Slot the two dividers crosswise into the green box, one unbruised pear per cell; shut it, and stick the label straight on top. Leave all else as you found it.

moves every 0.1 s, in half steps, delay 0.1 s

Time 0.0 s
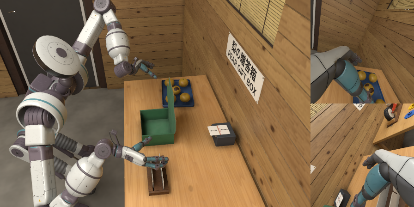C538 R497745469581520555553516417119t521486652i530630654m506630655e362806419 L492733630582555513515500401119t521513652i530370654m506370654e418643679

hold
R500498500 L500498500e497492495
R500490500e498484494 L500490500e491470482
R500478500e495468489 L500478500e486450471
R499468498e495458489 L497466499e483436466
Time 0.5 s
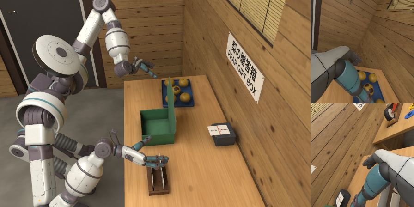C538 R497743469581519555553516417119t521486652i530630654m506630655e362803418 L492731630583555513515500401119t521513652i530370654m506370654e416637676

R497460499e494452490 L497460499500500500500e483430466
R498452501e496446491 L499454498e481428467
R500444500e501442487 L500446500e477428472
R500442500500500500500e506440487 L500442500500500500500e475434480
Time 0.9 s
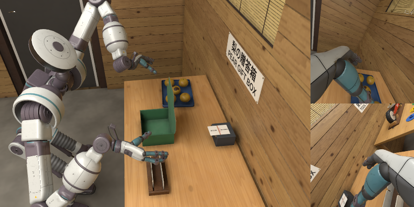C538 R497733469581519555553516417119t521486652i530630654m506630655e362792416 L492721629583555513515500401119t521513652i530370654m506370654e412623669

R500448500e502446492 L500448500e482446490
R500456500e498452494 L498454501e491456497
R501458502e498454497 L501456502e493460500
R501454502e500452496 L501454502e494458502
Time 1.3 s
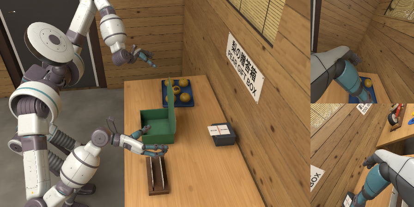C538 R497723469581519555553516417119t521486652i530630654m506630655e363781414 L492711630583554513515500401119t521513652i530370654m506370654e409612668

R500452500e500450496 L500454500e496458500
R499456498499500498500e495450496 L500456500e497458499
R500454500e497452495 L500456500e496458500
R500456500e498452497 L500456500e496458500
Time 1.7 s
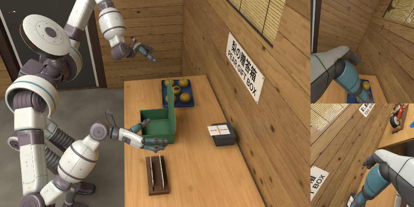C538 R496713469581519555553515417119t521486652i530630654m506630655e362771414 L492701630583555513515500401119t521513652i530370654m506370654e408604668

R500454500e501450497 L500454500e494458502
R500456500e496452498 L500456500e496458500
R500454500e498450497 L498454501499500498500e496458500
R500452500e496448498 L498452501e496456500
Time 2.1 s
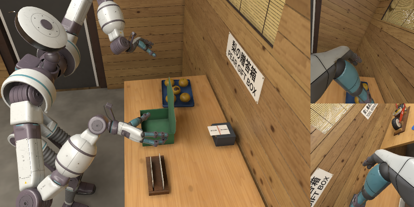C538 R497704469581519555553515417119t521486652i530630654m506630655e362761413 L492692630583554513515500401119t521513652i530370654m506370654e406595668

R499452498e494448499 L500452500e497456499
R500454500e493448500 L500454500e499456498
R500454500500500500500e493448500 L499454498e497456499
R500452500e493446500 L497452499e496456500
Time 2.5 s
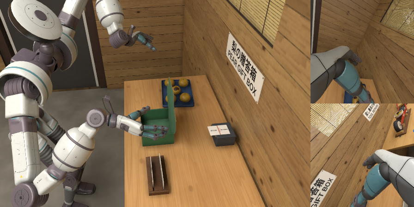C538 R497695469581519555553515417119t521486652i530630654m506630655e361753413 L491683630583554513515499401119t521513652i530370654m506370654e406588668

R498452501e493446500 L498454501e496456500
R498454501e491446501 L500456500e497458499
R500458500e488446500 L500458500e499460498
R502466499e485448503 L500462500e502462499
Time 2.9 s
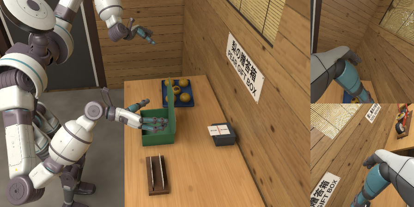C538 R496684469581518555553515417119t521486652i530630654m506630655e359739413 L491673630583554513515499401119t521513652i530370654m506370654e405577668

R502472499e482450505 L503470501e505464497
R500486500501500502500e482460505 L503484501501500502500e507476496
Re488474500 Le508488497
R502508499499500503500 L502506499499500503500
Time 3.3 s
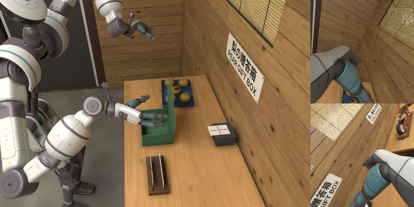C538 R496681469581519555553516417119t521486652i530630654m506630655e355731414 L491669630583555513515500401119t521513652i530370654m506370654e406571667

hold
L502496499500500500500
R498492501500500500500
R498494501
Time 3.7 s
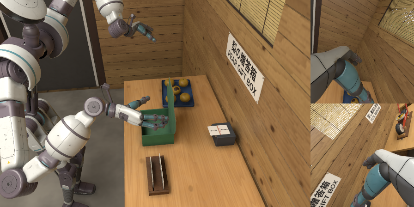C538 R497682469581520555553516417119t521486652i530630654m506630655e355730414 L492670629582555513515500401119t521513652i530370654m506370654e407572667

L498496501
hold
R499498503503498501500
R500498507504496500500
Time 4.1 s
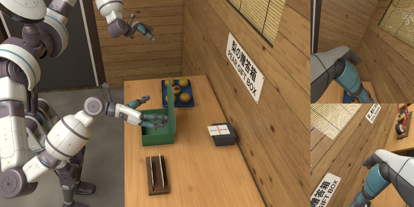C538 R497681470581520556553516417119t521486652i530630654m506630655e356730414 L492669630582555513515500401119t521513652i530370654m506370654e407572667

R500498512507496500500
R500500514507494500500
R499500517510492501500
R500500519513490501500e498494497
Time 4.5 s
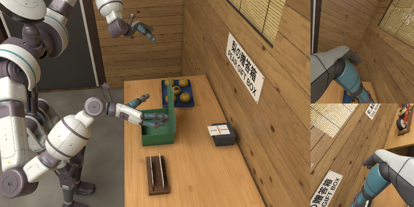C538 R497682473578517560557521420119t521486652i530630654m506630655e356731414 L492669630582555513515500401119t521513652i530370654m506370654e407572668

R501498523516488502500e500492496
R498496527517486501500e500492496
R498498530520486501500e501498497
R496496531521486503500e501498497
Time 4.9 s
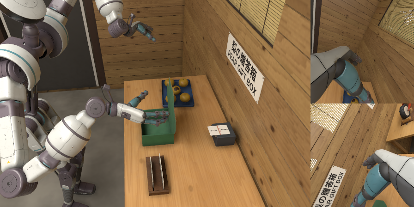C538 R496681478572509569563531429119t521486652i530630654m506630655e356730414 L492669630582555513515500401119t521513652i530370654m506370654e407571667

R494490532524484504500e501496497
R493488533527482502500e500494496
R493488533530482502500e500496496
R493486533531482504500e501496497
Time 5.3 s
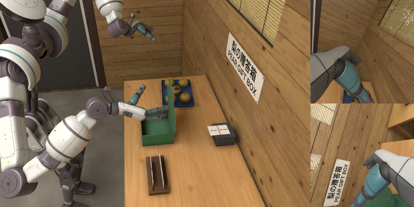C538 R495679486563497577570545444119t521486652i530630654m506630655e356730413 L492669630582555513515500401119t521513652i530370654m506370654e407572668

R492478531534482504500e501494497
R489478531537480505500e498496497
R488476529539480506500e498496497
R487468525544480505500e500496496
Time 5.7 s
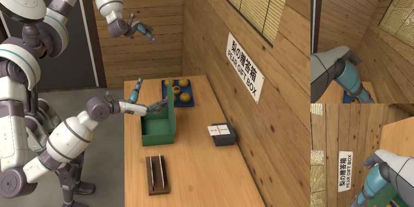C538 R492674493553478582574559468119t521486652i530630654m506630655e356729413 L492669630582555513515500401119t521513652i530370654m506370654e407571667

R490464521545482507500e500494496
R490464514548482507500e500496496
R491456508549482506500e500494496
R492460503551484510500e498496497
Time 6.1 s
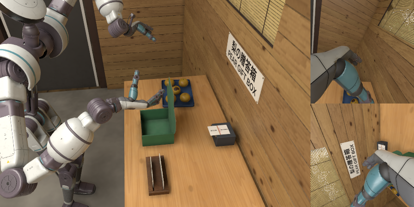C538 R490665496544453576573568500119t521486652i530630654m506630655e356728412 L492669630582555513515500401119t521513652i530370654m506370654e407571667

R494454494554484510500e500496496
R497454485555486512500e500496496
R502458477558486513500e501498497
R505454471559488514500e499496498
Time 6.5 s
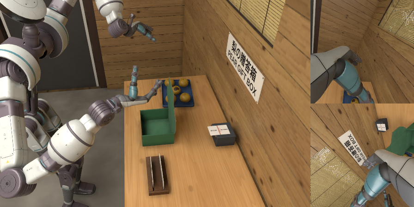C538 R489654492542430557565567534119t521486652i530630654m506630655e356727412 L492669630583555513515500401119t521513652i530370654m506370654e406571668

R508460461560490516500e499496498
R513464454563490517500e499498498
R519474445565492520500e500500500
R525478439565494520500e502500499
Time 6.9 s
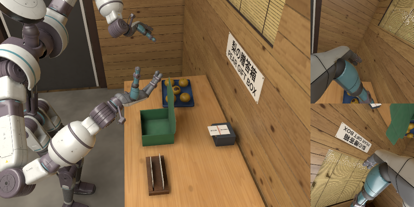C538 R492646482550417525554552566119t521486652i530630654m506630654e356726411 L492669630583555513515500401119t521513652i530370654m506370654e406571667

R528486432565494523500e501498497
R531498430566496524500e501498497
R533506426567496526500e499496498
R536520427566498529500e499496498
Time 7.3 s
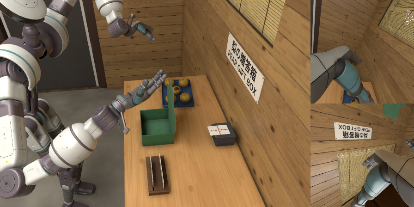C538 R499645466563424488545524586119t521486652i530630654m506630654e356726411 L492669630583555513515500401119t521513652i530370654m506370654e406571668

R539532427564498530500e500494496
R541546426567500533500e500494496
R538556430568500535500e500496496
R535562440563502535500e500494496
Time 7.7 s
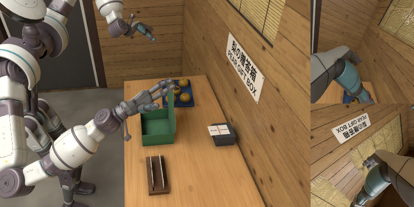C538 R508655449578452459542491590119t521486652i530630654m506630654e356725410 L492669630583555513515500401119t521513652i530370654m506370654e406571668

R532574446563502538500e501494497
R527582454563502538500e501494497
R522590464561502539500e500494496
R516594473558502541500e501494494
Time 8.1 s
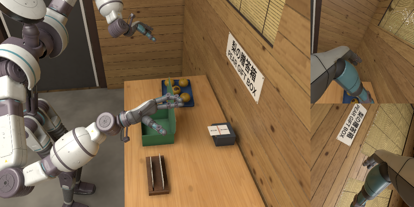C538 R514673439584496446549465580119t521486652i530630654m506630654e356724410 L492669630582555513515500401119t521513652i530370654m506370654e407571667

R511594484556500543500e501492494
R505596492556500543500e500494496
R497596499554500544500e501494497
R492600503552500545500e501496497
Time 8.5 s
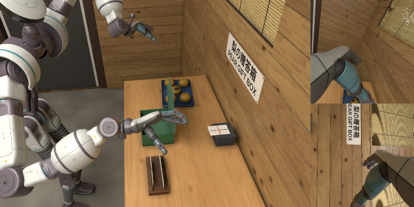C538 R515695437578541453562453563119t521486652i530630654m506630654e356724409 L492669630583555513515500401119t521513652i530370654m506370654e406571667

R488602503551500543500e499498498
R485602503553502542500e497502499
R483600499553504542500e497506502
R480596499552504540500e496508505
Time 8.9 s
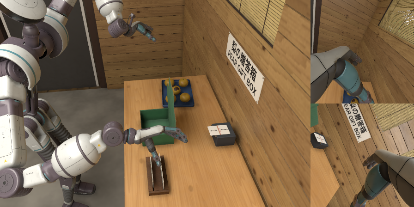C538 R511718438560576475577454544119t521486652i530630654m506630654e356724409 L492669630583555513515500401119t521513652i530370654m506370654e406571668

R477590501550502537500e494508506
R474582505549502535500e494508506
R472572508549504535500e496510505
R470562512546504535500e496510505
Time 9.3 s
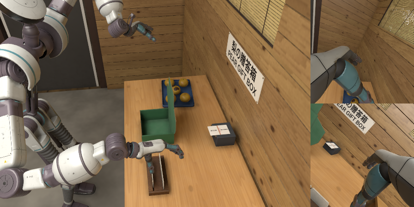C538 R505736440538592505589462527119t521486652i530630654m506630654e354726411 L492669630583555513515500401119t521513652i530370654m506370654e406571667

R468554513544502531500
R471544514543500530500
R471536514542500528500
R474530515540502525500
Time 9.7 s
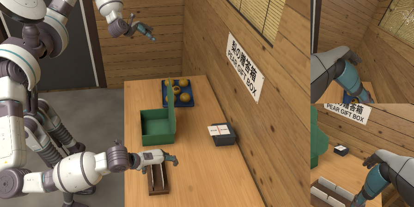C538 R498746445518592534595475517119t521486652i530630654m506630654e354729412 L492669630583555513515500401119t521513652i530370654m506370654e406571668

R473524513538502523500e495506503
R474520512536500522500e494502502
R478512510532500520500e497502502
R479508511530500517500e498506504
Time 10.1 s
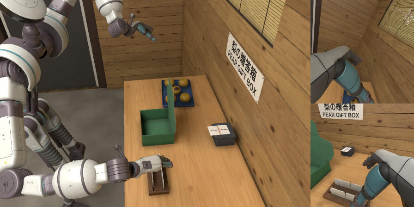C538 R492749448505583556598487511119t521486652i530630654m506630654e353730413 L492669630583555513515500401119t521513652i530370654m506370654e406571667

R479506509529500515500e495506503
R482502505526498514500e498506504
R485500503525498513500e499504503
R486502504522500512500e498504504
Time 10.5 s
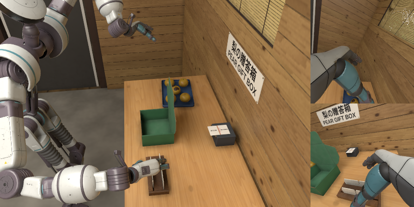C538 R487750450497570571599495510119t521486652i530630654m506630654e352731414 L492669630583555513515500401119t521513652i530370654m506370654e406571668

R488500503518500510500e497504502
R491496504516500506500e498502501
R491500504513500506500
R494498502510500505500
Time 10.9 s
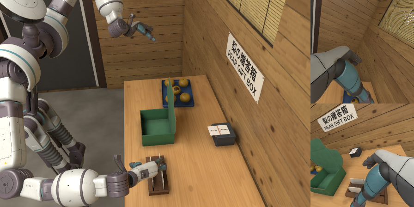C538 R485749451493561579600499509119t521486652i530630654m506630654e351732414 L492669630583555513515500401119t521513652i530370654m506370654e406571668

R496498500508498505500
R497500499507500503500
hold
hold
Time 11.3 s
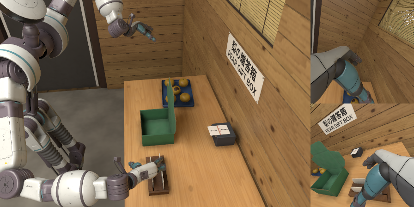C538 R484749452492557582600501509119t521486652i530630654m506630654e351732414 L492669630583555513515500401119t521513652i530370654m506370654e406571668

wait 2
L501500502
L500498504497498499500
L499496510495496496500
L500494514494496494500
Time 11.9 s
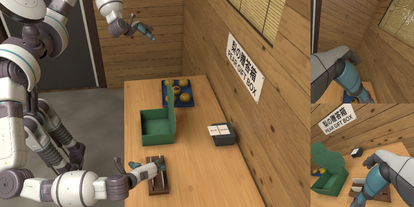C538 R484749451492557582600501509119t521486652i530630654m506630654e351732414 L492669630583555513516499401119t521513652i530370654m506370654e406572669

L499492517491494494500
L500490522487492491500e480500520
L498490527486492490500e476500522
L498488530485490488500e472502527
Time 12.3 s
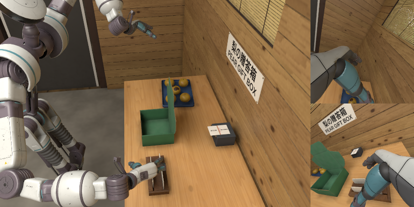C538 R484749452492557582600501509119t521486652i530630654m506630654e351732415 L492667634585551513520491403119t521513652i530370654m506370654e402572673

L496488534481488486500e471506533
L496488538480488484500e467510538
L495486541479486482500e464508540
L495490544476484482500e464512540
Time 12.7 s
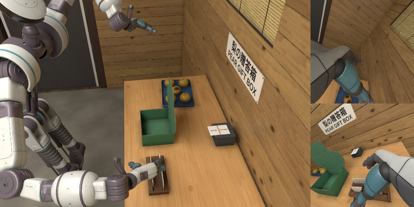C538 R485748451492557582600500509119t521486652i530630654m506630654e351732414 L492664641589544514526476407119t521514652i530370654m506370654e395574681

L495488544474484481500e459514543
L491488546471482481500e455518548
L490492547470482479500e454524551
L489496550467480478500e454528551
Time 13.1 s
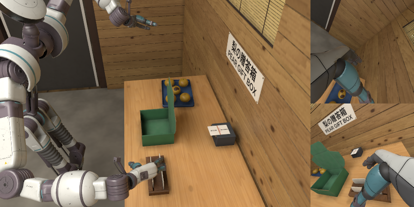C538 R484748451492557582600501509119t521486652i530630654m506630654e351732415 L490661651592534517532454417119t521514652i530370654m506370654e386578691

L491498549464480478500e451532550
L490498547462478474500e450536551
L489506545460478475500e452544555
L487508542458476475500e452550555
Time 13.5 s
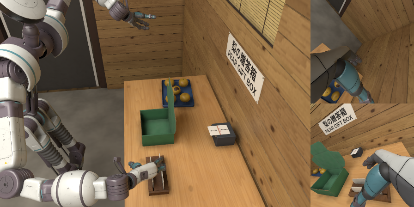C538 R484749452492557582600501509119t521486652i530630654m506630654e351732415 L489660661594524523533429438119t521514652i530370654m506370654e376585702

L487510539458476475500e454554554
L489518535455476474500e455560552
L491518530452476474500e454564551
L492522522451476475500e460570549
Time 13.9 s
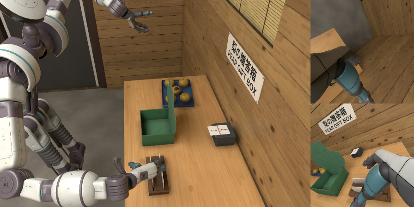C538 R484748452492557582600501509119t521486652i530630654m506630654e351732414 L486662670593516533526408470119t521514652i530370654m506370654e367598713

L495528515449478476500e465578546
L497530507445478478500e469582544
L501532497444478479500e474588541
L504532488443478477500e481592536
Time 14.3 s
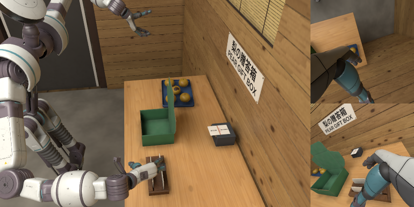C538 R484748452492557582600501509119t521486652i530630654m506630654e351732415 L485668673589515543512401510119t521514652i530370654m506370654e360614722

L509538480442478480500e490596533
L510532472439478482500
R500500500 L513536465438478485500
L515538460438476488500e512600516
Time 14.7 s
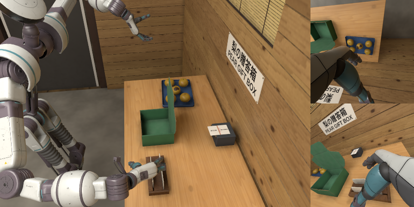C538 R484748451492557582600501509119t521486652i530630654m506630654e351732415 L486675669584524549494415552119t521514652i530370654m506370654e360635728

L519536455437474491500e521602510
L521536451436472493500e532598506
L522540445435470499500e537596498
L523540440436468503500e542588495
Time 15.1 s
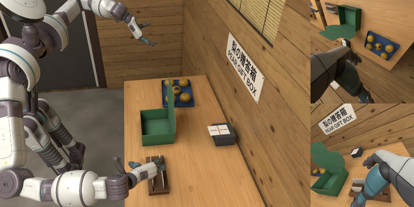C538 R484748452492557581600501509119t521486652i530630654m506630654e351732415 L490684660575542550476446581119t521514652i530370654m506370654e366656729

L526540436435466506500e547582489
L527534428436464508500e556578480
L526534422438464511500e562578474
L525528417442468513500e563566472
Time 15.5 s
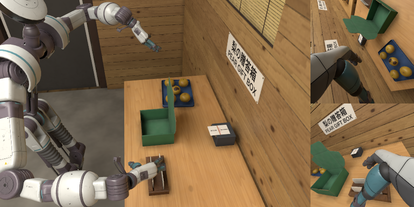C538 R484748452492557581600500509119t521486652i530630654m506630654e351732414 L494693646561567542456484588119t521514652i530370654m506370654e377673725

L525528410443470515500e568564466
L527516402446470516500e572556461
L526510396447472517500e575550457
L525506391450474518500e577544453
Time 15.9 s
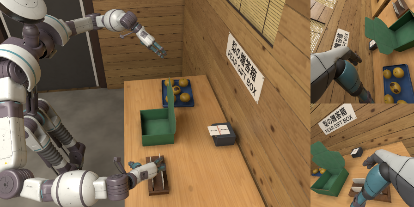C538 R484748452492557581600501509119t521486652i530630654m506630654e351732414 L498698629546585526439509579119t521514652i530370654m506370654e388683719

L522502386451474520500e577538450
L520492383453476519500e577530446
L517486382457478518500e576522444
L513484380460478519500e576516441
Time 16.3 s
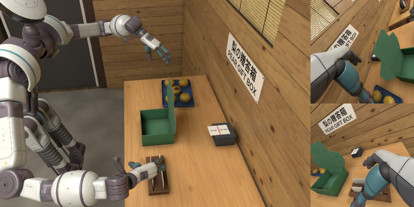C538 R484748452492557581600501510119t521486652i530630654m506630654e351732414 L502698601528596497422525558119t521514652i530370654m506370654e409692705

L511478381461480520500e577510439
L509476380462480519500e573504436
L505474382465482520500e570500436
L502470385469482518500e568492435
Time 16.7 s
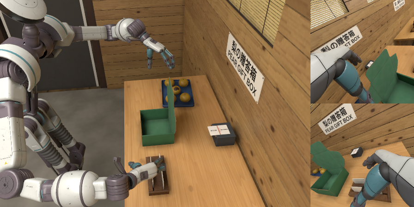C538 R484749452492557581600501510119t521486652i530630654m506630654e351732414 L504694575516595475411525538119t521514652i530370654m506370654e425693692

L499472387471482518500e565490435
L496470391473484517500e562486434
L494472394476484518500e558480434
L492476398479484516500e555478434
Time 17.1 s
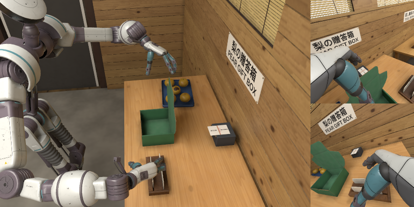C538 R484749452492557581600501510119t521486652i530630654m506630654e351732414 L503688551507590457404518522119t521514652i530370654m506370654e438690678

L491476401483484514500e552474433
L490484407485486514500e546474435
L490488414487488513500e543474437
L490492421490488511500e539472442
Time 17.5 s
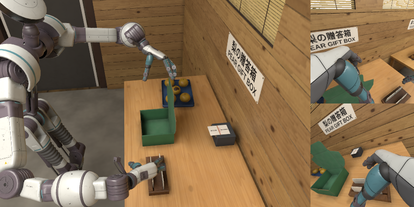C538 R484748452492557582600501509119t521486652i530630654m506630654e351732415 L501683531502585447401509510119t521514652i530370654m506370654e448684664

L491502427494488509500e534474442
L491500434497488507500e531472445
L493504441499490506500e526474448
L493510448500490504500e524476452
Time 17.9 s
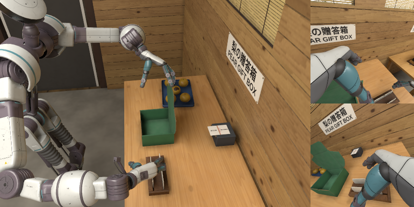C538 R484748452492557581600501509119t521486652i530630654m506630654e351732414 L499683517501583444400503502119t521514652i530370654m506370654e453680655

L493508452501492502500e521476455
L495510458501492502500e517478460
L496512464501492502500e514480463
L497510469503494501500e512482466
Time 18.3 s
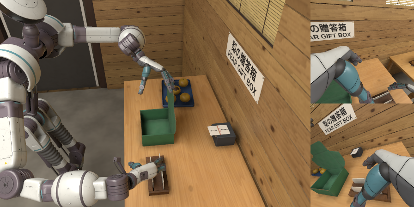C538 R484749452492557582600501509119t521486652i530630654m506630654e351732414 L498686506503583445400500495119t521514652i530370654m506370654e458674644

L497510473503496501500e511484469
L497510476503496501500e509488473
L498506482503496501500e508488478
L499504487502496499500e505488482
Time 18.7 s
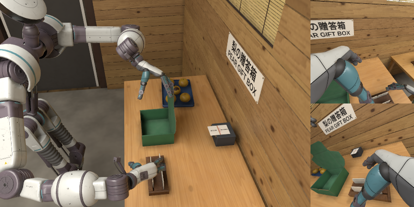C538 R484749452492557582600501509119t521486652i530630654m506630654e351732414 L497688501504584446400500492119t521514652i530370654m506370654e460671638

L499506491
L498502494
hold
L500500500
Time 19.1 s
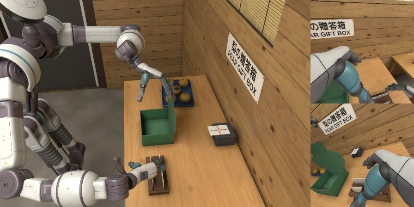C538 R484749452492557582600501509119t521486652i530630654m506630654e351732414 L497688499505585447400500490119t521514652i530370654m506370654e460671637

hold
hold
R500502500t500502501i500498501m500498500 L501512494t500498501i500502501m500502500
R500504500t500505501i500494501m500494500 L501526487t500495501i500506501m500506500
R500508500t500508501i500492501m500491500 L500542478t500492501i500508501m500509500
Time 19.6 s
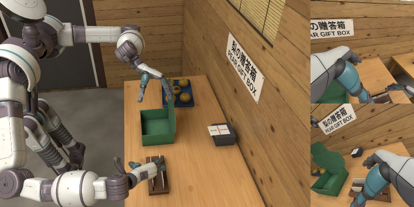C538 R484749452492557581600501509117t522489653i530626655m506628654e351732415 L497691498505585447400500491117t522511653i530374655m506373654e460672636

R500508500t500510501i500491500m500490500 L500550474t500490501i500509500m500510500e500522478
R500510500t500510500i500491500m500490500 L501560468501500502500t500490500i500509500m500510500e501524476
R502510499t500510500i500490500m500489500 L501566468t500490500i500510500m500511500e499532472
R502512499t500510500i500490500m500489500 L500570467t500490500i500510500m500511500e498538471
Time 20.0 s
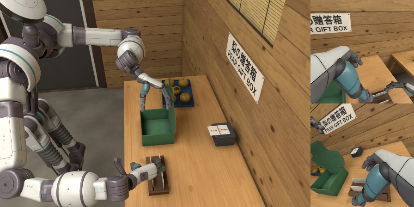C538 R484751452492557582600501509091t522502653i530613655m506614654e351733415 L497702492504585448400499491091t522498653i530387655m506386654e460678631

R502512499t500511500i500490500m500489500 L502570466t500489500i500510500m500511500e498538471
R500514500499498503500t500511500i500490500m500490500 L501570464t500489500i500510500m500510500e497536469
R498516501t500510500i500490500m500490500 L501570464t500490500i500510500m500510500e497538469
R500512500500500500500t500510500i500489500m500489500 L502566466498498501500t500491500i500511500m500511500e494536468
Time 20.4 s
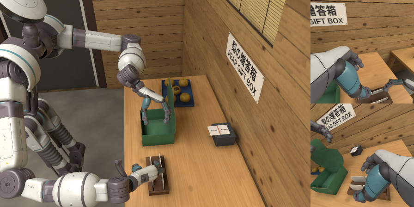C538 R484753452491557581599502510064t522515653i530600655m506600655e352734416 L498717485504585448400499491064t522485653i530400655m506400654e459686625

R499516498t500509500i500489500m500489500 L503570467t500491500i500511500m500511500e492538469
R500514500t500509500i500489500m500489500 L501570468t500491500i500511500m500511500e492536472
R500516500t500509500i500494500m500490500 L502570473500500500500t500491500i500506500m500510500
R500518500t500510500i500494500m500495500 L500566478t500490500i500506500m500505500
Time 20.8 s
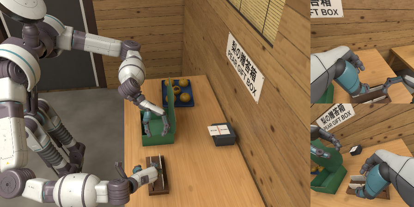C538 R484757452491557581599502510039t522527653i530587655m506586655e351735417 L498732478503585447401498490039t522473654i530413655m506414655e458693618

R502514499t500501499i500496499 L502560484t500499499i500504499
R500512500499500503500t501511497i500488497m500495498 L503554491t501489497i500512497m500505498e491526489
R500514500t500501500i500498500m500498500 L503554493t500498500i500502500m500502500e493522493
R500512500t500503500i500499500m500499500 L504552495t500498500i500500501m500501500e491522494
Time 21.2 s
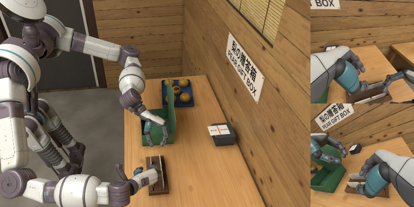C538 R484760451490557581599503510024t522536652i530578653m506581654e352735417 L499743476504585447401498490024t522464652i530422653m506419654e456699616

R500514500t501513497i500493498m500496499 L505556497t500489497i500506498m500504499e490528495
R500510500t499500501i500502501m500501501 L506554498t499501500i500498500m500499500e491526497
R500508500m500502501 L506556501m500498501e489526498
R500508500t499492502 L504554502t499506502e489526498
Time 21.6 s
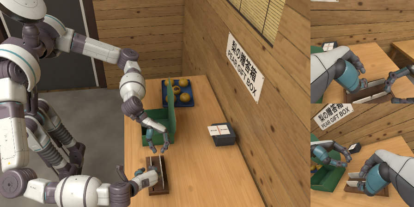C538 R484762451490557581599503510023t522537653i530580654m506582655e352736418 L499755475503585448401498490025t521464652i530420654m506418654e454705615

R502504499i500502500 L506546501t500502501e489522498
R500506500 L503540501e492520498
R500504500 L500532500e493514497
L501516502e497508499
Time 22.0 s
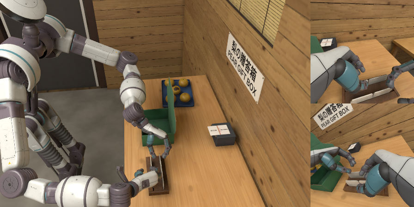C538 R484763451490557581599503510028t521534653i530582654m506583655e352737418 L500764475503585447401498490028t521466653i530418654m506418655e452708614

hold
L500500500
hold
hold
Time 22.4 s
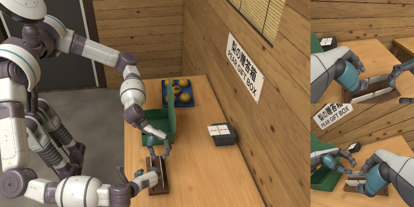C538 R485763451490557581599503510028t521534653i530582654m506583655e352737418 L500764475504585447401498490028t521466653i530418654m506418655e452709614

hold
L501514502
L503528505
L503538505
L503538505
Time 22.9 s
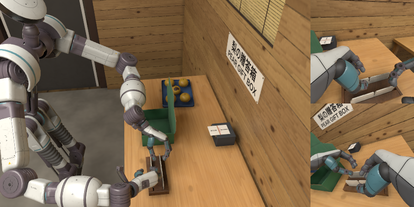C538 R484763451490557581599503510028t521534653i530582654m506583655e352737418 L501769476504585447401498490028t521466653i530418654m506418655e451711614

L501536502e493512497
L500532500
L500528500
L500528500
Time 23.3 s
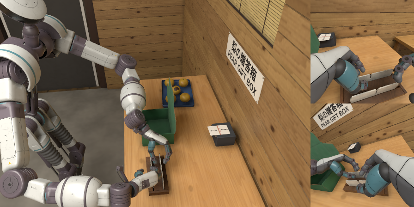C538 R485763451490557581599503510028t521534653i530582654m506583655e352736418 L501776476504585447401498490028t521466653i530418654m506418655e449714614

L500516500
hold
L500500500
hold
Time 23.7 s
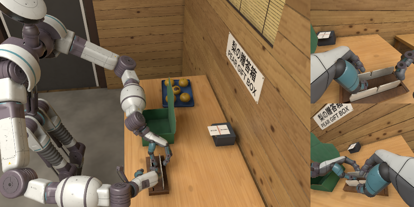C538 R485763451490557581599503510028t521534653i530582654m506583655e352736418 L501778476504585447401498490028t521466653i530418654m506418655e448715614

hold
hold
Lt500497500i500502500m500504500
Lt500495500i500504500m500505500
Lm500505500
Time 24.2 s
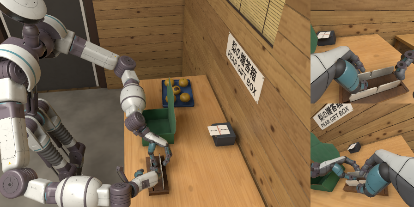C538 R485763451490557581599503510028t521534653i530582654m506583655e352736418 L501778476504585447401498490025t521465653i530419654m506420655e448715614

Lt500496500i500504500m500505500
Lt500496500i500504500m500505500
Li500504500m500505500
Lt500496500i500504500m500506500
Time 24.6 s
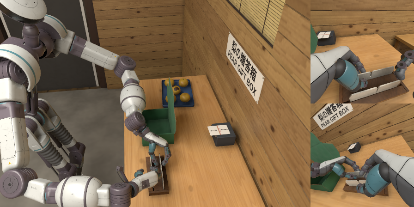C538 R485763451490557581599503510028t521534653i530582654m506583655e352736418 L501778476504585447401498490013t521459653i530424654m506426655e448715614

Lt500496500i500504500m500506500
Lt500496500i500504500m500506499
Lt500496500i500504500m500501499
Lt500496500i500504500
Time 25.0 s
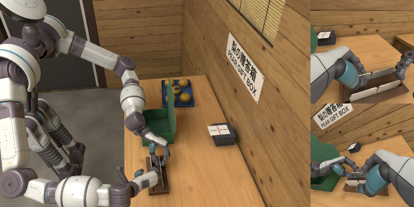C538 R485763451490557581599503510028t521534653i530582654m506583655e352736418 L501778476504585447401498490004t522455653i530429654m506432655e448715614

Lt500496500i500505500
Lt500501500i500505500
Lt501490496i500506497m500504498
Lt502478491i500512494m500508496
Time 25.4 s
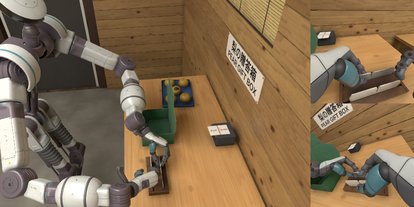C538 R485763451490557581599503510028t521534653i530582654m506583655e352736418 L501778476504585447401498490001t521453653i530433655m506431655e448715614

Lt504469487i499518491m501511495
L500488500t503472488
L500468500e509480503
L499448503e514470507
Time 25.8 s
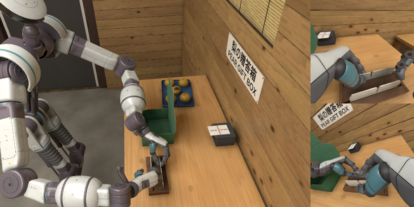C538 R485763451490557581599503510028t521534653i530582654m506583655e352737418 L501776476504585447401498490000t521450652i529433654m506432654e449714614

L500438507t504473488e516468514
L497438525e515470531
L495430548501500502500e514468555
R508506502 L494428568500500504500e510462572
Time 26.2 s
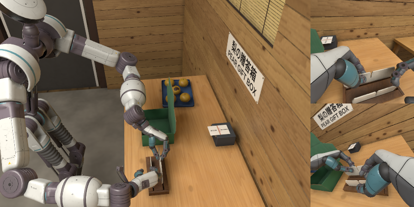C538 R484763451490557581599503510028t521534653i530582654m506583655e352737418 L501764480504585447401498490000t521450652i528433654m507432654e452708620

R518522505 L489430576502502506500e506458577
R525534505 L488436570505504511500e508452568
R527544504 L483444559509508518500e510446553
R523544502 L478456547513512525500e513444539
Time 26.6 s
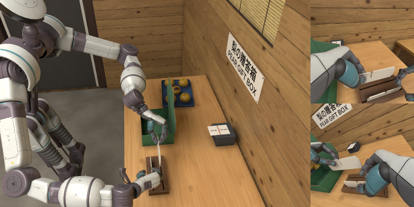C538 R488768452490557581599503510028t521534653i530582654m506583655e357739422 L498750494499586449401493491000t521450652i528433654m507432654e454699634

R514540500 L474456541516514528500e513442527
R504540500 L473462539518516531500e512446519
R500536500 L473460539516516532500e511450514
R500528500 L473462539516514532500
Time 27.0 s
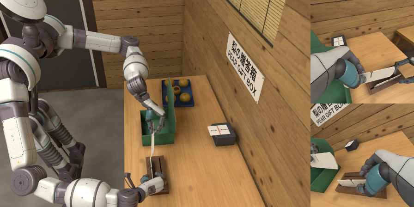C538 R491776452490557581599503510028t521534653i530582654m506583655e360741425 L492741503478589459403475499000t521450652i528433654m507432654e456688639

L474466538515514531500
L479468530515512526500
L484476522511510521500
L489488512509506513500
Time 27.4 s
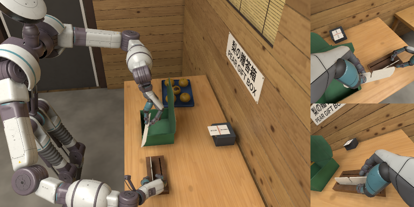C538 R491779452490557581599503510028t521534653i530582654m506583655e360741425 L486734510458586471410457504000t521450652i528433654m507432654e457682640

L497496507
L500498500501502502500
L500498500
hold
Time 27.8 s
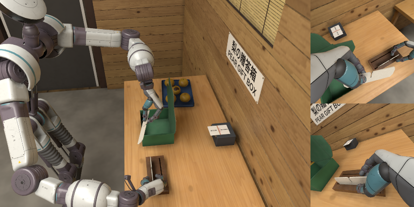C538 R491779452490557581599503510028t521534653i530582654m506583655e360741425 L485733512454585474412453504000t521450652i528433654m507432654e458681639

Rt500504500i500497500m500496500
Rt500506500i500495500m500495500
Rm500494500
Rt500505500i500495500m500494500
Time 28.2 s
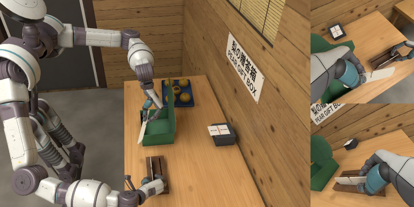C538 R491779452490557581599503510018t521539653i530578655m506578655e360741425 L485733512454585474412453505000t521450652i528433654m507432654e458681639

Rt500504500i500495500m500494500
Rt500504500i500495500m500494500
Rt500505500i500495500m500494500
Rt500505500i500495500m500494500
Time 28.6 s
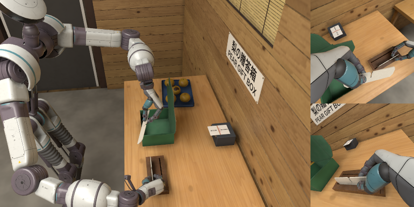C538 R491779452490557581599503510008t522543653i530572655m506571655e360741425 L485733512454585474412453505000t521450652i528433654m507432654e458681639

Rt500505500i500495500m500494500
Rt499500500i500494500m500499499
Rt500506498i500497499m500497498
Rt502518493i500491495m500493496
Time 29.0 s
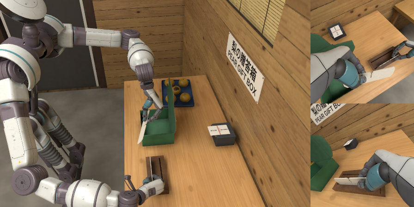C538 R491779452490557581599503510001t521546654i530566655m506568655e360741425 L485733512454585474412453505000t521450652i528433654m507432654e458681639

Rt503529488i499485492m501489495
Rt504529487i499482492m501488494 L500500500
R500488500
R500468500
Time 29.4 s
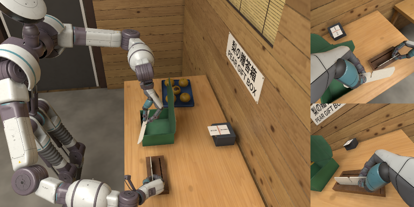C538 R491778452490557581599503510000t522549652i529566654m506567655e360741425 L485733512454585474412453505000t521450652i528433654m507432654e458681639

R499444498499498498500
R497432499495498496500
R499420498489498490500 Li500519491
R500408496482498483500
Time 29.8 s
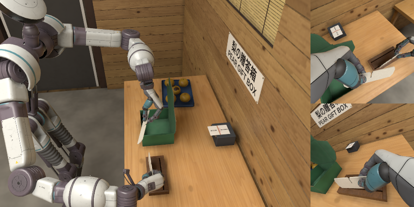C538 R491765452492561579599500511000t522549652i529567654m506567654e358737421 L485733512453585474412453505000t521450652i528433654m507432654e458681639

R498400494477498475500e477464460
R497404492474498471500 Li503521491
R495418496473496472500
R496432500474496474500 L500500500
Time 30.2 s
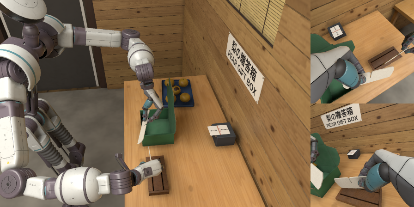C538 R491747450503575566598484514000t522549652i529567654m506567654e353730413 L485733512453585474412453505000t521450652i527433654m507433654e458681639

R496444500474496474500
R496454500474498471500
R493460504474498471500
R493462504474496474500t503527488i500482491
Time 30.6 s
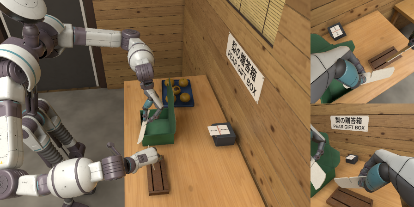C538 R490737450518585550593468521000t522549652i529567654m506567654e348727410 L485733512453584474412453505000t521450652i528433654m507433654e458681639

R493462504474496474500
R493462504473496472500
R493464504474498471500
R492464503474498471500
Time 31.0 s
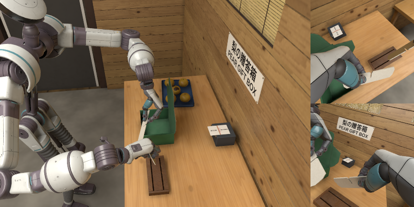C538 R490729450534588534585456530000t522549652i531566654m506567655e343725408 L485733512453585474412453505000t521450652i528433654m507433654e458681639

R492464503474496474500
R493464504474496474500
R494464506473496472500
R493470507473498472500
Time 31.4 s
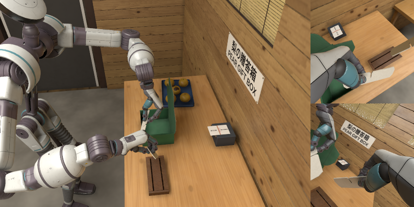C538 R489722450550585518574448542000t522549652i531566654m506567655e338724407 L485733512453585474412453505000t521450652i528433654m507433654e458681639

R494470509473498472500
R491474513473496472500
R492478517473496472500
R491482520474496474500
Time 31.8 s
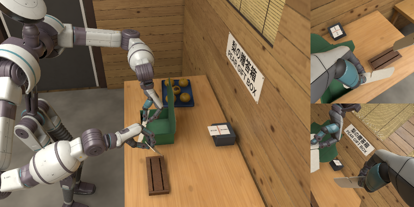C538 R488716452566575503562444554000t522549652i531566654m506567655e334725407 L485733512454585474412453505000t521450652i528433654m507433654e458681639

R492482522474498474500
R492484522473498472500
R491486523474496471500
R491486523473496472500
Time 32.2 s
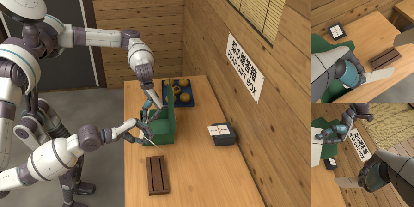C538 R487711456579561491550444566000t522549652i531566654m506567655e330728409 L485733512453585474412453505000t521450652i528433654m507433654e458681639

R492486522473498472500 L502498492
R493486523473498472500 L507492477
R494486520473496472500 L510488460
R493486519473496472500 L512486452e513486454
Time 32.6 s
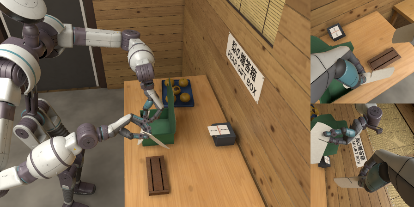C538 R486707460589541483538450578000t522549652i531566654m506567655e327730411 L486732508453584474412453505000t521450652i528433654m507433654e459681635

R493488519474496474500 L513486449e512486452
R494490520474496474500 L514486451e511488450
R495492525474496474500 L511484450e508490450
R495502529477498475500 L512486452e508490450
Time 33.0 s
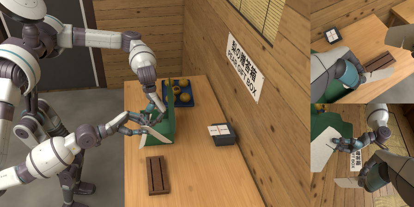C538 R485704464596520479528460587000t522549652i531566654m506567655e324731412 L488729497453584474412453505000t521450652i528433654m507433654e461678624

R495514537477498475500 L514484455
R495522541475498476500 L514482463
R495524544475496476500 L513478472
R495522544478496476500m501488494 L512476485
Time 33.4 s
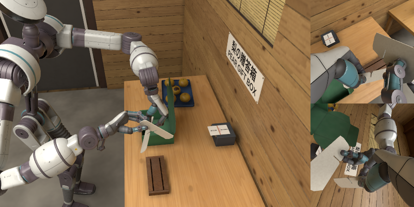C538 R484707472598499479520471594000t522549652i531566654m506567655e323736416 L491725489453584474412453505000t521450652i528433654m507433654e462676616

R494518532484498482500 L509482492
R498508516
R500504504497498499500
R502500499
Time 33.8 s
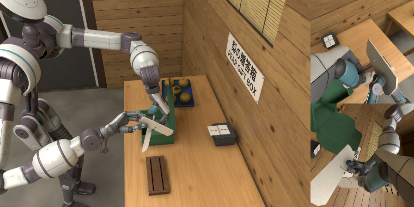C538 R483709477597489480517477596000t522549652i531566654m506567655e323738418 L492723488453584474412453505000t521450652i528433654m507433654e462675614

hold
hold
hold
R495508503498494504500
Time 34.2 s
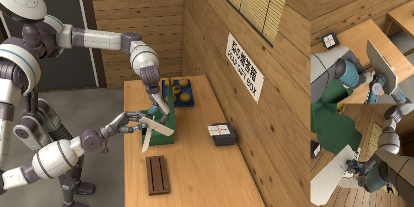C538 R483709477598490481517477596000t522549652i531566654m506567655e323737417 L492723488453584474412453505000t521450652i528433654m507433654e462675614

R493518507497488507500 Lt504474489i501521490m499509496
R490524506497490507500
R489524505499494503500 L500500500
R488520508 Lt505474489m501507497
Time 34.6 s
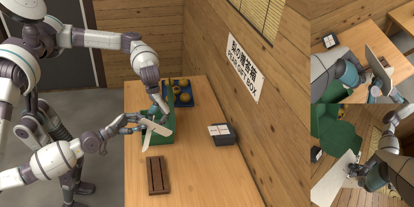C538 R482713478599493487512479597000t522549652i531566654m506567655e323729410 L492723488453584474412453505000t520450652i527433654m505433654e462675615

R488516508
R490516506
R492514505
R493512504
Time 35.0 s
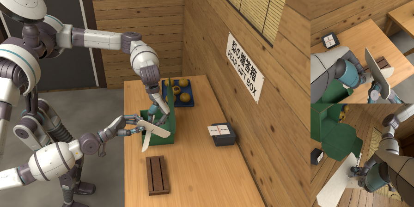C538 R480716479599493487511479597000t522549652i531566654m506566654e321730412 L492723488453585474412453505000t520450652i527433654m505433654e462675615

R493514504
R491514504
R491514504
R492514505
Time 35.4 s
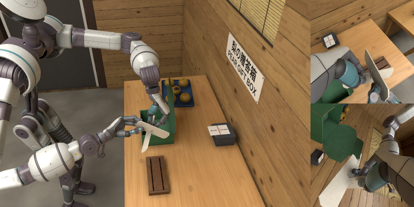C538 R478718480599492487511479597000t522549652i531567654m506566654e319731413 L492723488453585474412453505000t520450652i527433654m505433654e462675615

R492512505
R495508503
hold
R498502501
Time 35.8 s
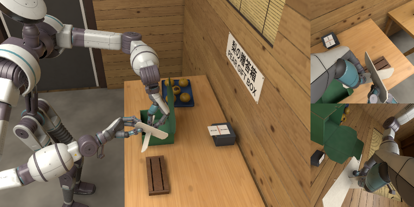C538 R477720481599493487511479597000t522549652i531566654m506566654e318732413 L492723488453585474412453505000t520450652i527433654m505433654e462675615

hold
Rt502520492i499486494m500491495
Rt501507498i499495499m500497499
Rt500499500i500501500m501500500
Rm500501500
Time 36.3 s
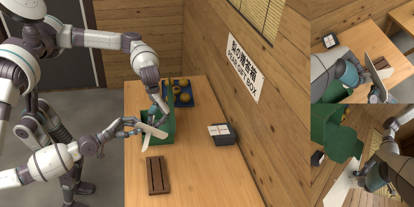C538 R477720481599493487511479597000t522548653i530567654m506567655e318732413 L492723488454585474412453505000t520450652i527433654m505433654e462675615

Ri500501499
Rt500500499i500501500m500501500
Rt500498500i500503500m500503500
Rt500493500i500507500m500509499
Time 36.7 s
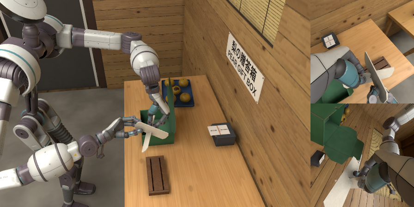C538 R477720481599493487511479597003t522546652i530569654m506569655e318732413 L492723488454585474412453505000t520450652i527433654m505433654e462675615

Rt500489500i500510500m500511499
Rt500488501i500512501m500511500
Rt500493501i499508501
hold
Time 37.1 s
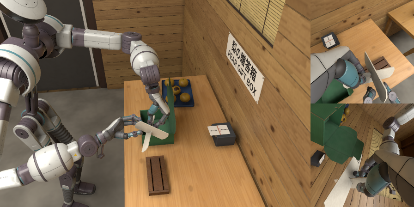C538 R477720481599493487511479597028t522534653i530582655m506582654e318732413 L492723488453585474412453505000t520450652i527433654m505433654e462675615

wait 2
R497502499
R481504503 Lt504475489m501508496
R459508507
R440512510
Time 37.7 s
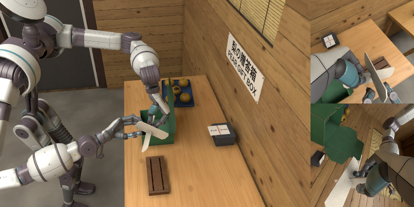C538 R474721481599493487511479597029t522533654i530583655m506583654e314731414 L493723488453584474412453505000t520450652i527433654m505433654e462675615

R431514511500500500500
R435514511502500503500
R446512508506500506500 L499502503
R467508504512500511500 L499506520498498497500
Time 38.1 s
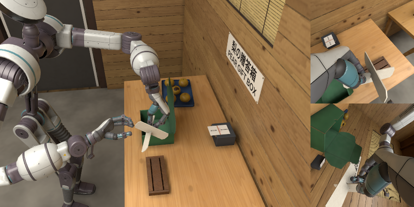C538 R461724484599495487511478597029t522533654i530583655m506583654e301730416 L492723488453584474412453505000t520450652i527433654m506433654e462675615

R484506501519500519500 L498512544496496491500
R496502500524500523500 L496518571493494485500e487512591
R499504498525502524500 L493522593491494482500e479516616
R501502497527502523500 L492526605489492479500e471522628
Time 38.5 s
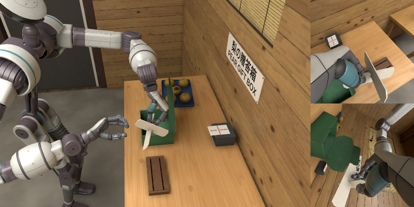C538 R458725484599510488515467593029t522533654i530583655m506583654e298729417 L492726498461587469408460503000t520450652i527433654m506433654e460677632

R500504496528500525500 L490528606489492479500e462526629
R501502494526500526500 L490526606489492479500e453526627
R501502494525500524500e502508506 L490526606490492480500e446526623
R501504494525502524500 L490530606490492480500e438526618
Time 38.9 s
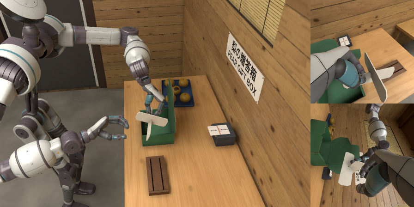C538 R458727483595530491523453585029t522533654i530583655m506583654e298729417 L491731520478589460403476500000t520450652i527433654m506433654e451683658

R502504496527502523500e505512508 L490530606489492479500e431524615
R507504503527502523500 L490528606489492479500e425522612
R515508509526500526500 L490532604490492480500e419524607
R527506520526500526500e540554536 L493530597490492480500e417522596
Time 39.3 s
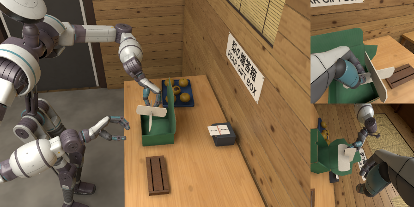C538 R458729483588547498532442575029t522533654i530583655m506583654e301733419 L489737542494588453401491496000t520450652i527433654m506433654e436688681

R537510531526500526500e553572554 L496536586490492480500e420520582
R546514546525502524500e569586567 L501548561490494485500
R555514555525502524500e581582571 L507556533492494488500
R561516561526500526500e589578576 L509556511495496492500
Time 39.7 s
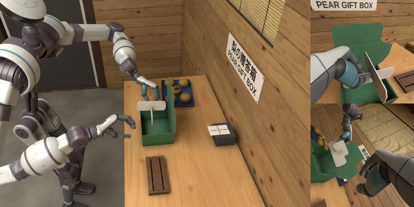C538 R465731489580560507542437565029t522533654i530583655m506583654e310744427 L489743557506585447400502492000t520450652i527433654m506433654e425691693

R563514562528500525500e591566575 L511544502497498492500
R562518563528500525500e590556573 L506526501
R559516562525500524500 L500510500
R556514561524500523500
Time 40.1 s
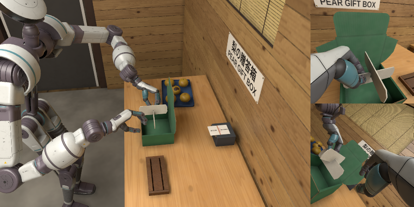C538 R478736504566572521555434551029t522533654i530583655m506583654e334761446 L491752558511583446401507490000t520450652i527433654m506433654e421697693

R553514556523500521500
R543512544518500517500
R530508528512502511500
R513504513506502506500
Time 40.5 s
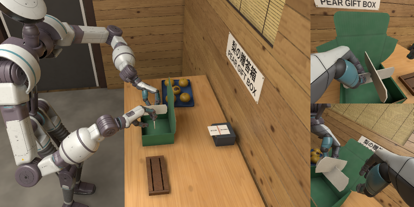C538 R488739515556577532565436541029t522533654i530583655m506583654e346765455 L491752558511583446401507490000t520450652i527433654m506433654e421697693

R503500505
hold
hold
hold
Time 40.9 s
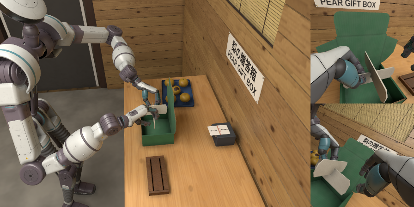C538 R489739516555577533566436540029t522533654i530583655m506583654e347765456 L491752558511583446401507490000t520450652i527433654m506433654e421697693

L508510502503498501500
L514522503504498500500
L513530501504500500500
L507532500504500500500
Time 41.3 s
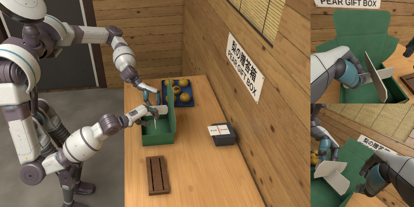C538 R489739516555577533566436540029t522533654i530583655m506583654e347765456 L493755558512584447401507489000t520450652i527433654m506433654e422698692

L502532499
R499500503 L500534500
R501502521 L500538500e497514495
R504504543 L500544500e496516493
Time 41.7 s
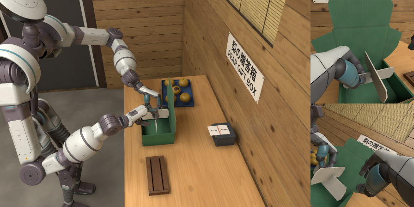C538 R489739517555577533566436540029t522533654i530583655m506583654e347765458 L494762558512585449401507489000t520450652i527433654m506433654e422702690

R505506571e517522563 L501550502e494522494
R508508590e520528580 L498550501t503475490e493524493
R508508604e522526590 L498542501e494522494
R509506603500500500500e521520589 L501534502e494516494
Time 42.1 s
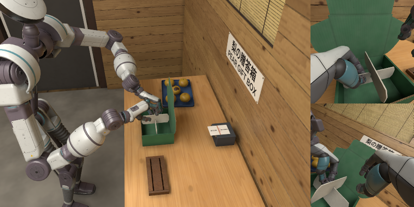C538 R491740532555577533566436539029t522533654i530583655m506583654e351770472 L493772558512585449401507489000t520450652i527433654m506433654e421706689

R510514589e518512565 L500520500e496510498
R512524571e518502524 Le499504498
R516538544e512498500
R520546523e503500498
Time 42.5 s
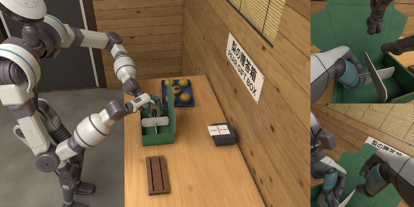C538 R493744549555577532566436540029t522533654i530583655m506583654e355772480 L493775559512585449401507489000t520450652i527433654m506433654e420707688

R520546509
R517538504
R510522501
hold
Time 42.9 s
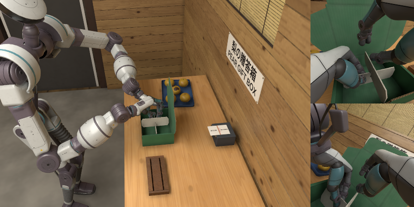C538 R497753551555577533566436540029t522533654i530583655m506583654e355772480 L494775558512585449401507489000t520450652i527433654m506433654e420707688

hold
hold
L500504500
L500508500
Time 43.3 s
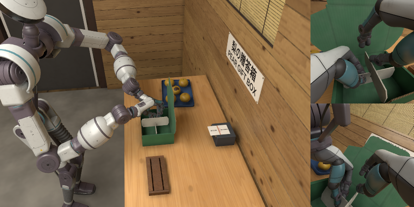C538 R497753551555577533566436539029t522533654i530583655m506583654e355772480 L494776558512585449401507489000t520450652i527433654m506433654e420707688

L500512500
L500512500
L500512500
L500510500
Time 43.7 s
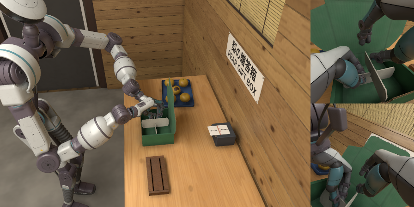C538 R497753551555577533566436539029t522533654i530583655m506583654e355772480 L494778558512585449401507489000t520450652i527433654m506433654e420709688

L500500500
hold
hold
hold
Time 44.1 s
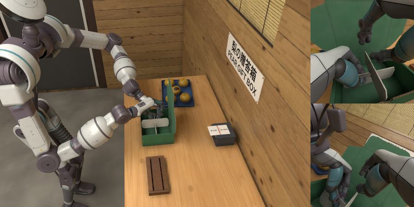C538 R497753551555577533566436539029t522533654i530583655m506583654e355772480 L494778558512585449401507489000t520450652i527433654m506433654e420709688

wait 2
R500502500
R500512500
R500524500
R500526500
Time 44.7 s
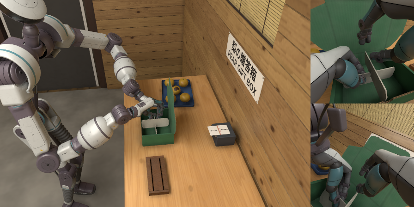C538 R497755551555577533566436540029t522533654i530583655m506583654e354772480 L494778558512585449401507489000t520450652i527433654m506433654e420709688

R500524500
R500520500
R499520498
R499520498
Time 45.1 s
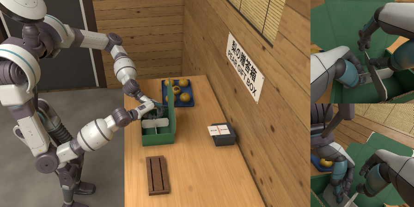C538 R497759551555577533566436539028t522535653i530583655m506583654e353772479 L494778558512585449401507489000t520450652i527433654m506433654e420709688

R500524500t499497500
R502524499t499496500
R502522499t499495500
R502524499t498492501
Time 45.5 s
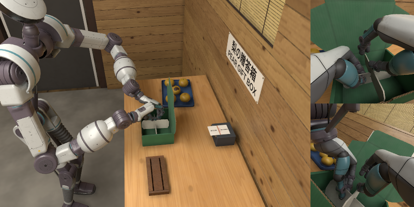C538 R497762551555577533566436539024t522538652i530583655m506583654e352772479 L494778559512585449401507489000t520450652i527433654m506433654e420709688

R500528500t498489502
Rt497488503
hold
hold
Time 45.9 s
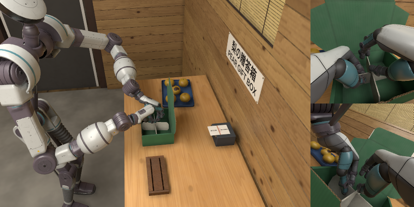C538 R497766551555577533566436539029t521534653i530583655m506583654e351772478 L493778558512585449401507489000t520450652i527433654m506433654e420709688

hold
R502504499t499493501
R502510499
R502514499t499492501
R500516500
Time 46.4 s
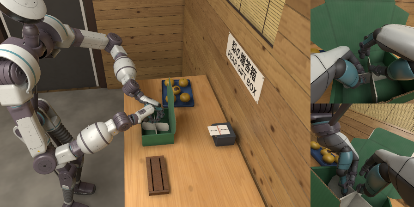C538 R497766551555577533566436539029t522534653i530583655m506583654e351772478 L493778558512585449401507489000t520450652i527433654m506433654e420709688

R500516500
R500518500
R500518500
R500500500t499490501
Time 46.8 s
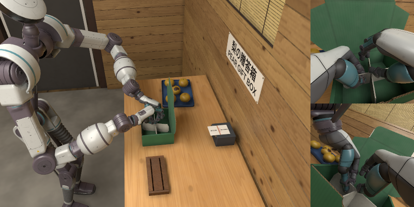C538 R497768551555577533566436539027t521536653i530583655m506583654e350772477 L494778558512585449401507489000t520450652i527433654m506433654e420709688

R503498501t499488501
hold
Rt499490501
hold
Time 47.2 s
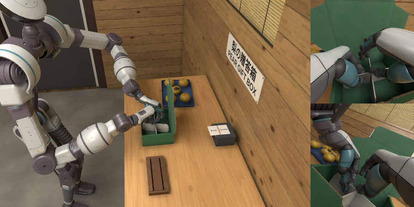C538 R497768551555577533566436539030t521532653i530583655m506583654e351772478 L493778558512585449401507489000t520450652i527433654m506433654e420709688

Rt499491502
Lt503477491
R500494500 Lt501489496i501510496m500504498
R500476500t499492501 Lt500500499i500499500m500499500
R500458496 Lt500501500
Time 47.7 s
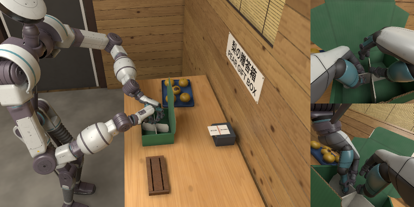C538 R497766551555577533566436539036t521527654i530583655m506583654e351772478 L494778558512585449401507489000t520451652i527432654m505432654e420709688

R495446489t500501500 Lm500499500
R487450468502496499500t501506499 Lt500501500i500500499m500499500
R477456441502494499500t501507499 Li500499500m500498500
R469460418502494496500 Lt500505500i500495500m500495500
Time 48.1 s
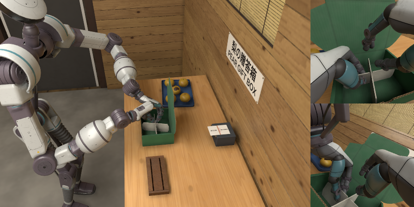C538 R494755545555576534565435540033t521530654i530583655m506583654e352770470 L494778559512585449401507489002t520453653i527431654m505430654e420709688

R466462410502492496500t500503500e474462389 Lt501510500i501490500m500491500
R465464408503492498500 L500490500t501511500i502489500m500490500
R466462410503492498500t500501500 L500472500
R464462411503492498500 L501456502t501504501i501497501
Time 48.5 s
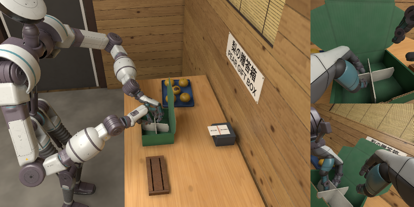C538 R488748529555575538562433542030t521533654i530583655m506583654e347764453 L494777558512585449401507489022t521463653i529420654m505421654e420709688

R465464408502492496500 L499450503
R465464408502492496500e462412382 L496450505502502499500i501500500e506466513
R465462408503492498500e461404387 L492452510504506500500e505462518
R465462413503492498500e462400396 L485456524508514497500e495454529
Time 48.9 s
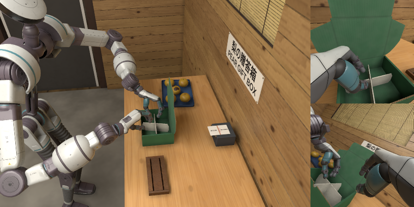C538 R479739508555572543557431545030t521533653i530583655m506583654e337743423 L493765559512585449401508491027t521466653i530419654m505419654e421702691

R467468419502492499500e461408413 L477462541514520496500
R474470434502494499500 L470458553516526492500
R480478451502496499500 L466456555517528494500
R489490472 L466462555517528494500
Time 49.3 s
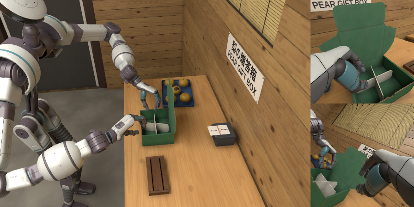C538 R473733494553571546554430546030t521533653i530583655m506583654e330729410 L487757569508590457401513508027t522466654i530419654m505419654e416690701

R497498488500498500500 L469462551517528494500
R501502497 L473470543514524496500
R501502502 L482478531511516498500
L489488519506510498500
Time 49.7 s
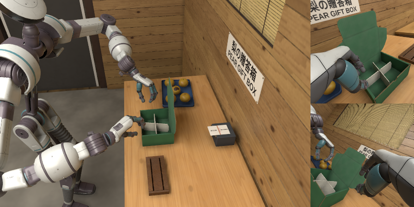C538 R473733493553571546554430546030t521533653i530583655m506583654e329728410 L481750579506594466405516526027t522466654i530419654m505419654e409681709

hold
hold
hold
hold
Lt500501500i500497501m500501499
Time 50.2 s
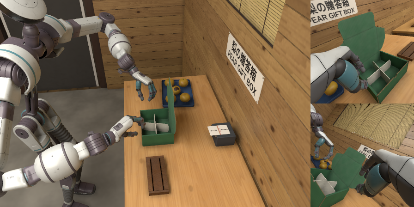C538 R473733493553571546554430546030t521533653i530583655m506583654e329728410 L481750580506594467405516528027t522466654i530419654m505419654e408680709

Lt499512502i498484503m501510493
Lt499530502i495467502m502522471
Lt501537500i494464499m502526455
Lt501534496i494471495m503513453
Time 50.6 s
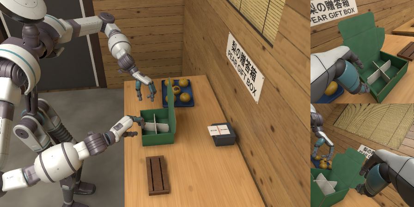C538 R473733493553571546554430547030t521533653i530583655m506583654e329728410 L481750580506594467405516527059t521494656i525386657m508443623e408680709

Lm501501473
Li498493498m500499487
hold
hold
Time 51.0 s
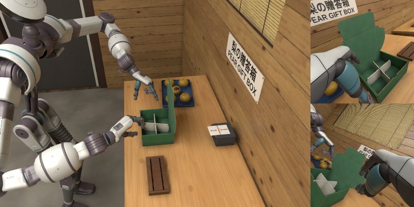C538 R473733493553571546554430547030t521533653i530583655m506583654e329728410 L481750580506594467405516527085t522513652i522370653m509445594e408680709

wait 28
R501502502t500501500i500499500 L501500502t500498501
R511510514498498501500t500504500i500496500m500496500 L506502513503502501500t500491501i500504501
R523518533497496502500t500505500i500495500m500495500 L513506527504506500500t500488501i500507502
R539530553494494506500t500505500i500494500m500495500 L524510544507510500500t500487500i500509501e487474513
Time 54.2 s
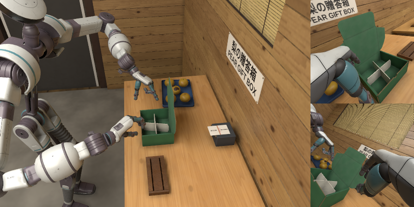C538 R474734495552572546554430547025t522535653i529581655m506581654e333730411 L481750581505594468405515529077t522507653i522373654m508446593e408678710

R550538567493494507500t500505500i500494500m500495500 L531514559509512499500t500495500i500510501e485468514
R556542576491492508500t500505500i500494500m500495500 L534512568512512500500t500495500i500510500
R555546579489492509500t500505500i500494500m500495500 L535514573512514500500i500505500
R555544579489492509500t500505500m499495500 L537508576510514501500i499500500
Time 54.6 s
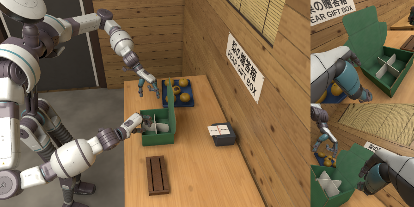C538 R484743508546577545555436554012t522541654i529573655m506574655e350737419 L487753594503597474408513538061t522497653i522386655m508446593e404672713

R557544578491492508500t500504499i500497499m500499500 L538506578510512501500t500494500i500504500m500500499
R558546579492490510500t501512496i500492497m500496498 L538502578510510501500t500499500i500503500
R555546579492490510500t500501500i500499500m500499500 L540500574509510499500i500502500
R552548574491492508500t500505499i500497499m500498499 L542498566509512499500e499476503
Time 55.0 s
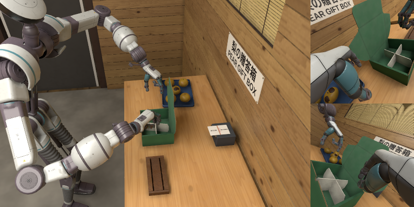C538 R496752525537582543555443562000t522550652i529567653m506570654e369743431 L495754610501598480412511546056t522494653i522389655m508446592e401668716

R548550567492494505500t500504499i500497499m500498500 L544498557512514500500
R537554550495496503500t499497501i500502501m500500501 L550496541514516500500m500500501
R524558534i500503501m500501501 L555496526516518499500
R514562522498500501500 L559498510516520499500
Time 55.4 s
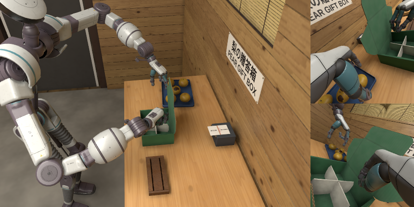C538 R505763537532586540554449566000t521549652i530568654m506569654e378747442 L505753621500599488417507556057t522495653i521389655m508446593e405664714

R510560515 L559500500516520499500
R507554507 L553516497514516500500
R504548507 L544536498511512498500e546506468
R501534509 L531552499506506498500
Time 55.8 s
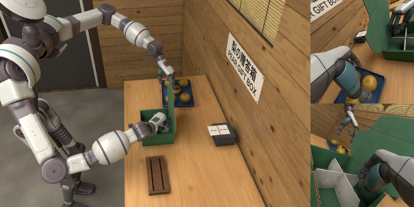C538 R507775540532586540554449567003t521547653i530569654m506570655e379750446 L516756621499600498425501566057t522495653i521389655m508446593e416665707

R500518512 L521556499
R500504514 L512548500
R496500517 L507536500
R496502517 L503518501
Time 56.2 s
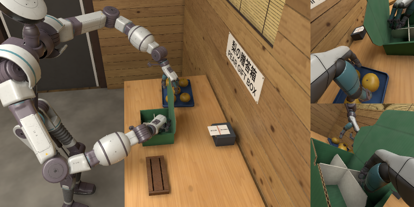C538 R507779542532586540554449567003t521546653i530569654m506570655e379751448 L521766621500600500426500568057t522495653i521389655m508446593e420669703

R498500516
R498500511
hold
R500500500
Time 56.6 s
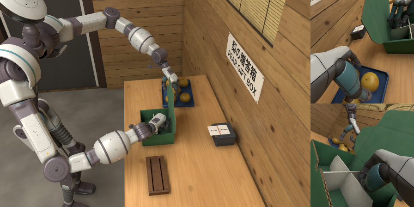C538 R506779545532586540554449567003t521546653i530569654m506570655e379752449 L521767621500600500426500568057t522495653i521389655m508446593e420669703

hold
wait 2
R501490490t500496500i500504500m500503500 L500506500
R500478478t500493500i500507500m500507500 L499512498
R501456476t500490500i500510500m500510500 L499516498
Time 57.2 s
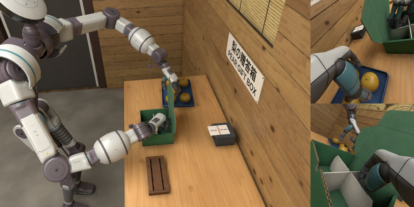C538 R507777544532586539554449567007t521544653i530572654m506572654e379751447 L521768621500600500426500567057t522495653i521389655m508446593e420670703

R496440479t500490500i500510500m500510500 L499516498
R487428475502502499500 L499516498
R475430461503504498500 L499518498
R461438442506504494500 L499518498
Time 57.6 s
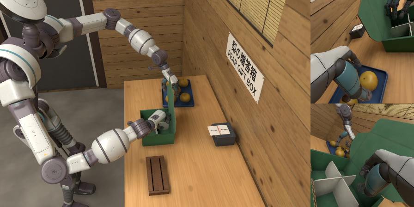C538 R505765539533586540555448566028t521534653i530583654m506582654e377747441 L521772621500600500426500567057t522495653i521389655m508446593e421671702

R451446427509506492500 L499518498e506502494
R444450420509508492500 L499520498
R443450418509508492500 L500518500
R444452420509508492500 L499522503
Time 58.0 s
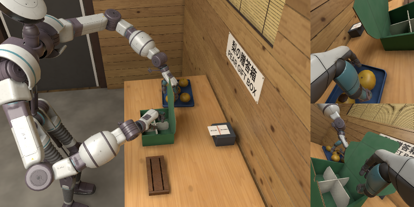C538 R495753524540581542555442560029t521533653i530583654m506583654e362743427 L521775621500600500426500568057t522495653i521389655m508446593e422672701

R446452420510506494500 L501520502
R446450420510506494500 L500518500
R445452419509508492500 L500518500
R445456421509508492500e413458454 L500516500
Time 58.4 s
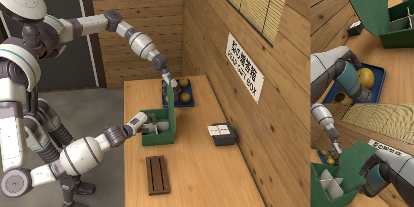C538 R483742508546576545555435553029t521533653i530583654m506583654e344734415 L521779621500600500426500567057t522495653i521389655m508446593e422674700

R449458428507506493500 L500510500
R462466444506506494500 L500504500
R474476460505504497500 L500502500
R489490479503502498500
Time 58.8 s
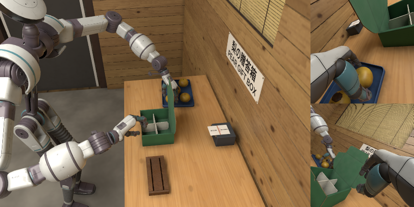C538 R475735495552572546554431548029t521533653i530583654m506583654e333728409 L521781621500600500426500567057t522495653i521389655m508446593e422675700

hold
hold
hold
Lt500498500i500501500
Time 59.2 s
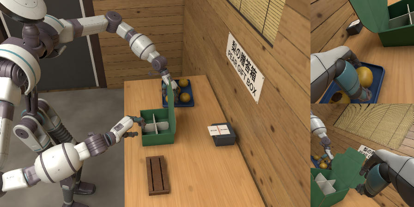C538 R473733493553571546553429547029t521533653i530583654m506583654e330727409 L521781621500600500426500567057t522495653i521389655m508446593e422675700

Lt500494500i500505500
hold
R500500500 Lt500495500i500505500
Lt500495500i500505500
Li500505500
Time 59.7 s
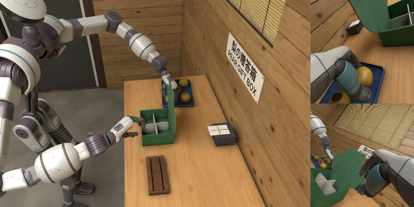C538 R473733493553571546553429547029t521533653i530583654m506583654e330727409 L521781621500600500426500567048t522489653i521395655m508446593e422675700

Lt500495500i500505500
Li500505500
Lt500496500i500501500
Lt499498500i500502500m500500499
Lt500494500i501506500m500500497
Lt500491499i501510499m500501496
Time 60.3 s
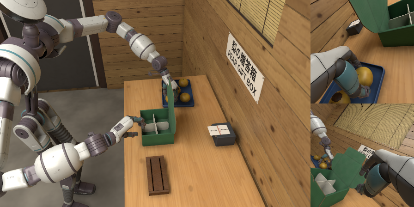C538 R473733493553571546553429547029t521533653i530583654m506583654e330727409 L521781621500600500426500567041t521484653i521400655m508446592e422675700

L500496500m500500496
L500480500t501490499i501510499m500500496
L500456500m500500496
L500426500t501490499i501510499m500500496e488464515
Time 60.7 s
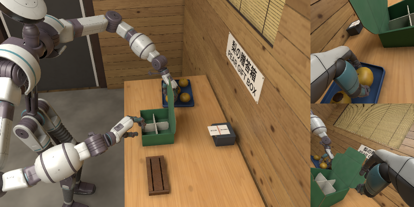C538 R473733493553571546553429547029t521533653i530583654m506583654e330727409 L521778621500600500426500568035t522481653i522404654m508446587e421674701

L497406499t500490499m500500496e484456520
L486402500e474458526
L463422502497502499500i500509499m500500496e462470534
L440440503496502498500
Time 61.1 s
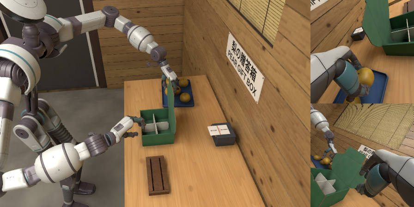C538 R473733492553571547553429547029t521533653i530583654m506583654e330727409 L517760621501600500427501568034t521480653i521404654m509446582e416666706

L419460500495502496500
L413476482495504496500t501491499m500499498
L420486461495504496500
L433494433495502496500
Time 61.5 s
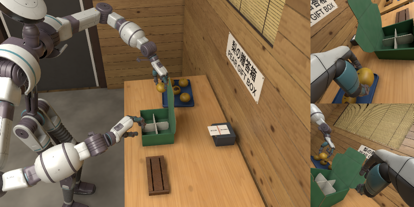C538 R473733493553571547553429547029t521533653i530583654m506583654e330727409 L501753618505600497428506569035t522480653i521405654m509445579e405664714

L447498413495502496500e510506494
L461500402496502498500e530508481
L471498400496502498500e543516470
L485498398496502498500e553520464
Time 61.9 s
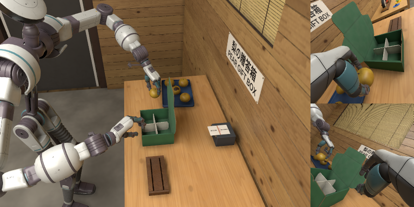C538 R473733493553571546553429547029t521533653i530583654m506583654e330727409 L492753599507600494429509570035t522480653i521405654m509445579e409666711

L499500398e562524453
L511496395497502499500e570522443
L520494394e573520436
L522500393e574522431
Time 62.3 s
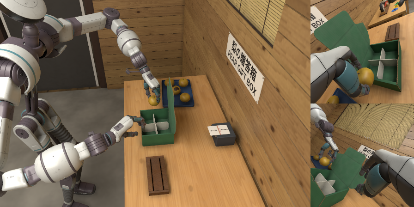C538 R473733493553571546553430547029t521533653i530583654m506583654e330727409 L493753577507599492430511570035t522480653i521405654m509445579e423671700

L525496394499500498500e571522426
L525494394e566520422
L525496394e564520418
L525498394e560520416
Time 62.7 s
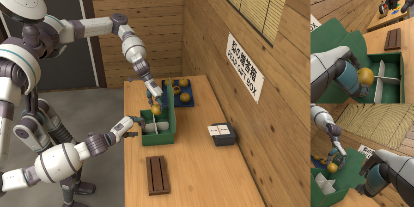C538 R473733493553571546553430547029t521533653i530583654m506583654e330727409 L498753555507599492430511570035t522480653i521405654m509445579e438675683

L525498398498500497500e554518418
L525506420
L522520445
L518532476
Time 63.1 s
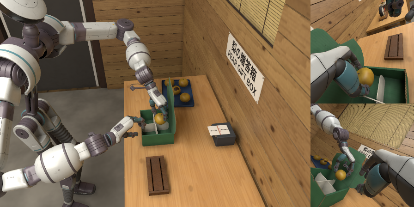C538 R473733492553571546553430547029t521533653i530583654m506583654e330727409 L503754538508599491430512570035t522480653i521405654m509445579e447679668

L516534495
L509522503
hold
hold
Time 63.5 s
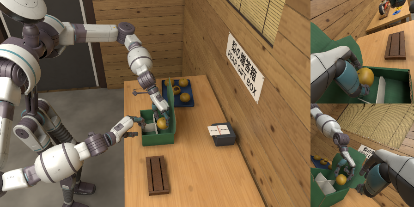C538 R473733493553571546553430547029t521533653i530583654m506583654e330727409 L505759537508599491430512570035t522480653i521405654m509445579e447682666

hold
L501516502
L502534503
L502548503e498522494
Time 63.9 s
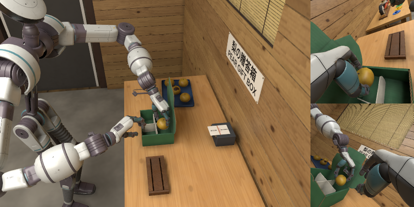C538 R473733493553571546553429547029t521533653i530583654m506583654e330727409 L506763537508599491430512570035t522480653i521405654m509445579e447684666

L504548502e499520491
L504548502
L503546501
L503538501
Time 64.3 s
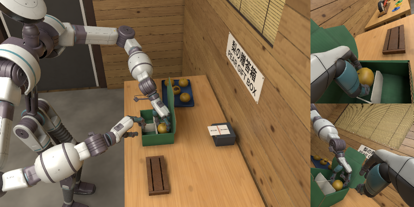C538 R473733493553571546553429547029t521533653i530583654m506583654e330727409 L506772538508599491430512570035t522480653i521405654m509445579e446687665

L503530501
L502522499
L500520500
L498512501
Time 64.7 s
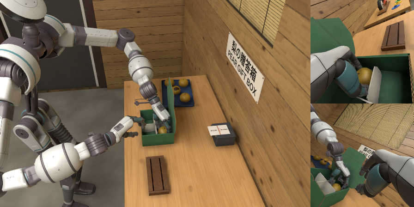C538 R473733493553571546553429547029t521533653i530583654m506583654e330727409 L507779538508599491430512570035t522480653i521405654m509445579e446693663

L500504500
hold
hold
Lt501493500i501507500
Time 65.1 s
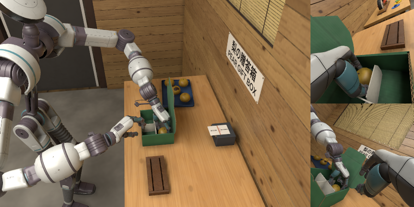C538 R473733493553571546553429547029t521533653i530583654m506583654e330727409 L507779538509599491430512570035t522480653i521405654m509445579e445693663

Lt500498500i500502500
Lt500501500i500499500
hold
Li500499500
Lt500501500i500499500
Lt500503500i500497500
Lt500506500i500494500m500501504
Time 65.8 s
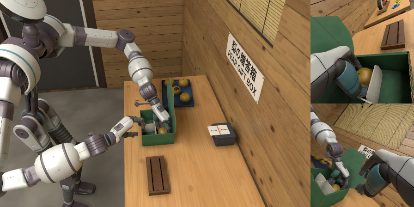C538 R473733493553571546553429547029t521533653i530583654m506583654e330727409 L507779538509599491430512570039t522483653i521402654m509445579e445693663

Lt499506500i500495500m500501508
L500500500m500501510
L500496500t500502500m500500508
L497480499t500499500m500499506
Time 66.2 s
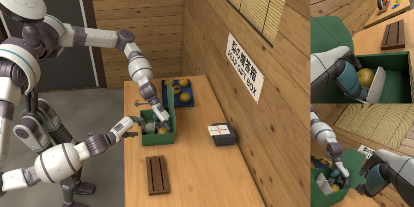C538 R473733493553571546553429547029t521533653i530583654m506583654e330727409 L507779538509599491430512570047t521489653i521397654m509446588e445693663

L497460499e506474506
L497446499e507464507
L497442499m500500501
L493440500
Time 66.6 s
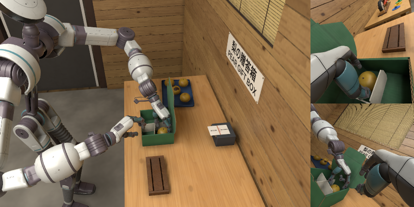C538 R473733493553571546553429547029t521533653i530583654m506583654e330727409 L506771537509599491430513570046t521488653i521397654m509445592e446687665

L487438501
L476428503e500460519
L464426511e496456527
L464444540503500501500
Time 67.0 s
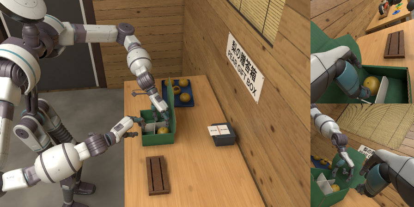C538 R473733493553571547553429547029t521533653i530583654m506583654e330727409 L503757538509599491430513570046t521488653i521397654m508446593e446680670

L470472572
L477494598
L479504608500500504500e443478584
L480508613e438476580
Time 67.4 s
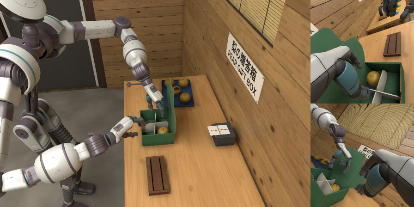C538 R473733493553571547553429547029t521533653i530583654m506583654e330727409 L497751553509599492430512570046t521488653i521397654m508446593e436675685

L482506609e434476578
L482504609501500502500e429476574
L480508610502498503500e428476570
L486506611
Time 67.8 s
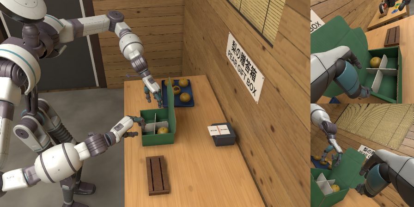C538 R473733493553571547553429547029t521533653i530583654m506583654e329727409 L493753576508599493430511570046t521488653i521397654m508446593e422671701

L492508610502500503500
L504504607504500502500
L518502605
L533502600503500505500e462476527
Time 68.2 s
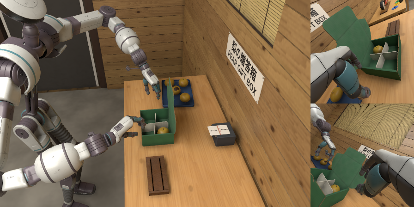C538 R473733493553571547553429547029t521533653i530583654m506583654e329727409 L492753599507600494429509570046t521488653i521397654m508446593e408667712

L547502596503498505500e479476516
L561500580503498505500
L572502563
L588498541504500502500
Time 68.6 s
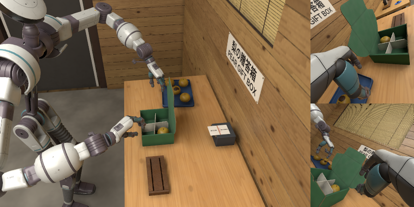C538 R473733493553571546553429547029t521533653i530583654m506583654e330727409 L502754617504600496428506569046t521488653i521397654m508446593e407664713

L598500523504498502500
L605502508505498504500e570502450
L610502501e576504441
L612504497506500501500e576510437
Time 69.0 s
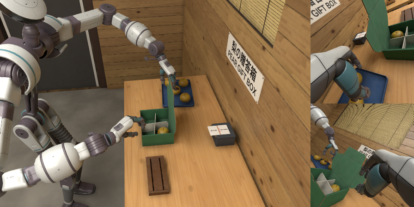C538 R473733493553571546553430547029t521533653i530583654m506583654e330727409 L522754622501600498428502569046t521488653i521397654m508446593e420664703

L603516498506498501500e570520436
L584538498e559530441
L564556499e545536448
L538564500e530536462
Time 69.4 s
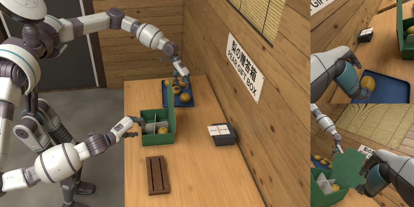C538 R473733493553571546553430547029t521533653i530583654m506583654e330727409 L542759621500600500427500569046t521488653i521397654m508446593e432670691

L523550499
L509528499
hold
hold
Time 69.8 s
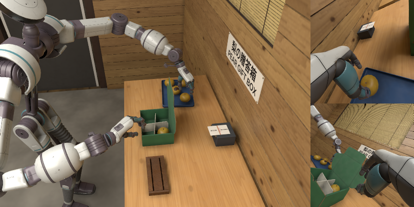C538 R473733493553571546553430547029t521533653i530583654m506583654e330727409 L547767621500600500427500569046t521488653i521397654m508446593e435674687

L498502501500500500500
hold
hold
L498508508t500501500i500498500
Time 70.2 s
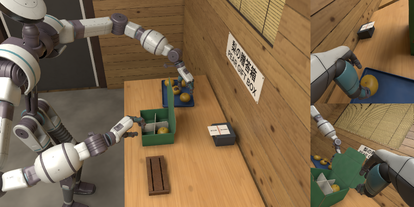C538 R473733493553571546553429547029t521533653i530583654m506583654e330727409 L546768621500600500427500569046t521488653i521397654m508446593e434674687

L495518518t500505500i500495500
L494532516t500507500i500492500
L499538506
L500544500
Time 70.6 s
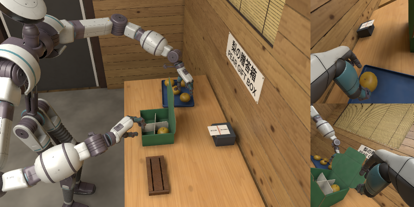C538 R473733493553571546553429547029t521533653i530583654m506583654e330727409 L545772624500600500427500569055t521493653i521390654m508446593e434678688

L502542499
L500538500e505516490
L500532500e505512490
L500518500
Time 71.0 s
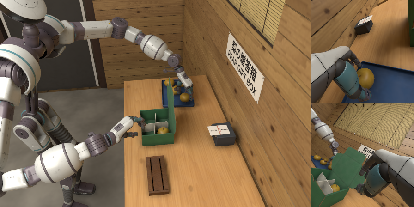C538 R473733493553571546553430547029t521533653i530583654m506583654e330727409 L546780624500600500427500568057t521494653i521389654m508446593e435681685

hold
hold
hold
Lt500495500i500504500
Lt500494500i500506500
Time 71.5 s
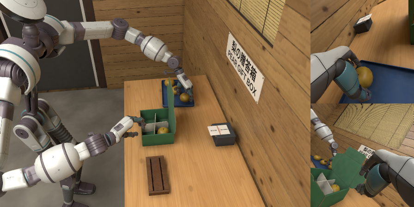C538 R473733493553571546553429547029t521533653i530583654m506583654e330727409 L546782624500600500427500568056t521494653i521390654m508446593e435682685

Lt500494500i500506500
Lt500495500i500506500
Li500506500
Lt500501500i500505500
Lt501498500i501503500
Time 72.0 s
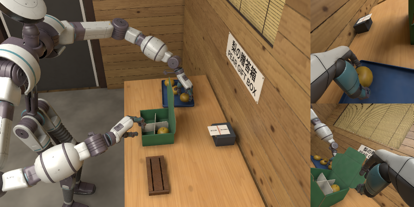C538 R473733493553571546553429547029t521533653i530583654m506583654e330727409 L546782624500600500427500568047t521489653i521398654m508446593e435682685

Lt501493500i501505500m500500497
Lt501489500i501508500m500501496
Lt500490500m500500496
L500488500t500490500i501510500m500500496
L500466500t500490499m500500496
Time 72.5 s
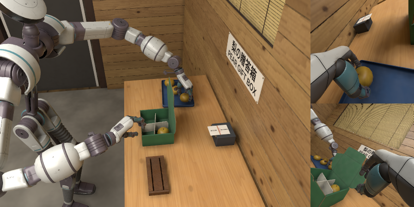C538 R473733493553571546553429547029t521533653i530583654m506583654e330727409 L546782624500600500427500568043t521486653i522398655m509446589e435682685

L500434500m500500496
L497406499m500500496e492450524
L486400500e484442531
L467412500i501510499m500500496e473448539
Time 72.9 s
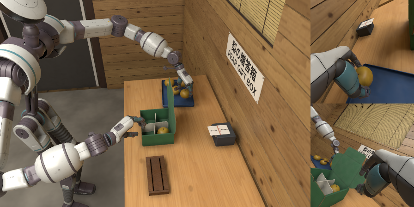C538 R473733493553571546553429547029t521533653i530583654m506583654e330727409 L545767624501600500427500568043t521485653i522399655m509446583e432673690

L441438497497498499500e459458550
L415462497e443466560
L395480496497498499500m500499498e431476563
L388484496496498498500e426480562
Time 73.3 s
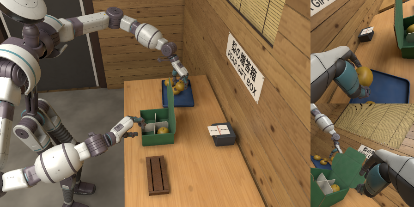C538 R473734493553571547553429547029t521533653i530583654m506583654e330728409 L532757623501600499426501568043t521486653i522400654m509446580e421665702

L388486491496498498500e427484556
L388496484497498499500e431492549
L400490469496496498500e444494538
L411492455496496498500
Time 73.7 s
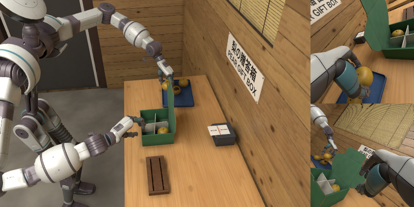C538 R473733493553571547553429547029t521533653i530583654m506583654e330727409 L509754621504600497425505566043t521486653i522400654m509445579e407663713

L425498434496496498500
L441496412495496496500
L457498399
L472502394496498498500
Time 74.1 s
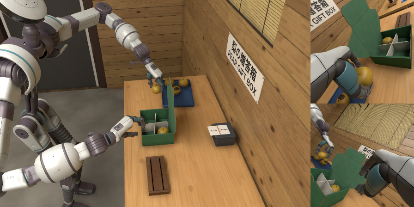C538 R473733493553571546553429547029t521533653i530583654m506583654e330727409 L494753606507600495423509563043t521486653i522400654m509445579e407666712

L490500392496498498500e560524457
L506500391e573522444
L522496391499498498500e578522433
L530498388498498497500e580524425
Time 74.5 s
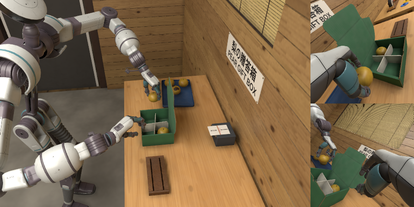C538 R473733493553571546553430547029t521533653i530583654m506583654e330727409 L493753584508599493423511562043t521486653i522400654m509445579e422671701

L531504400
L529514422
L526522452
L521534482
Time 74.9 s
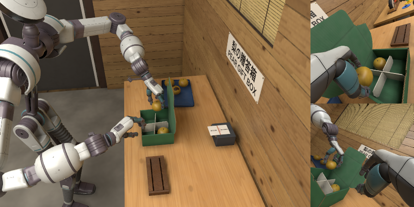C538 R473733492553571546553430547029t521533653i530583654m506583654e330727409 L499755565509599493422512562043t521486653i522400654m509445579e433676688

L513532499
L508516505
hold
hold
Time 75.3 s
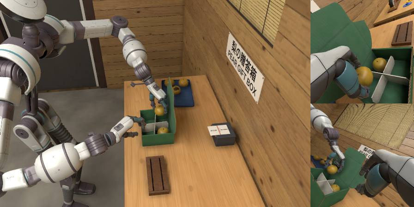C538 R473733493553571546553430547029t521533653i530583654m506583654e330727409 L502760564509599492422512562043t521486653i522400654m509445579e434678687

hold
L504514500500506500500
L512528500500510500500
L514540500500512500500e510502489
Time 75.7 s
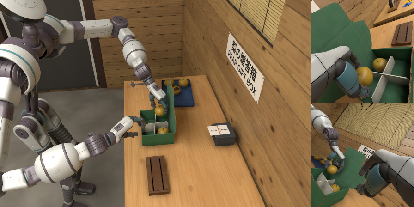C538 R473733493553571546553429547029t521533653i530583654m506583654e330727409 L503762564509599492424512564043t521486653i522400654m509445579e435679686

L514540500500510500500e510504486
L509542499500506500500e507512488
L504542500e502520489
L503544501
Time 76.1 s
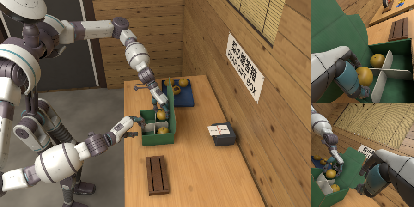C538 R473733493553571546553430547029t521533653i530583654m506583654e330727409 L505771564509599492428512568043t521486653i522400654m509445579e436681683

L504538502
L501534502
L502524499
L500520500
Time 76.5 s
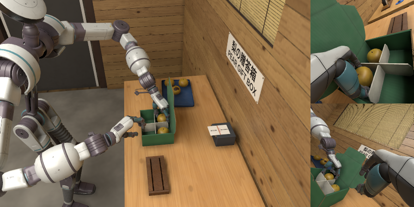C538 R473733493553571546553430547029t521533653i530583654m506583654e330727409 L506779564509599492428512568043t521486653i522400654m509445579e436686682

L500518500
L501510502
hold
L498500501
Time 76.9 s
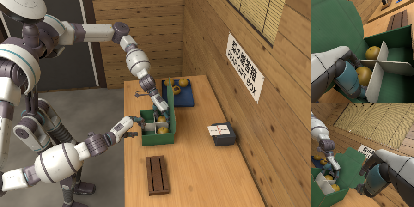C538 R473733493553571546553429547029t521533653i530583654m506583654e330727409 L506782564509599492428512568043t521485653i522400654m509445579e436687681

hold
L500502500t501493500i500507500
Lt500498500i500502500
Lt500501500i500499500
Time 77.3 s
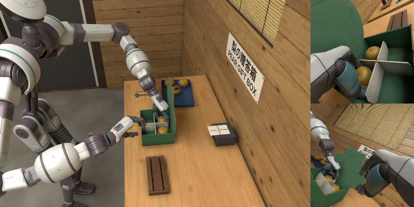C538 R473733493553571546553429547029t521533653i530583654m506583654e330727409 L506782564509599492427512568043t522486653i522399655m509445579e436687681

hold
L500496500t500501500
L498480501t500501500i501500500
L498458501t500501500
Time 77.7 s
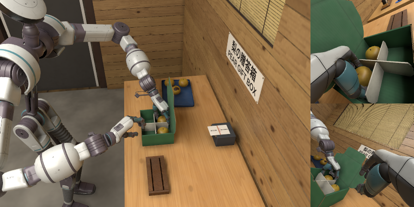C538 R473733493553571546553429547029t521533653i530583654m506583654e330727409 L506782564509599492427512568046t522488653i522397654m509445579e436687682

L498442501e503462512
L494438499i500499500
L492440498i499499500m500501504
L487434499m500501508
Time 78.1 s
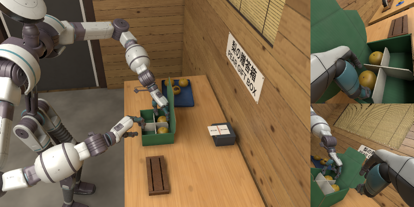C538 R473733493553571546553429547029t521533653i530583654m506583654e330727409 L505770564509599492428512568047t522488653i522397654m509445579e436680685

L474428505i499500500m500502509
L461426513500502500500m500500508e481454534
L459444543501504502500m500499506
L464470573502504503500t500499500m500499504
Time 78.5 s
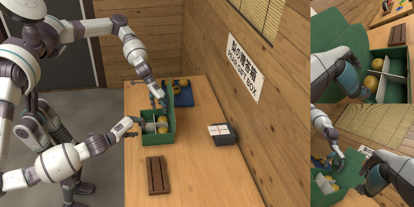C538 R473733493553571547553429547029t521533653i530583654m506583654e330727409 L499756566510599492428513568046t522488653i521397654m509446590e431672692

L468492599502504503500
L472500608502506503500
L479504611502506503500e428466563
L488502610502506503500
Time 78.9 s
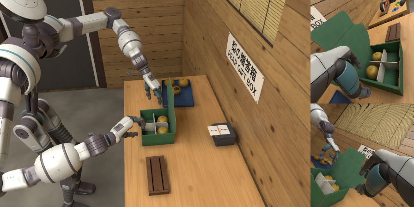C538 R473733493553571547553429547029t521533653i530583654m506583654e330727409 L493753586508599493431511571046t522487653i521397654m509446592e417666706

L496502612503506505500
L503502612
L515502612502504503500
L520502613502504503500
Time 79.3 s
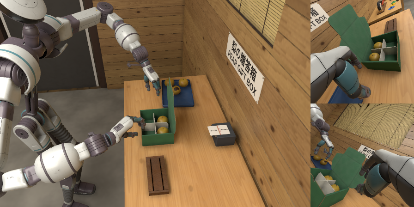C538 R473733493553571547553429547029t521533653i530583654m506583654e330727409 L492754608506600494433508574046t522487653i521397654m509446592e404662715

L526500611502504503500e459488521
L529500608504504502500e466492517
L537500602504504502500e479496511
L544504595502506503500e495504503
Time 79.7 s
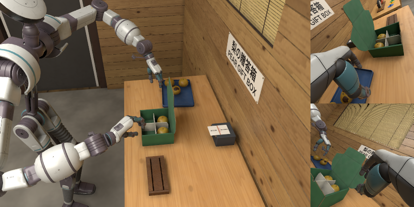C538 R473733493553571546553429547029t521533653i530583654m506583654e330727409 L498754631505600496435506576046t522487653i521397654m509446592e396660719

L560500585501506502500
L571498578503506501500
L582504569504506502500
L590502563504506502500
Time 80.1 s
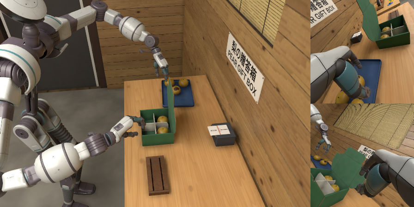C538 R473733493553571546553430547029t521533653i530583654m506583654e330727409 L510754649503600496438505578046t522487653i521397654m509446592e401663716

L597502559504506502500e568510458
L599502558506504501500
L598504556506504501500
L591514553506504501500
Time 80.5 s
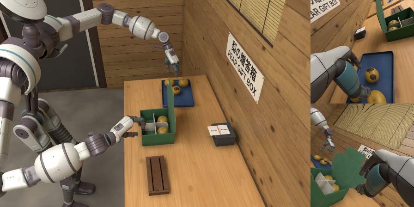C538 R473733493553571546553430547029t521533653i530583654m506583654e330727409 L530754661501600498441502581046t522487653i521397654m509446592e416666707

L576536544504504502500
L558556534503502501500e561538439
L536562522
L523548514
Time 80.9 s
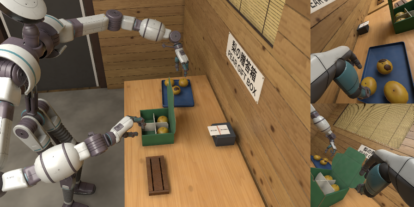C538 R473733493553571546553430547029t521533653i530583654m506583654e330727409 L544762670499600499443501582046t522487653i521397654m509446592e428674694

L509528506
hold
hold
hold
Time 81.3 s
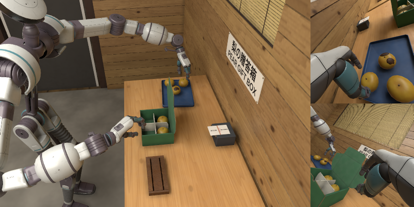C538 R473733493553571546553429547029t521533653i530583654m506583654e330727409 L546767671500600500443500582046t522487653i521397654m509446592e430677692

hold
hold
L499514498t500503500i500497500
L498526497t500507500i500493500
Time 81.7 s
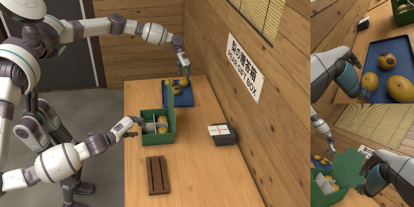C538 R473733493553571546553429547029t521533653i530583654m506583654e330727409 L546767671500600500443500582046t522487653i521397654m509446592e430677692

L498536497t500508500i500493500
L501536497
L502538499
L500540500
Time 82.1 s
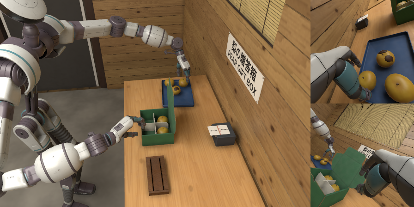C538 R473733493553571546553429547029t521533653i530583654m506583654e330727409 L546775670500600500443500582057t522495653i521389655m509446592e431682689

L500534500e507514486
L499530498
L500516500
hold
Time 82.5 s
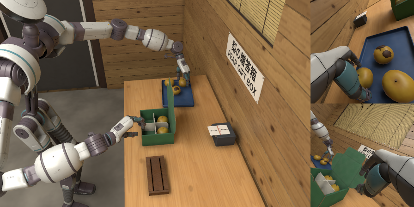C538 R473733493553571546553429547029t521533653i530583654m506583654e330727409 L546781670500600500443500582057t522495653i521389655m509446592e432685687

hold
hold
Lt500497500i500502500
Lt500494500i500505500
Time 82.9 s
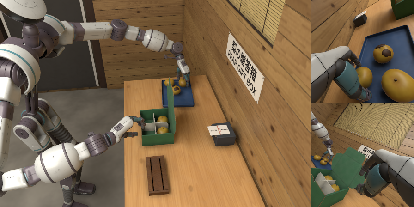C538 R473733493553571546553429547029t521533653i530583654m506583654e330727409 L546782670500600500443500582057t521495653i521390655m509446592e432685687

Lt500494500i500505500
Lt500495500i500505500
Lt500496500i500505500
Lt500496500i500505500
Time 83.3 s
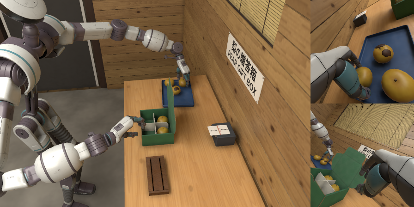C538 R473733493553571546553429547029t521533653i530583654m506583654e330727409 L546782670500600500443500582047t521488653i521397655m509446592e432685687

Lt500496500i500505500
Lt500496500i500505500
Lt500496500i501500500
Lt500499500i500501500
Lt500496500i500505500m500500499
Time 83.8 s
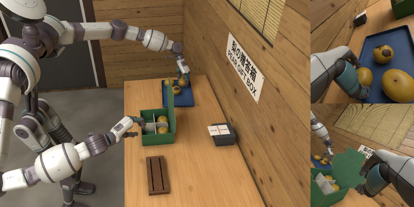C538 R473733493553571546553429547029t521533653i530583654m506583654e330727409 L546782670500600500443500582041t521484653i522400655m509446592e432685687

Lt500493500i500509500m500501496
L500496500t500491499i501510499
L500478500t500490499i501510499m500500496
L500454500t500490499i501510499m500500496
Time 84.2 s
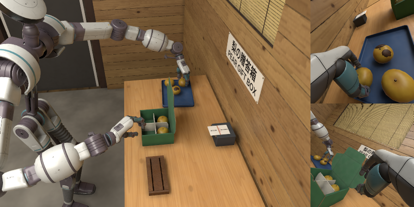C538 R473733493553571546553430547029t521533653i530583654m506583654e330727409 L546781670500600500443500582038t521483653i521403655m509446588e432684688

L500420500t501490499m500500496
L496404498m500500496e482442535
L482406490e473438543
L465424479m500500496
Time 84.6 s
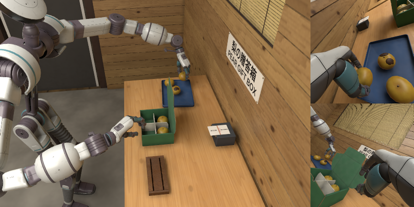C538 R473733493553571546553429547029t521533653i530583654m506583654e330727409 L545763670500600500443500582037t522482653i521403655m509446583e428673695

L442448466
L423470454500498500500
L409486447m500499498
L404488443498498501500e431472552
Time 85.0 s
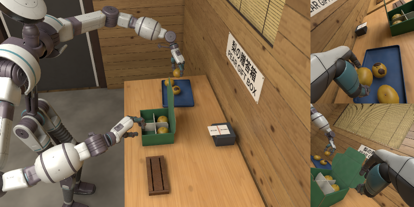C538 R473733493553571547553429547029t521533653i530583654m506583654e330727409 L530756661501600501442500582037t522482653i521403655m509446580e415666707

L403490441498498501500e435472544
L403492438498498501500e441478538
L410492434498498501500e448484531
L417494430e462490522
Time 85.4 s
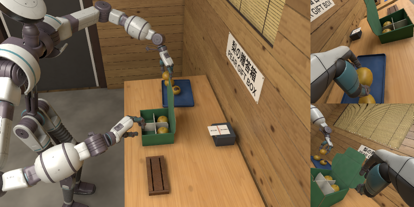C538 R473733493553571547553429547029t521533653i530583654m506583654e330727409 L510754648501600501441500580038t522482653i521403655m509445579e402661716

L431492423498498501500e477490512
L440496415e493492504
L456496405498498501500e513492494
L465500397
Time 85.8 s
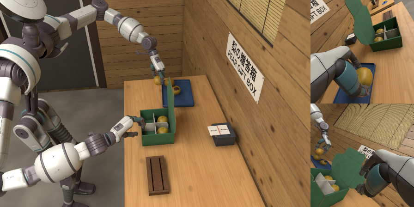C538 R473733493553571546553429547029t521533653i530583654m506583654e330727409 L499753634501600500440500580038t522482653i521403655m509445579e399659717

L473498391498498501500
L475498390
L476500389500496500500e554496465
L478498388e560498459
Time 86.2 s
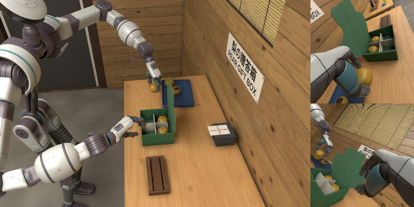C538 R473733493553571546553430547029t521533653i530583654m506583654e330727409 L492753609500600500438500579038t522482653i521403655m509445579e410659711

L480496387e562502456
L481502389e564510452
L487498387499498498500t499491499m500499500e565512446
L487498387e566514441
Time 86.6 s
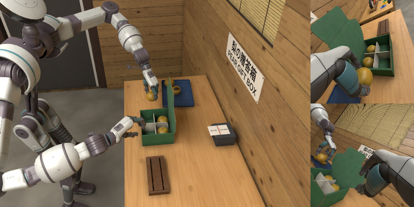C538 R473733493553571546553430547029t521533653i530583654m506583654e330727409 L489753588500600500437500578038t522482653i521403655m509445579e419660704

L487498387e568516435
L490496388e566518432
L490498388e564518426
L490498388e562518422
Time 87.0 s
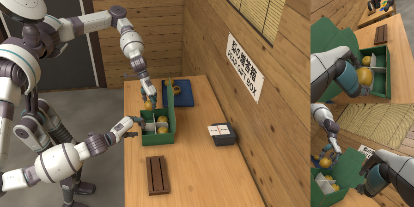C538 R473733493553571546553430547029t521533653i530583654m506583654e330727409 L486753562500600500437500578038t521482653i521403655m509444579e437664686

L490498388e560518416
L489502391e555522415
L490506407e544522424
L492518429499498498500e532524439
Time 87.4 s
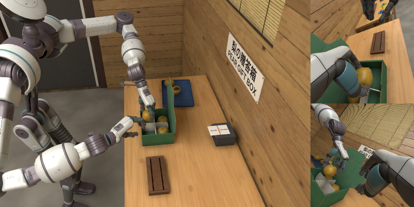C538 R473733492553571546553429547029t521533653i530583654m506583654e330727409 L484753540500600500437500578038t521482653i521403655m509444579e448667669

L494532461
L499534487
L501524502
hold
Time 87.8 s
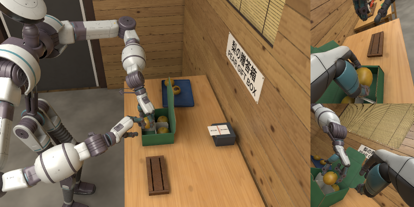C538 R473733493553571546553430547029t521533653i530583654m506583654e330727409 L483760535500600500436500577038t521482653i521403655m509444579e450673664

hold
hold
L500514504
L503528508500498500500
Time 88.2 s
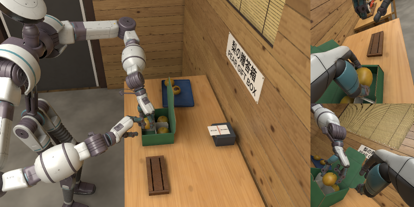C538 R473733492553571546553429547029t521533653i530583654m506583654e330727409 L483761535500600500436500577038t521482653i521403655m509444579e450673664

L502540511500496500500
L503542508e496522498
L500542504t501491500
L500542500
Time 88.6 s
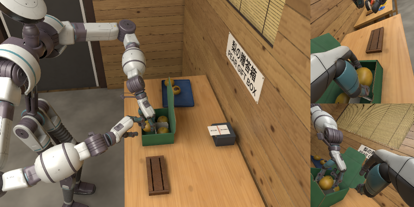C538 R473733493553571546553429547029t521533653i530583654m506583654e330727409 L484769537500600500435500576038t521482653i521403655m509444579e449678664

L497544499
L500540500
L500532500
L498526501
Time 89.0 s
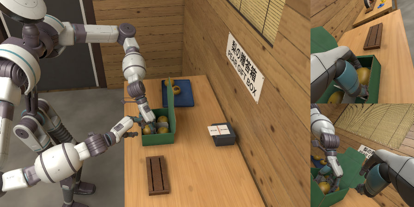C538 R473733493553571546553430547029t521533653i530583654m506583654e330727409 L484778537500600500435500576038t520482653i521403655m509444579e448684663

L497520499
L498516501e501506494
L500510500
hold
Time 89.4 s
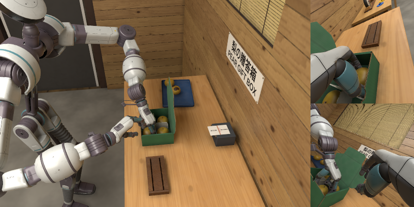C538 R473733493553571546553430547029t521533653i530583654m506583654e330727409 L484782537500600500435500576038t520482653i521403655m509444579e448685662

hold
hold
hold
Lt502493499i501508499
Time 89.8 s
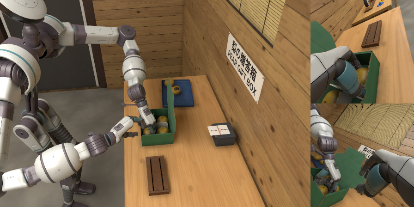C538 R473733493553571546553429547029t521533653i530583654m506583654e330727409 L484782537500600500435500576038t521482653i521403655m509444579e448685662

Lt500497500i500503500
Lt499500500i500499500
Lt499501500
Li500499500
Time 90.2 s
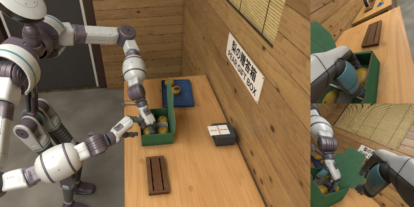C538 R473733493553571546553429547029t521533653i530583654m506583654e330727409 L484781537500600500435500576040t521483654i521401655m509444579e448685662

L500500500t500501500
Lt500503500i500498500
Lt500505500i500495500m500501503
Lt501504500i501496500m500501508
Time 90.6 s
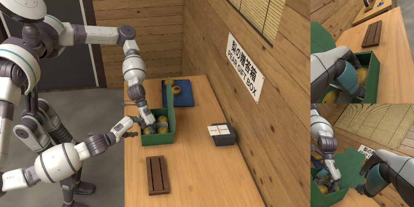C538 R473733493553571546553429547029t521533653i530583654m506583654e330727409 L484781537500600500435500576043t521486654i521399655m509444579e448685662

Li500498500m500502509
L498498501m500500509
L498482501i500501500m500500506
L500462500
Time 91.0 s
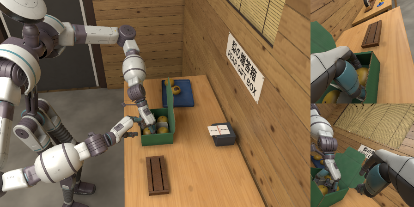C538 R473733493553571546553430547029t521533653i530583654m506583654e330727409 L484780537500600500435500576046t521488654i521396655m509446591e448685663

L500446500t501500499
L497444499m500500501
L499440498t500499500e506458506
L502436499
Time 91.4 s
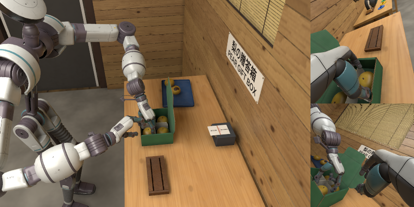C538 R473733493553571546553429547029t521533653i530583654m506583654e330727409 L483769537501600500435501576046t522488653i521397655m509446593e449678665

L502426506
L502422518
L506438546e483452544
L506468577501498502500e467462564
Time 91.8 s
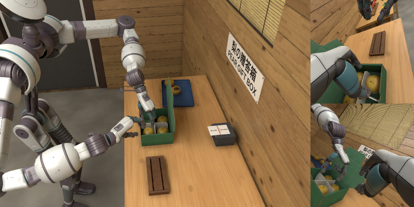C538 R473733492553571547553429547029t521533653i530583654m506583654e330727409 L484754540501600500435501576045t522487653i521397655m509446593e448669670

L507492600e453476578
L508496609e443480582
L510502612e439482582
L510504612e435484577
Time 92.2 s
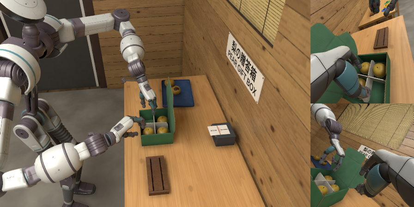C538 R473733493553571547553429547029t521533653i530583654m506583654e330727409 L486753562500600500434500575045t522487653i521397655m509446593e436664687

L509502611500498500500e435484573
L508502609e433482567
L509504611e433484562
L514498610
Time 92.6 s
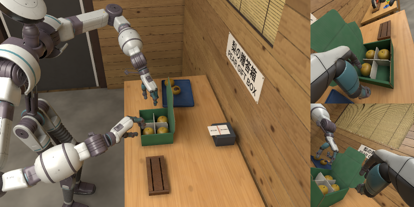C538 R473733493553571547553429547029t521533653i530583654m506583654e329727409 L488753585501600500434501575045t522487653i521397655m509446593e422661701

L514504610501498502500
L516502611
L519500611501498502500e440488541
L520500609e444488536
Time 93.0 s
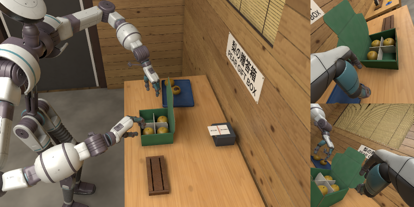C538 R473733493553571547553429547029t521533653i530583654m506583654e329727409 L491754608501600500433501574045t522487653i521397655m509446593e409659712

L521500607e448494531
L523500609e449500528
L524500608500498500500e454500525
L526500607
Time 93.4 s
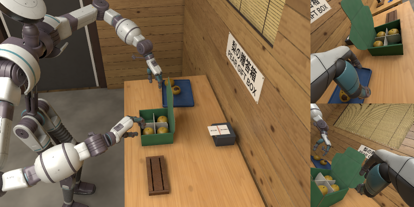C538 R473733493553571546553429547029t521533653i530583654m506583654e330727409 L496753630501600500432501574045t522487653i521397655m509446593e398658718

L533502603501498502500
L542498599
L553498594500496500500
L558502591e513500494
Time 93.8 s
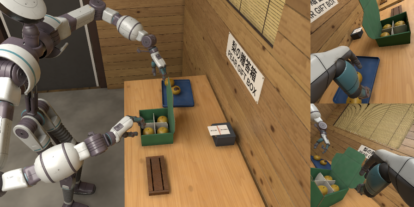C538 R473733493553571546553429547029t521533653i530583654m506583654e330727409 L504753651500600499431501572045t522487653i521397655m509446593e395660720

L562506586502496499500
L562512579
L552536562503498501500
L538560544
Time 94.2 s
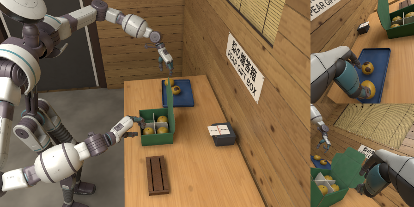C538 R473733493553571546553430547029t521533653i530583654m506583654e330727409 L517757667500600500430500571045t522487653i521397655m509446593e400662717

L523564528
L514552517
L507526507
L501510502
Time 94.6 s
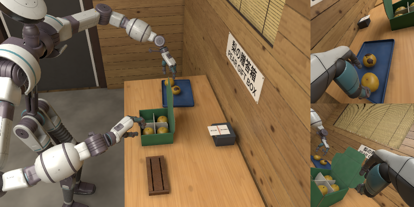C538 R473733493553571546553430547029t521533653i530583654m506583654e330727409 L520767672500600500430500571045t522487653i521397655m509446593e405667714

hold
hold
L499518498t500501500i500498500e505500497
L498536497t500505500i500495500e510508494
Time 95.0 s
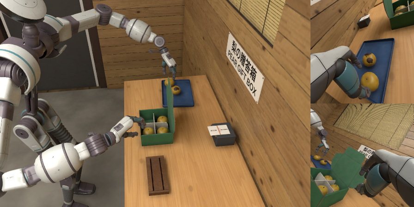C538 R473733493553571546553429547029t521533653i530583654m506583654e330727409 L520768671500600500429500571046t522487653i521397655m509446593e405667714

L498550497t500508500i500492500e509516492
L501550497e511522491
L502546499e511520491
L500540500e509518492
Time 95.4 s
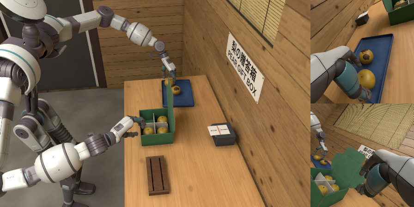C538 R473733493553571546553430547029t521533653i530583654m506583654e330727409 L520778671500600500429500571057t522495653i521389655m509446593e408671712

L499524498e504510495
Le501504497
hold
hold
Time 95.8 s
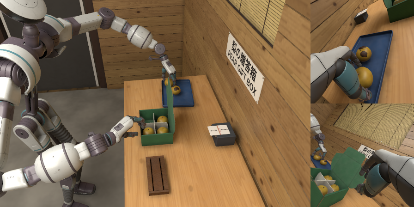C538 R473733493553571546553429547029t521533653i530583654m506583654e330727409 L520781671500600500429500571057t522495653i521389655m509446593e408672711

L498502501t500498500i500501500
Lt500495500i500504500
Lt500495500
Lt500495500i500505500
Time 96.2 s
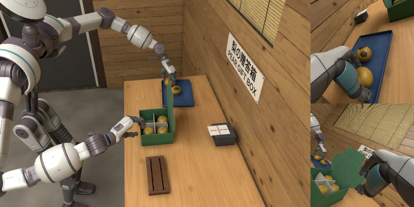C538 R473733493553571546553429547029t521533653i530583654m506583654e330727409 L520781671500600501429500571052t521491653i521392655m509446593e408672711

Lt500496500i500505500
Lt500496500i500505500
Lt500496500i500505500
Lt500496500i500505500
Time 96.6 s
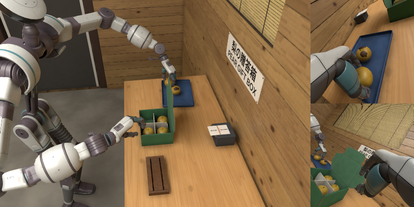C538 R473733493553571546553429547029t521533653i530583654m506583654e330727409 L520781671500600501429500571043t521486653i521399655m509446593e408672711

Lt500496500i500505500
Lt500501500i500499500
Lt500498500i500503500m500500499
Lt500494500i501507500m500500497
L500496500t500491499i501510499m500501496
L500478500t500491499m500500496
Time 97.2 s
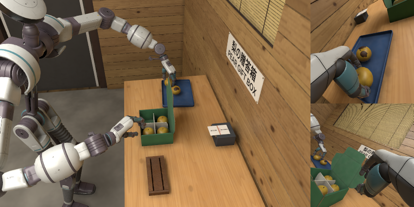C538 R473733493553571546553429547029t521533653i530583654m506583654e330727409 L520781671500600501429500571040t521484653i521402655m509446590e408672711

L500452500t501489499i501510499m500500496
L500420500m500500496
L497402495m500500496e479456518
L486406483m500500496e472456520
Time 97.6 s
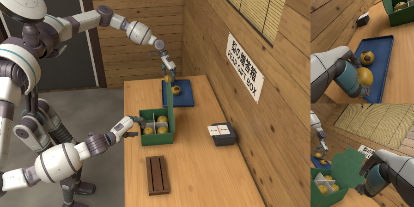C538 R473733493553571546553429547029t521533653i530583654m506583654e330727409 L520767671500600501429500571038t522483653i521402655m509446585e404666714

L474422467e470464519
L457448447t500491499m500500496e465474520
L445466429e464480518
L435484413e469486515
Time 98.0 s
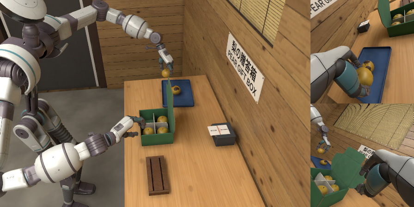C538 R473733493553571547553430547029t521533653i530583654m506583654e330727409 L511756661500600501429499571038t522483653i521402655m509446580e398660718

L439484409m500498499e480488510
L443492404498500501500e495492503
L451494401e503494498
L462490396e518494491
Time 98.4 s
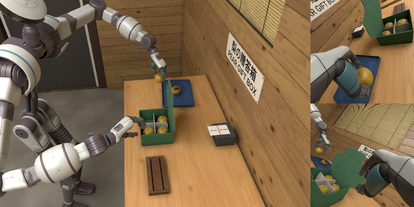C538 R473733493553571546553429547029t521533653i530583654m506583654e330727409 L500753641500600500429500571039t522482653i521402655m509444579e395658719

L467496393e534496483
L472502390e545498478
L478496388
L478498388
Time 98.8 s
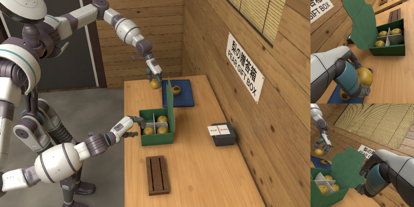C538 R473733493553571546553429547029t521533653i530583654m506583654e330727409 L494753619500600500429500571039t522482653i521402655m509444579e404657715

L475500388
L475498388e560506459
L476498389e563506454
L476496389e564508452
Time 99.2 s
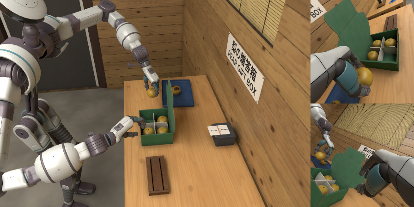C538 R473733493553571546553429547029t521533653i530583654m506583654e330727409 L489753595500600500429500571039t522482653i521402655m509444579e416659707

L474500389e565516446
L475494388e565516442
L474498393e563518438
L477508408e554522444
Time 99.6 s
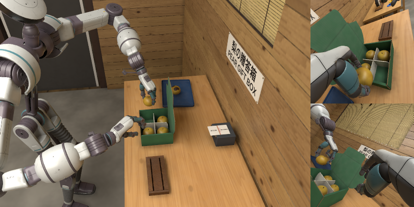C538 R473733493553571546553430547029t521533653i530583654m506583654e330727409 L483753573499600500429499571039t522482653i521402655m509444579e430662694

L483516430e541524452
L491528460499500498500e524524470
L497536488
L498526501
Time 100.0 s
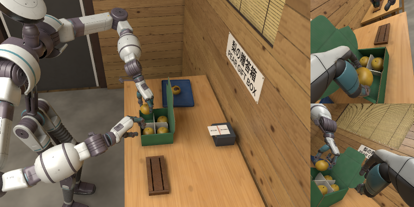C538 R473733492553571546553430547029t521533653i530583654m506583654e330727409 L481758563500600500429500571039t522482653i521402655m509444579e436667687

hold
L500498500
hold
hold
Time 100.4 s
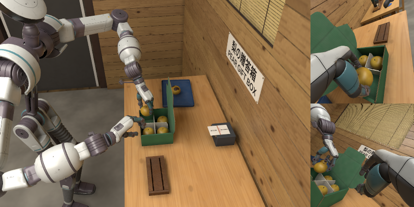C538 R473733493553571546553429547029t521533653i530583654m506583654e330727409 L481760563500600500429500571039t522482653i521402655m509444579e436668687

hold
L500512500500498500500
L500530500
L497542499500498500500
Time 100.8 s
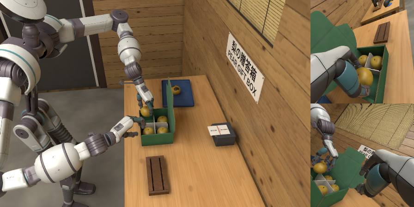C538 R473733493553571546553429547029t521533653i530583654m506583654e330727409 L481762563500600500429500570039t522482653i521402655m509444579e436670687

L497544499500498500500
L499542498e502524492
L500544500e503522491
L499542498e502522492
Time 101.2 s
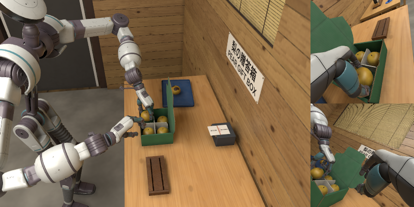C538 R473733493553571546553429547029t521533653i530583654m506583654e330727409 L481771563500600500428500569039t522482653i521402655m509444579e436675685

L498542501e500526493
L500532500e500520496
L498528501e498518497
L498520501e498514497
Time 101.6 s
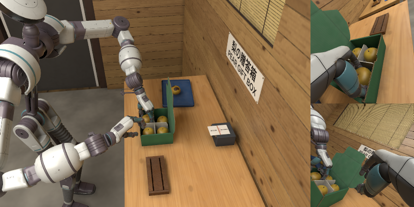C538 R473733493553571546553430547029t521533653i530583654m506583654e330727409 L481779563499600500428499570039t521482653i521402655m509444579e436680684

L498516501e499512498
L497512499e499510498
hold
hold
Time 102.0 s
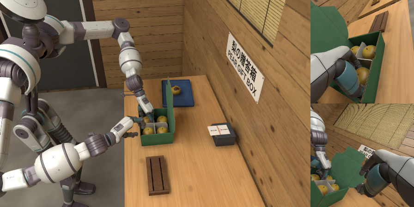C538 R473733493553571546553429547029t521533653i530583654m506583654e330727409 L481781563500600500428500570039t521482653i521402655m509444579e436681683

hold
Rt501498500i500501500m500502500 L498500501t501494500i501507500
Rt501495500i500505500m500505500 Lt500498500i500503500
Rt500495500m500505500 Lt500501500i500500499
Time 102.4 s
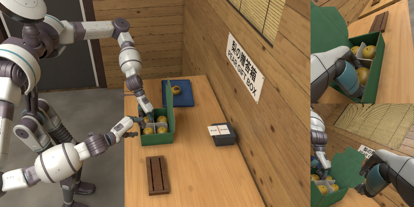C538 R473733493553571546553429547033t522531653i530585654m506585654e330727409 L481782563499600500428500570039t521482653i521401655m509444579e436681683

Li500499500
Lt500501500
Lt500502500i500500501
Lt500504500i500498500
Lt500505500i500497500
Lt500506499
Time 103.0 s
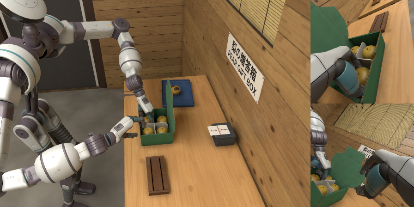C538 R473733493553571546553429547039t521528653i530588654m506588654e330727409 L481782563500600500428500570043t521484653i521397655m509444579e436681683

Li500499500
L498496501t500506500
L498478501t500505500
L498458501
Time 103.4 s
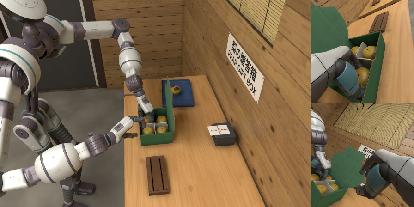C538 R473733493553571546553430547039t521528653i530588654m506588654e330727409 L481780563500600500428500570047t521488653i521396655m509444579e436681684

L500442500
L500438500e501462509
L500436500t500501500m500501502e501458509
L501434502t500498501m500501507e499458510
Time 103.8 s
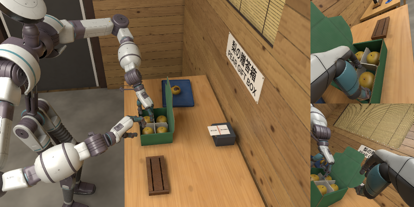C538 R473733493553571546553429547039t521528653i530588654m506588654e330727409 L480768563500600500428500569050t521490653i521396655m509444580e436673686

L502424506498498501500m500502509e492456517
R502498503 L502418518495494503500t500497500m500501509e482454528
R510488515499504503500 L503430541487488506500m500500506
R518478531496508505500 L502456563481482507500t500499500m500499504
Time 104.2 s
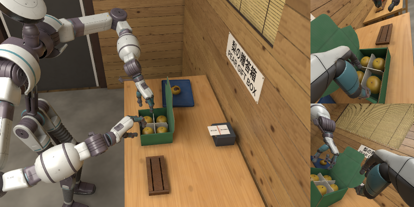C538 R474733493553571546554430546040t521528653i530588654m506588654e331726408 L481753566499600496425502566045t521487653i521396655m509446590e432665692

R528464544494510506500 L504472573478480510500
R535458554495510508500 L503480572478482510500
R539456558497512509500 L504484569478482510500e426494559
R547448565495516510500 L504482576475480509500e419490559
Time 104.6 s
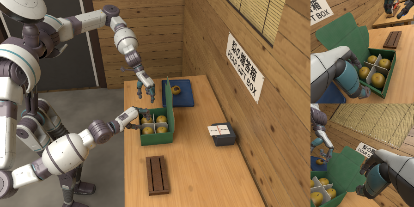C538 R481725504552576540561435544040t521528653i530588654m506588654e344732413 L481748580494598480417506555046t521487653i521396655m509445592e416665706

R551440572495520510500 L505478582473476510500
R551438576493520512500 L504480588472476511500
R552436581493518512500 L506480584472476511500
R552438578493518512500 L515482576473476510500
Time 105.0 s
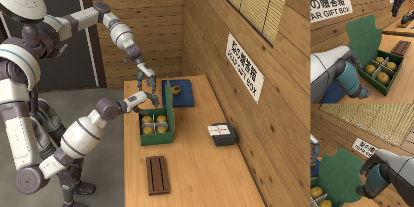C538 R491713518550581530572442538040t521528653i530588654m506588654e369745433 L482742597492591460408509538046t521487653i521396655m509445592e398663718

R552442578493518512500e638506599 L527486561473476510500
R553440575493518512500e636490601 L543488544473476510500
R553444575492518510500 L555494531472476511500
R554452572492518510500 L566496522472476511500
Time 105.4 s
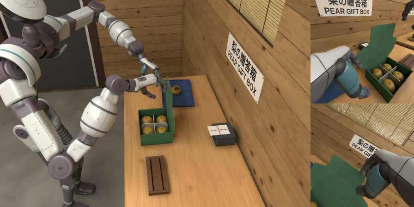C538 R502701533546586520581449530040t521528653i530588654m506588654e396743452 L490739606494581441402507520046t521487653i521396655m509445592e392663721

R551472565492516510500 L571500514473476510500e527504487
R550492556494512509500 L570498510475478509500
R547508544495510508500 L564496507477480508500
R539516532496510505500 L548500505483484506500
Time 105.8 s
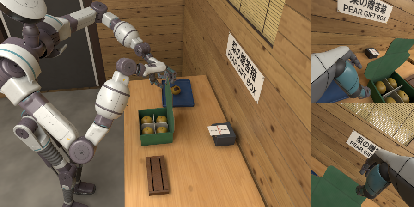C538 R512697544542590513586456525040t521528653i530588654m506588654e410738464 L503738608498570428400503506046t521487653i521396655m509445592e396664719

R527512523498508504500 L532500506489488505500
R513506513 L515498505
hold
hold
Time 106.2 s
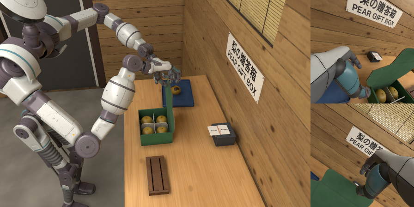C538 R516700548540591510589459521040t521528653i530588654m506588654e415737471 L509738608501564423400500499046t521487653i521396655m509445592e399666717

hold
hold
R498518501500498500500 Lt500499500
R496536500 Lt500496500i500503500
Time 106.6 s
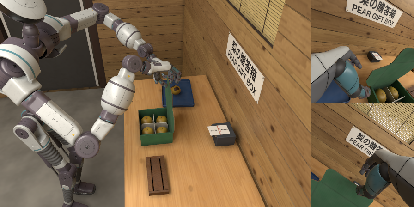C538 R516700548540591510588458522040t521528653i530588654m506588654e414737471 L509738608501564423400500499046t521487653i521396655m509445592e399666717

R496546500500498500500 Lt500493500i500507500
R497540499 Lt500490500i500510500
R499538498 Lt500489500i501511500
R500534500 Lt500490500i501511500
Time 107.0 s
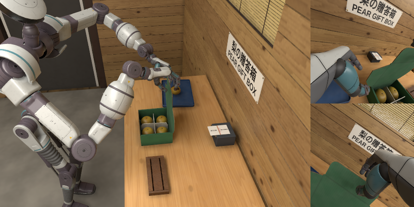C538 R516709548540591510588458522040t521528653i530588654m506588654e409742470 L509738608501564423400500499030t521477653i521407655m509445592e399666717

R500522500 Lt500493500i501506500
Lt500497500i500504500
Lt500501500
Lt501497499i501506499m500500499
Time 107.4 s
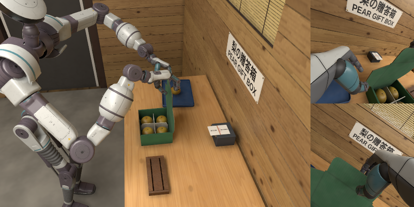C538 R516712548540591510588458522040t521528653i530588654m506588654e407743470 L509738608501564423400500499021t521471653i522414655m509445592e399666717

Rt500503500i500499500m500498500 Lt500498500i500501500m500500501
Rt500506500i500496500m500495500
Rm500495500
Rt500504500i500496500m500495500
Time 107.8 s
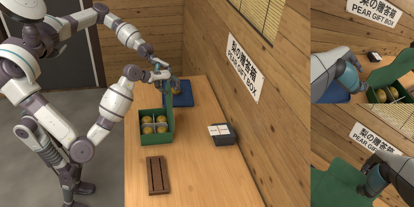C538 R516712548540591510588458522031t521533653i530585654m506584655e407743470 L509738608501564423400500499019t521469653i523415655m509445593e399666717

Rt500504500i500496500m500495500
Ri500496500m500495500
Rt500503500i500496500m500495500
Rt500504500i500496500m500495500
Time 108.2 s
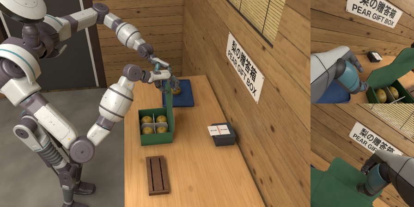C538 R516712548540591510588458522022t521537653i530580654m506578655e407743470 L509738608501564423400500499019t521469653i522415655m509445593e399666717

Rt500504500i500496500m500495500
Rt500504500i500496500m500495500
Rt500504500i500496500m500495500
Rt500504500i500495500m500495500
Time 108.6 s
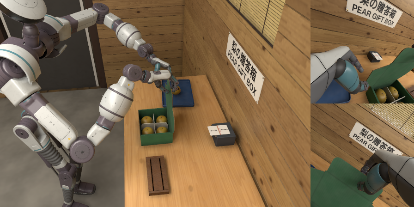C538 R516712548540591510588458522011t522542653i530575654m506571655e407743470 L509738608501564423400500499019t521469653i522415655m509445593e399666717

Rt500504500i500495500m500495500
Rt500504500i500495500m500495500
Rt500504500i500495500m500496500
Rt499500500i500495500
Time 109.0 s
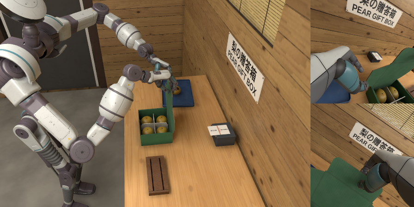C538 R516712548540591510588458522002t522545654i530569655m506566655e407743470 L509738608501564423400500499019t521469653i522415655m509445593e399666717

Rt500503499i500498499m500499499
R500502500t501509497i500495498m500497498
Rt501515495i500493497m500496498
Ri500492497
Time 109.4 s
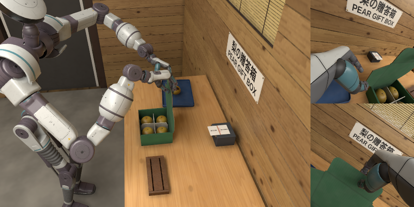C538 R515712548540591510588458522000t522547653i530568655m506565654e407743470 L509738608501564423400500499019t521469653i522415655m509445593e399666717

R498500501t501514496i500491497m500495498
R484502498501500494500
R470506498502500489500
R459508495503500486500
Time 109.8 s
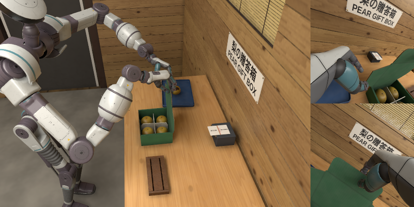C538 R513712547543589511587455522000t522548653i530568655m505565655e404745468 L509738608501564423400500499019t521469653i522415655m509445593e399666717

R459510495503500486500
R461514494505500485500
R461516494505500482500
R461522494505500478500
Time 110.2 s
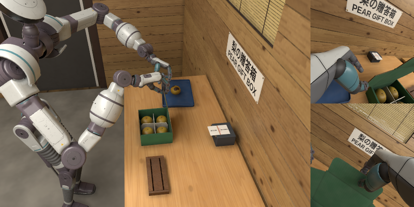C538 R506713546552585513582447521000t522548653i530568655m505565655e396750466 L509738608501564423400500499019t521469653i522415655m509445593e399666717

R463528495505500475500
R465534494508500471500
R469538496509500470500e394544490
R473544496508500469500t501510497i499489496m501493497e390544502
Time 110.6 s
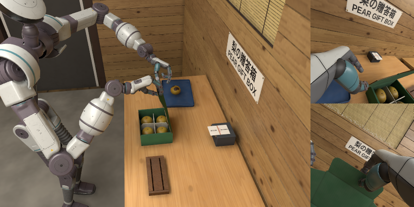C538 R498716546567572517570431518000t522550652i530569655m505566655e380758463 L509738608501564423400500499019t521469653i522415655m509445593e399666717

R482548497507500467500t501510496i499490496m501493497 L504500500
R487554499507500467500
R492552498509500466500
R497554499509500466500
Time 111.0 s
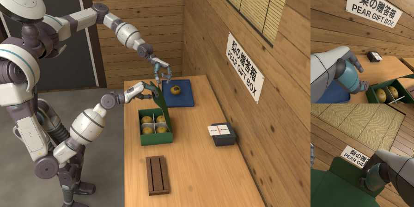C538 R493721545584550522549414513000t522554651i530572656m505569656e352769470 L508738608501564424400500499019t521469653i522415655m509445593e399666717

R503556501510500467500
R507556500508500469500
R508554502508502469500
R508550502508502469500
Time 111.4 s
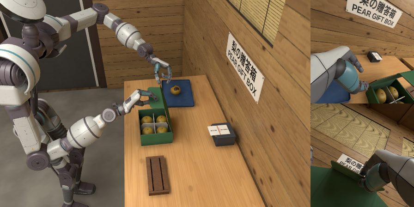C538 R493728545593527524526404507000t522549652i530570655m505570656e334776495 L509738608501564424400500499019t521469653i522415655m509445593e399666717

R508546502509500473500t501512496i500491497m501490496
R510538501506500487500
Rt501511496i499489496
hold
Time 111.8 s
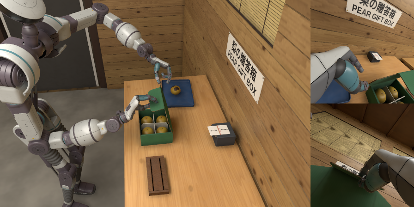C538 R493732545596512524511401504002t522549652i530571655m505573657e330776515 L509738608501564423400500499019t521469653i522415655m509445593e399666717

R510518501500500507500
hold
R507516500t501508497i500491497m501490496
R500506500t500503499i500497499m500497499e498502468
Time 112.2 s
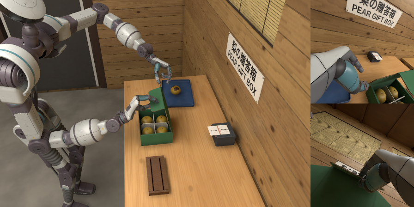C538 R493732545596511524511401504002t522549652i529571655m505573657e330776516 L509738608501564423400500499019t521469653i522415655m509445593e399666717

R494492499t500499500i500501500m500501500e497504454
R494478499499498510500
R494464499499500513500t500499500m500501500
R493458500497500514500t500498500i500500499m500501500
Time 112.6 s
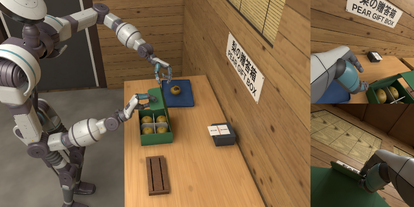C538 R492728545596517524516401504005t521548652i530573656m505574657e330777507 L509738608501564423400500499019t521469653i522415655m509445593e399666717

R487462499495500515500t500497500i500502499m500503500
R465470494496498517500t500492500i500507499m500507499
R446478487497498518500t500489501i500510499m501508498
R453488471501496521500t500486501i500513499m501508498
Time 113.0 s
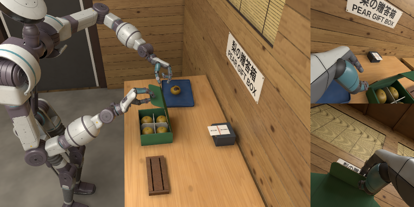C538 R485722544593529524528404507019t521540652i530580654m505580656e330776490 L509738608501564423400500499019t521469653i522415655m509445593e399666717

R475492454503492524500
R498498437507490529500i500503500
R509502425512488533500i500498501
R516502421513488535500
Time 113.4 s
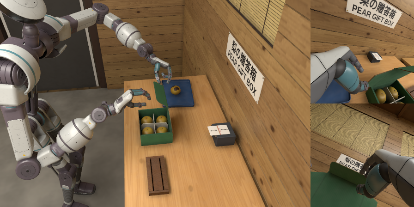C538 R482722532583545532546411504035t521531653i530587654m506585655e335768461 L509738608501564423400500499019t521469653i522415655m509445593e399666717

R514500422512486533500
R512502423512486533500
R514504422513488535500e534384350
R518504424511488536500e536374360
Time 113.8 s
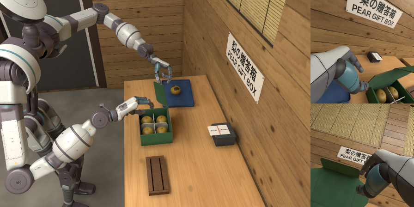C538 R484723517567560544566425502034t521531653i530585655m506585655e343748429 L509738608501564423400500499019t521469653i522415655m509445593e399666717

R523506428510486534500e536366375
R528512437512486533500e541366393
R535514444513486535500e548368412
R541520450513488535500e551390439
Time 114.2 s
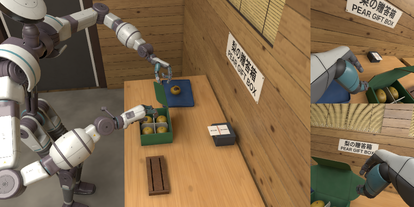C538 R489726504546570555582442504034t521531653i530585655m506585655e351721406 L509738608501564424400500499019t521469653i522415655m509445593e399666717

R546518456511488531500e550418463
R544522462511488531500e550444482
R546522464511488531500e551458491
R546524461512488533500e552474503
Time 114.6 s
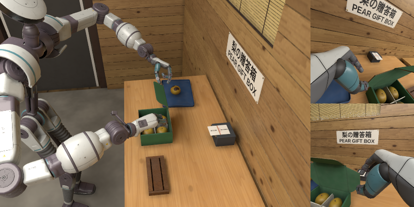C538 R497730496526573563592461507034t521531653i530585655m506585655e361708401 L509738608501564424400500499019t521469653i522415655m509445593e399666717

R551524460512488533500e556494517
R551520472512488533500
R551524491511488531500
R557524511510490527500
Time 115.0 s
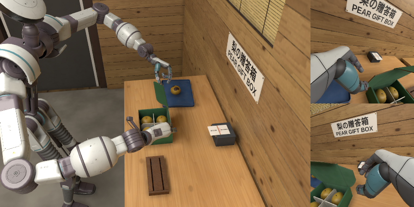C538 R507735490503571571598483513034t521531653i530585655m506585655e374709406 L509738608501564424400500499019t521469653i522415655m509445593e399665717

R561520525509492525500
R558518532508492523500
R549516528506492520500
R532512520503496512500
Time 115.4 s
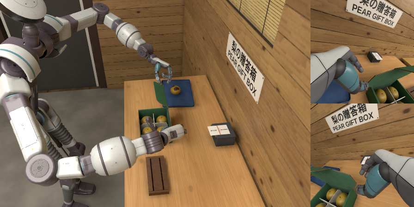C538 R518739495486565575598498520034t521531653i530585655m506585655e391713417 L509738608501564424400500499019t521469653i522415655m509445593e399665717

hold
R502500499
hold
hold
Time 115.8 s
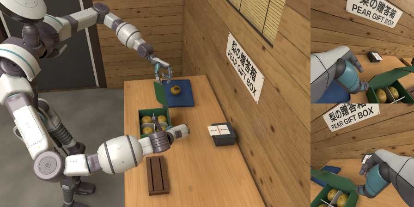C538 R519739496485564575598500520034t521531653i530585655m506585655e393713419 L509738608501564424400500499019t521469653i522415655m509445593e399665717

R496504512 L496500491
R490506528 L488496477
R484506539 L485492465500498500500
R485502540e499500498 L487492461
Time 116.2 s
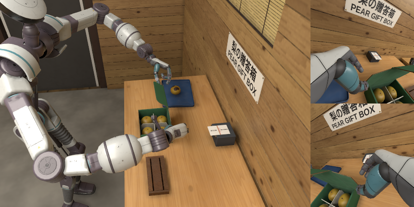C538 R518740501485564575598500520034t521531653i530585655m506585655e392714419 L507737604501564424400500498019t521469653i522415655m509445593e400666717

R490502540 L493494459
R494502539 L501498461
R496502538 L505500463
R497500535 L506500465
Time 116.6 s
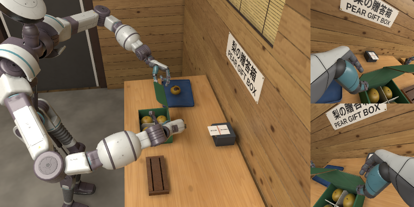C538 R516740509485564575598500520034t521531653i530585655m506585655e393714420 L507737596501564424400500498019t521469653i522415655m509445593e402670715

R497500525 L503500475
hold
hold
hold
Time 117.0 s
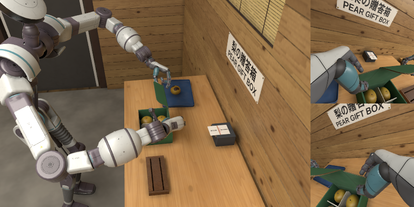C538 R516740512485564575598500520034t521531653i530585655m506585655e394715421 L507737593501564424400500498019t521469653i522415655m509445593e404672714

R500500500i500499500m500499500 Lt500499500i500502500
Rt500503500i500496500m500496500 L502500499t500496500i501505500
Rt500504500i500495500m500494500 Lt500495500i501506500
Rt500504500i500494500m500494500 Lt500495500i501506500
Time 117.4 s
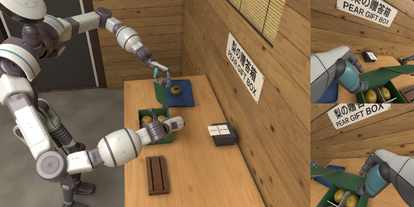C538 R516740512485564575598500520030t521532653i530583655m506583655e394715421 L507737593501564423400500498015t521467653i523418655m509445593e404672714

Rt500504500i500494500m500494500 Lt500495500i501506500
Rt500503500i500494500m500494500 Lt500495500i501506500
Rt500504500i500494500m500494500 Lt500495500i500506500
Rt500504500i500494500m500494500 Lt500495500i500506500
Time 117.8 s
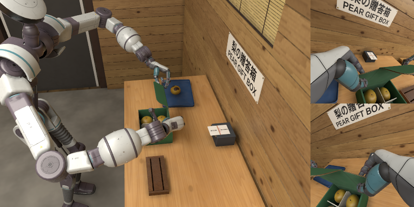C538 R516740512485564575598500520016t521537653i530574655m506574655e394715421 L507737593501564424400500498003t522460654i524426655m509445593e404672713

Rt500504500i500494500m500494500 Lt500495500i501506500
Rt500504500i500494499m500494499 Lt500495500i501506500
Rt500504500i500494499m500494499 Lt500495500i501506500
Rt500504500 Lt499495500
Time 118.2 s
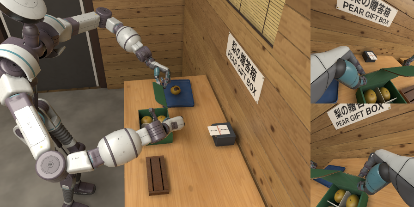C538 R516740512485564575598500520004t522542653i530567654m506567654e394715421 L507737593501564423400500498000t522454654i525432656m509445593e404672713

Rt500504500i500497500m501500500 Lt500497499i501505499m500500499
Rt500502499i501500500m500499499 Lt501491497i501509497m500500497
Rt500507498i500497499m500497499 Lt501486495i502514495m500501496
Rt501512496i500493497m500495498 Lt501485494i502515494m500500496
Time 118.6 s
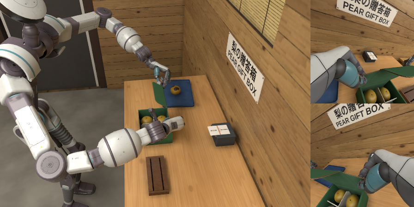C538 R516740512485564575598500520001t522544653i530565654m506566654e394715421 L507737593501564424400500498000t522453654i525434655m509446590e404672713

Rt501513496m500495498 Lt501486495m500500496
R496500500500508500500t501513496i499493497m500494497 L492502498500492500500m500500496e492510503
R486502500501518502500 L483504496497482499500m500500496e480530506
R477504501503526501500 L477504493497474499500m500500496e474542507
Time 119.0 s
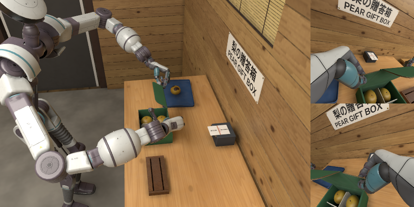C538 R515740512489564576599500514000t521545653i529563653m505566654e391714419 L506737592506564423400500492000t521453653i525434655m509445585e402674714

R472504501503532501500 L473504491496468498500e474550505
R472506504504536500500 L474504488496464498500m500500496e477552501
R470504509506536501500 L473504484493464497500e482558495
R471504514507536500500 L475502480493464497500e492556488
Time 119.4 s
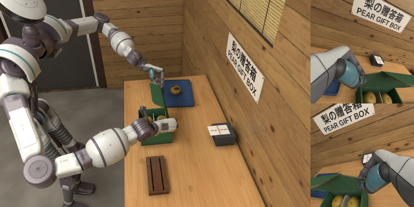C538 R510741512508562578599500490000t520545653i529563653m505567655e382714412 L502737592525562426405500469000t520452653i525434655m509445580e397684715

R471504518506536498500 L475504476493464497500t504488496m500499498
R472504523506536498500 L477502472493464497500
R474504526508536497500 L477504467493464497500
R477504527508536497500t504512496m501493497 L478504466493464497500
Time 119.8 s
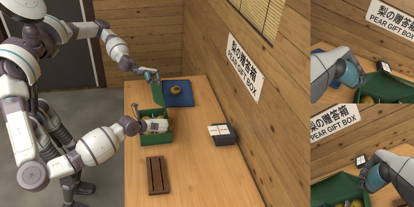C538 R506741515528559576594500465000t520546653i529565654m505565654e372726416 L498738589544558432416500445000t520451652i525433655m509444579e398695711

R478506528508536497500e468588561 L482504464494464494500t503489496
R479506530508536497500m501496498 L485504462494466494500e540572441
R479508535507534496500 L487504458493466493500e542574432
R480508539508532495500 L489504457493466493500e542576425
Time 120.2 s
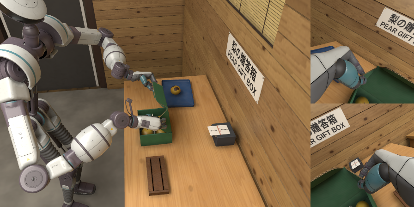C538 R502741518549554569582500442000t523546653i529567655m506564654e365743429 L495738584563554443433500426000t521453653i525433656m509444579e405709700

R480510543510530494500 L489506453494470490500e535580421
R478516543510524494500 L487510454494478490500t500486495e515586424
R473522536508512495500 L481518460495488492500e488582441
R471530526505504497500 L475524468494496494500e468572461
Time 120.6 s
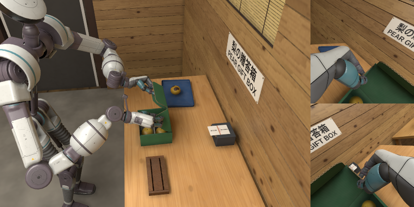C538 R498742523564547561569499428004t524544653i529571656m506567655e359757445 L493739578575547454448501415000t524453653i524428656m509444579e407725687

R469534518505498497500 L472530475495502496500e457560478
R469540515506494498500 L473534480496504498500e454550487
R472542511 L475538483496506498500
R475542509506492501500 L479540485496506498500
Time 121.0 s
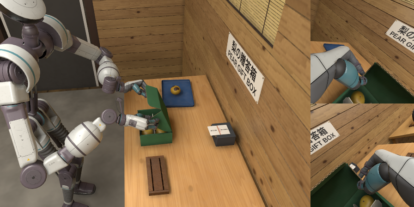C538 R492747523567543560568498426007t522543653i530573656m506568655e349760447 L486744576578543455450501413000t522455653i524428657m509444579e398735683

R477544508504494500500 L481544489496506498500
R478546507504494500500 L482546490496506498500e459524503
R481544503506494498500 L484544494495508496500e445532500
R483542499507494500500 L484544498495506496500e436534501
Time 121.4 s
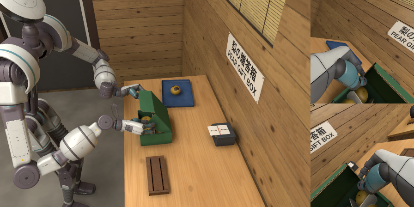C538 R487754523568539562568498426007t521543653i530573656m506568655e338762449 L481751576580539454449501414000t521456653i524428656m509444579e390740684

R487542494507494500500 L487544501495506496500t503483495e436532501
R492532491506494498500 L492534503e446524501
R495524496 L498526501497504499500e468512502
L503512501e488500503
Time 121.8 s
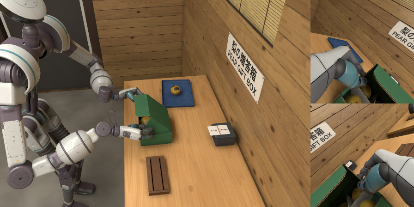C538 R485760521568535564568499427006t522542653i529570656m506568655e332763450 L479756577580535452449501414000t522457654i524431656m509444579e379746683

Li503517494
hold
R500506500t501511497i500492497m500495498 Lt501484495i502515495
R496506498t500502500i500498500m500499500 Lt501486496i502512496
R492504495t500499500i500501500m500501500 Lt501487497i502511497
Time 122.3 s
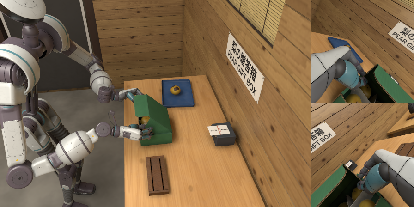C538 R485760521568536564569499427008t522541653i530571656m506568655e332763450 L479756577581535452449501414000t522458654i524431656m509444579e379746683

R484502494 Lt501488497i502510497
R471500492t500499500m500502500 Li501509497
R454498491i500501500m500502500e458488479 Lt500488497
R445496485t500496500i500504500m500504500e448482474 Lt500489497i501508498
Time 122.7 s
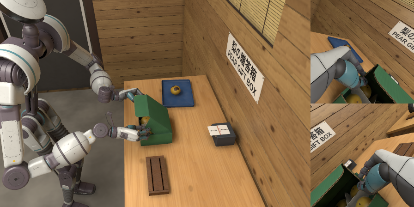C538 R480760520567536565569500428009t522540653i530571656m506569655e329761448 L479756577580535452448500414000t522458654i525431656m509444579e379746683

R450494466t500493500i500509500m500510500e446472461 Lm500500501
R460490449499498498500t500490500i500511499m500513499e453462449
R472482445491494497500t500493500i500508499 Lm500500502
R479470456484492494500t500497500
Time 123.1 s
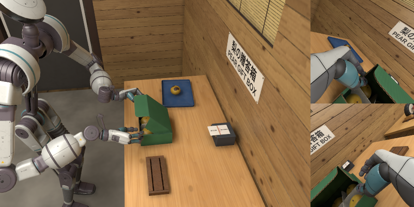C538 R469758511566537565571498429031t521531653i530583655m506582654e317753437 L479756577580535452448500414000t522458654i525431656m509444580e379746683

R486458478477488491500t500501500i500501500
R488456496472484490500 Li501508498
R488452500468484487500t500502500e522448438
R488452500468484487500 Lm500501501
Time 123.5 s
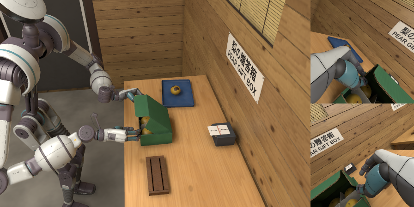C538 R466749509563545563576479439031t521532653i530584655m506584654e318744424 L479756577580535452448500414000t522458654i525431656m509444581e379746683

R488450500471484488500 Li501507498
R491452504471482488500
R493454512471482488500
R497458521469484489500
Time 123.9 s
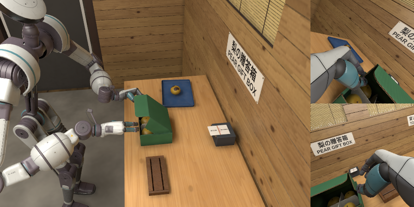C538 R463739509560553560580461455030t521533653i530584655m506584654e324733414 L479756578580535452449500414000t522458654i525432656m509445581e379746683

R503460531470484486500
R510466541470484486500e561476480
R515468552471482488500e572482487
R517468556469482489500e577488494
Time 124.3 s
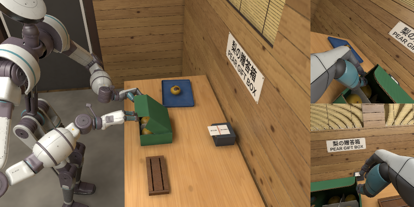C538 R464732517559560554579445474030t521533653i530584655m506584654e335728409 L479756578581535452449500414000t522459654i525432656m509445581e379746683

R516470559469482489500e577492501
R515470557471484488500e578490502
R515470557471484488500e580488506
R515472557469484489500
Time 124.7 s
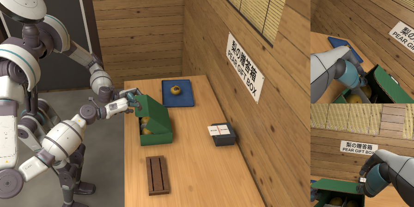C538 R468726529559566546576435497030t521533653i530584655m506584654e352727410 L479757578581535452449500414000t522459654i525432656m509445581e379746683

R516470559469482489500
R515474557472482490500
R514486551475486490500
R512500545480488491500
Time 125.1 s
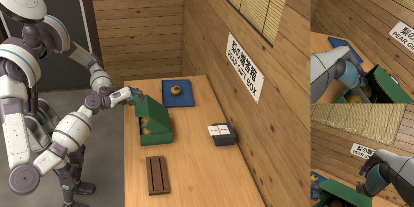C538 R471721540560571538570431519030t521533653i530584655m506584654e368725413 L479757578581535452449500414000t522459654i525432656m509445581e379746683

R513514542483490492500e542502521
R512522540484490494500
R511526536485492495500
R509524530489494498500
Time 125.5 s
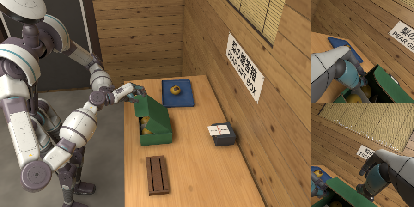C538 R473725548561572534565431532030t521533653i530584655m506584654e375726418 L479757578581535452449500414000t522459654i525432656m509445581e379746683

R505512516
R502504506
hold
hold
hold
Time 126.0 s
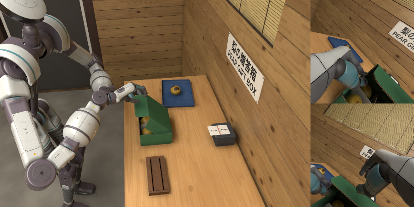C538 R474727550561572533564431534030t521533653i530584655m506584654e377727420 L479757578580535452449500414000t522459654i525432656m509445581e379746683

hold
hold
R503502498
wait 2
R500500500
Rt500499500 Lt501490497i501505498
R500506500t500496500i500504500m500504500 L499506498t500495499i500502499
R501516497t500492500i500507500m500507500 L494506502t499500500i500499500
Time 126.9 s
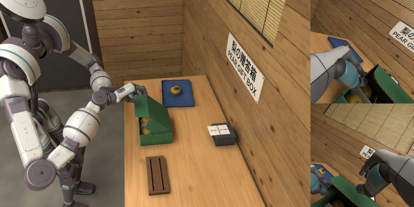C538 R474727550561572533564431534031t521532653i530584655m506584654e377727419 L479757578580535452449500414000t522459654i525432656m509445581e379746683

R501522497t500492500i500508500m500508500 L486504500t499500500
R500522496t500495500i500505500 L476500499t500499500i500498501
R499514498 L457498496t500499500i499497501
L441496497t500501499i499497500e474500512
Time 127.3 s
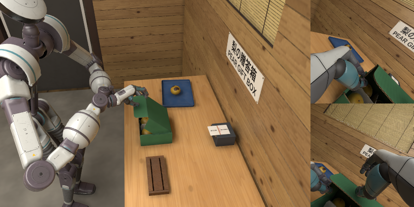C538 R474731550561572533564431534047t522525653i530592655m506592654e374729420 L476757578580535451448500415002t522461655i525431656m509445581e376746685

R498502501 L436494515t500504499i499494500m500500502e471486528
Rt500498500 L442494539t500506499i498486500m500501506e466466550
R500502500500502500500 L460494552506506498500t500508500i498485500m500500507e469450563
L478492547513512494500t500505500i499488499m500500507e482442564
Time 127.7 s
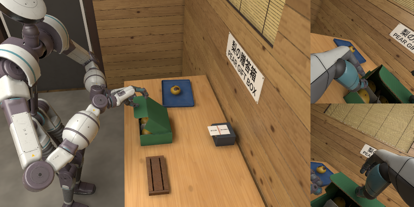C538 R474731550561572533564431534047t522525653i530592655m506593654e374729420 L463756582580536451447501415010t521465654i523423657m509446586e370740693

R503510501498500501500 L493492533520518490500t500502500i500497499m500500503e495440558
R506520501496500505500t500498500 L503490519523522488500t500499500i500501499m500500503
R507530500495500508500 L510492512527524487500t500498500m500500502
R508534502495500510500e514494500 L512492511527524487500t500497499m500500502
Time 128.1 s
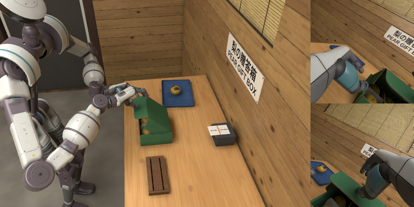C538 R474734550559574531565433535048t522524653i530592655m506593654e375729420 L462754588575538446437517424016t521468654i523418655m509446591e369728704

R508534502495500510500e517492501 L510492512527524487500
R507532503495500510500t499497500e517492504 L509492513526524488500
R508532502495500510500e517494504 L510492512525524487500
R511532502493500512500e520492506 L510490512526524485500
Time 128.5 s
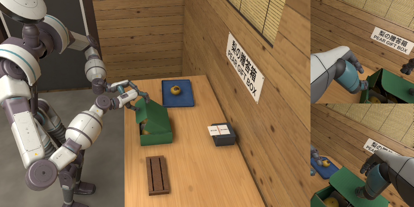C538 R475740550554579529570439537049t522523653i530592655m506593654e379727421 L464752591570542442428536441013t522466653i523419655m509446593e371717711

R514534503493500512500t498499500e523492507 L510492512527524487500
R515530505493500512500 L512488511527524487500
R514534503493500512500t497500501 L509492511526524488500
R516532502495500510500t497501501 L509492511526524488500
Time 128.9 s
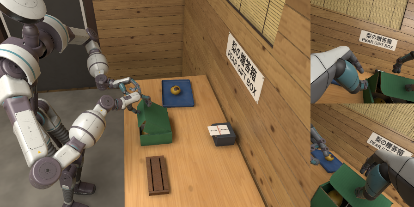C538 R477747551547585525575447540050t522522653i530592655m506593654e384726422 L465750593564547439424553462013t522466653i523419655m509446593e371706717

R513532501495500508500 L510490512526524488500
R512534500496500505500t498503500 L511490510525526487500
R509534499 L511490510526526485500
R504534500502498496500t497503499 L512490511527524487500
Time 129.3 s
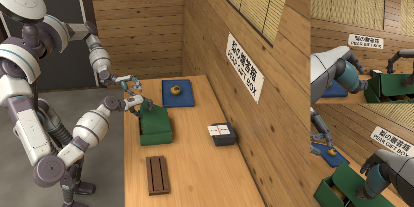C538 R478754551542588522578453541050t521522654i530592655m506593654e385727424 L467749595558553438425565486013t522466653i523419655m509446593e371696721

R496534498505498490500t498503499 L511490510526524488500
R488534496506500487500t499504499 L510490508526524488500
R482532495507500486500 L509490511527524487500
R481526496507500488500e450530499 L509490511526524485500
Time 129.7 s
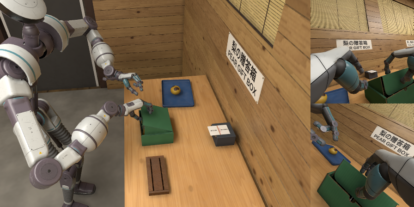C538 R477760550547585525575447540050t521523653i530594655m506593654e376733424 L469747597553560440432572512013t522466653i523419655m509446593e371688723

R486518497505500492500i500497499e464518499 L511490510525524487500
R494510499i500495499e484508501 L510490508526524488500
R500504500501500497500t500503500i500497500e496502500 L511488510526524488500
Rt501506500i500496500m500498500 L508492509524522489500
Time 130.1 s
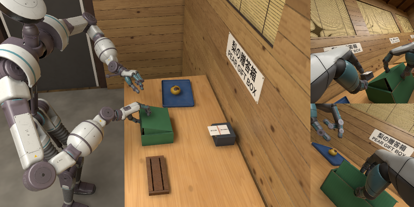C538 R475762550551582527572443538050t520523653i530595654m506593654e372735424 L470745599549566443443574537013t522466653i523419655m509446593e371682725

L506492506520518490500
R500500500t501506499i500495499 L505494504515514493500
Rt501507499i500495499m500497499 L504498502509508496500
Rt500506499
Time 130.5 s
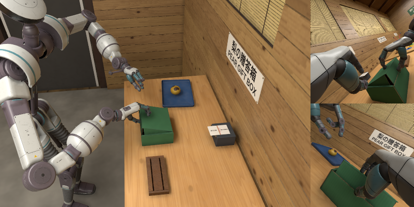C538 R475763550551582527572442538049t521524653i530594655m506593655e372735424 L471744600547570446453571552013t522466653i523419655m509446593e372680725

Rt500504500i500497500m500498500
Rt500503500m500499500
Rt500502500i500498500
R500502500499500503500t500501500i500499500
R496502498497500507500t500500499i500500499m500500499
R492502495493498512500t500499500i500501500m500501500
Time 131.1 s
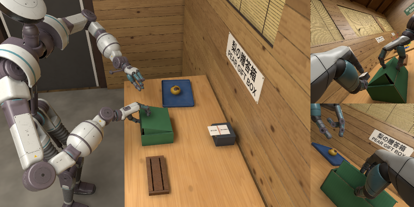C538 R475763550550582527573443538048t521525654i530594655m505593655e373734424 L472744600547571447454571553013t522466653i523419655m509446593e372679725

R488502496489498516500
R487500494490498518500t500498500i500501500m500501500
R487502494490500518500t500498500i500501500m500501500
R491500494492500517500t500493500i500505500m500504500
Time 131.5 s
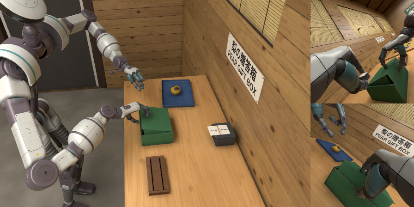C538 R472763549541589522578454542053t521523653i530597655m505596655e378729422 L472744600547571447454571553013t522466653i523419655m509446593e372680725

R492502498494500513500t500490500i500509500m500508500
R494508499t500491500i500511500m501509499
R494520499i500505500
R494528499
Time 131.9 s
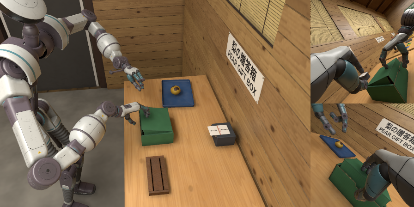C538 R470765548535592519581461543073t521513653i530608655m506606654e380727421 L472744600547571447454571553013t522466653i523419655m509446593e372680725

R493530500i500498500
R494526499 L501500502
R497520499i500498500m500498501
R500518500i500498500e503498501
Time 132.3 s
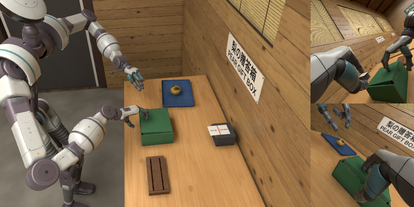C538 R469770548535592519581460543075t521512653i530607655m506608654e377730422 L472744600547571447454571553013t522466653i523419655m509446593e372679725

R498518501498500501500m500497501e503498501
R500516500m500497500e498502501
R497516499i500499500m500496500
R499514498
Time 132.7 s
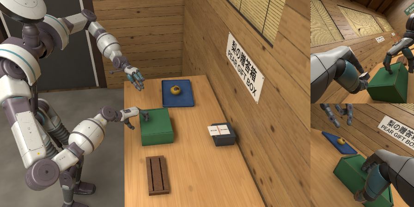C538 R469773548535592518581461544074t521512653i530605655m506607655e377730422 L472744600547571447454571553013t522466653i523419655m509446593e372679725

Ri500499500m500495500
R500512500m500493500
Rm500492500
R500510500m500496500
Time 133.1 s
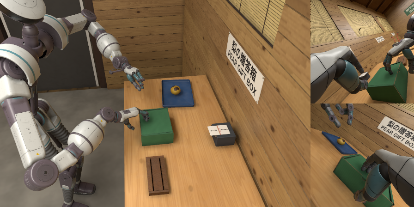C538 R468773548536591519580459544074t521512653i530605655m506609654e376730422 L472744600547571447454571553013t522466653i523419655m509446593e372679725

R497496499t500503500i500496500m500495500
R494476499t500507500i500493500m500492500
R499456498t500510500i500490500m500489500
R508444497500500500500t500510500i500489500m500490500
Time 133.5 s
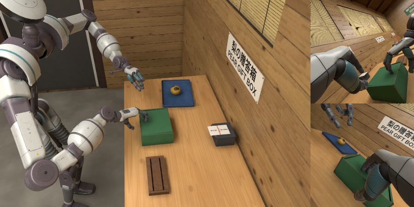C538 R468770547535592518581461544064t521517653i530599655m506602654e378729421 L472744600547571447454571553013t522466653i523419655m509446593e372679725

R532452491502502496500t500510500i500489500m500490500e522478493
R565464482505506492500t500509500i500489500m500489500e522486500
R589476479505508490500t500508500i500495500m500489500e522496508
R599480480506510487500t500503500i500496500m500495500e521502515
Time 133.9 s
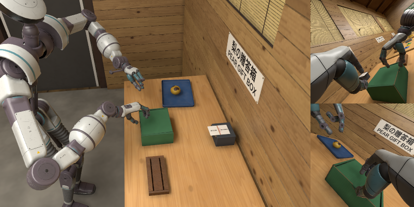C538 R474762546538591519581458542041t521527653i530587655m506591654e381726421 L472744600547571447454571553013t522466653i523419655m509446593e372679725

R600482478505510485500t500499500i500499500m501500500
R602480477506510484500t500506499i500494499m500498500
R601482476506508484500t500502500i500499500m500498500
R602482477505508485500t500505499i500497499e524512527
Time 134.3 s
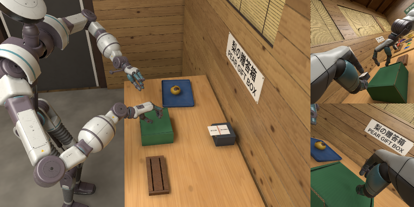C538 R498757540549585520578448533029t521533653i530581654m506584654e387727426 L472744600547571447454571553013t522466653i523419655m509446593e372679725

R602480477505510485500t500499500i500502500e528512529
R600482478506510484500e527516535 L500500500
R599488480505510485500e525520539
R597492481505508485500e525522546
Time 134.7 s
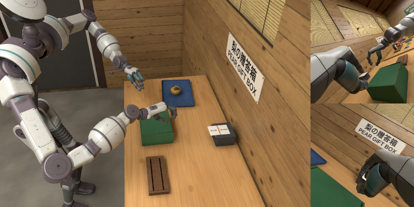C538 R519753536558579520575439527029t521533653i530582654m506584654e393729432 L472744600547571447454571553013t522466653i523419655m509446593e372679725

R589504483504508488500e521526548
R580518484503508491500e519528547
R571528488503506491500e515532550
R567536490502504492500
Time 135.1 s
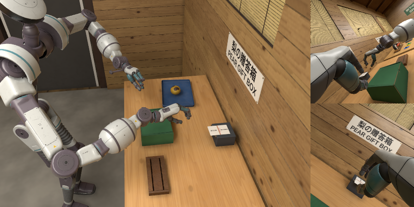C538 R538754532564574518571433521030t521533653i530583654m506584654e398734441 L472744600547571447454571553013t522466653i523419655m509446593e372679725

R566542491502504492500
R566546491503504493500
R564550492501504494500
R564548492501504494500
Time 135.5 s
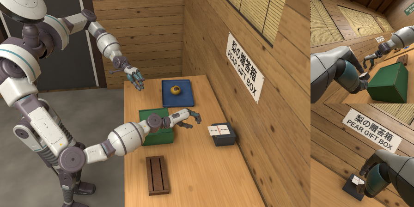C538 R552762530568571518569430518030t521533653i530583654m506584654e402740454 L472744600547571447454571553013t522466653i523419655m509446593e372679725

R555544493501504494500
R542536495
R525522498501502497500
hold
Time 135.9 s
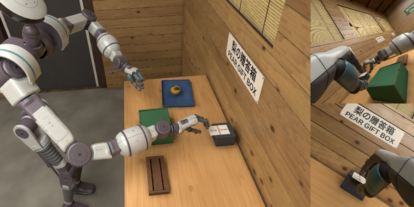C538 R563769528570569518567428517030t521533653i530583654m506584654e405744466 L472744600547571447454571553013t522466653i523419655m509446593e372679725

hold
R499500498
hold
R512508500
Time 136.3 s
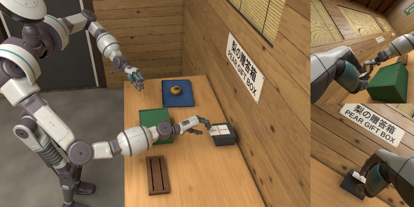C538 R563770528571568518566427516030t521533653i530583654m506584654e404744466 L472744600547571447454571553013t522466653i523419655m509446593e372679725

R527516502
R537516502500498500500
R538510504
R535504503
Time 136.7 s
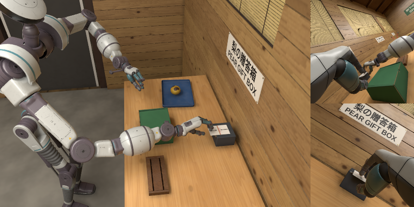C538 R569773529571568518566427517030t521533653i530583654m506584654e409743473 L472744600547571447454571553013t522466653i523419655m509446593e372679725

R534500504
R522500505
R510500501
hold
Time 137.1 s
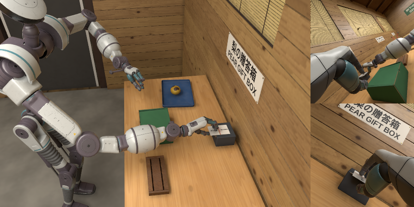C538 R575773529571568518566427517030t521533653i530583654m506584654e413741477 L472744600547571447454571553013t522466653i523419655m509446593e372679725

hold
R500498500
hold
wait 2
R500498500
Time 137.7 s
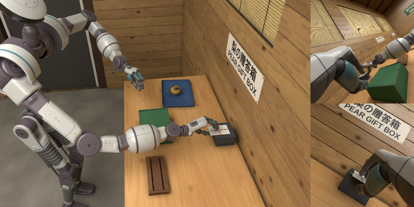C538 R575773529571568518566427517030t521533653i530583654m506584654e413741477 L472744600547571447454571553013t522466653i523419655m509446593e372679725

hold
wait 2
Rt500502500i500499500m500498500
Rt500504500i500496500m500495500
Rt500504500m500495500
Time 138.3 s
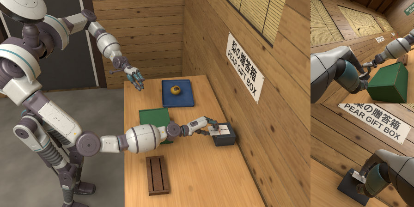C538 R575773529571568518566427517028t521534653i530582654m506582654e413741477 L472744600547571447454571553013t522466653i523419655m509446593e372679725

Rt500504500i500496500m500495500
Rt500503500i500496500m500495500
Rt500503500i500496500m500495500
Rt500504500i500496500m500495500
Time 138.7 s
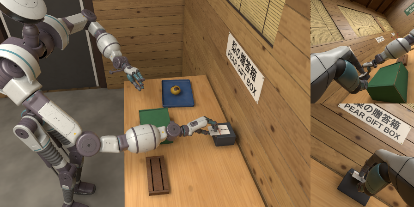C538 R575773529571568518566427517017t522539653i530577654m506575655e413741477 L472744600547571447454571553013t522466653i523419655m509446593e372679725

Ri500496500m500495500
Rt500504500i500496500m500499500
Rt500504500i500496500m500500499
Rt500504500i500496500
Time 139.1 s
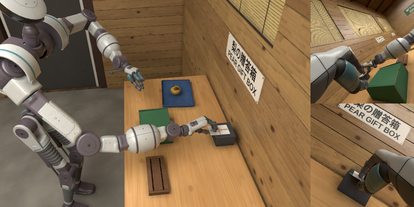C538 R575772529571568518566427517009t522543653i530572655m506573655e413741477 L472744600547571447454571553013t522466653i523419655m509446593e372679725

Rt500505500i500501500
Rt500503500
Rt500504499i500495499m500499500
R503500501t500505498i500492498m500498499
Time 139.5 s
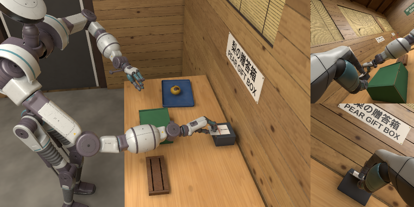C538 R574772529571568518566427517007t522545654i530573655m506573654e412741477 L471744600547571447454571553013t522466653i523419655m509446593e372679725

R503496501t500506498
R501494502i500493497m500498499
R501492502i500493498m500498500
R501490502t501504499i500493498
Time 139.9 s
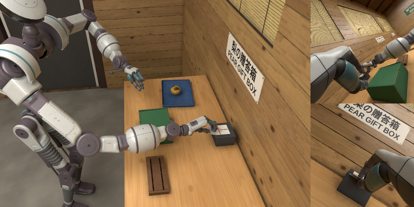C538 R575771529571568518566427517001t521548652i530569654m506571653e413741476 L472744600547571447454571553013t522466653i523419655m509446593e372679725

R501488502t501506498
R500486500t501507498i499494498m500498500
R499478498t501507498i499494498m500497499
R496466498t501507498
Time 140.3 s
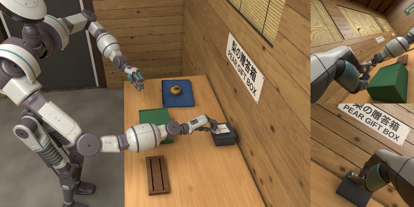C538 R575769530571568518566427517000t521550652i530566654m506570654e414739474 L472744600547571447454571553013t522466653i523419655m509446593e372679725

R494454499e508472457
R492448498m500497499e508466450
R483440496i500494498e505464442
R472432497500500500500e498466435
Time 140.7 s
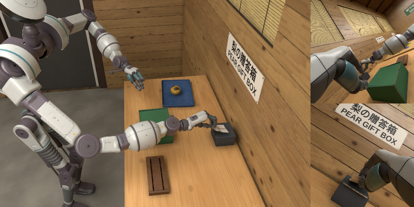C538 R573759529571568518566427517000t521550652i529566654m506569654e415733464 L472744600547571447454571553013t522466653i523419655m509446593e372679725

R455430500502500499500e487474435
R439436506503500498500e472494442
R419458514506502494500e450526459
R405486523507502493500e429556479
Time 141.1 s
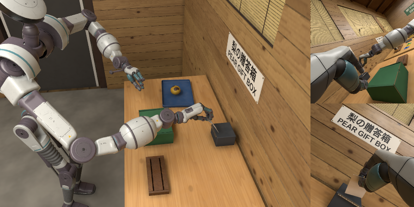C538 R563745530572567519565426515000t521550652i530566654m506569654e409732452 L472744600547571447454571553013t522466653i523419655m509446593e372679725

R396498526509502492500e417574496
R396500526511504491500e409576506
R393504526510504489500e404576514
R394502528510504489500e403572519
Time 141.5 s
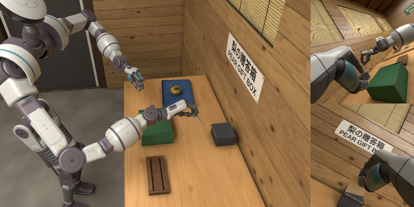C538 R542744535576562521561422509000t521550652i530566654m506569654e391747452 L472744600547571447454571553013t522466653i523419655m509446593e372679725

R391504527510504489500t502507498m500496498e399570524
R392504529511504491500e396566531
R394504528511504491500e393562538
R396504526510504489500e392558543
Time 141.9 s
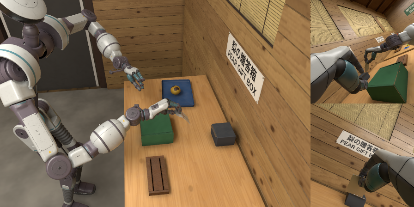C538 R522744541580556523557418503000t522550652i530566654m505568653e376757456 L472744600547571447454571553013t522466653i523419655m509446593e372679725

R402508525508504490500e396550541
R410510522507502493500e405540537
R424510518e420528527
R433514514e433518517
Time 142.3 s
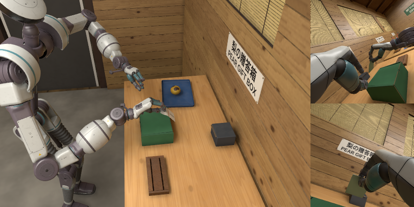C538 R500745546584549525551414496000t522550652i530566654m505568653e352767464 L472744600547571447454571553013t522466653i523419655m509446593e372679725

R447512513e447512513
R459510510e460508509
R480506506e479504504
Re494500502
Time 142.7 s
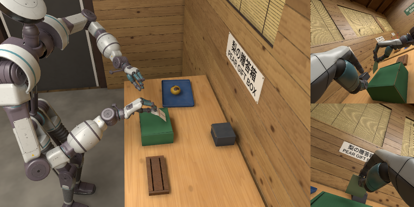C538 R489747549584549525551414496000t522550652i530566654m505568653e343769466 L472744600547571447454571553013t522466653i523419655m509446593e372679725

Re500500500
R500504500e500500500
hold
hold
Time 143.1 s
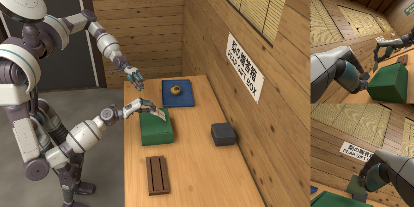C538 R489747549584549525551414496000t522550652i530566654m505568653e343769466 L472744600547571447454571553013t522466653i523419655m509446593e372679725

R498514501501498494500e482508516 Li501503500
R497528502501496490500e462514537 L502502496t500497501i501505500
R494538502500496488500e449520554 L514504484501502502500
R496534500500496488500 L526504467501504502500t500496500
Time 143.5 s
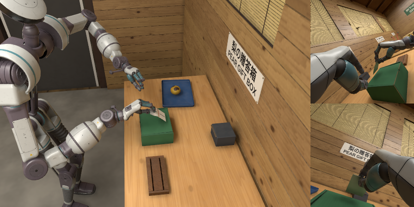C538 R489750549585545527547412496000t522550652i530566654m505568653e337771472 L472744600547571447454571554010t522464653i524422655m509446593e373681725

R497534502500496493500 L541512445504506502500i500503499
R498526501 L553512430505508504500t500498500i499500500e557570463
R497522499 L556512431505508504500i500499500e568556458
R494522499e485502510 L552510436507508503500e573530462
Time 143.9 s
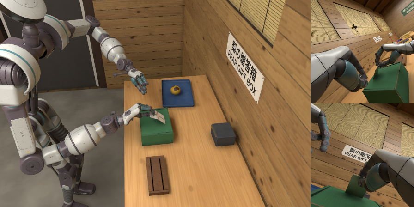C538 R488756550587541528543410497000t522550652i530566654m505568653e331774480 L481746588542573446455568557006t522461653i524424655m509446593e384694718

R492518498e486500504 L546512442507508503500e579508464
R490518499e491498494 L545512440504508502500e587494461
R492520498m501496498e496496483 L550512437504506502500e591490456
R492526498e499496479 L553516430505506504500e594490449
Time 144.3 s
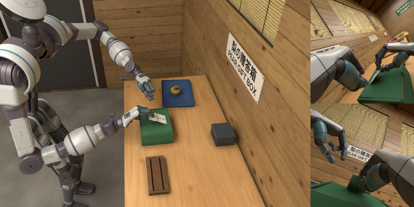C538 R486760550587541528543410497000t522550652i530566654m505568653e329773479 L490749575538576446457566562006t522461654i524423655m509446593e401695709

R493526497e500496478 L557518426508508505500
R494518499e501496483 L547520429507508503500
Re502498492 L535522440
R498502501 L518530450501502502500
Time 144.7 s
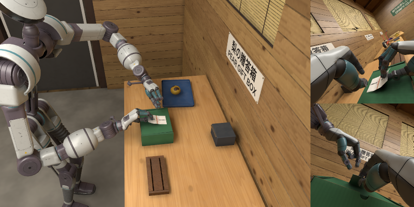C538 R485764549587541528543410497000t522550652i530566654m506568653e329773476 L500753560533579448459562567006t522461654i524423655m509446593e418694698

L510532453
L506534458
L503534465
L503534479
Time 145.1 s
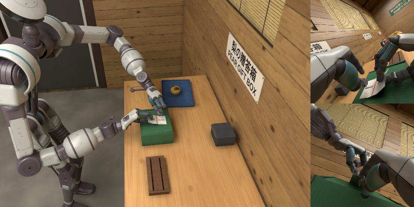C538 R485764549587541528543410497000t522550652i530566654m506568653e329773476 L503759552532579447459562567006t522461654i524423655m509446593e423697692

L500528493
L500522500
L498518501
L500520500
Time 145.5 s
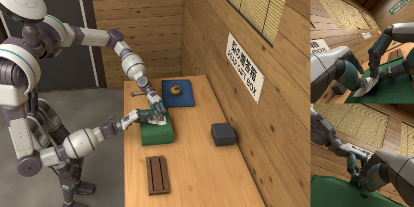C538 R485764549587541528543410497000t521550652i530566654m506568653e329773476 L503764549532579447459562567002t522457653i524423655m509446593e422703689

L499522498t499505501
L501520497t499508502
Lt499511502
Lt499514503
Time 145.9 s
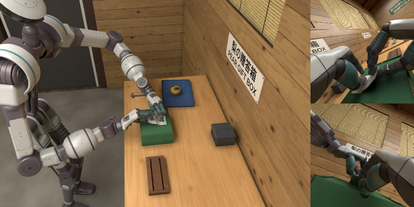C538 R485764549587541528543410497000t521550652i530566654m506568653e329773476 L503766549532579447459562567000t522451651i524423655m509446593e421706688

Lt498516504
Rt502507498i500495499 Lt498518504
Rt501503499i500498499m500498499 Lt498520505
Rt499500500i500500499m500501500 L500514500t498521505
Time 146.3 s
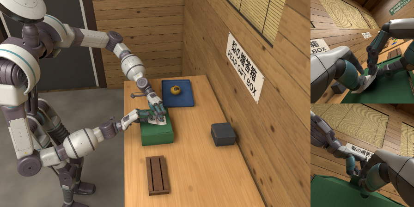C538 R485764549587541528543410497000t522549652i530566654m506568653e329773476 L503766549532579447459562567000t522452650i524423655m509446593e421706688

Rt500499500i500501500 Lt498523505
Ri500501500m500501500 Lt498524505
Rt500499500i500501500m500501500 Lt498525505
Rt500499500i500502500m500502500 Lt498527505
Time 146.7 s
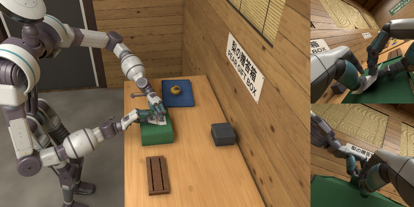C538 R485764549587541528543410497000t521548653i530567654m506569653e329773476 L503766549533578447459562567000t522453651i524423655m509446593e421706688

Rt501497499i500504500m500503500 L500518500t498528504
Rt501497499m500502500 Lt498529504
Lt498530504
Lt497531504
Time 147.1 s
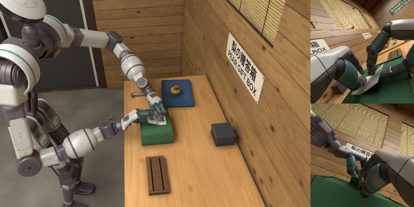C538 R485764549587541528543410497007t521544652i530570654m506571653e329773476 L503765549533578447459562567000t522454652i524423655m509446593e421706688

R497500499 Lt497532504
R493498500 Lt497533504
R490498499 Lt497534504
R487498499t502503500 Lt497535503
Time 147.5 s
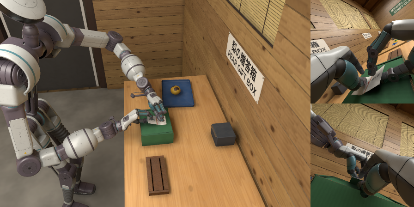C538 R485765549587541528543410497009t520542652i530571654m506571653e329773475 L503765549533578447459562566001t522456652i524423655m509446593e421706688

R484498498 Lt497535503
R484498498t502503499 Lt496535503
R486496500t503504499 Lt496535503
R484496501t502504499 Lt495535503
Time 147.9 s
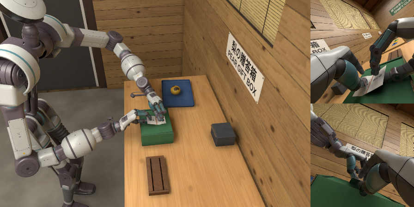C538 R482765549587541528543410497007t521544652i530571654m506571653e326772474 L503765549532578447459562566003t523458653i524423655m509446593e422705688

R482496497t500499501i500502501m500501501 Lt495536502
R473496496t499497501i500503501m500502501e471496492
R466496496m500502501e465494489
R463496495t499498500e464492488
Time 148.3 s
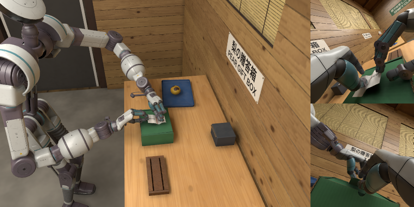C538 R476763548587541528543410497009t522544653i530573655m506573654e320771473 L503765549533578447459562566004t522459653i524423655m509446593e422705688

R473496496m500501500e475494490
Re488496493
Rm500501500
R506500501
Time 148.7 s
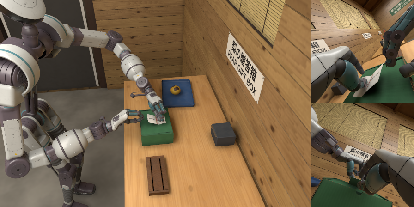C538 R471763547587541528543410497011t521542653i530574655m506574654e317770471 L503764549533578447459562566004t522459652i524423655m509446593e422705688

hold
hold
hold
R506502501 Lt495534502
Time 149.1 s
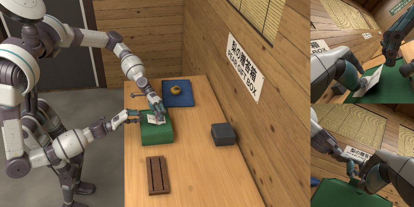C538 R471763547587541528543410497011t521542653i530574655m506574654e317770471 L503764549533578447459562566004t522459652i524423655m509446593e422705688

hold
R506504501 Lt495534503
hold
hold
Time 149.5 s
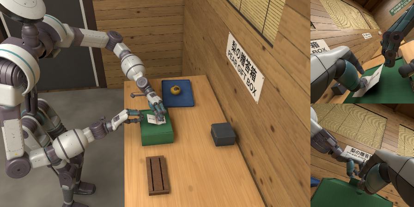C538 R472763548587541528543410497011t521542653i530574655m506574654e317770471 L503764549533578447459562566004t522459653i524423655m509446593e422705688

R512488497496506505500e487510542 L500524504
R520472494492512510500e488516560 L500522504t495533502
R528460492490518514500e515512538 L499520506
R537460491487522518500 L499522506
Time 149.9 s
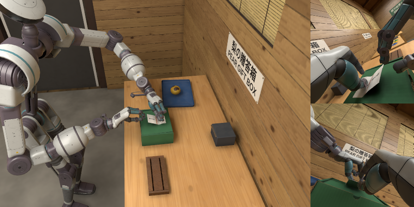C538 R474758546586547520548412497012t521542653i530574655m506574654e317773479 L503764548532578447459562566005t521460653i524423655m509446593e422705688

R551470491484524520500
R563492495484524522500 Lt496530501
R567510500486522519500
R560522504490516514500 Lt497529502
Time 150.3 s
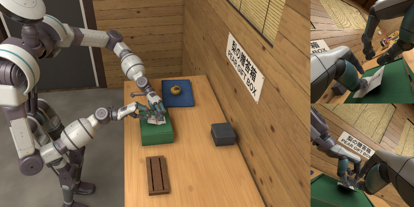C538 R486755544581559501559419497012t521542653i530574655m506574654e335774480 L503764548533578447459562567007t521462653i524423655m509446593e422704688

R547534503494510509500e541504526 Lt497528502
R537540502e524502515 Lt496528503
R524542501e508502512 Lt496527503
R513538501e495502510
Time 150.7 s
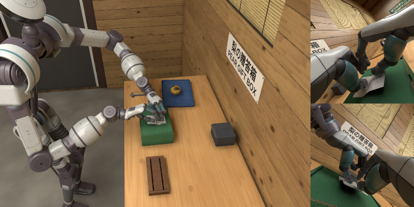C538 R493763544578562496562421497012t521542653i530574655m506574654e341774484 L503764549533578447459562567006t521461653i524423655m509446593e422704688

R499532503e488502508 Lt497526503
R492524505t500498501
R483518506t500495502
R475514509t500491503 Lt497526502
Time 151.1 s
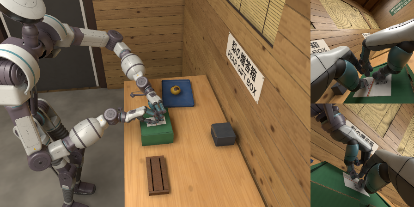C538 R492766545579562496562421497003t521550651i530574655m506574654e338775486 L503764549533578447459562567005t521460653i524423655m509446593e422704688

R472512511t500488503 Lt497525502
R472510511t500485504
R479508509t500483504 Lt497525503
R489510505t500482504
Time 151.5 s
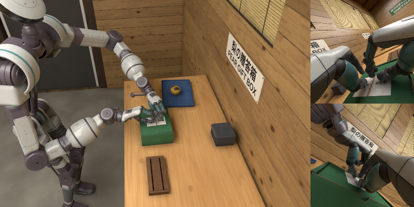C538 R486767547579562496561421496003t522550651i530574655m506574654e333775487 L503764549533578447459562567005t521460652i524423655m509446593e422704688

Rt500480504
Rt500479504 Lt497524503
Rt500478504
R498502501t500473504i500503500m500503500 L502510503t498530502i499495500
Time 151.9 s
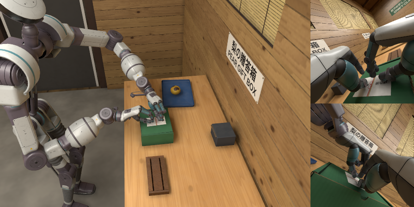C538 R486766547579561496561421496005t522549651i530574655m506574654e332775487 L503764549533578447459562567005t521460653i524423655m509446593e422704688

R494486502t500468503i500507500m500506500 L502492503t498536501i499491500
R491470497498498501500t500463502i500510500m500509500e503496479 L500474504t498540500i498489500
R485460491498496501500t500463500i500511500m500510500e505494463 L495462508t498539498i498489500
R477460472498490501500t500467498i500511500m500511500e499486432 L481462519500496500500t500532496i499489500
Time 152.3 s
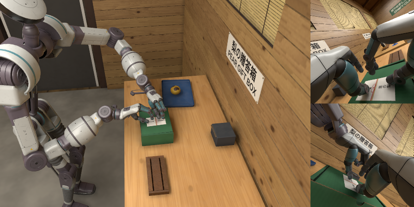C538 R484760546579562496562421498043t523520654i530584655m506584654e333775483 L503759550532579447458562567043t520492654i522411655m509446593e425697690

R467466448501482502500t499474497i500510500m500511500e490470385 L465464534499490498500
R456468424501474502500i500508500m500509500e474454355 L449466554497486495500t501487501
R448470412499468503500t501510501i500505500e452444355 L433472567495484496500t503475503
R446472409499464503500t501521502e442434361 L425480576495482496500t501476502e423478569
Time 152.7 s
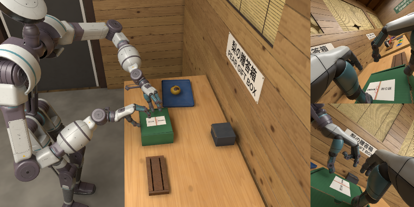C538 R476754533577563509563422508076t522499652i530595655m506596654e328767458 L494752559539577449454564562048t521494653i522404655m509446593e417688701

R449470409499464503500t501520502e445420362 L425478579495482496500t500487500e418476565
R453472412499466503500t498511500e451408365 L427480578495482496500e413478561
R457476414501468502500e459398369 L427480575495482496500e411478557
R462480427501474502500t499502500e471400385 L429480574495482496500t500499500e412474552
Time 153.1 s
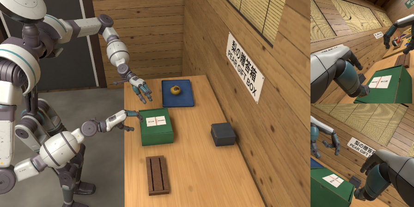C538 R465747516572564528559423524057t522519653i530596655m506596654e318748430 L479746576548574453449568553036t521481653i522404655m509446593e400682714

R472486445501480502500e483414411 L429482571495482496500
R484492468498488501500 L442482561495484496500
R494500487 L456488547496488498500
L476496530
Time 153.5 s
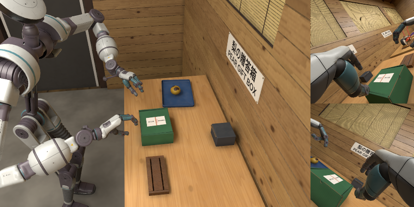C538 R461744508568564534557424530056t521519653i530596655m506596654e315735417 L467742589556571456445571545035t521481653i522404655m509446593e384677722

R503504501501500502500 L491500513498498501500
hold
hold
hold
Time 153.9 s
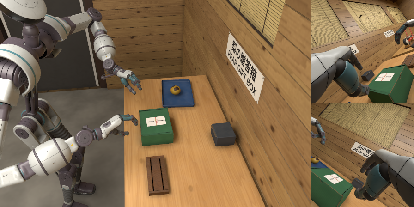C538 R461745508568565535558424529056t521519653i530596655m506596654e316735417 L466741590556570456445571543035t521481653i522404655m509446593e382676723

hold
R498502501
R496504500 L498504501
hold
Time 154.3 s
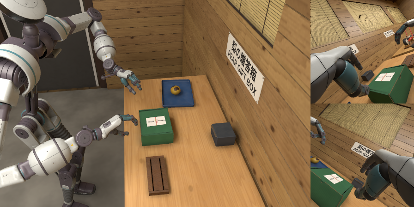C538 R461745509568565535558424529056t521519653i530596655m506596654e315735417 L466742590556570456445571543035t521481653i522404655m509446593e382676723

R497502499
L500502500
hold
hold
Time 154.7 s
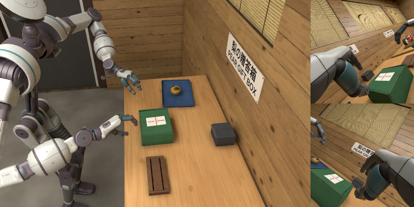C538 R460745508568565535558424529056t521519653i530596655m506596654e315735417 L466742590556571456445571544035t521481653i522404655m509446593e382676723

hold
hold
hold
hold
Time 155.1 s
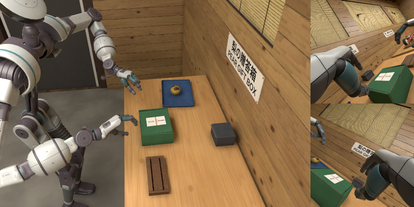C538 R460745508568565535558424529056t521519653i530596655m506596654e315735417 L466742590556571456444571544035t521481653i522404655m509446593e382676723

done
